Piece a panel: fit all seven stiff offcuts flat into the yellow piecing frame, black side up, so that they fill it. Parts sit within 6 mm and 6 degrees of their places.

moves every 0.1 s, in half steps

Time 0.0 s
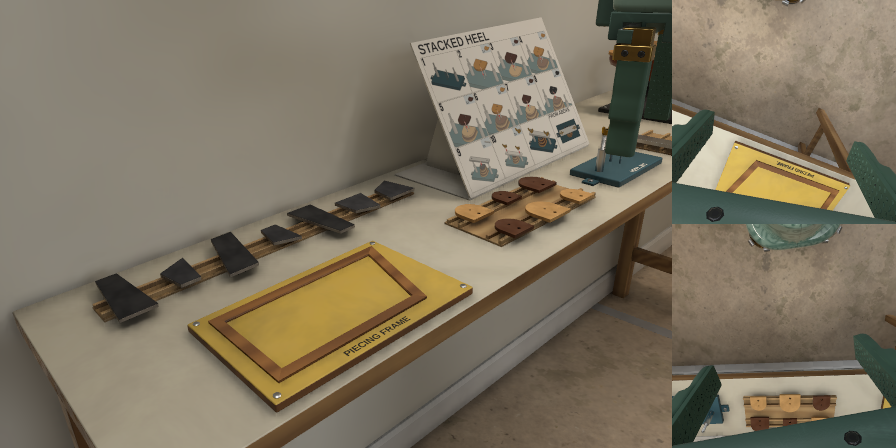C525 R632531412501600500438500422110e682492462 L564542370500600501437500422110e550498300

hold
R502500499
B502501499
L502498499 B505502498
B508502497
B510503496
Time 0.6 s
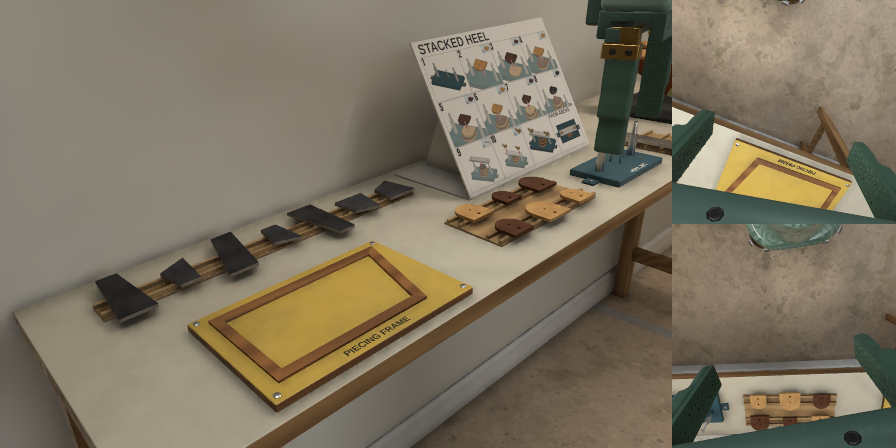C525 R630531414501600500437500422110e681492463 L562542372500600501437500422110e548497301

B512504495
B515505494
B517505494
B519506493
B520506492
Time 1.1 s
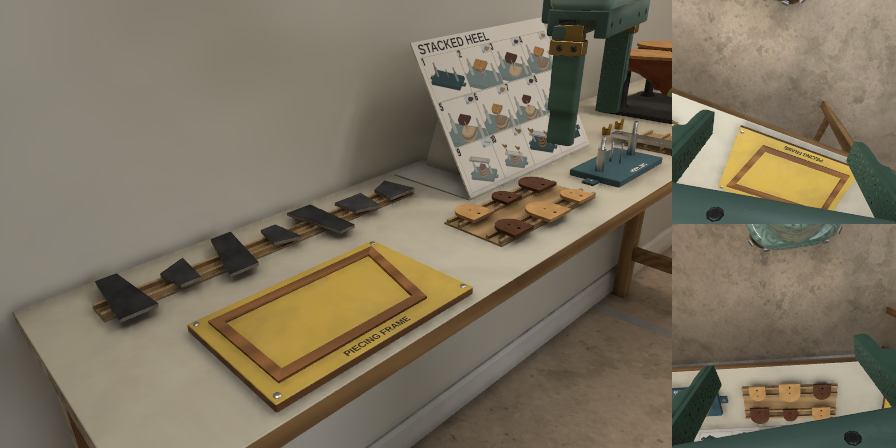C525 R624531419501600500435500424110e676492467 L555542379500600501435500424110e540498308

B522507492
B523508491
B525508491
B526508490
B527508490
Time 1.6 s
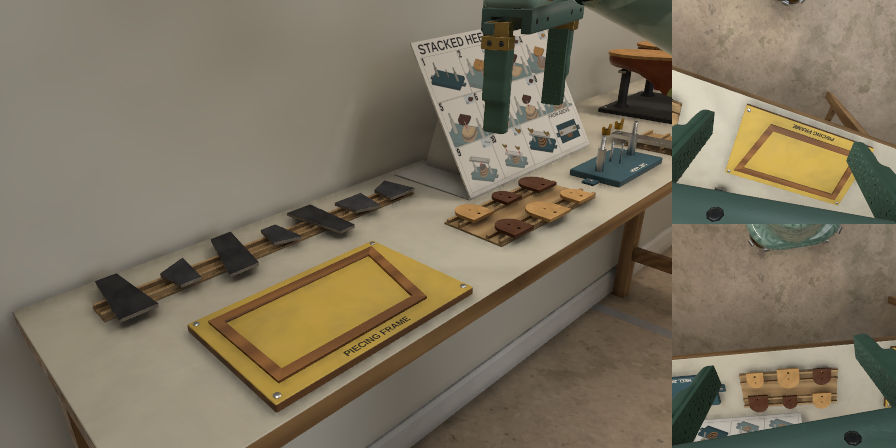C525 R614531427501600500433500426110e668492473 L544542389500600501433500426110e527497319

B527508489
B527508489
B528509489
B528509490
B527509490
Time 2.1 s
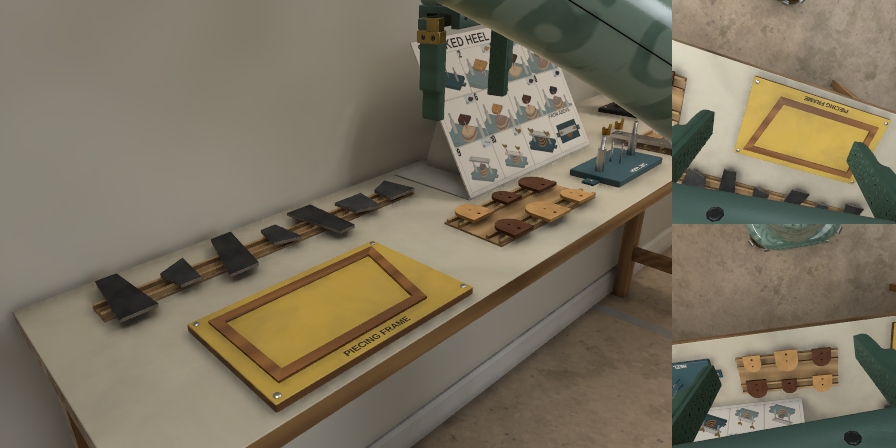C525 R604531437501600500430500429110e660492480 L532542402500600501430500429110e512497332

B526508490
B526508490
B524507491
B523507491
B522507491
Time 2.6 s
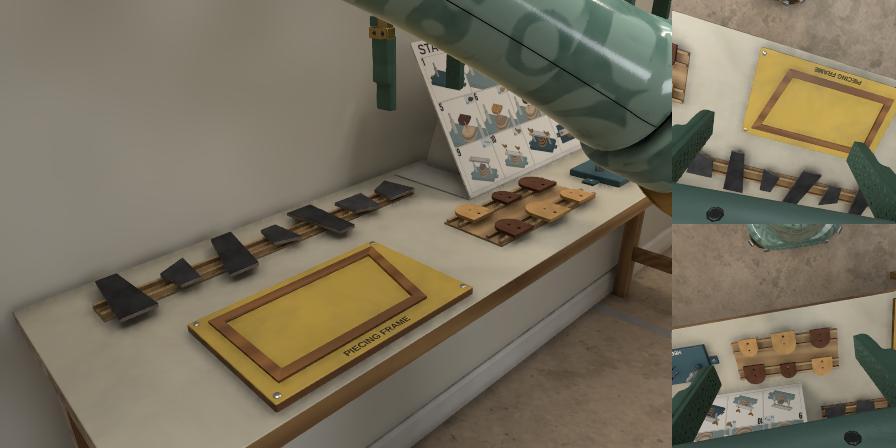C525 R595531446501600500427500431110e653492487 L522542413500600501427500431110e500498344

R502498499 B521507492
B518506493
B516505494
B514504495
B512504496
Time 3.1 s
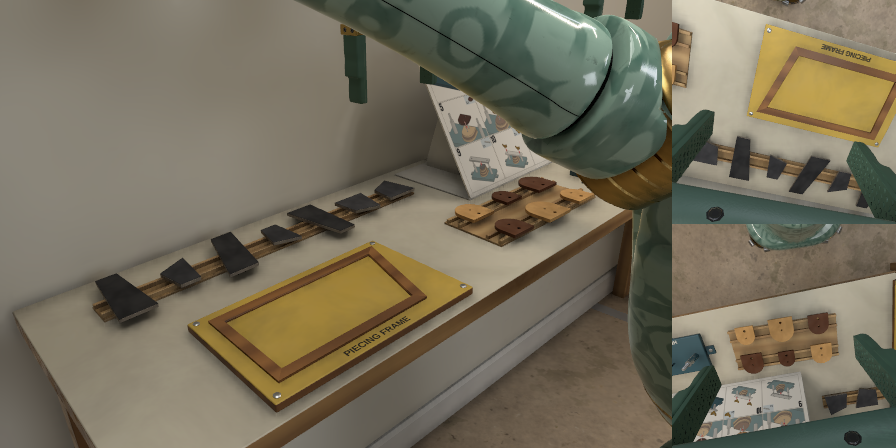C525 R589531452501600500426500433110e648492493 L516542421500600501426500433110e491497354

B510503496
B507502497
B504502498
hold
hold
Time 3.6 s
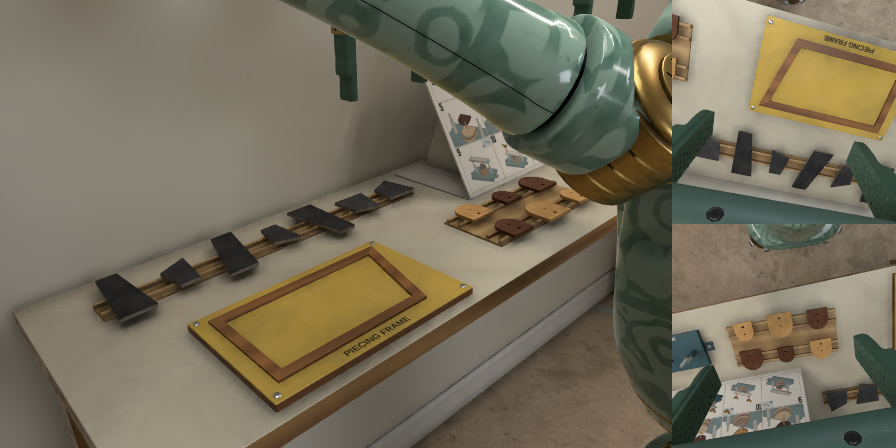C525 R588531453501600500425500433110e646492494 L514542423500600501425500434110e488497357

hold
hold
hold
hold
E505504
E524521
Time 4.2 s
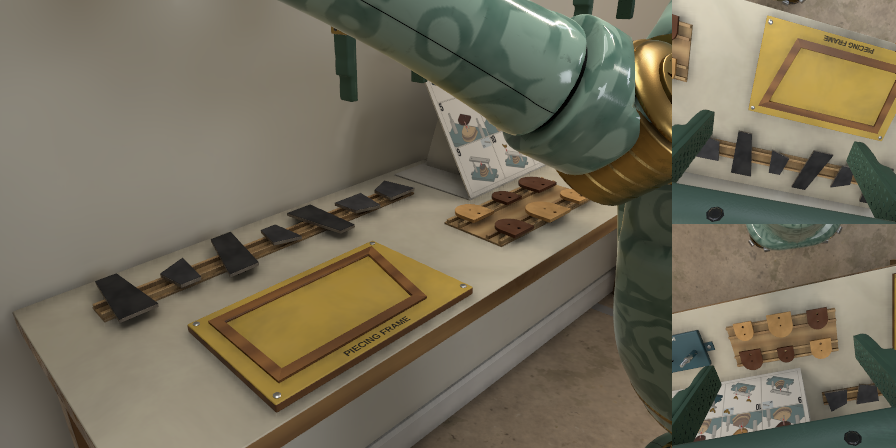C525 R588531453501600500425500433110e646492494 L514542423500600501425500434110e488497357

E550542
E566556
E561552
hold
hold
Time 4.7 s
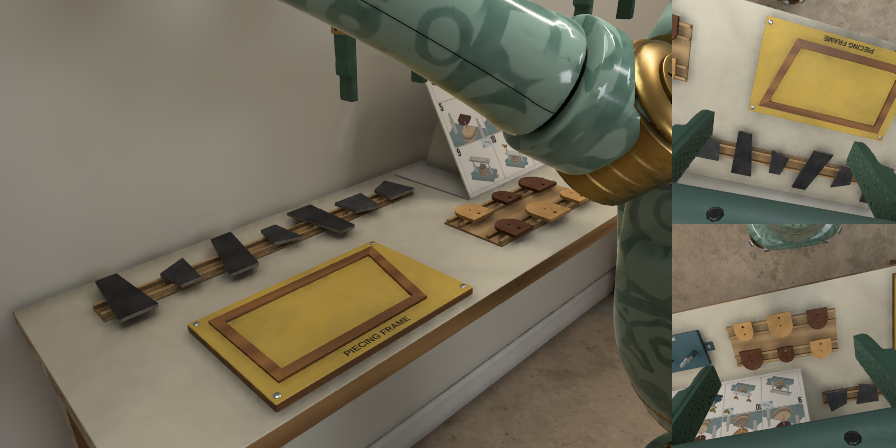C525 R588531453501600500425500433110e646492494 L514542423500600501425500434110e488497357

hold
hold
hold
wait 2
L494512511500500500460
L487528527500500500460
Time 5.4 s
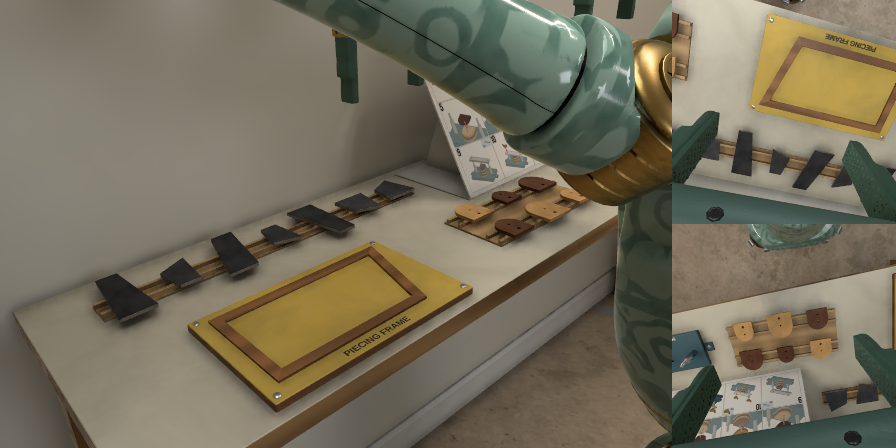C525 R588531453501600500425500433110e646492494 L513543425500600501425500434087e488498357

L476550548500498500460
L470568564500498500486
L464576571501498502500
L465578573501498502500
L465578573503496501500
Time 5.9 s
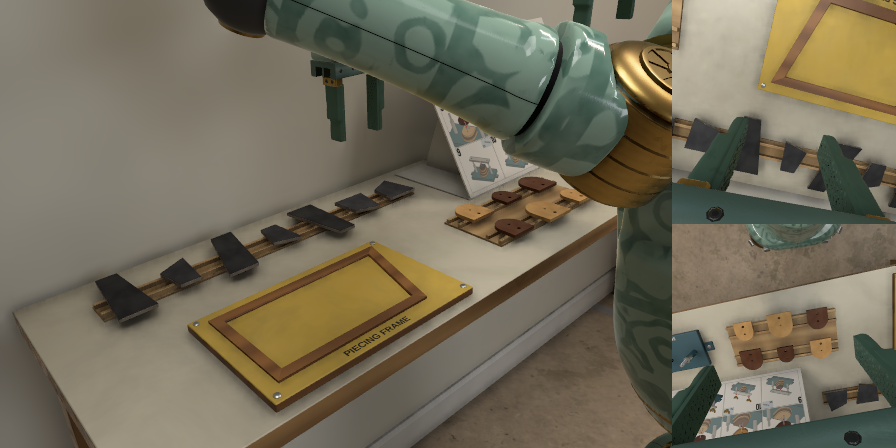C525 R588531453501600500425500433110e646492494 L504562443500600500427500432058e485506372

L465580573503496501500
L465580573
L465582573503498501500
L466584570503496501500
L468584565
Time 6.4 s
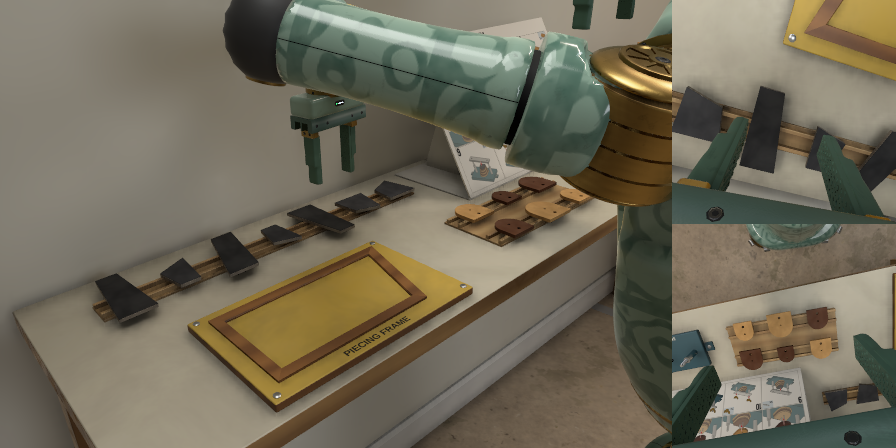C525 R588531453501600500425500433110e646492494 L495584462500600500429500430058e485520389

L472578554501498502500
L479570543
L489552526
L494534511
L497514503
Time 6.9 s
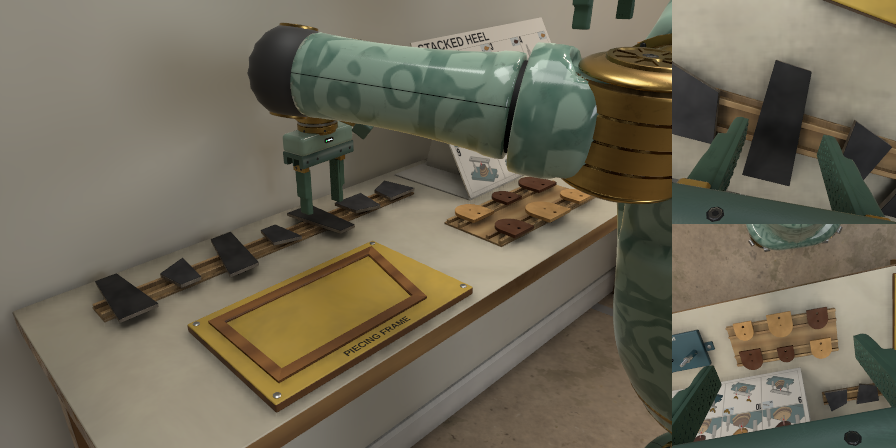C525 R588531453501600500425500433110e646492494 L490598470500600500429500429058e488530399

hold
hold
hold
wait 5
L501508502
L502518506502498499500
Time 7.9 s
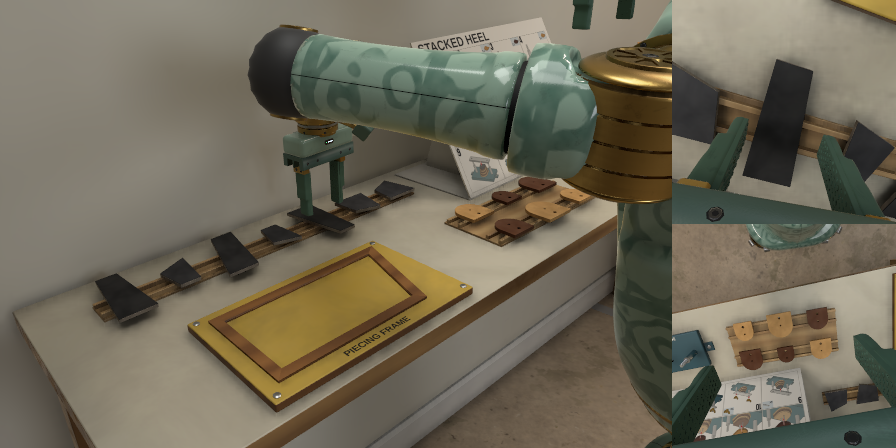C525 R588531453501600500425500433110e646492494 L490599470500600501429500429058e488531399

L504522505
L503520501
L500516500
L500510500
hold
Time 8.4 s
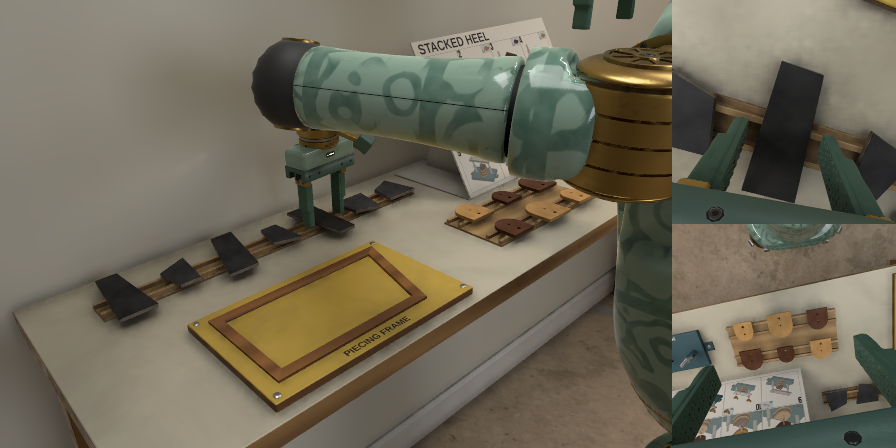C525 R588531453501600500425500433110e646492494 L491604471500600501430501429058e488534400

hold
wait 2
L499500498499502498500
hold
L502500499
hold
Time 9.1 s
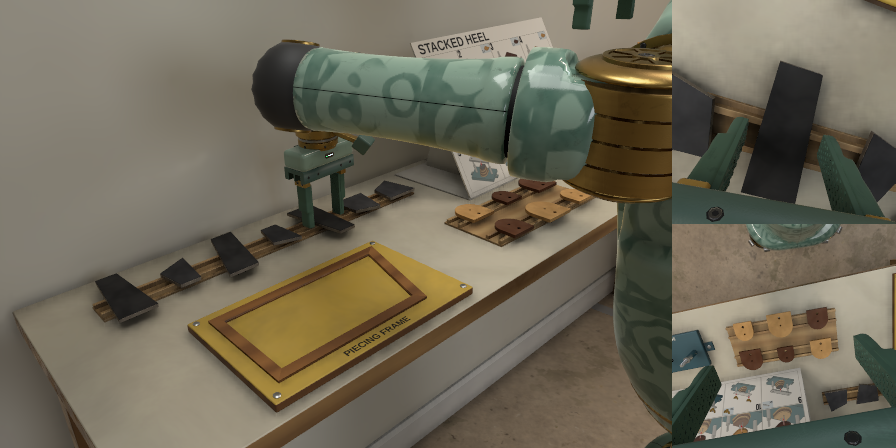C525 R588531453501600500425500433110e646492494 L490604471501600501429501429058e488535400

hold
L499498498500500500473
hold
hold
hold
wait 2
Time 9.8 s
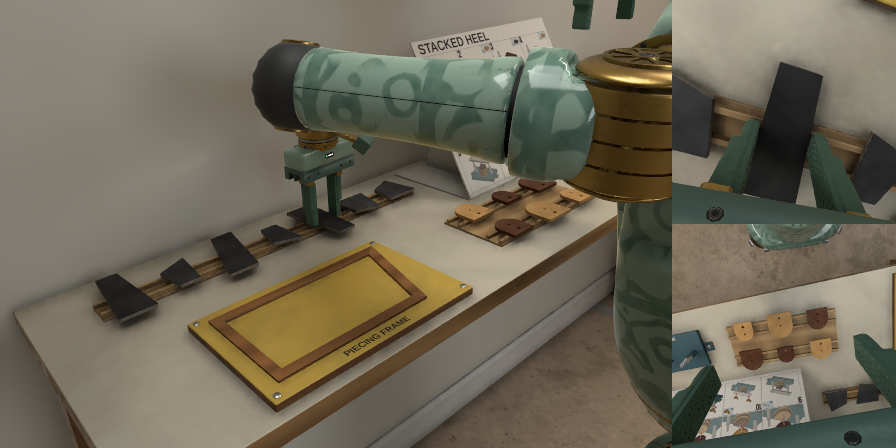C525 R588531453501600500425500433110e646492494 L490604471501600501429501429040e488535400

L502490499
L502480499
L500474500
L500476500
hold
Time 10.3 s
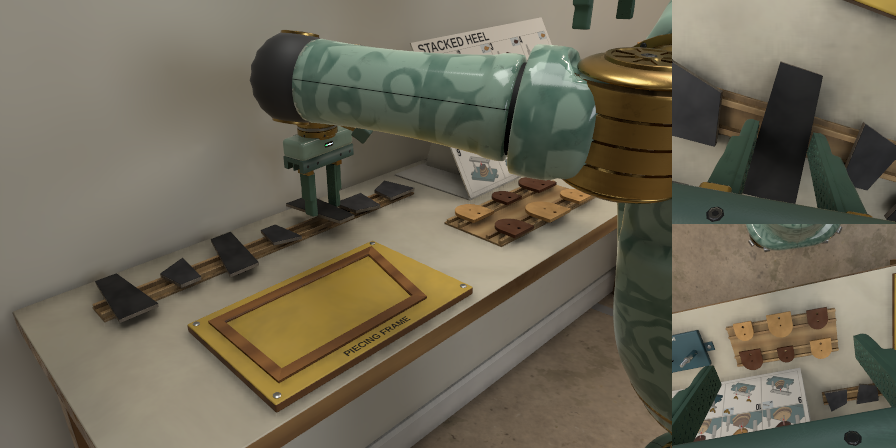C525 R588531453501600500425500433110e646492494 L490599471501600501429501429041e488532399

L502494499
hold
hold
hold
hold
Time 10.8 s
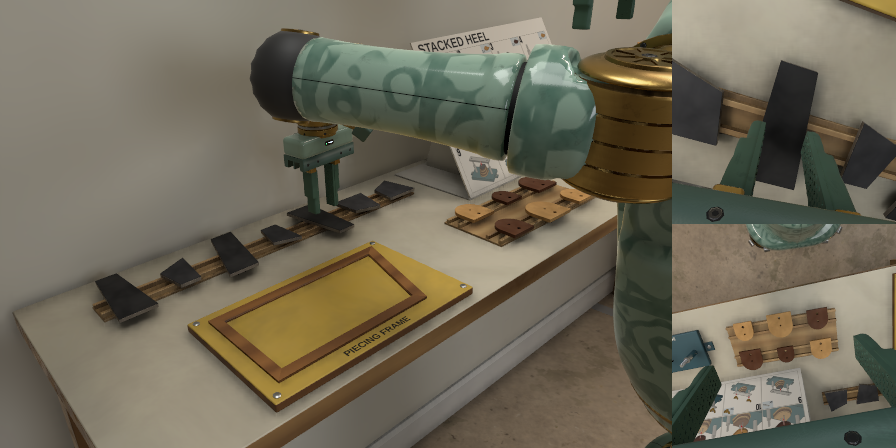C525 R588531453501600500425500433110e646492494 L491599471501600501429501429031e488532399

hold
L500486500500500500526
L500474500
L502468499
L501472497
L499482498
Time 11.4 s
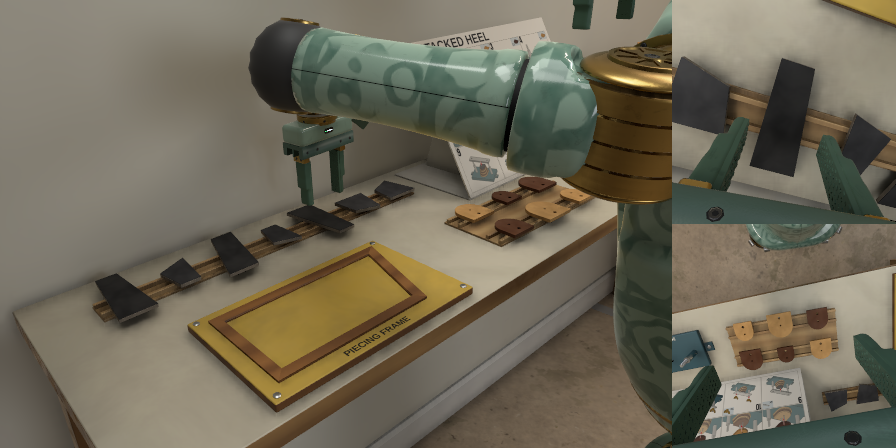C525 R588531453501600500425500433110e646492494 L491594471501600501429501429057e488529399

hold
hold
L502498499
L502500499
L500510500
L500522500
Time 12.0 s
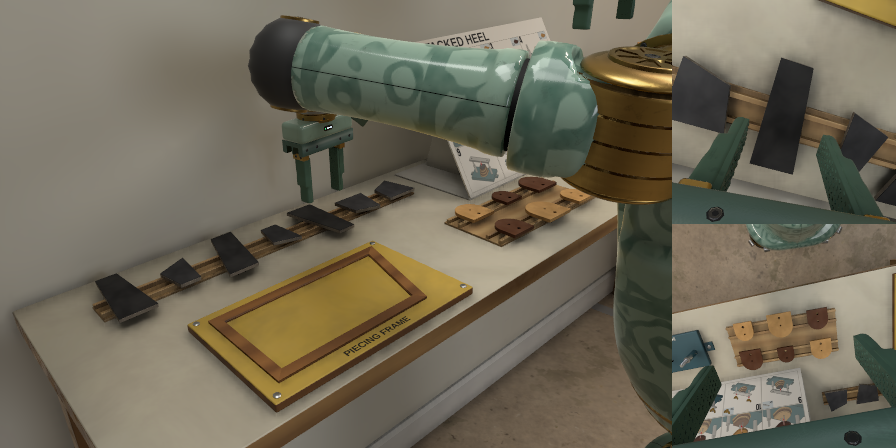C525 R588531453501600500425500433110e646492494 L491594471501600501429501429057e488529399

L501532502
L501536502
L500534500501500502500
L499528498
L502520499
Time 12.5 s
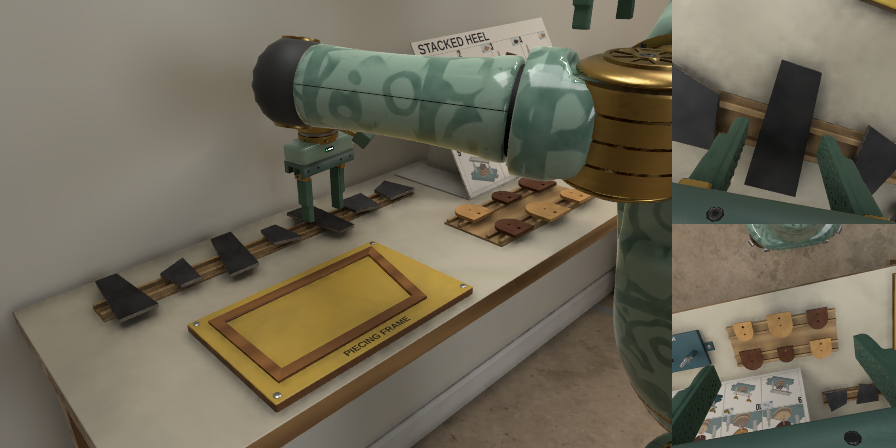C525 R588531453501600500425500433110e646492494 L490602471500600501429501429057e489534400

L502512499
hold
hold
hold
L500498500500498500474
hold
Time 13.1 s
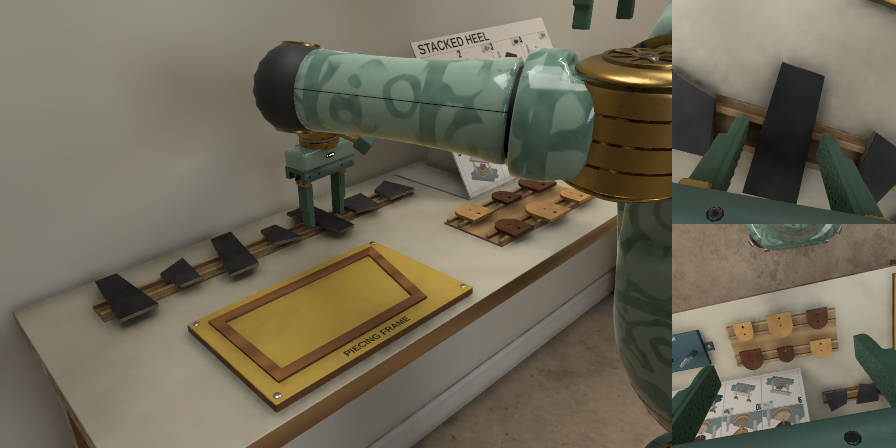C525 R588531453501600500425500433110e646492494 L490604471500600501430501429046e489535400

hold
hold
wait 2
L501490497
L501480497
L500474500
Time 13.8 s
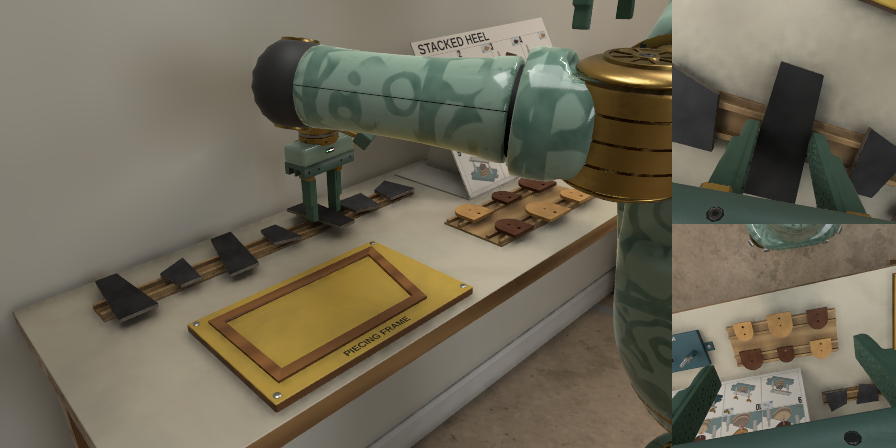C525 R588531453501600500425500433110e646492494 L490602471500600501430501429041e488534400

L500476500
hold
L502494499
hold
hold
L497492482500516500500
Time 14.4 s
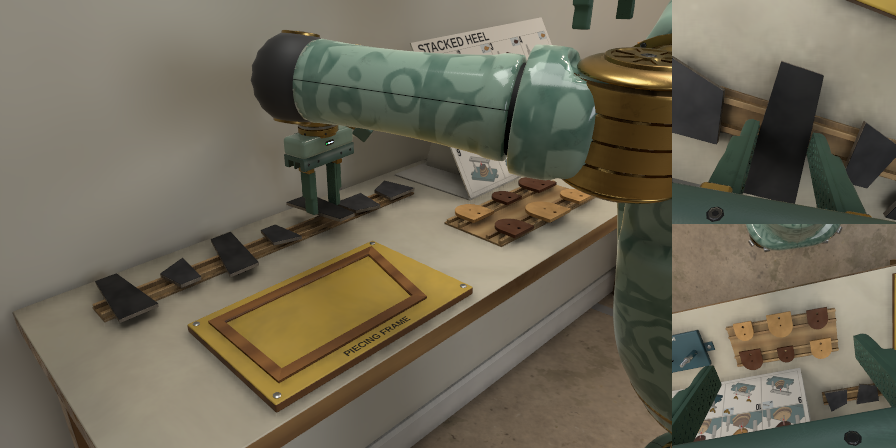C525 R588531454501600500425500433110e646492494 L491599471500600501429501430041e488532400

L491486463500536500500
L486484439502564499500
L484486418501588497500
L484490412499600498500
L483492416499604498500
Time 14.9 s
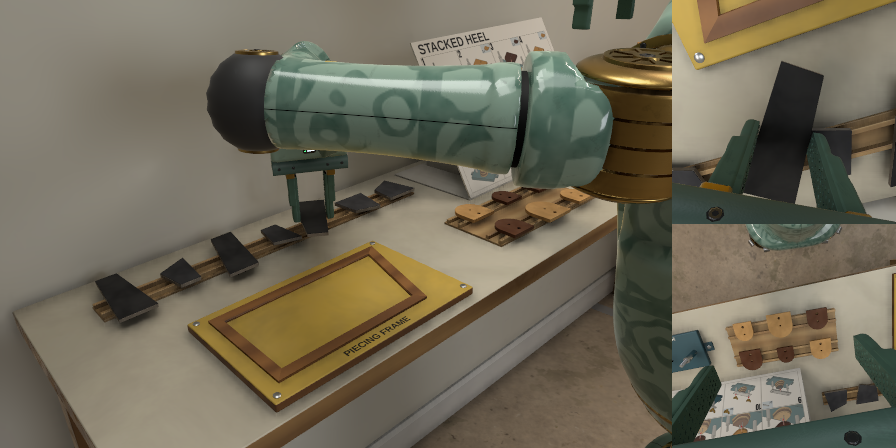C525 R588531453501600500425500433110e646492494 L487596452501600502400501494041e481534382

L484494422497606499500
L485496426498606501500e486510428
L485498426500606500500e491510428
L485496426500606500500
L486496428500606500500
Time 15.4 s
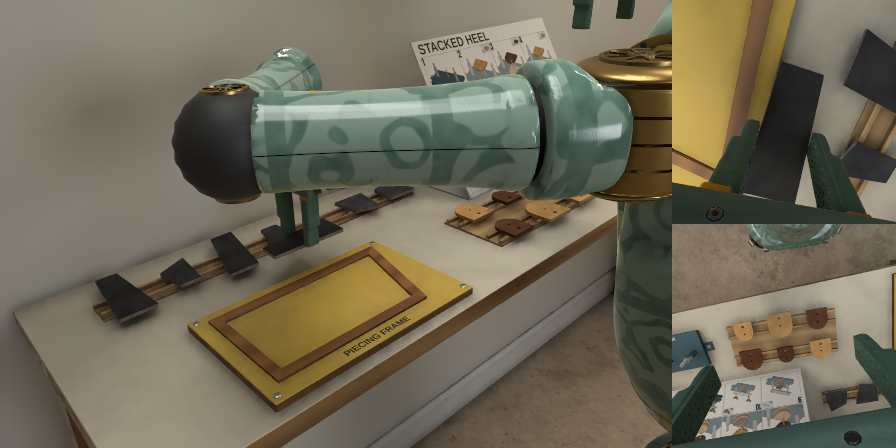C525 R588531453501600500425500433110e646492494 L483595433501600501439499579041e477537362

L486500428500606500500
L485500426499606498500
L485500424500606500500
L484502418500606500500
L483504414500604500500
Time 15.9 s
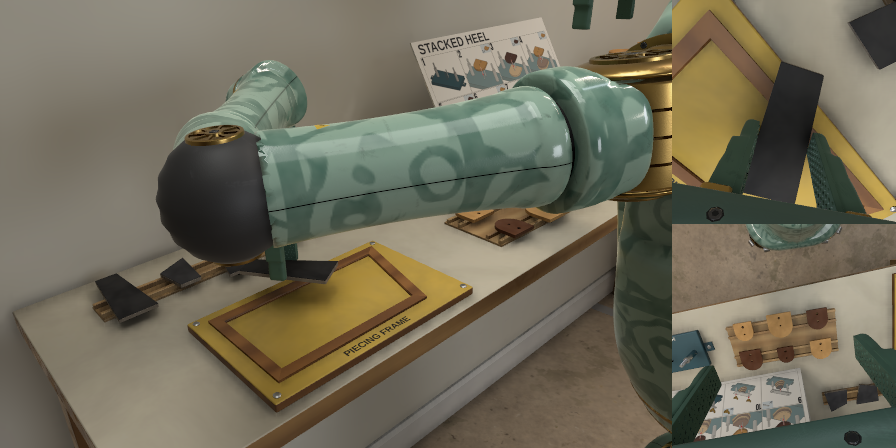C525 R588531453501600500425500433110e646492494 L479595412500600501532499595041e480540342

L481508411500594500500
L481514411500576500500
L486518422500544500500
L489520442500516500500
L493520466
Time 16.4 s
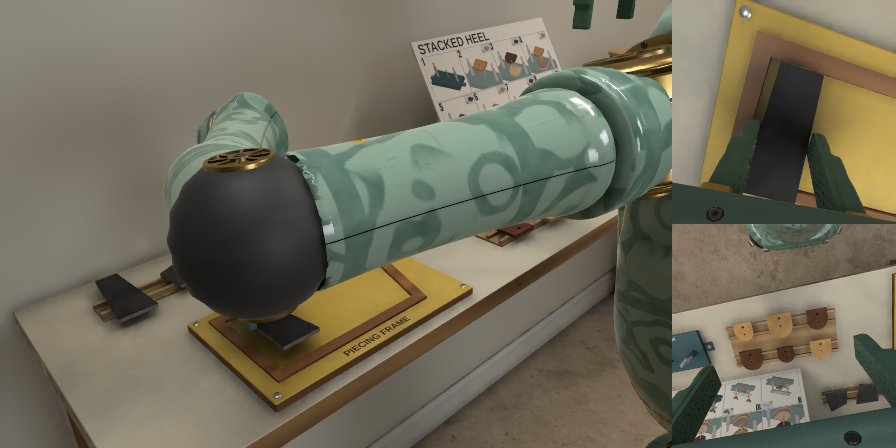C525 R588531453501600500425500433110e646492494 L475600393500600501570499571041e487538322

L498518484
L500510494500500500500
hold
hold
hold
L501498502
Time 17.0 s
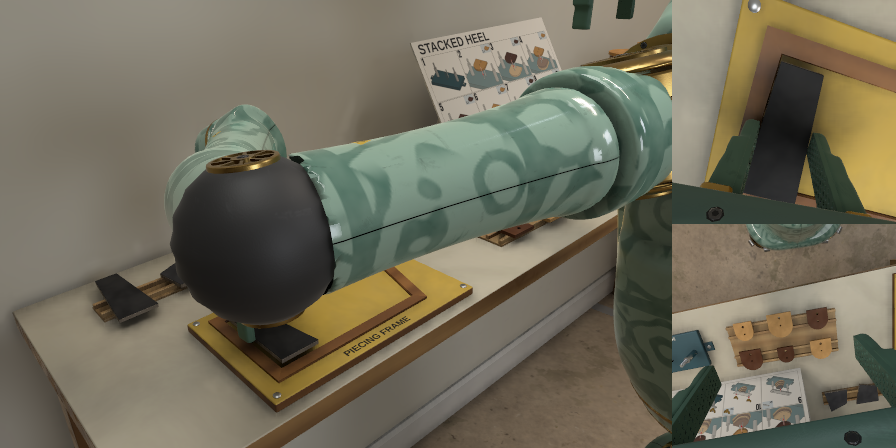C525 R588531453501600500425500433110e646492494 L474602392500600501571499571041e488538320

L500500504503500501500
L499506503
L500512500
L499510498
hold
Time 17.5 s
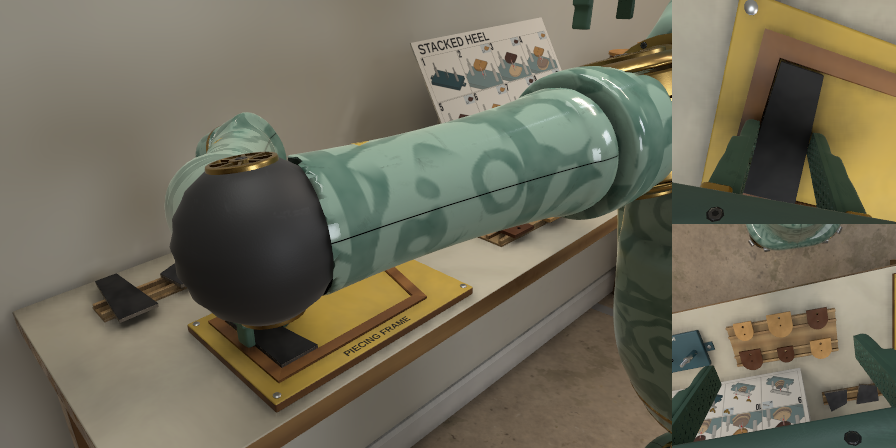C525 R588531453501600500425500433110e646492494 L474604392500600502571498571041e488538321

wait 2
L502498499500500500510
L500500500500500500506
L500500500
hold
L502498499
hold
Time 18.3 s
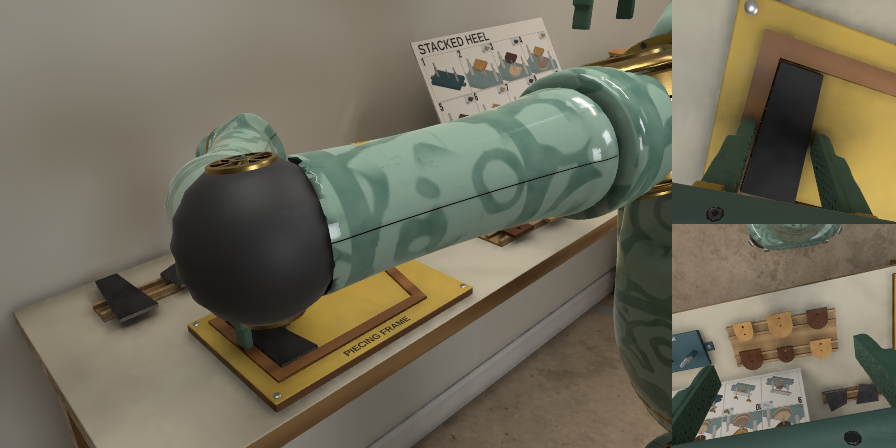C525 R588531453501600500425500433110e646492494 L474604392500600502571498571047e488538321

hold
hold
L504488511500500500525
L511474528500496500500
L525470557500474500500
L536472583500450500500
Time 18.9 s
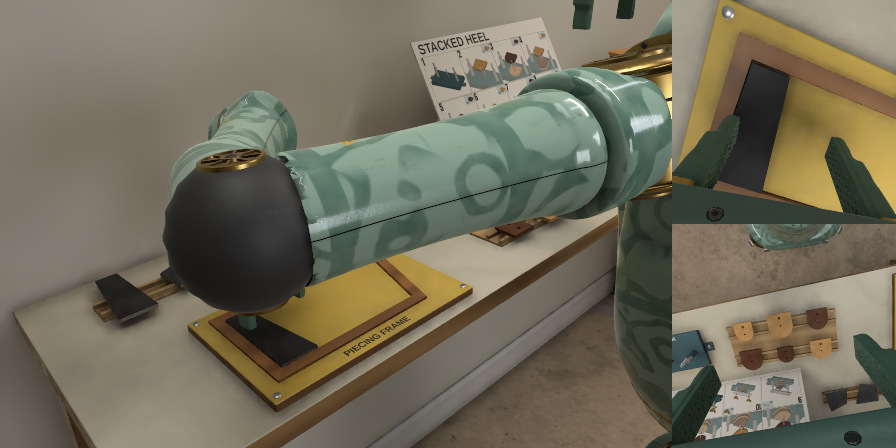C525 R588531453501600500425500433110e646492494 L478599400500600502561498579072e485539325

L542476598501434502500e466506591
L543480601501424502500
L543482601503414501500
L545488601502406499500
L545490601502402499500
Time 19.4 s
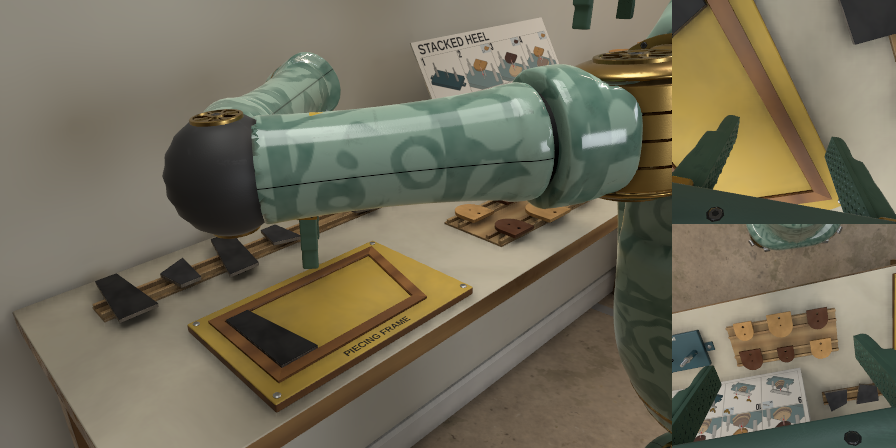C525 R588531453501600500425500433110e646492494 L489595427498600502490498599072e478540352

L544490599502400499500
L545490601503396501500
L545492601503394501500
L543494601502394499500e526468606
L542496599502394499500
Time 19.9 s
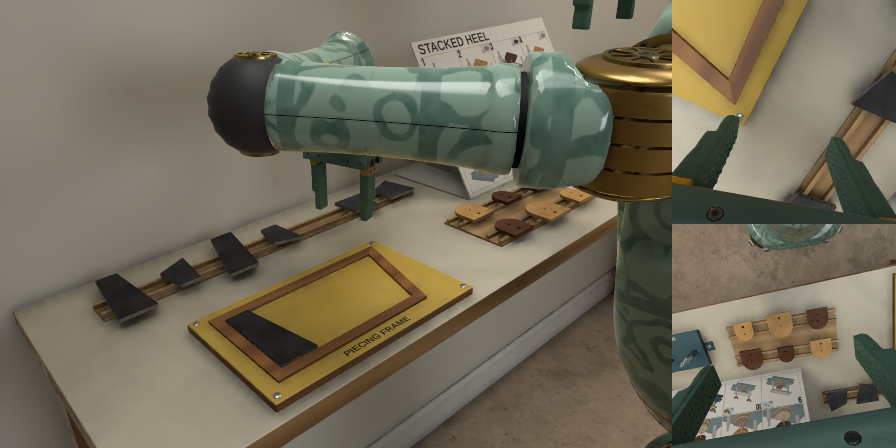C525 R588531454501600500425500433110e646492494 L500593454498600501413498549072e481534382

L544496599502398499500
L545498601504400499500
L544500599504406499500
L544502599504410499500
L545504601504418499500
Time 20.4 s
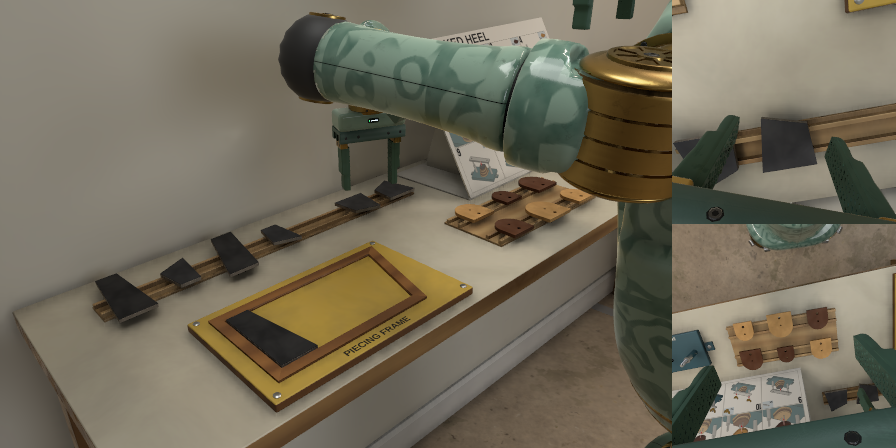C525 R588531453501600500425500433110e646492494 L512593481500600500407500464072e495529408

L544506599502426499500
L540512589502444499500
L533516575502464499500
L520518550502482499500
L510516526
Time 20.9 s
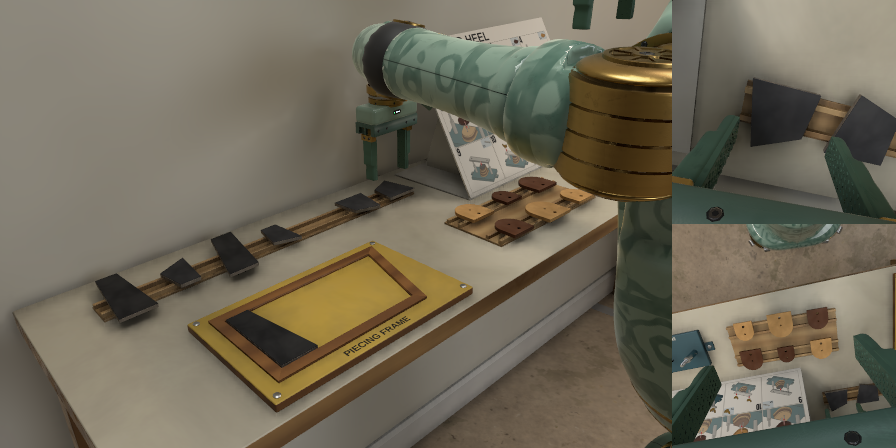C525 R588531454501600500425500433110e646492494 L520597501501600500426501433072e518534428

L502510510503500501500
hold
hold
hold
hold
L499510498
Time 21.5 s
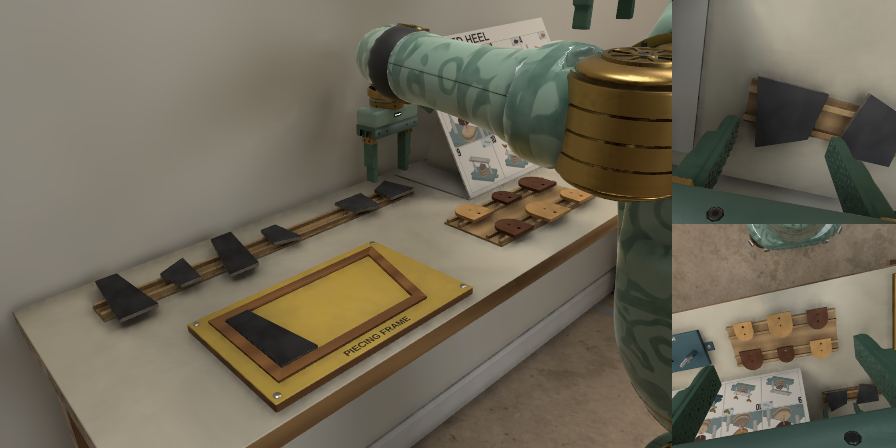C525 R588531453501600500425500433110e646492494 L520598502500600501426501433072e520536429

L501522497
L499528498
L500526500
L502518499
L502510499
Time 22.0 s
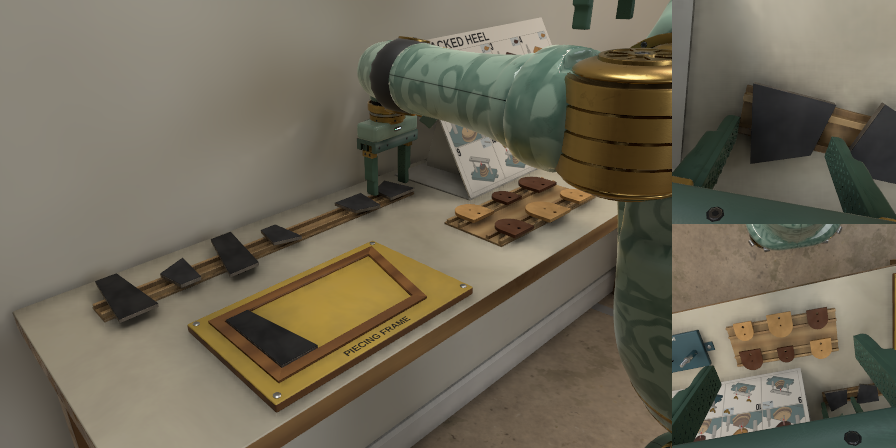C525 R588531454501600500425500433110e646492494 L520604502500600501426501433072e520539429

hold
hold
hold
L500500500500500500473
hold
hold
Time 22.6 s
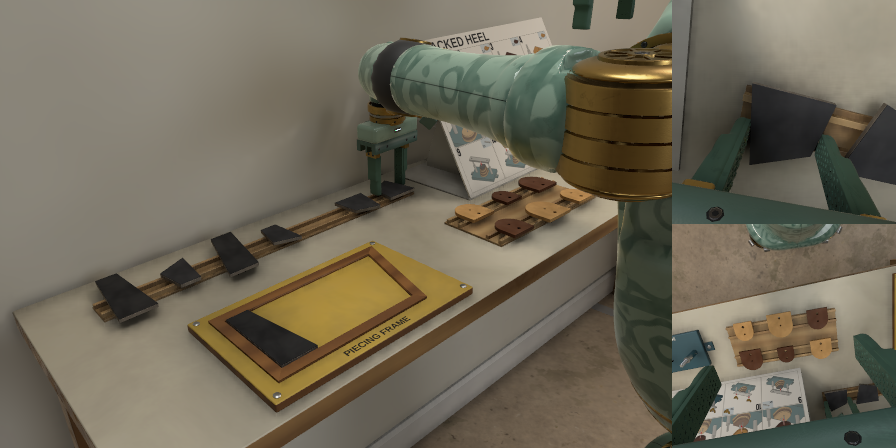C525 R588531453501600500425500433110e646492494 L520604502500600501426501433054e521540429

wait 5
L501500497
hold
hold
hold
L500492500
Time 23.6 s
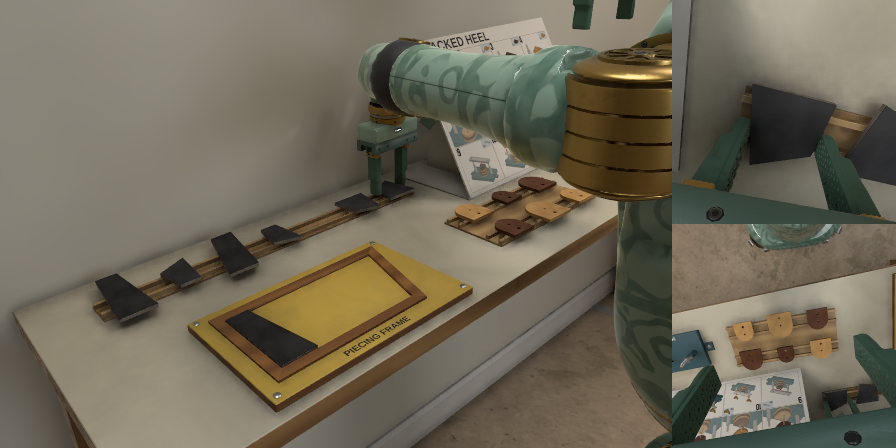C525 R588531453501600500425500433110e646492494 L520604502500600501426501433054e520540429

L499482498
L499474498
L502474499
L502484499
hold
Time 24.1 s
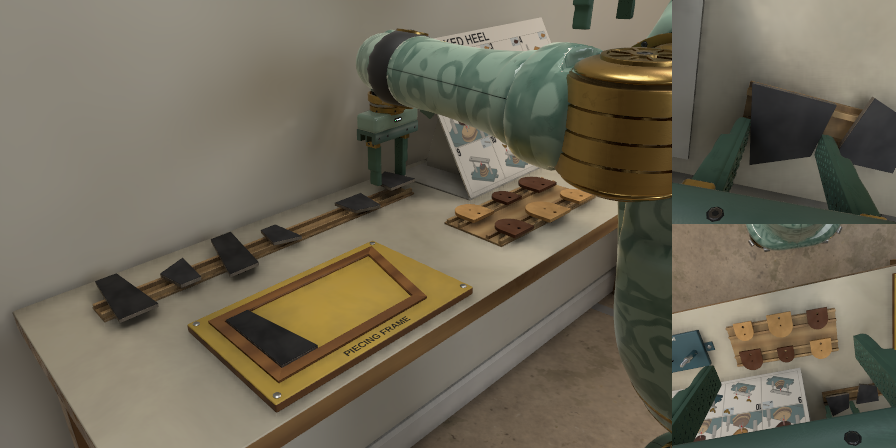C525 R588531454501600500425500433110e646492494 L520600501500600501426501433054e519537429

hold
L493492483502512499500
L486488465502526499500
L473486438500548500500e420472446
L464488417499570498500
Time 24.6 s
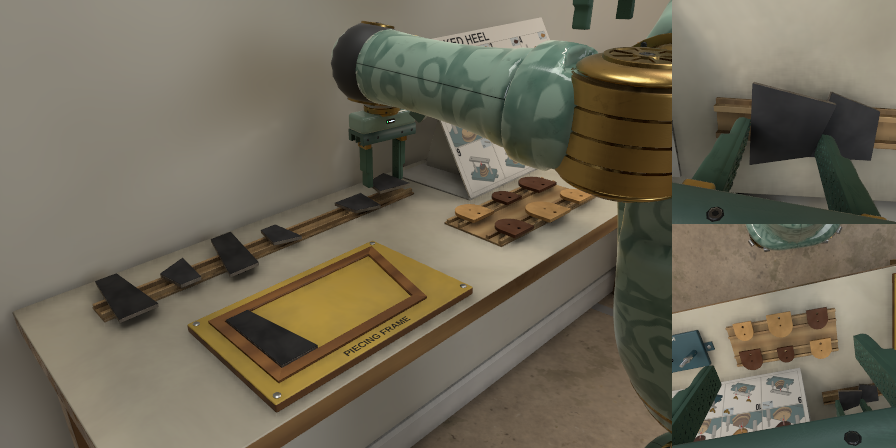C525 R588531454501600500425500433110e646492494 L516598492500600502411501455054e509534422

L459488402499590498500
L460490400497598499500
L461492404498602501500
L463494407498604501500
L464496411498606501500
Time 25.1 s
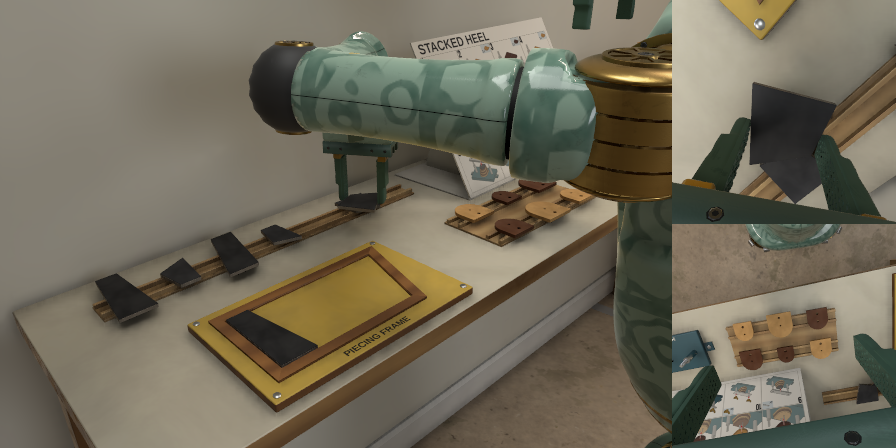C525 R588531454501600500425500433110e646492494 L506595467501600502410500543054e488534398

L463498414498606501500
L463498414500604500500
L465498413500604500500
L465498413498604501500
L461500410498606501500
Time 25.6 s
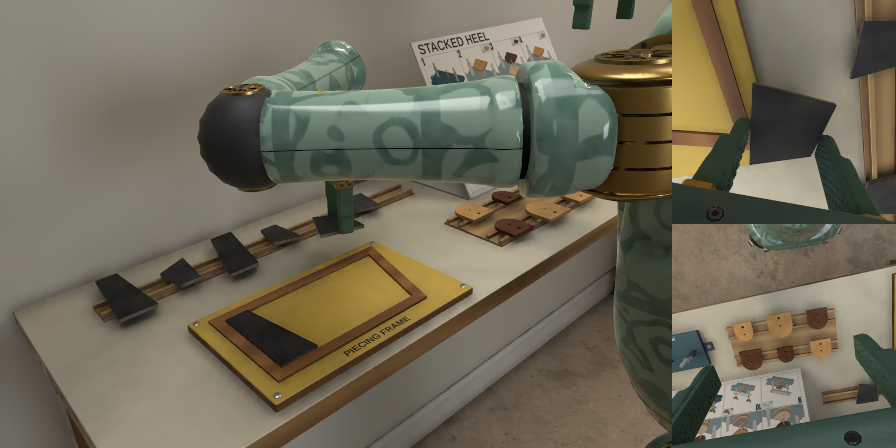C525 R588531453501600500425500433110e646492494 L497595444501600502483498599054e479540375

L460502406498604501500
L460504402501602502500
L460504400501596502500
L458506401499586503500
L460510406498566501500
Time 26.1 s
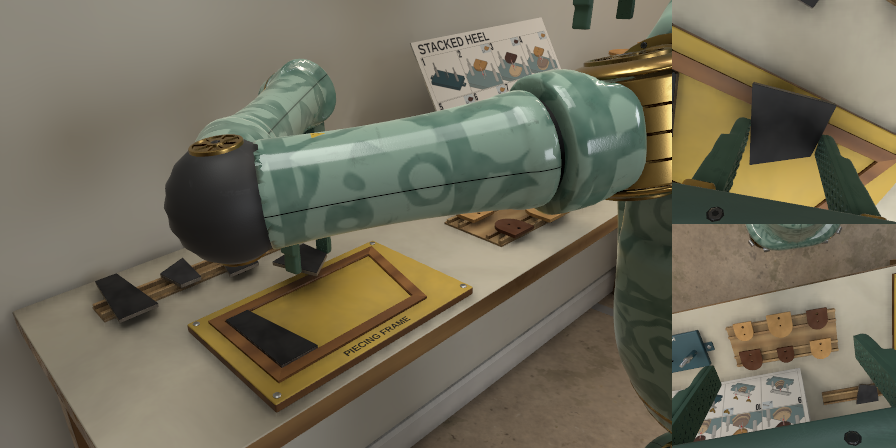C525 R588531453501600500425500433110e646492494 L486596418499600502564498577054e479544348

L465512413498542501500
L471516428500522500500
L477518443
L488518466
L494516485
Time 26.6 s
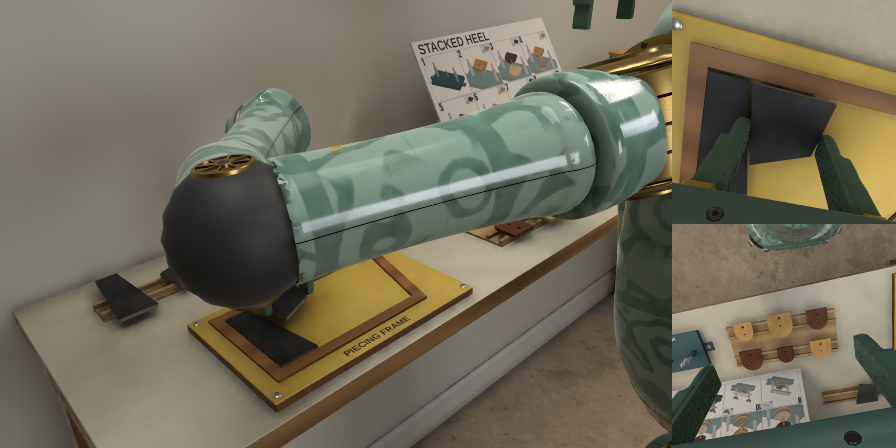C525 R588531453501600500425500433110e646492494 L480601403500600502574499567054e483542330

L498510494
hold
hold
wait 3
L501498502
hold
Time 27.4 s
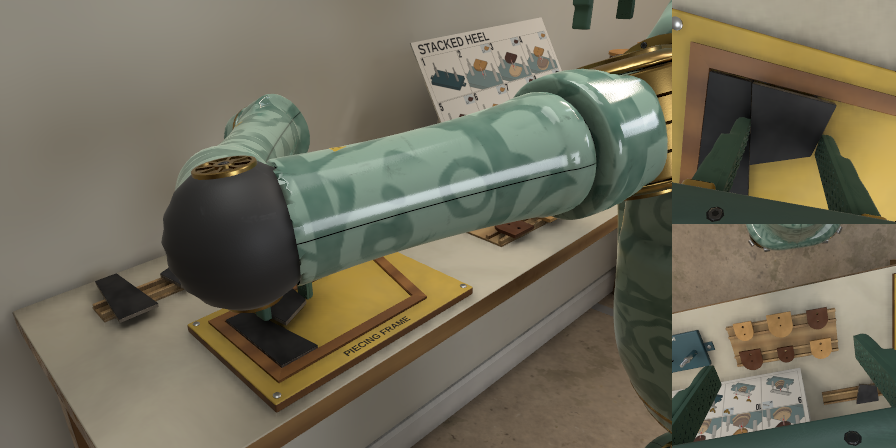C525 R588531453501600500425500433110e646492494 L480602403500600502574499567054e483542330

hold
L502498499
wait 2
L501500497498500501500
L503502497
L503504497
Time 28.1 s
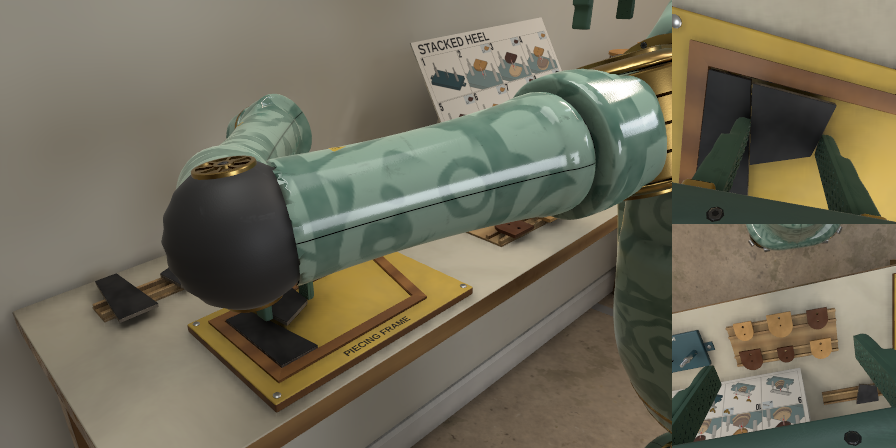C525 R588531453501600500425500433110e646492494 L480602403499600501574499567054e483542330

L501506497
L499506498
hold
L498500501
hold
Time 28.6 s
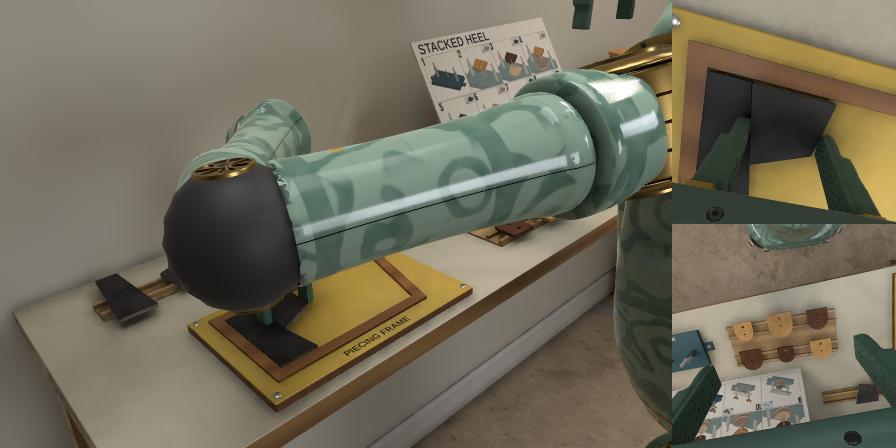C525 R588531453501600500425500433110e646492494 L480603403500600501574499567054e483542330

hold
hold
L502498499500500500510
L502498499500500500506
hold
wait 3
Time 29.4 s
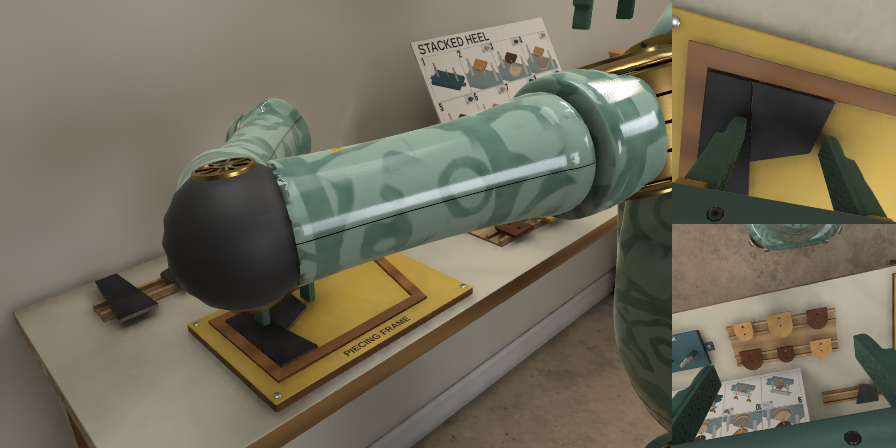C525 R588531453501600500425500433110e646492494 L480603403500600501574499567060e483542330

L495486504500490500500
L487472510500474500500
L473466518500444500500
L461468526501414502500
L456474531501398502500e489492530
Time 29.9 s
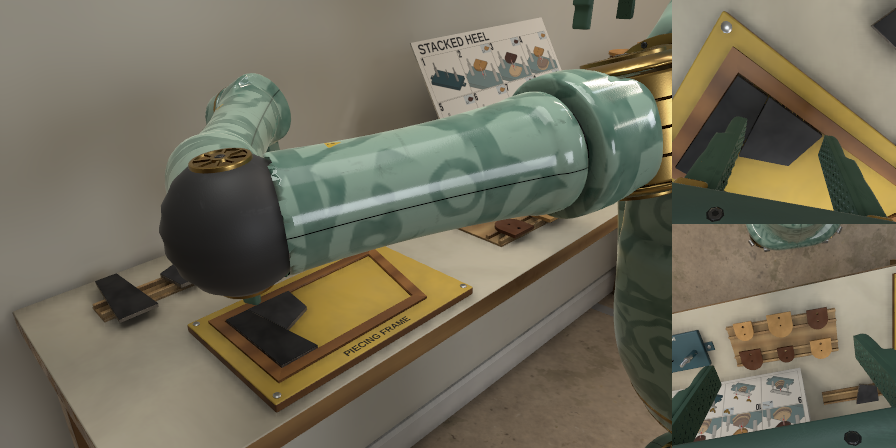C525 R588531453501600500425500433110e646492494 L473596407499600502534499594060e482542334

L457480528501394502500
L461486526501394502500
L463490526500394500500
L461492526500392500500
L461492526501394502500
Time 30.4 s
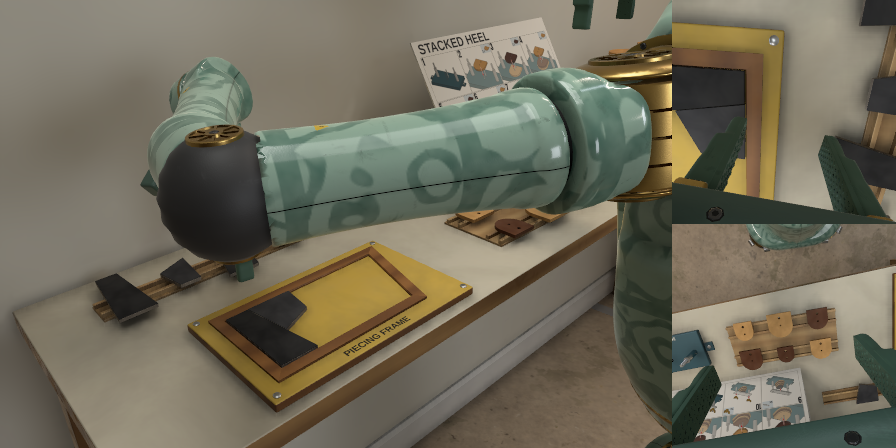C525 R588531453501600500425500433110e646492494 L462593415499600501440499580060e479540343

L463494526501394502500
L463496526501392502500
L461498526500392500500
L461498526500394500500
L457500528501394502500e496486545
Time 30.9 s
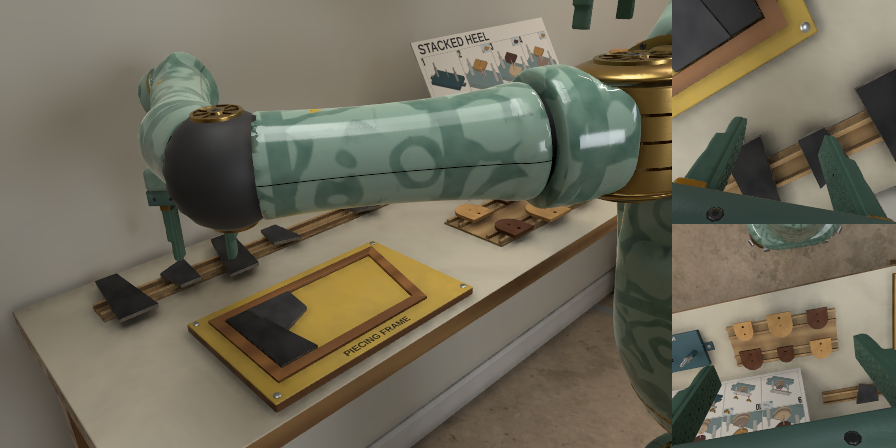C525 R588531453501600500425500433110e646492494 L451593422500600500400500494060e478539353

L456504531501396502500
L456508531501404502500
L459516527502420499500
L471520518502452499500
L485520510501482502500
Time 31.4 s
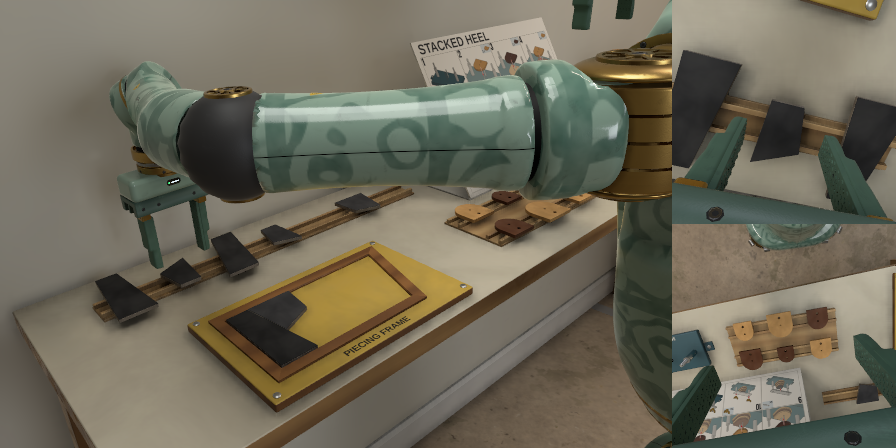C525 R588531454501600500425500433110e646492494 L441596428501600501426502433060e478538365

L495512504501496502500
hold
hold
hold
L500510500500500500496
L499522503
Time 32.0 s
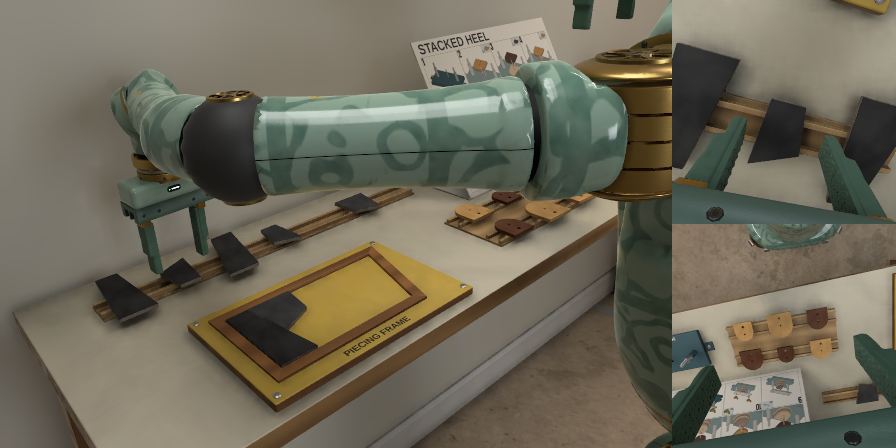C525 R588531453501600500425500433110e646492494 L441599429501600501426501432056e478540366

L499526503501502502500
L501524502
L502518499
L502510499
L500504500
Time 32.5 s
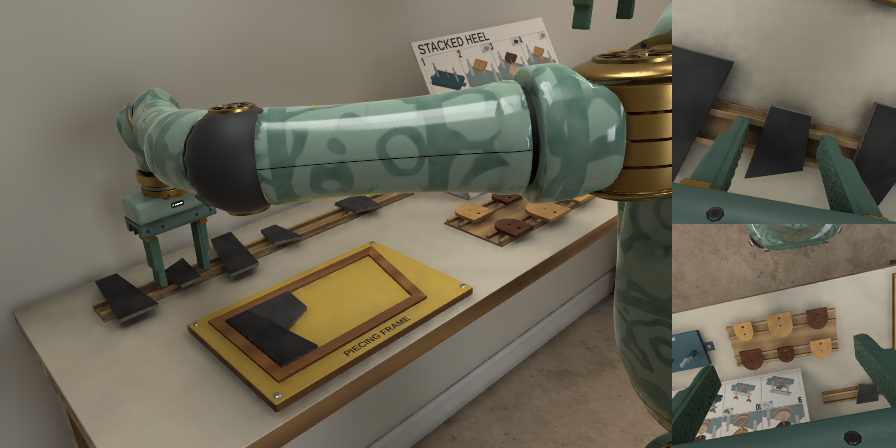C525 R588531453501600500425500433110e646492494 L441604429500600502426501433056e478542367

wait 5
L501498497
hold
hold
L500498500
hold
L500498500500500500473
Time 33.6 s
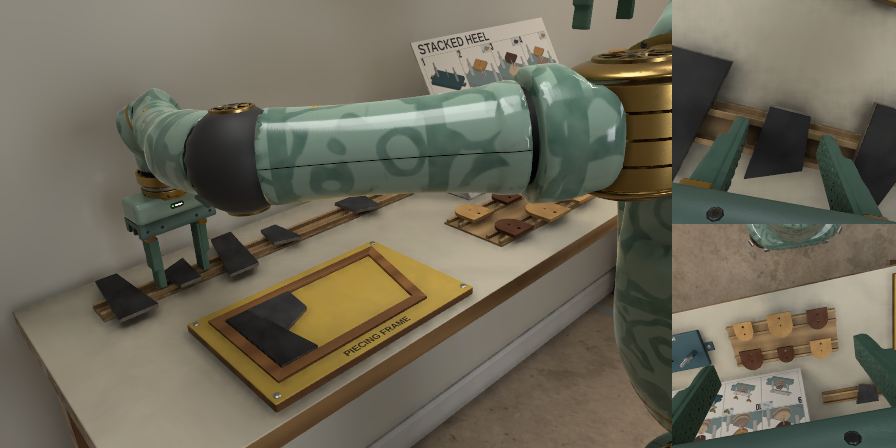C525 R588531453501600500425500433110e646492494 L440604429500600502426501433056e478542367

hold
hold
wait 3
L502490499
L502480499
L501474497
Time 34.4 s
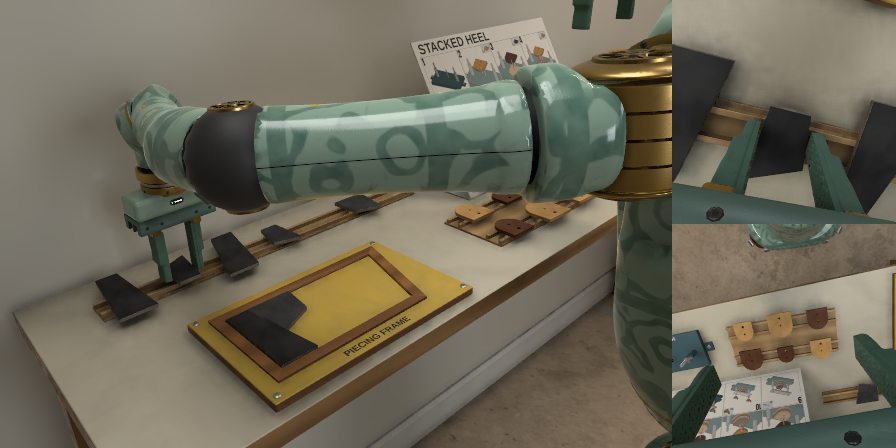C525 R588531453501600500425500433110e646492494 L441602429500600502426501433039e478541366

L501476497
L500486500
L500494500
hold
hold
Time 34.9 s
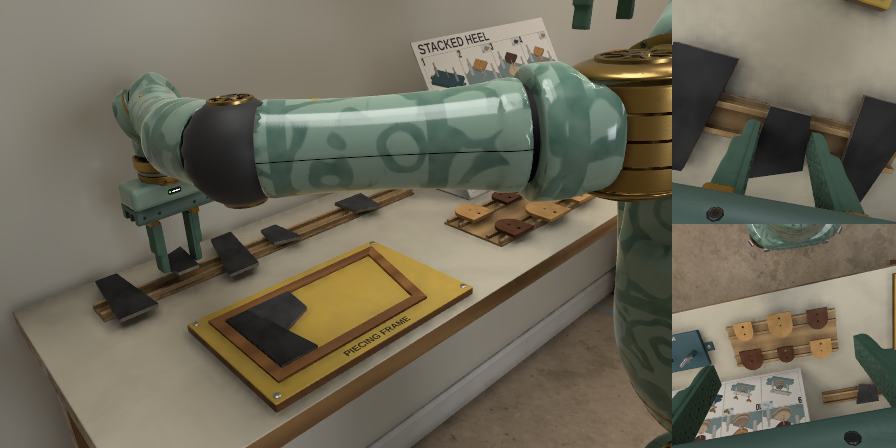C525 R588531453501600500425500433110e646492494 L441599429500600502426501433039e478540366

L511492491
L526486479
L549482461
L567484447
L577486441
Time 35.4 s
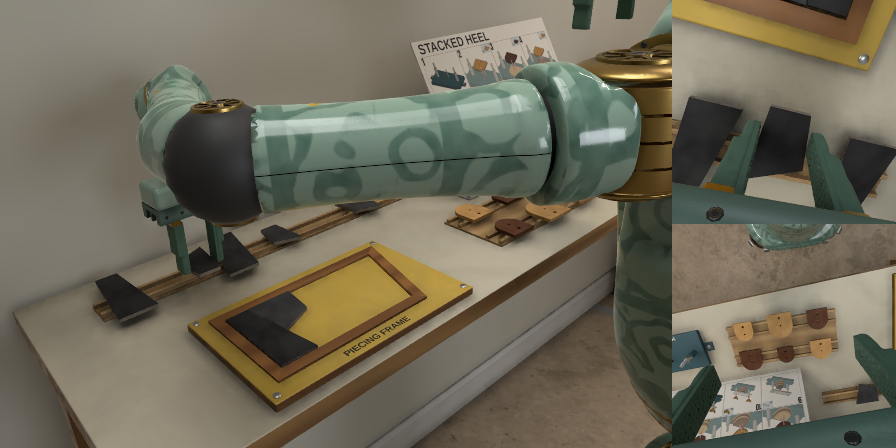C525 R588531453501600500425500433110e646492494 L452596420499600502426500433039e478538354

L581490439
L582494437
L580496437
L580498437
L580502437
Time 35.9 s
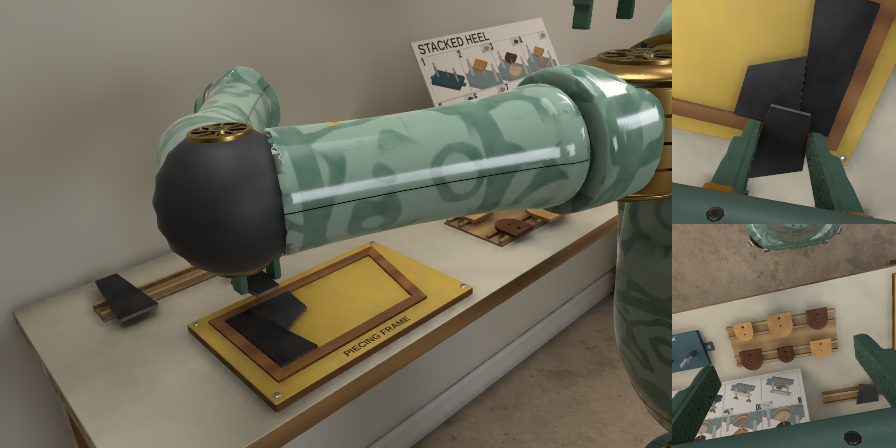C525 R588531453501600500425500433110e646492494 L474595404499600502426500433039e482537333

L577508441
L573514445
L557520455
L543524468
L527522481
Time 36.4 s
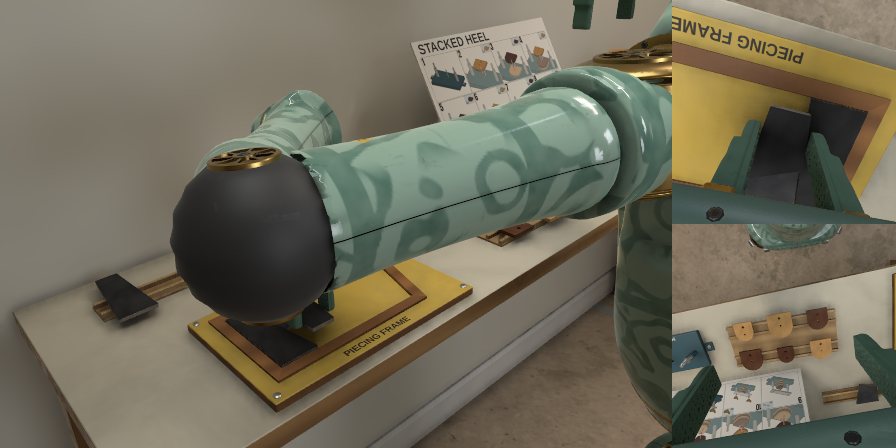C525 R588531453501600500425500433110e646492494 L489600393500600501426501433039e488538320

L511518491500500500500
L503510497
hold
L502498499
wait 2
L501500502
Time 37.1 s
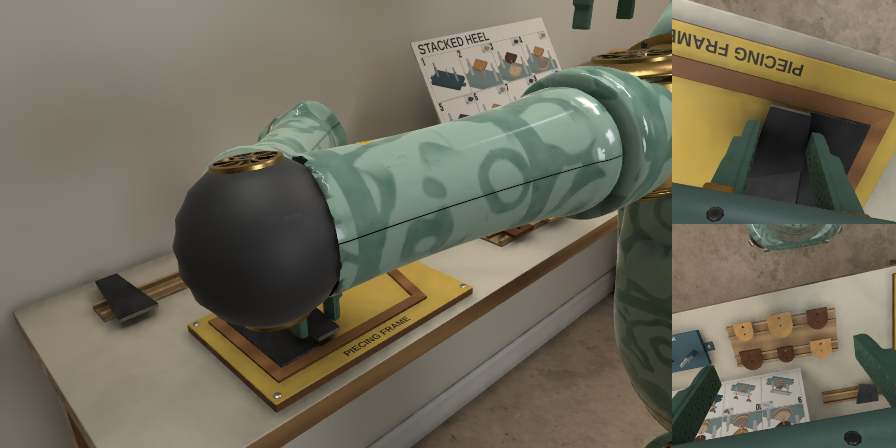C525 R588531453501600500425500433110e646492494 L490602392499600502426501433039e488538319

L501502502
L502506499
L502506499
L499504498
L497502499
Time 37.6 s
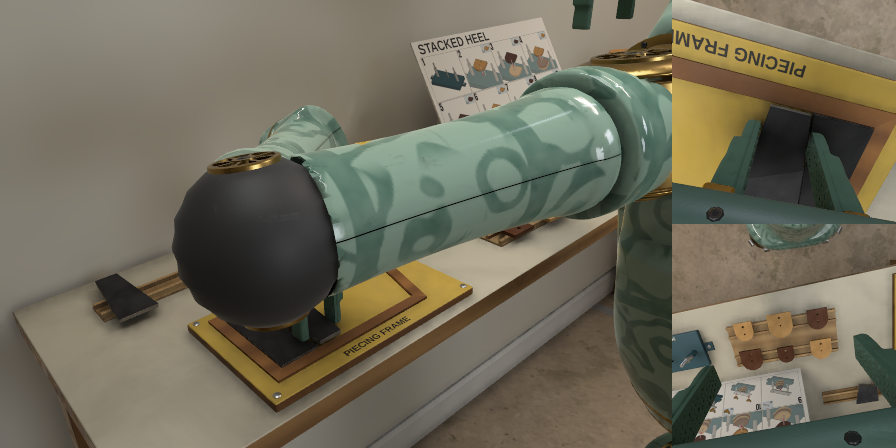C525 R588531453501600500425500433110e646492494 L490603392500600502426501433039e488538320

hold
hold
L502500499500500500510
L502500499500500500506
hold
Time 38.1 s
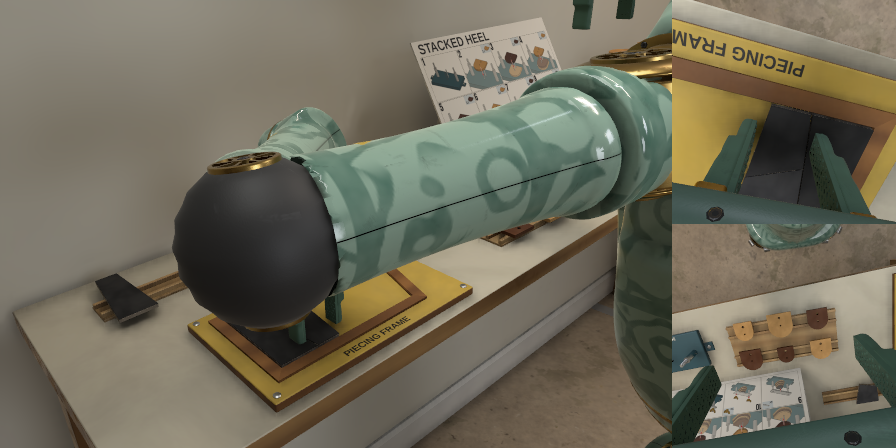C525 R588531453501600500425500433110e646492494 L490604392500600502426501433045e488538320

hold
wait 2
L491484504500500500514
L474470510
L444464522
L418466533500502500500
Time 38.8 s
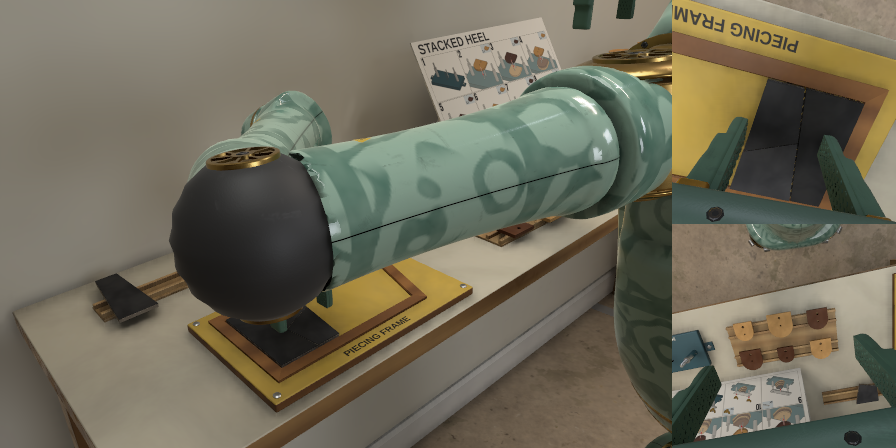C525 R588531453501600500425500433110e646492494 L484599394500600502426501433059e487538322

L402470540
L398478541e475494555
L396484542501502502500
L396488542501502502500
L394492543501502502500
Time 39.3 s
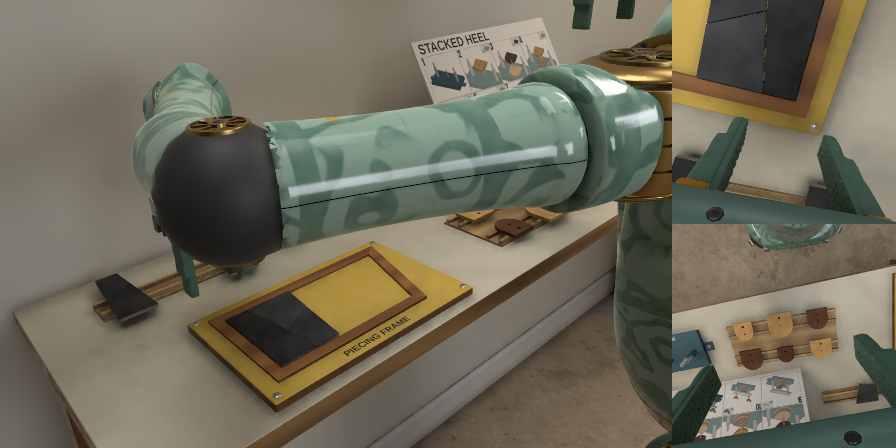C525 R588531453501600500425500433110e646492494 L457593405500600502425501434059e481537336

L394496543
L394500543501502502500
L398506541
L405512536499502503500
L421516530
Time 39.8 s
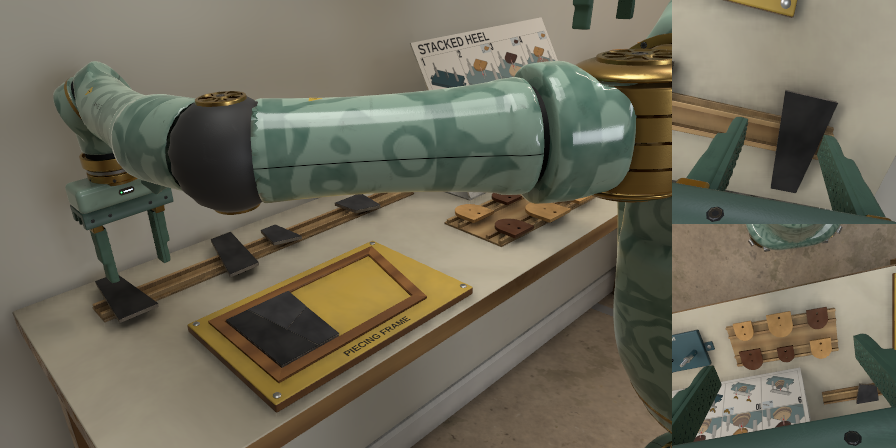C525 R588531453501600500425500433110e646492494 L429593416501600502424502436059e477538362

L450520520
L474520510
L488512503
hold
hold
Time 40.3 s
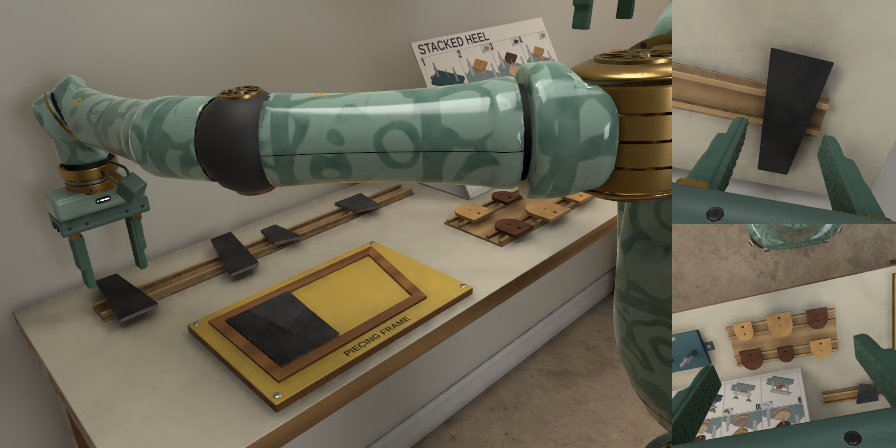C525 R588531453501600500425500433110e646492494 L422597419500600502423501436059e479541374

L499500498
hold
hold
L500510500
L500522500
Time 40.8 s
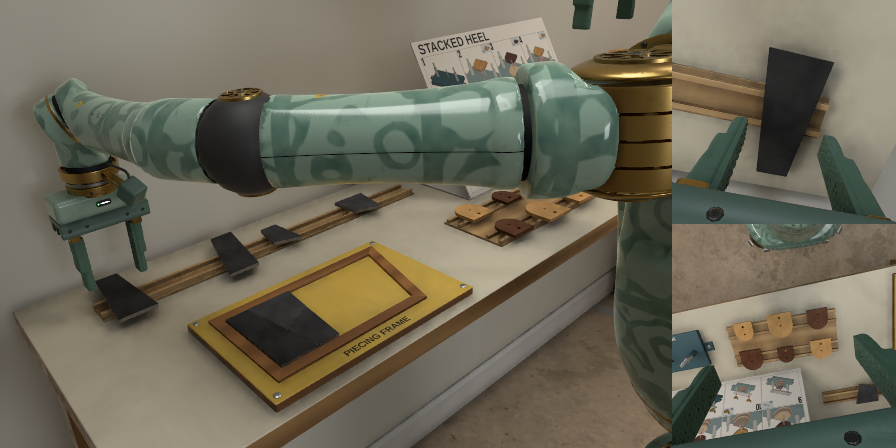C525 R588531453501600500425500433110e646492494 L421599419500600502423501436059e479541374

L500528500
L500526500
L500518500
L499510498
L499504498
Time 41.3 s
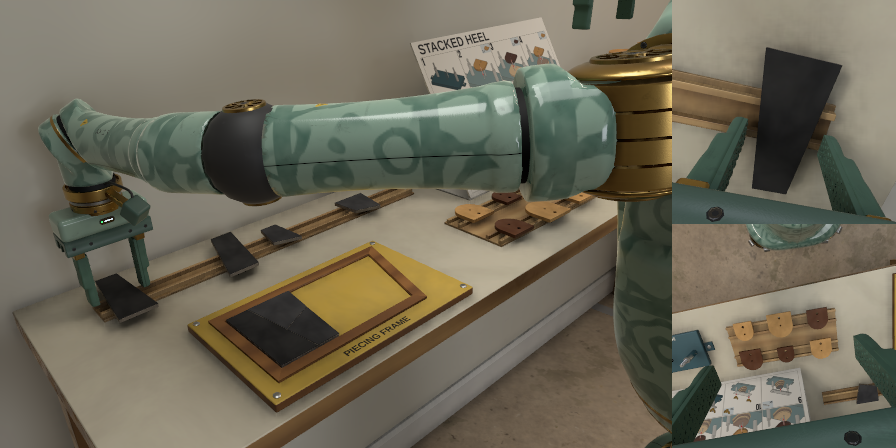C525 R588531453501600500425500433110e646492494 L421604419500600502423501436059e479544376

hold
hold
hold
L502498499500500500473
hold
hold
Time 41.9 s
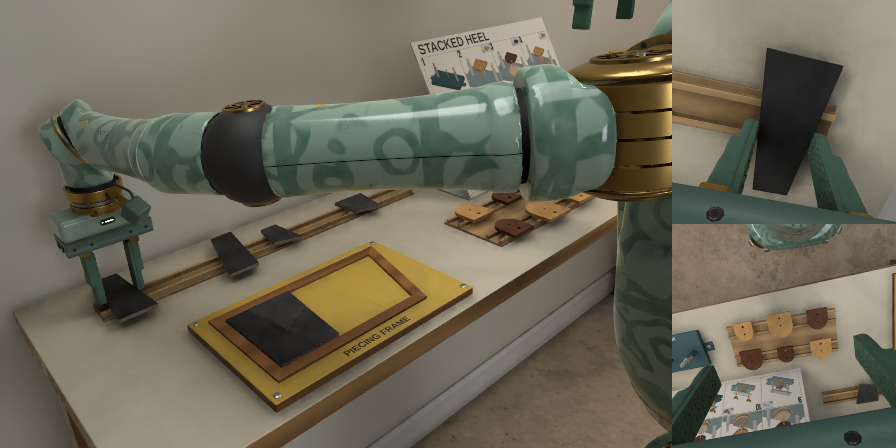C525 R588531453501600500425500433110e646492494 L421604419500600502423501436042e479544375

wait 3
L500488500
L500480500
L502474499
L502476499
hold
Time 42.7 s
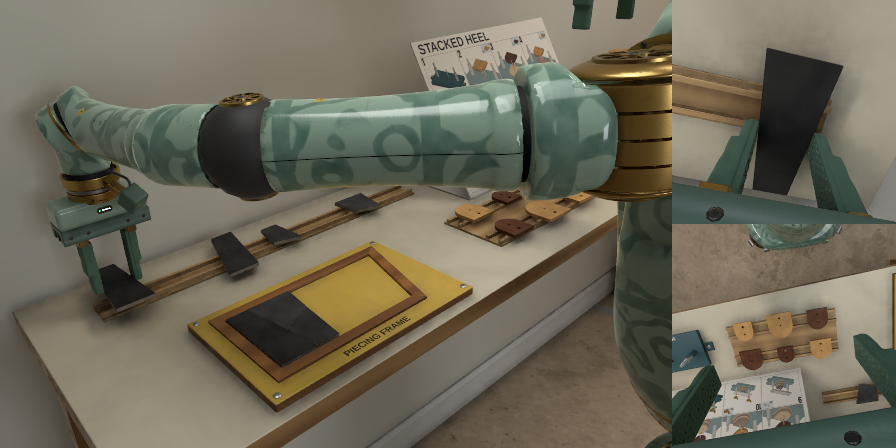C525 R588531453501600500425500433110e646492494 L421600419500600502423501436042e479542375

L502494499
hold
hold
L516492498e496488469
L536486494
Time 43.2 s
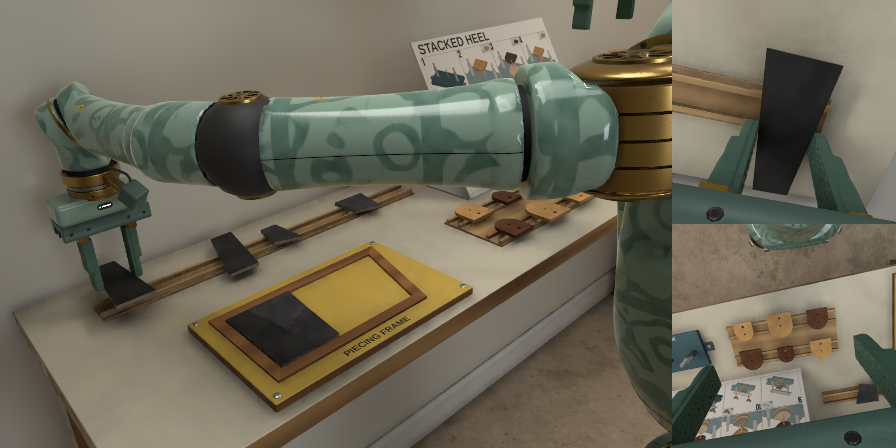C525 R588531454501600500425500433110e646492494 L422599419499600502423501436042e478541372

L568484486
L592484482
L609486477
L616488477
L618492478
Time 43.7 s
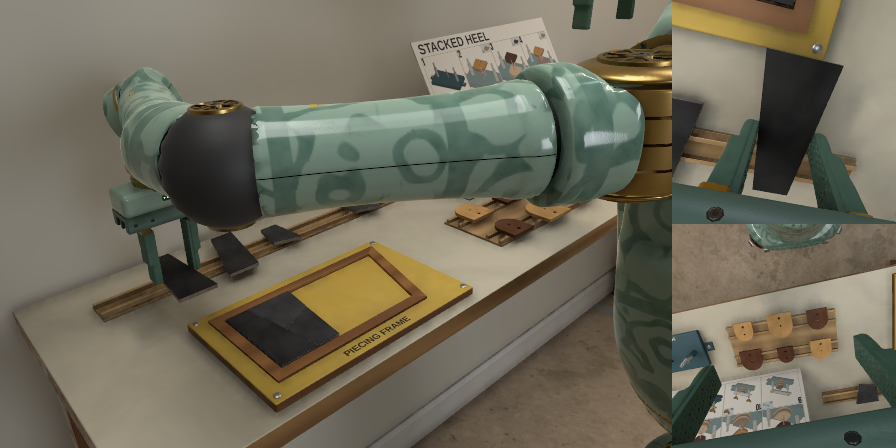C525 R588531453501600500425500433110e646492494 L446595415499600502423500436042e478538349

L617496479
L617500479
L615502480
L612506479
L604512480
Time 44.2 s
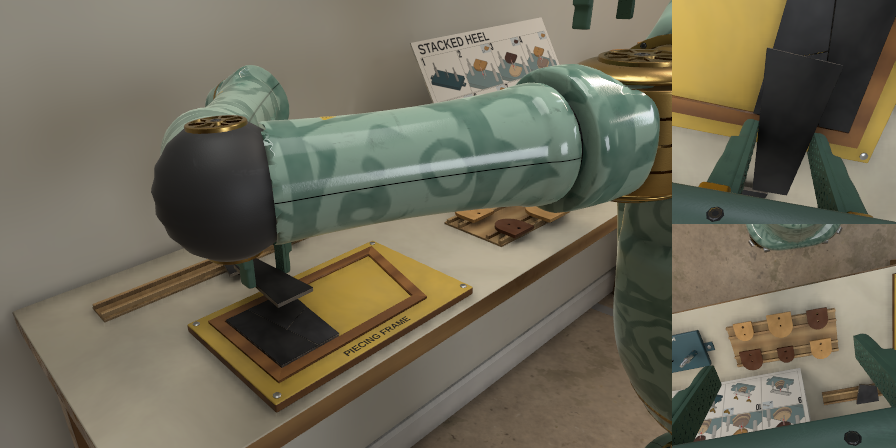C525 R588531453501600500425500433110e646492494 L477596409499600502423500436042e481537336

L586518485
L566522488
L542522492
L520518496
L507512497
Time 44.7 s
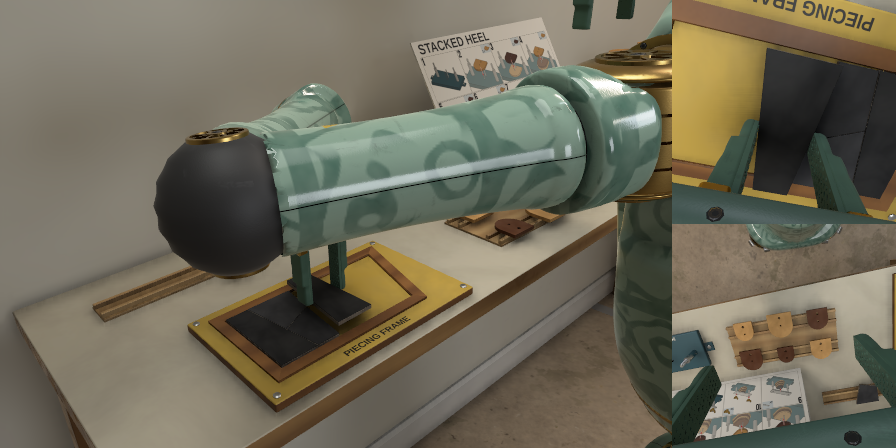C525 R588531453501600500425500433110e646492494 L491601407500600501423501436042e481539335

hold
hold
hold
L501500502
L501502502
L500504500
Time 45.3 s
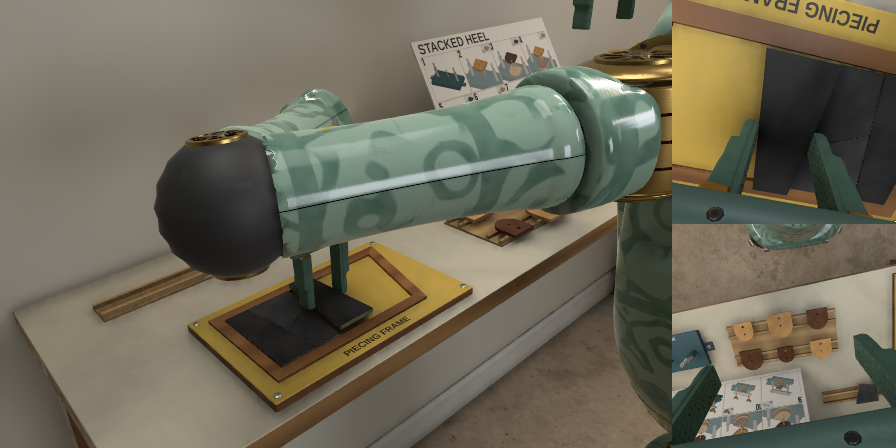C525 R588531453501600500425500433110e646492494 L492602407500600501423501436042e481539335

L500506500
L499504498
L499502498
hold
hold
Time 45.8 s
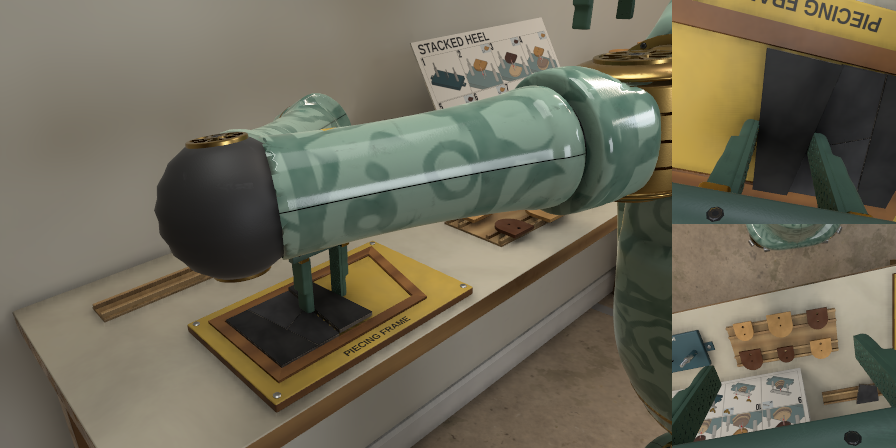C525 R588531453501600500425500433110e646492494 L491603407500600501423501436042e481539335

L502500499500500500510
L502500499500500500506
hold
L500498500
hold
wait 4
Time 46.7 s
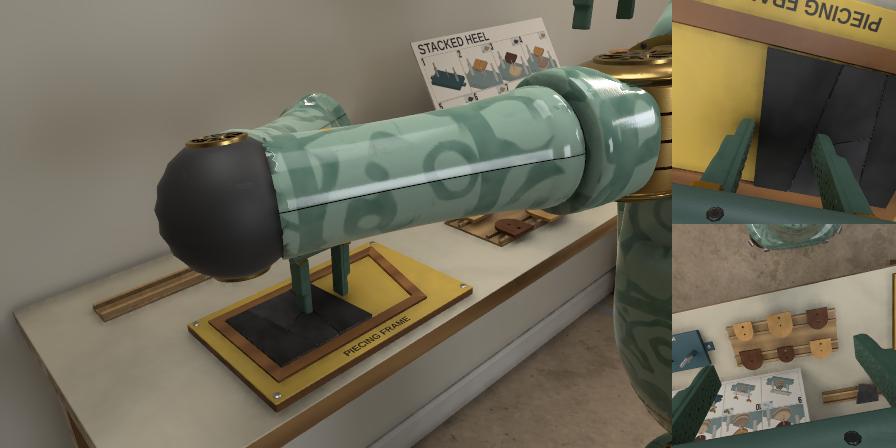C525 R588531453501600500425500433110e646492494 L491603407500600501423501436048e481539335

L504486509500500500523
L505472524
L511466554e485484554
L518468581500502500500
L519472596
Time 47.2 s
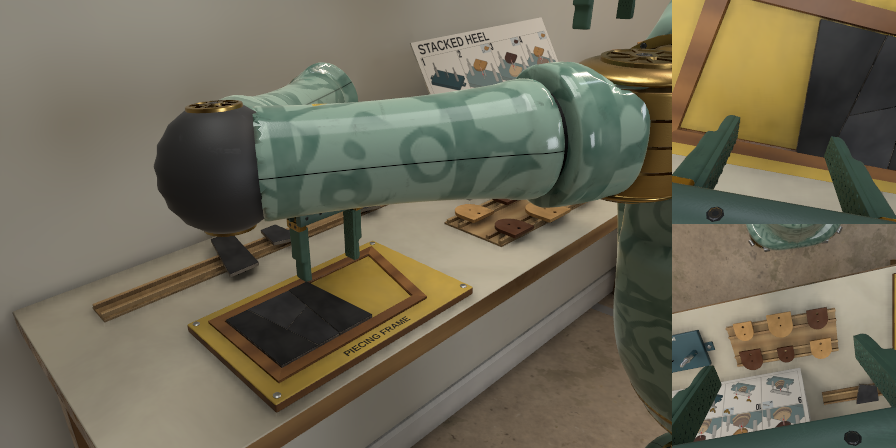C525 R588531453501600500425500433110e646492494 L494597420500600501423501436071e478537346

L521478599501502502500
L521484601503502501500
L522488603502502499500
L522492603502504499500
L522494603
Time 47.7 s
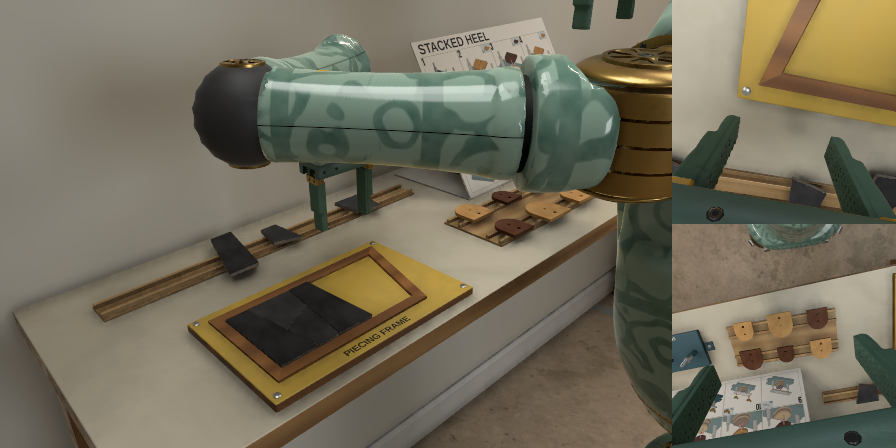C525 R588531453501600500425500433110e646492494 L499593448500600501421501438071e479535375

L521496601501502502500
L521498601501502502500
L521504601
L521508599502502499500
L519512589
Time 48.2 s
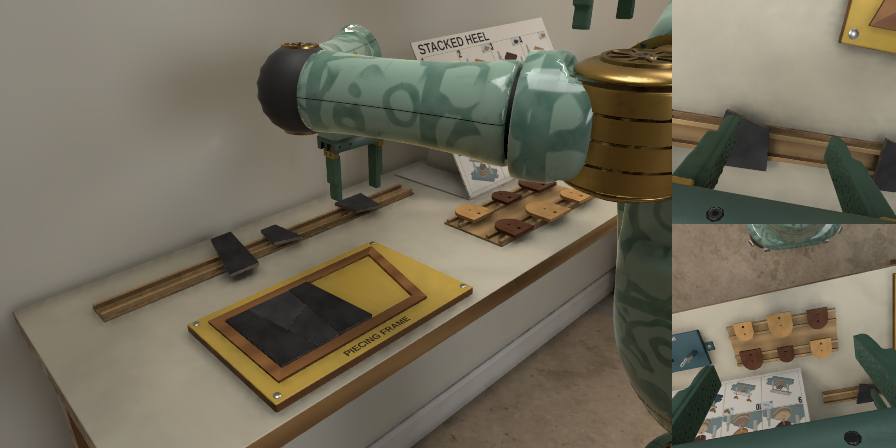C525 R588531454501600500425500433110e646492494 L505594475501600500420501439071e489535401

L515516576503502501500
L509520548
L503520525
L499512509
hold
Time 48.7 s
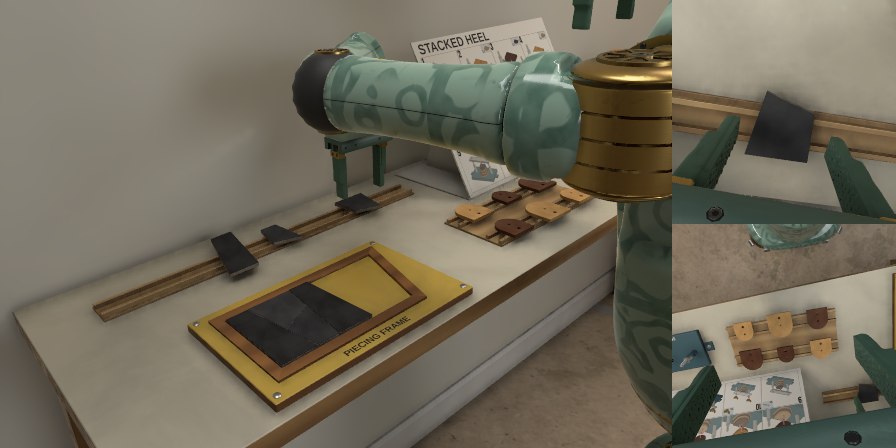C525 R588531453501600500425500433110e646492494 L507598484500600501420501440071e498539412

hold
hold
L499510498
L498522501
L498526501
L500524500
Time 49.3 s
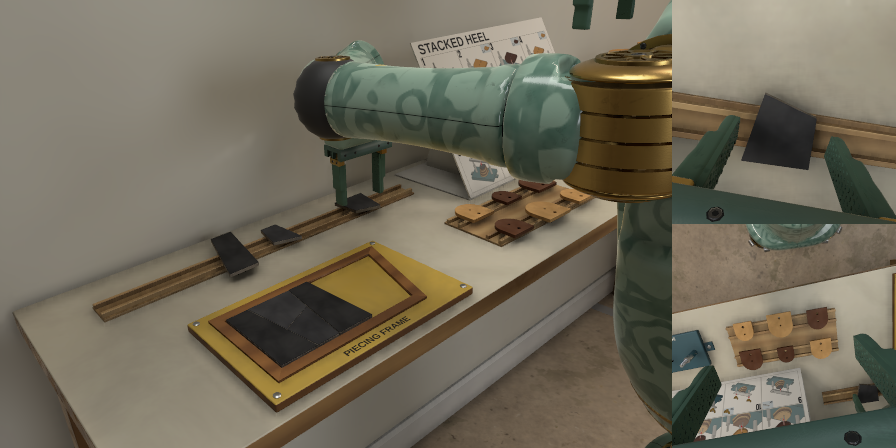C525 R588531454501600500425500433110e646492494 L506601485500600501420501440071e498541412

L499518498
L499510498
L500504500
hold
hold
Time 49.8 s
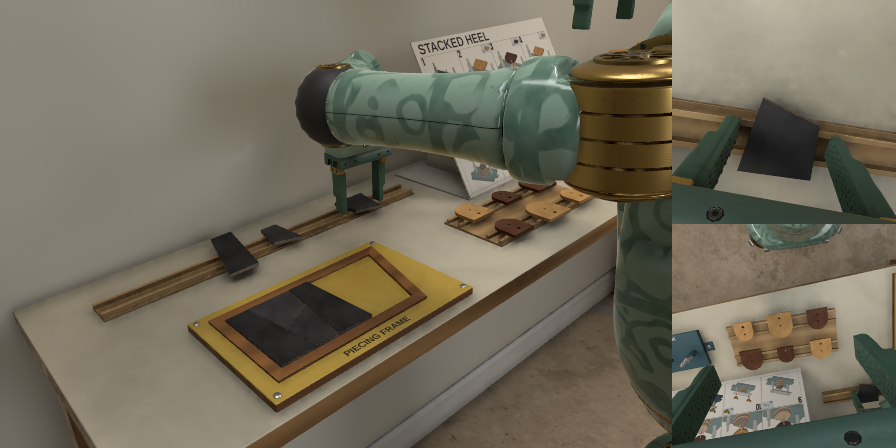C525 R588531454501600500425500433110e646492494 L506604485500600501420501440071e498543412

hold
L499498498500500500473
hold
hold
L502498499
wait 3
L500488500
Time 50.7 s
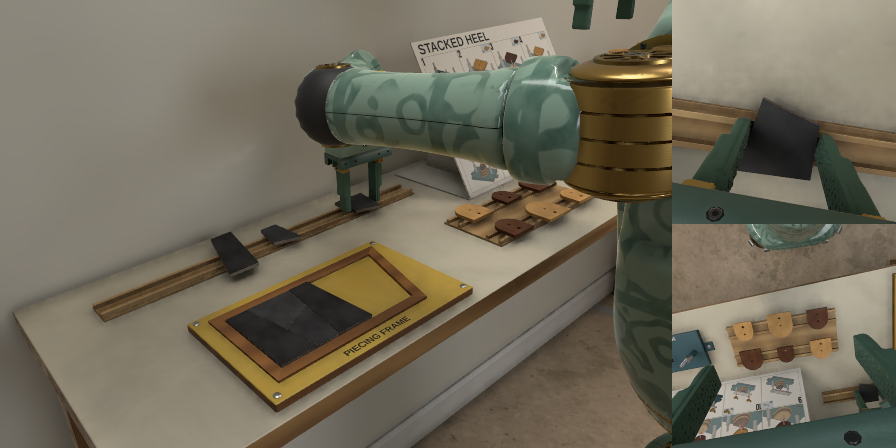C525 R588531453501600500425500433110e646492494 L506604484500600501420501440054e498543412

L500480500
L499476498
L501476497
L502484499
hold
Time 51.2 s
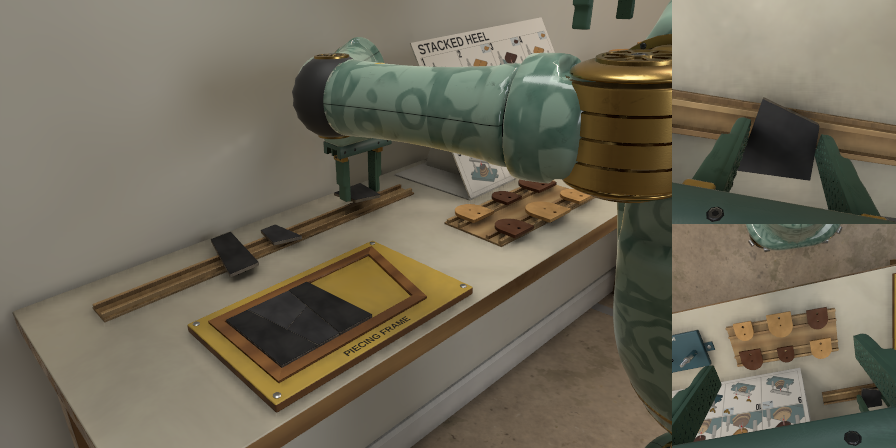C525 R588531453501600500425500433110e646492494 L506599484500600501420501440054e498540412

hold
hold
L498492484
L496486463
L490482433
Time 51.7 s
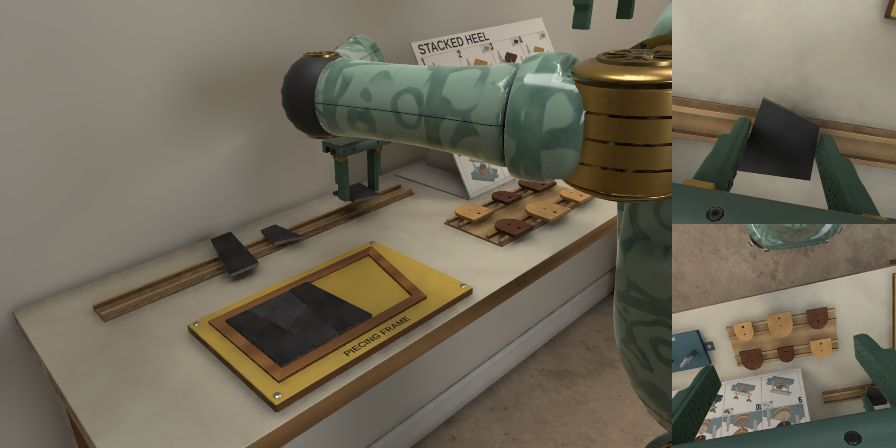C525 R588531454501600500425500433110e646492494 L506597479500600502420501440054e495539409

L487484408500500500500
L485488394
L486490391
L486494389
L486496389
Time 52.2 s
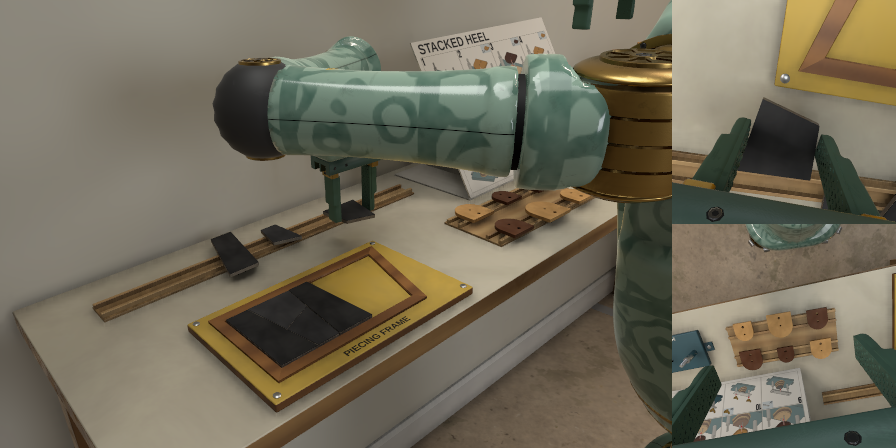C525 R588531454501600500425500433110e646492494 L502595451499600502420501440054e481536384

L485500388
L486502389
L487508393
L488514401
L489520418
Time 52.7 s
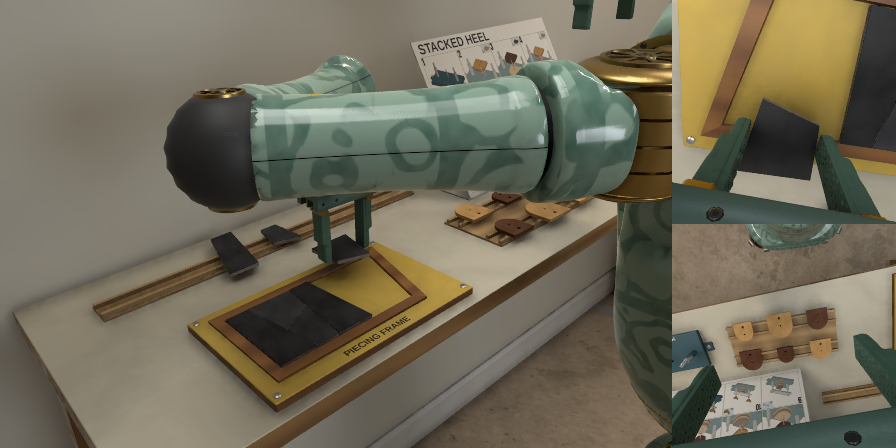C525 R588531453501600500425500433110e646492494 L498597424499600502420501440054e477537356

L492524438
L496524463
L498518484
L500510496
hold
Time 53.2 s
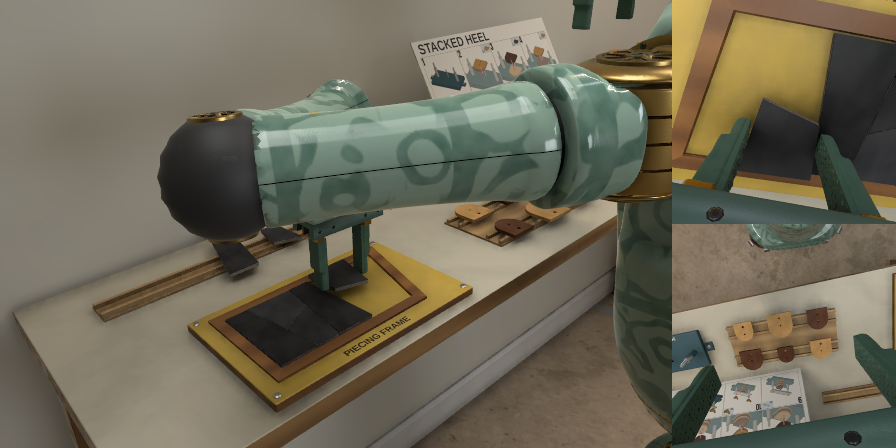C525 R588531453501600500425500433110e646492494 L498602418500600502420501440054e478539348

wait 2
L500500500
L500502500499500498500
L499504498
L499506498
hold
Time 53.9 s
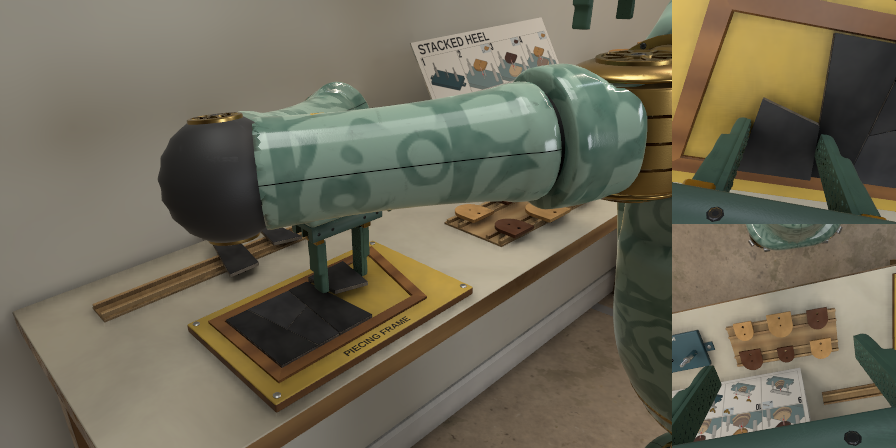C525 R588531453501600500425500433110e646492494 L497603418501600501420501440054e478539348

L499502498
hold
L500500500
hold
hold
L500498500500500500510
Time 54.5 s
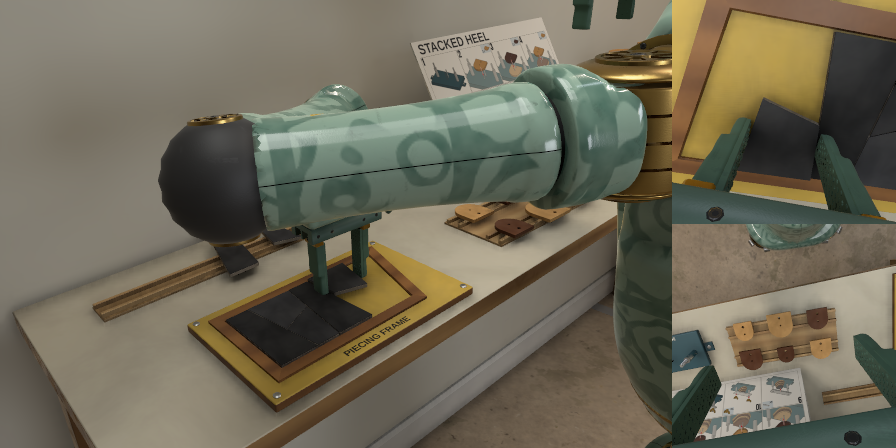C525 R588531453501600500425500433110e646492494 L497604418501600501420501440054e478540348

L500498500500500500506
hold
hold
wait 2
L496484506
L489468520
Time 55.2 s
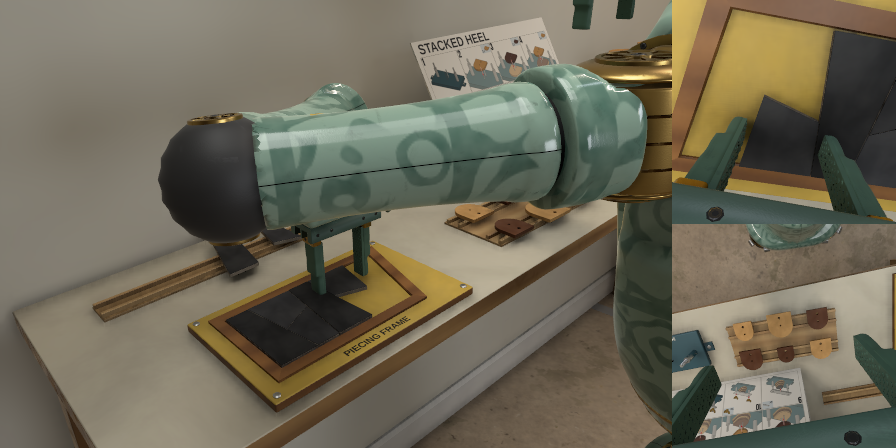C525 R588531453501600500425500433110e646492494 L497602418501600501420501440060e478539348

L471458551
L455458576
L445466593
L441478599501500502500
L441488599
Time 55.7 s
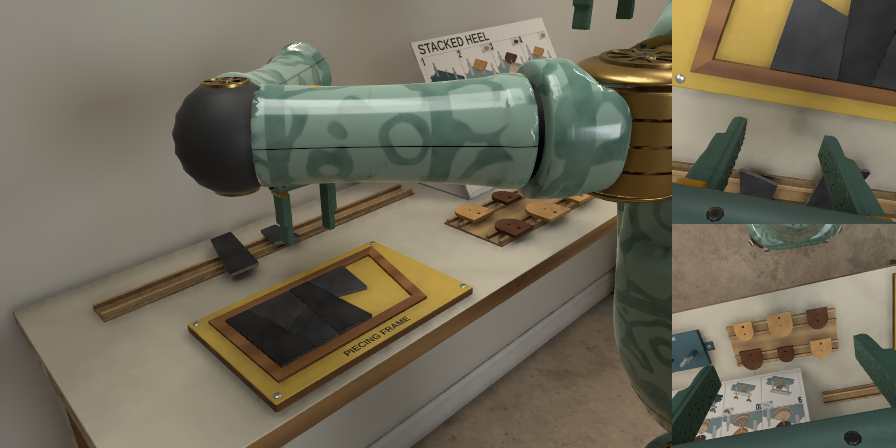C525 R588531453501600500425500433110e646492494 L485593438501600501420501440060e478536366

L442498597
L445508589
L455518574
L470522549
L486522523
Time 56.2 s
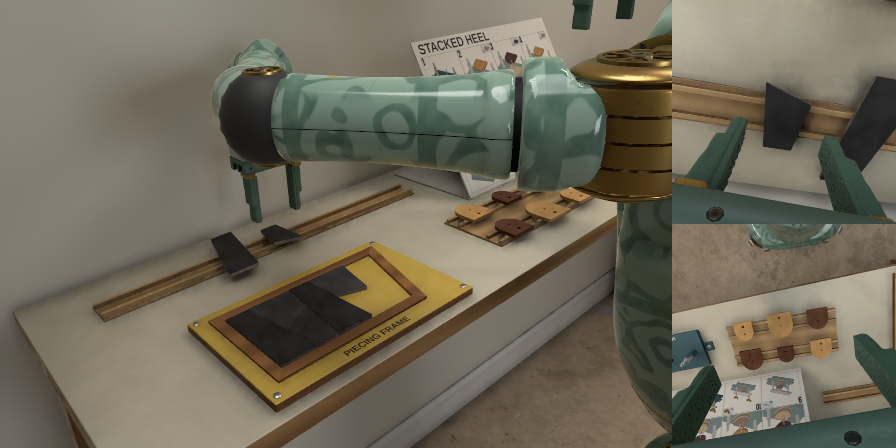C525 R588531454501600500425500433110e646492494 L472595459501600501420501440060e482539387

L494514507
hold
hold
hold
L500510500500500500494
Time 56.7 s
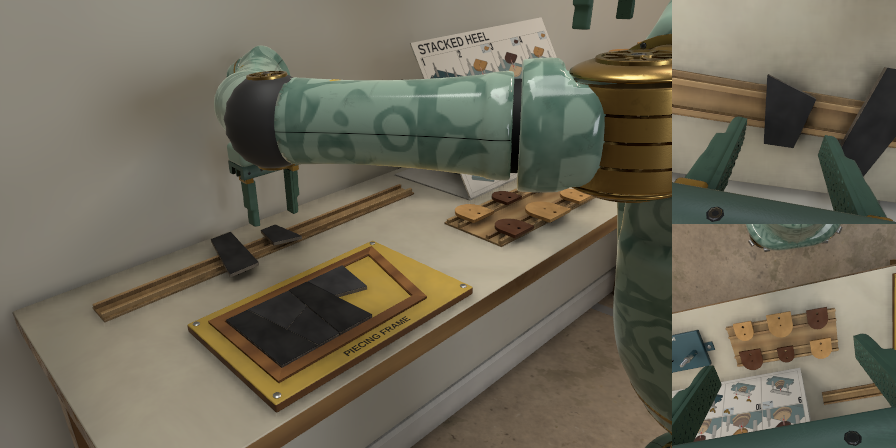C525 R588531453501600500425500433110e646492494 L471597460500600502420501440058e483540388

L501522502
L501528502
L503524501
L502516499
L499510498
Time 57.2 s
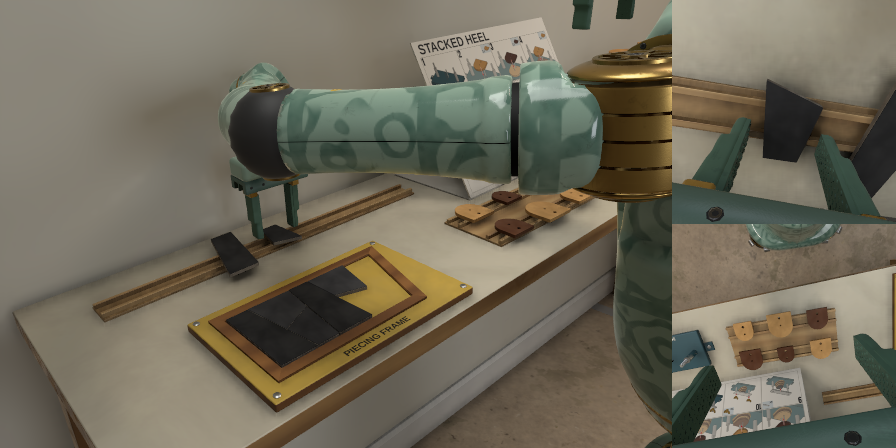C525 R588531453501600500425500433110e646492494 L471604461500600501420501440054e483543389

L500506500
hold
hold
hold
L501498497500498500473
hold
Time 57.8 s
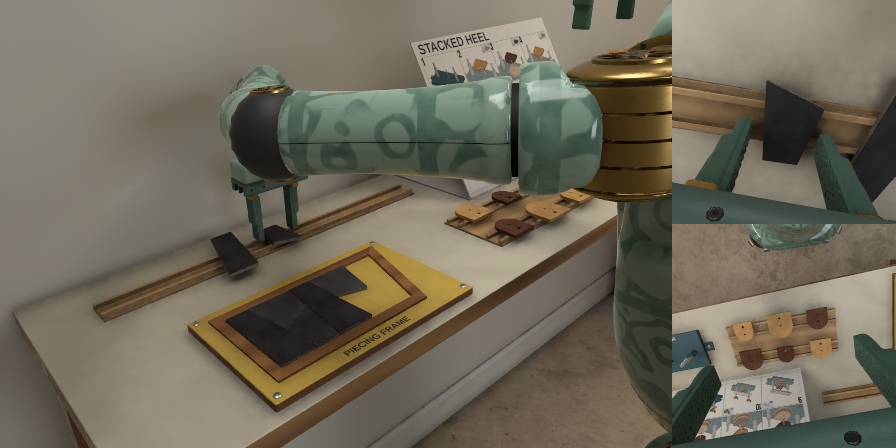C525 R588531453501600500425500433110e646492494 L471604461500600501420501440037e483544389

hold
L500498500
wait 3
L502488499
L502480499
L499476498
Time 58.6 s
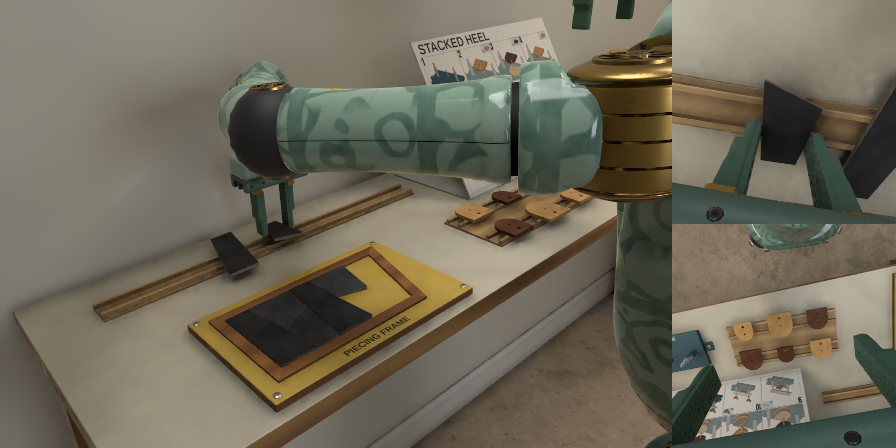C525 R588531453501600500425500433110e646492494 L471602461500600502421501439037e483542389

L499478498
L500484500
hold
L502498499
hold
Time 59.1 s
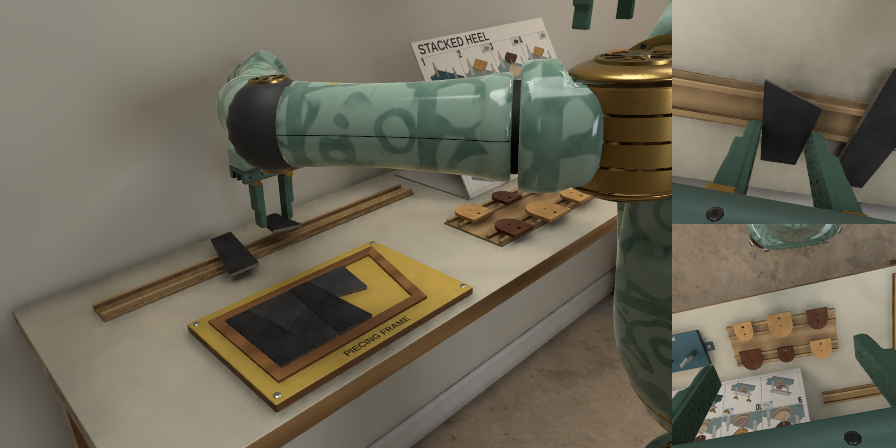C525 R588531453501600500425500433110e646492494 L471599461500600501421501439037e483541389

L501498497500504500500
L507492486500518500500
L517488474500536500500e488490466
L528484456502562499500
L536486445501586497500
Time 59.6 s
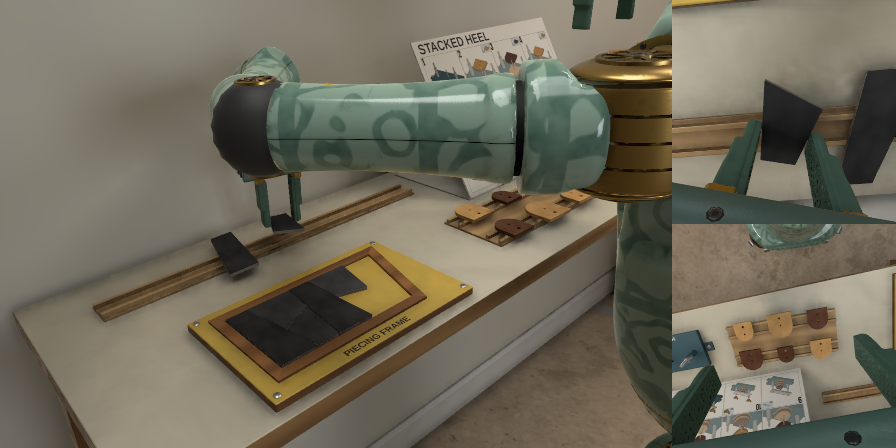C525 R588531454501600500425500433110e646492494 L475597454500600502405501470037e481540382

L539488441499600498500
L538492444499604498500
L535494447500602500500
L533496448500602500500
L532496451499604498500
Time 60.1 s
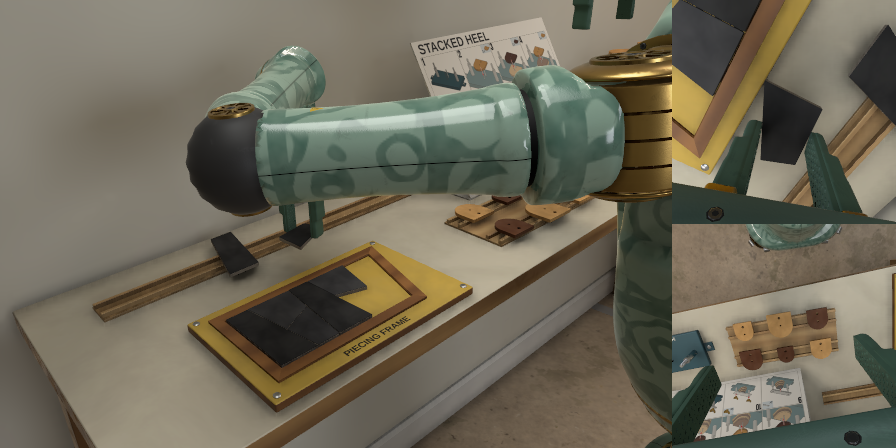C525 R588531453501600500425500433110e646492494 L485595439501600502420499560037e478543368

L530496451499604498500
L530496451500602500500
L532498451500602500500
L534500450500602500500
L532500451500602500500
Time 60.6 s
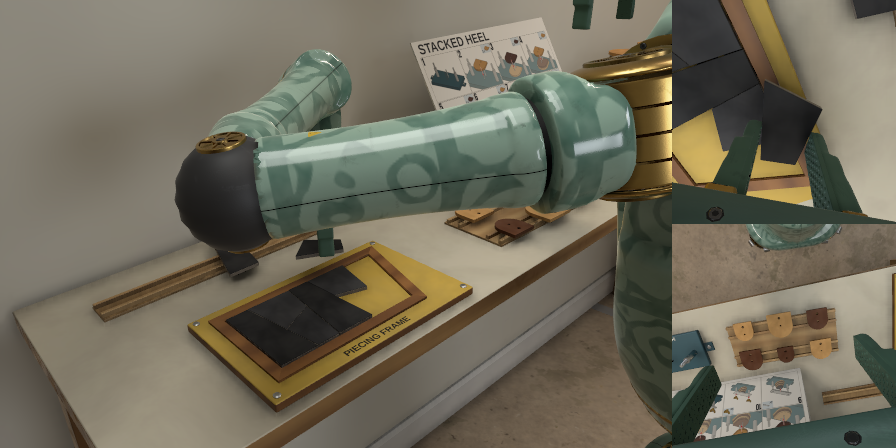C525 R588531453501600500425500433110e646492494 L493595426501600501503499600037e478546356

L535502447501604502500
L535504443501600502500
L537506437500596500500
L539512437500588500500
L536518445500554500500
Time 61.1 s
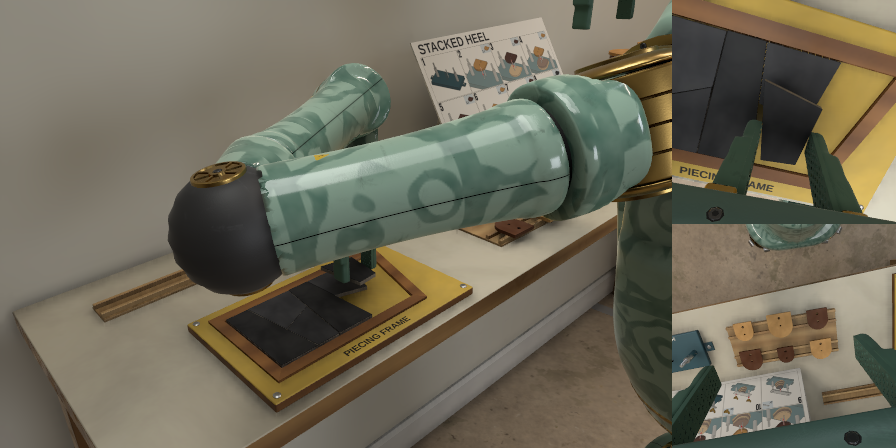C525 R588531453501600500425500433110e646492494 L503597411499600502578499563037e480547343

L530522456500520500500
L518522471
L509518485
hold
hold
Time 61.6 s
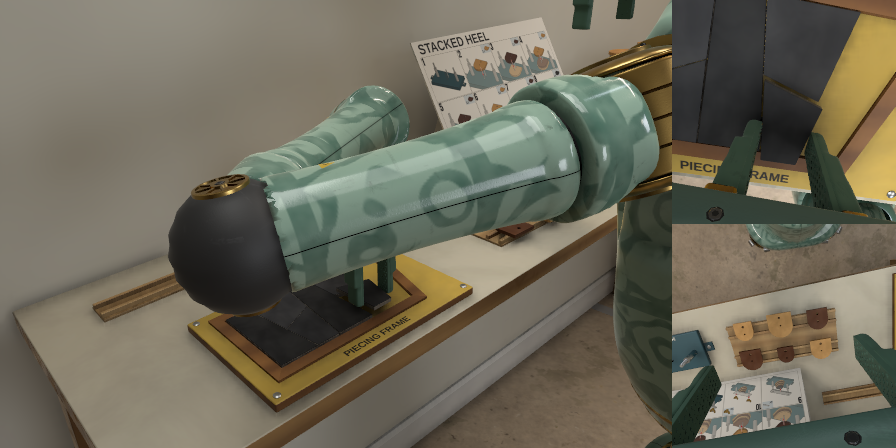C525 R588531453501600500425500433110e646492494 L507602406499600502580499560037e481547337

L500500500
hold
hold
L499502498
L499504498498500501500
L499506498
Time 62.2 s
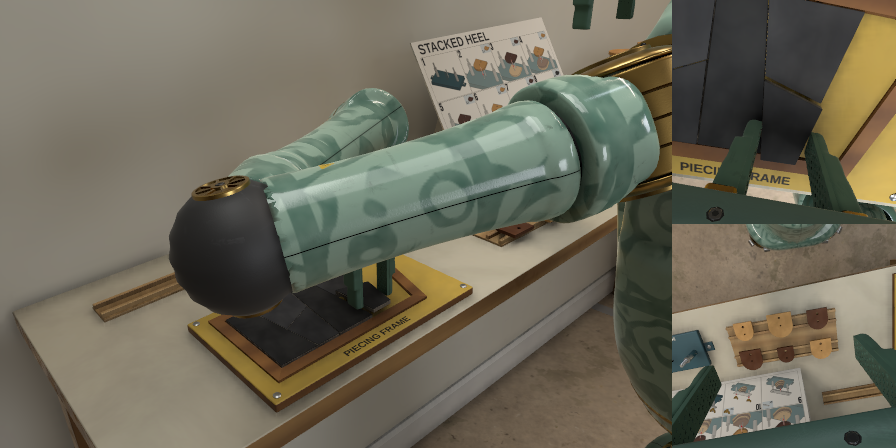C525 R588531453501600500425500433110e646492494 L506603406499600501580500560037e481548337

L500506500
L500504500
L500502500
hold
hold
hold
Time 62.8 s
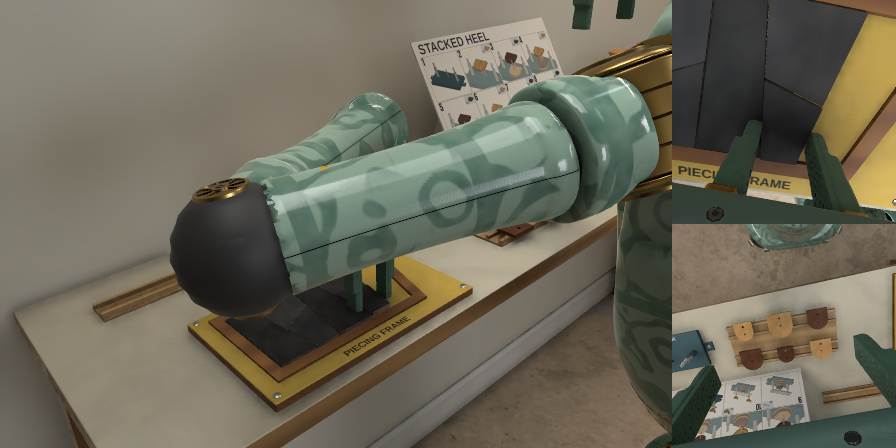C525 R588531453501600500425500433110e646492494 L506604406499600501580500560037e481548337

L500500500500500500510
L500500500500500500506
hold
hold
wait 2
L493484505500496500500
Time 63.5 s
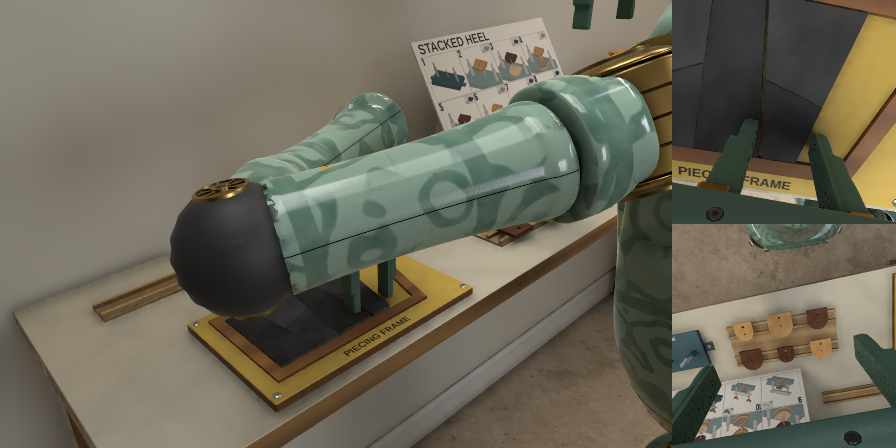C525 R588531453501600500425500433110e646492494 L506604406499600501579500561043e481548337

L482470514500484500500
L463466530500450500500
L447468545502418499500
L440474550501402502500
L443480547501400502500
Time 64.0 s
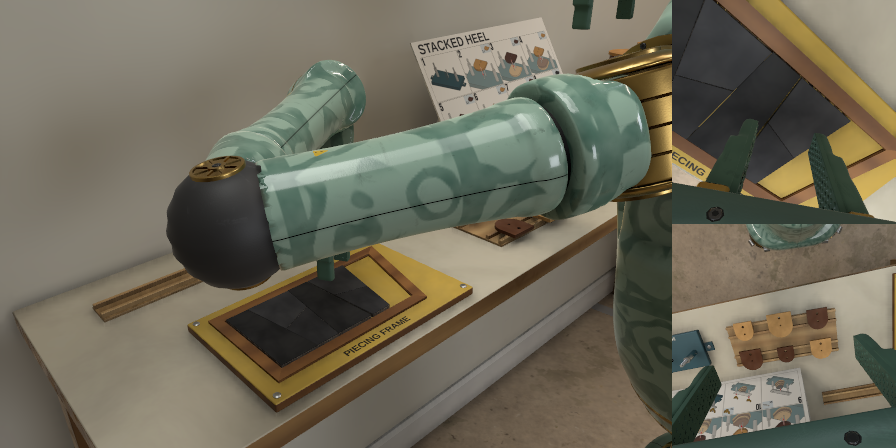C525 R588531453501600500425500433110e646492494 L494596416499600501529499596043e480546343

L446486543501398502500
L448488542501398502500
L450490542501398502500
L452492541501398502500
L451496539503398501500
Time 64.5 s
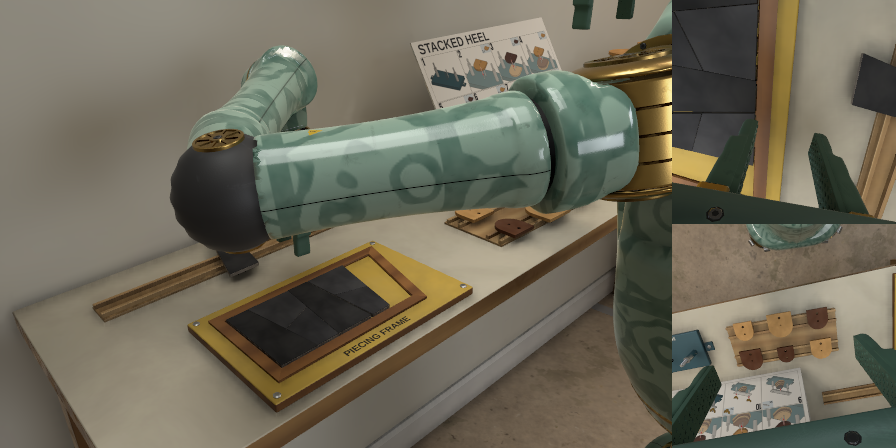C525 R588531453501600500425500433110e646492494 L480593427499600500440499580043e478544354

L451496539503398501500e497484536
L449498540501398502500
L449498544501398502500
L445502546502398499500
L442504549502400499500
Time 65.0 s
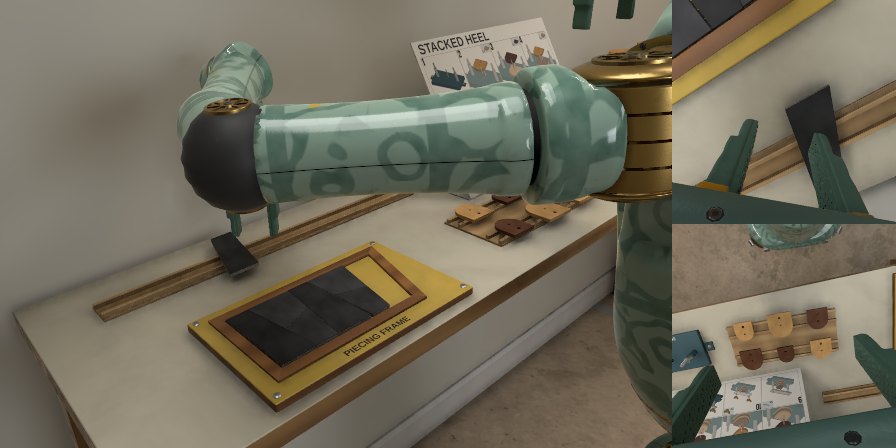C525 R588531453501600500425500433110e646492494 L465593439501600501400501497043e478541365

L441510547501412502500
L446516543501428502500
L464520529501460502500
L483518516
L493512505
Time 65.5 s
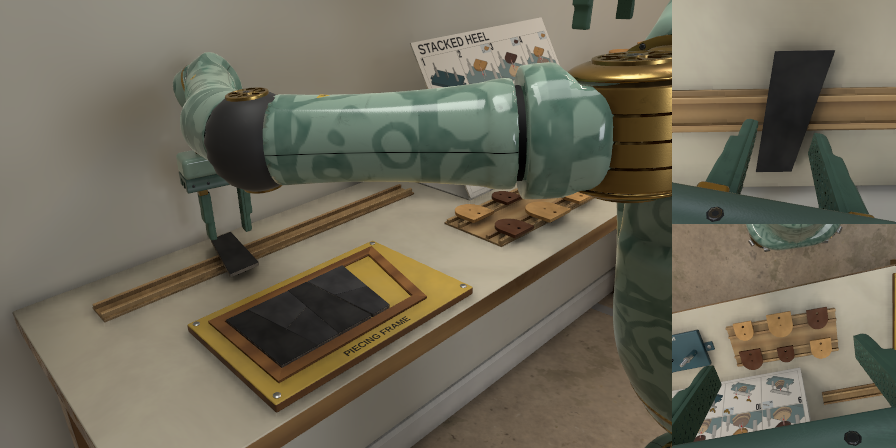C525 R588531453501600500425500433110e646492494 L455597447500600501410501456043e480542378

hold
hold
hold
L502498499500500500515
hold
hold
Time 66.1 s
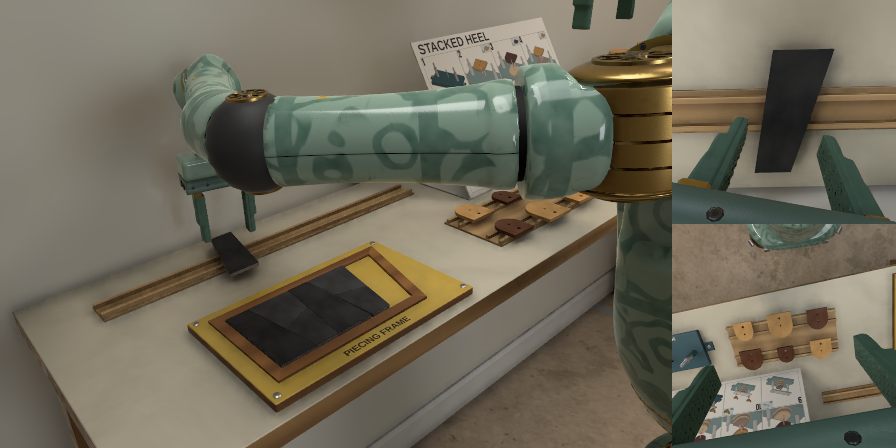C525 R588531453501600500425500433110e646492494 L455597447500600501410500456058e480542378

hold
L500506500
L500516500
L500524500502498499500
L500526500
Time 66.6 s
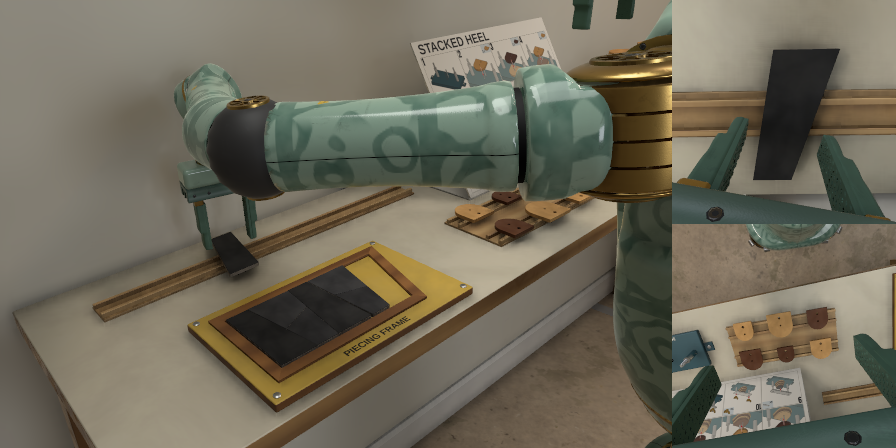C525 R588531454501600500425500433110e646492494 L455601447500600502411501455058e480544378

L500522500
L502514499
L502508499
hold
hold
hold
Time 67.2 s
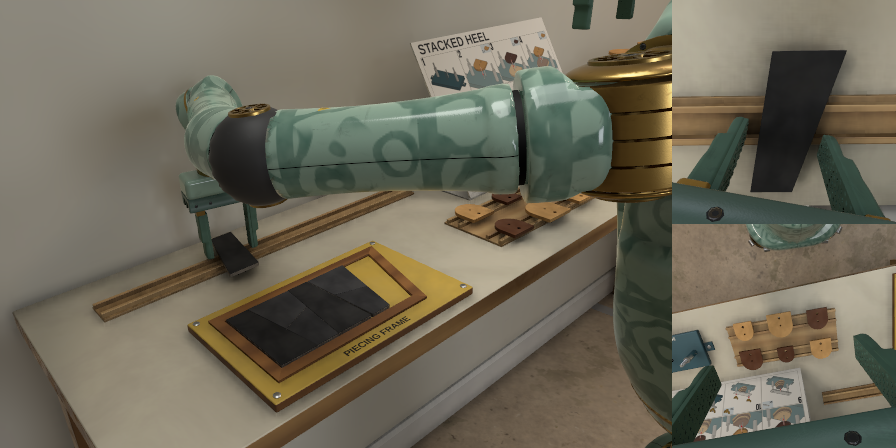C525 R588531453501600500425500433110e646492494 L455604447500600502411501455058e480546378

L500498500500500500473
hold
hold
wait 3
L501490497
L501480497
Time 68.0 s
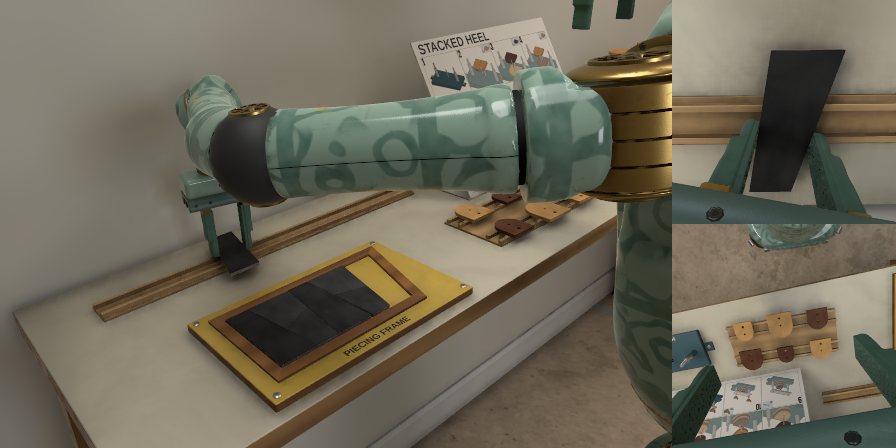C525 R588531454501600500425500433110e646492494 L455604447500600502410501455041e480545378

L502474499
L500476500
L500484500
hold
hold
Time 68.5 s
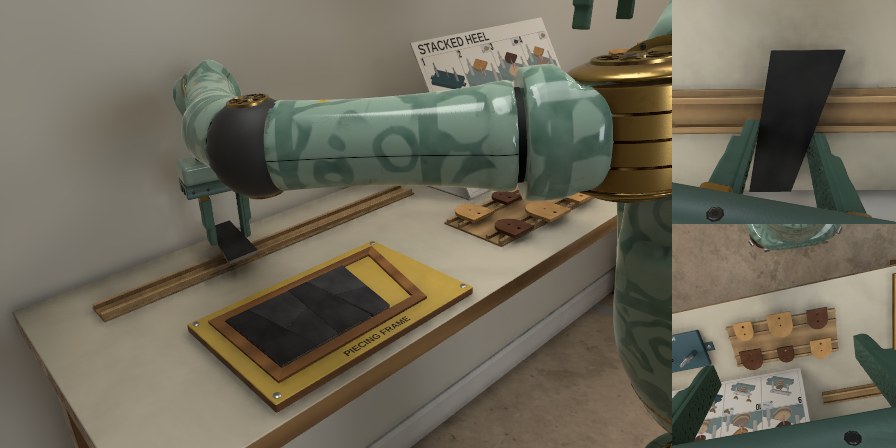C525 R588531453501600500425500433110e646492494 L455599447500600502411501455041e480543378

hold
L512492493500518500500
L527486487500538500500
L544484476502564499500
L557486470501586497500
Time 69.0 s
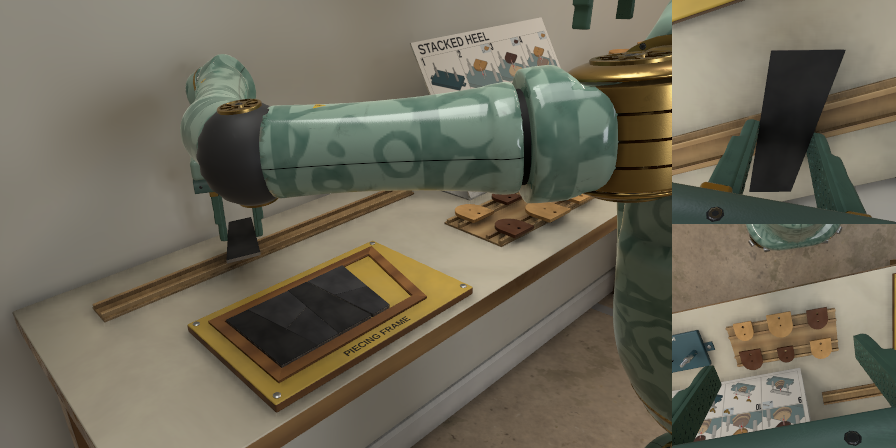C525 R588531454501600500425500433110e646492494 L462597444500600503401501489041e479543373

L558488468499598498500
L557490470499602498500
L555494471499604498500
L552496473499602498500
L550496473499600498500
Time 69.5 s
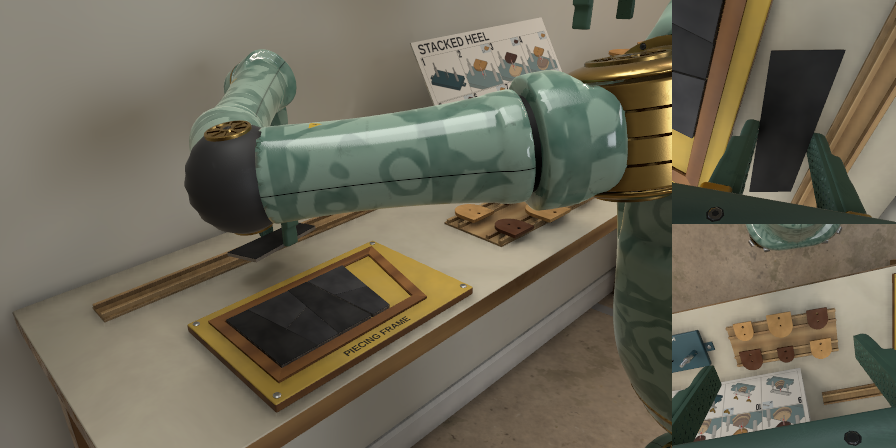C525 R588531453501600500425500433110e646492494 L476595436501600501433500574041e478546364

L548496474501602497500
L548496474502602499500e500504478
L548498474500600500500
L550498475500602500500
L552500473500602500500
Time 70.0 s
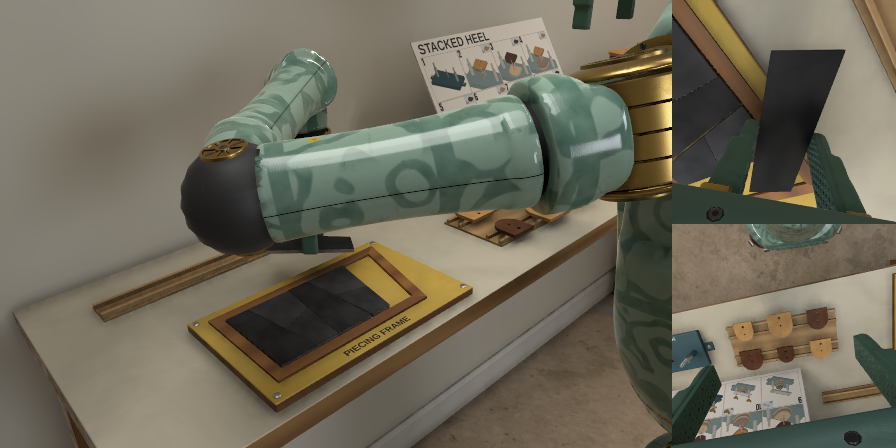C525 R588531453501600500425500433110e646492494 L489595429501600501521499598041e478548358

L553502472500600500500
L557504470500600500500
L561506469500598500500
L562510466500588500500
L556518469500556500500
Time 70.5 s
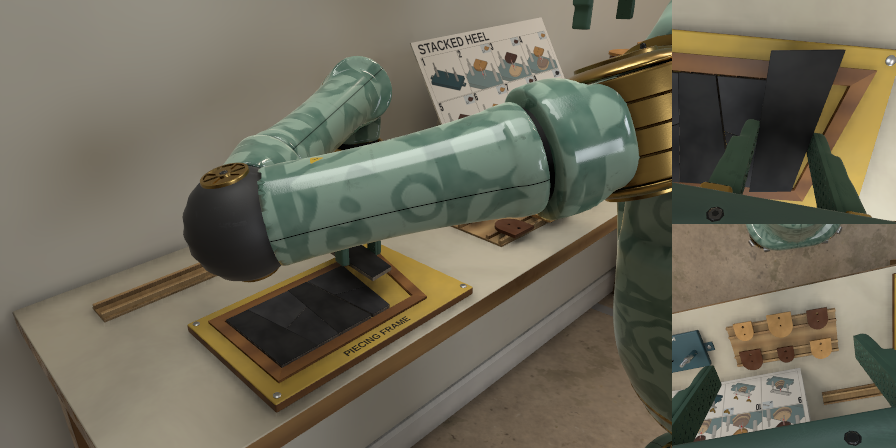C525 R588531453501600500425500433110e646492494 L505597421499600501588501548041e479552355

L546524475500522500500
L528522484
L514518492
L506510498
hold
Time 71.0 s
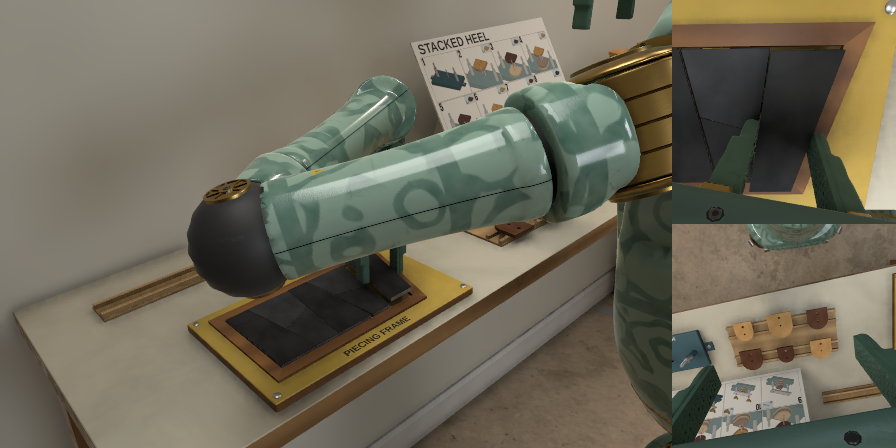C525 R588531453501600500425500433110e646492494 L510602419499600501589500545041e480555353

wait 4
L500500500
L500502500502500499500
L500506500
L500508500
hold
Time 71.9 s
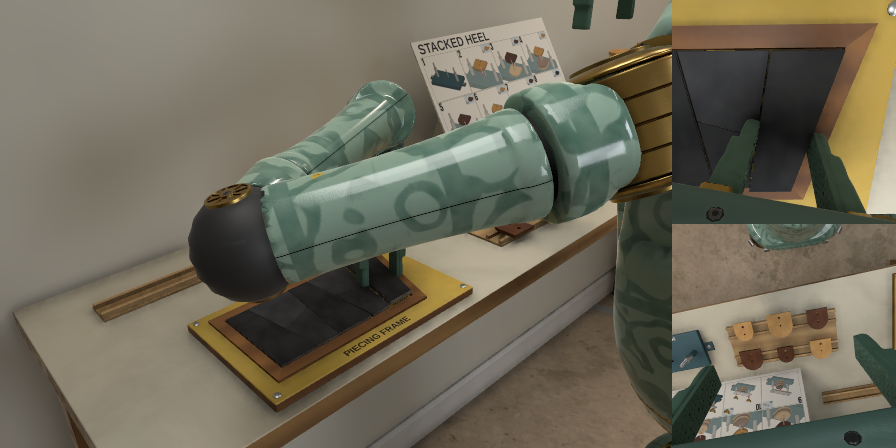C525 R588531453501600500425500433110e646492494 L510603419500600501589500545041e480555353

L499502498
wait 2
L502498499
hold
L500498500500500500510
L500498500500500500506
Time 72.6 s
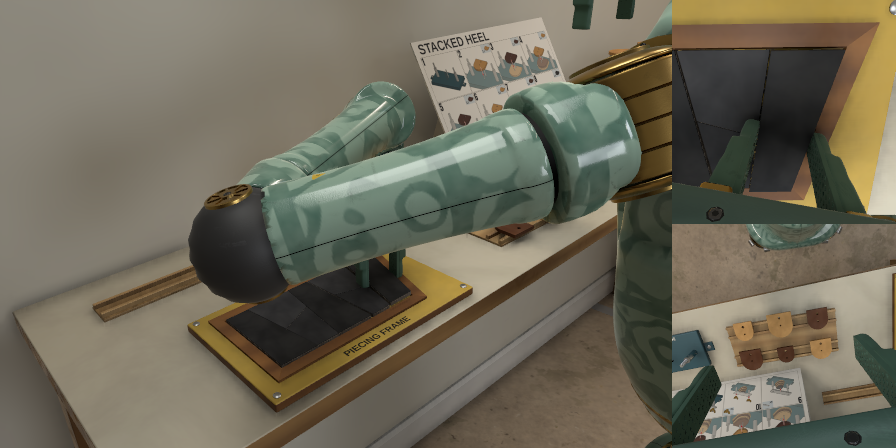C525 R588531453501600500425500433110e646492494 L510603419500600501589500545048e480555353

hold
hold
hold
hold
L500484500
L499462498
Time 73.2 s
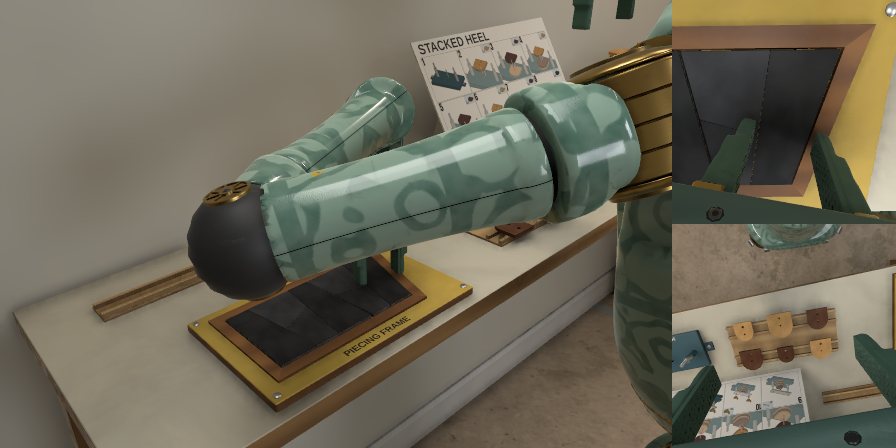C525 R588531453501600500425500433110e646492494 L510601419500600501589500545047e480555353

L497434497
L493414494503500501500
L488408487
L484414481
L484436481500498500500
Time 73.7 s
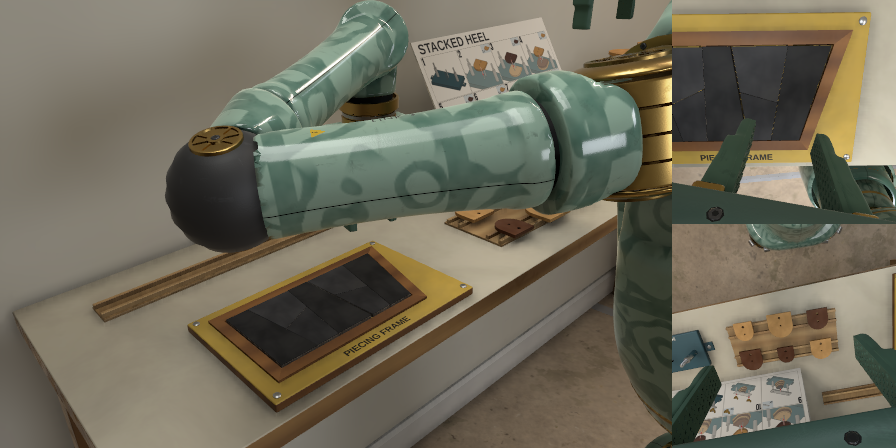C525 R588531453501600500425500433110e646492494 L507580415499600503589500545047e478543351

L487462484
L492482490
hold
hold
hold
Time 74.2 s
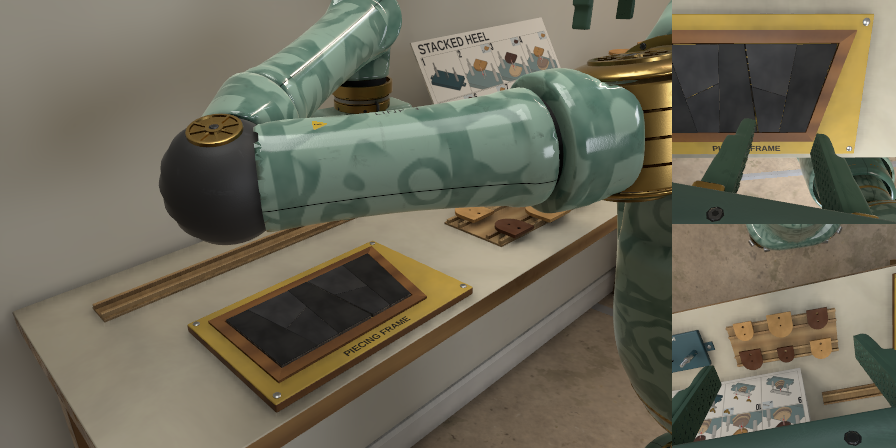C525 R588531453501600500425500433110e646492494 L506576414499600503589500546047e478540348

hold
hold
hold
hold
hold
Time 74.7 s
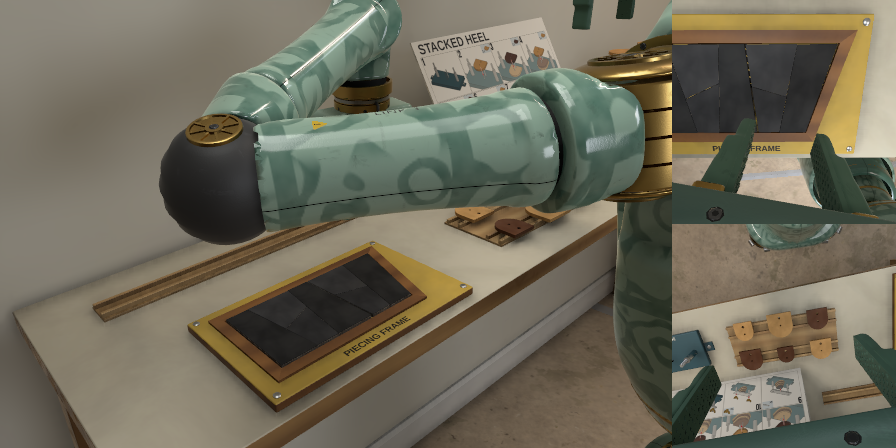C525 R588531453501600500425500433110e646492494 L506576414499600503589500546047e478540348

done
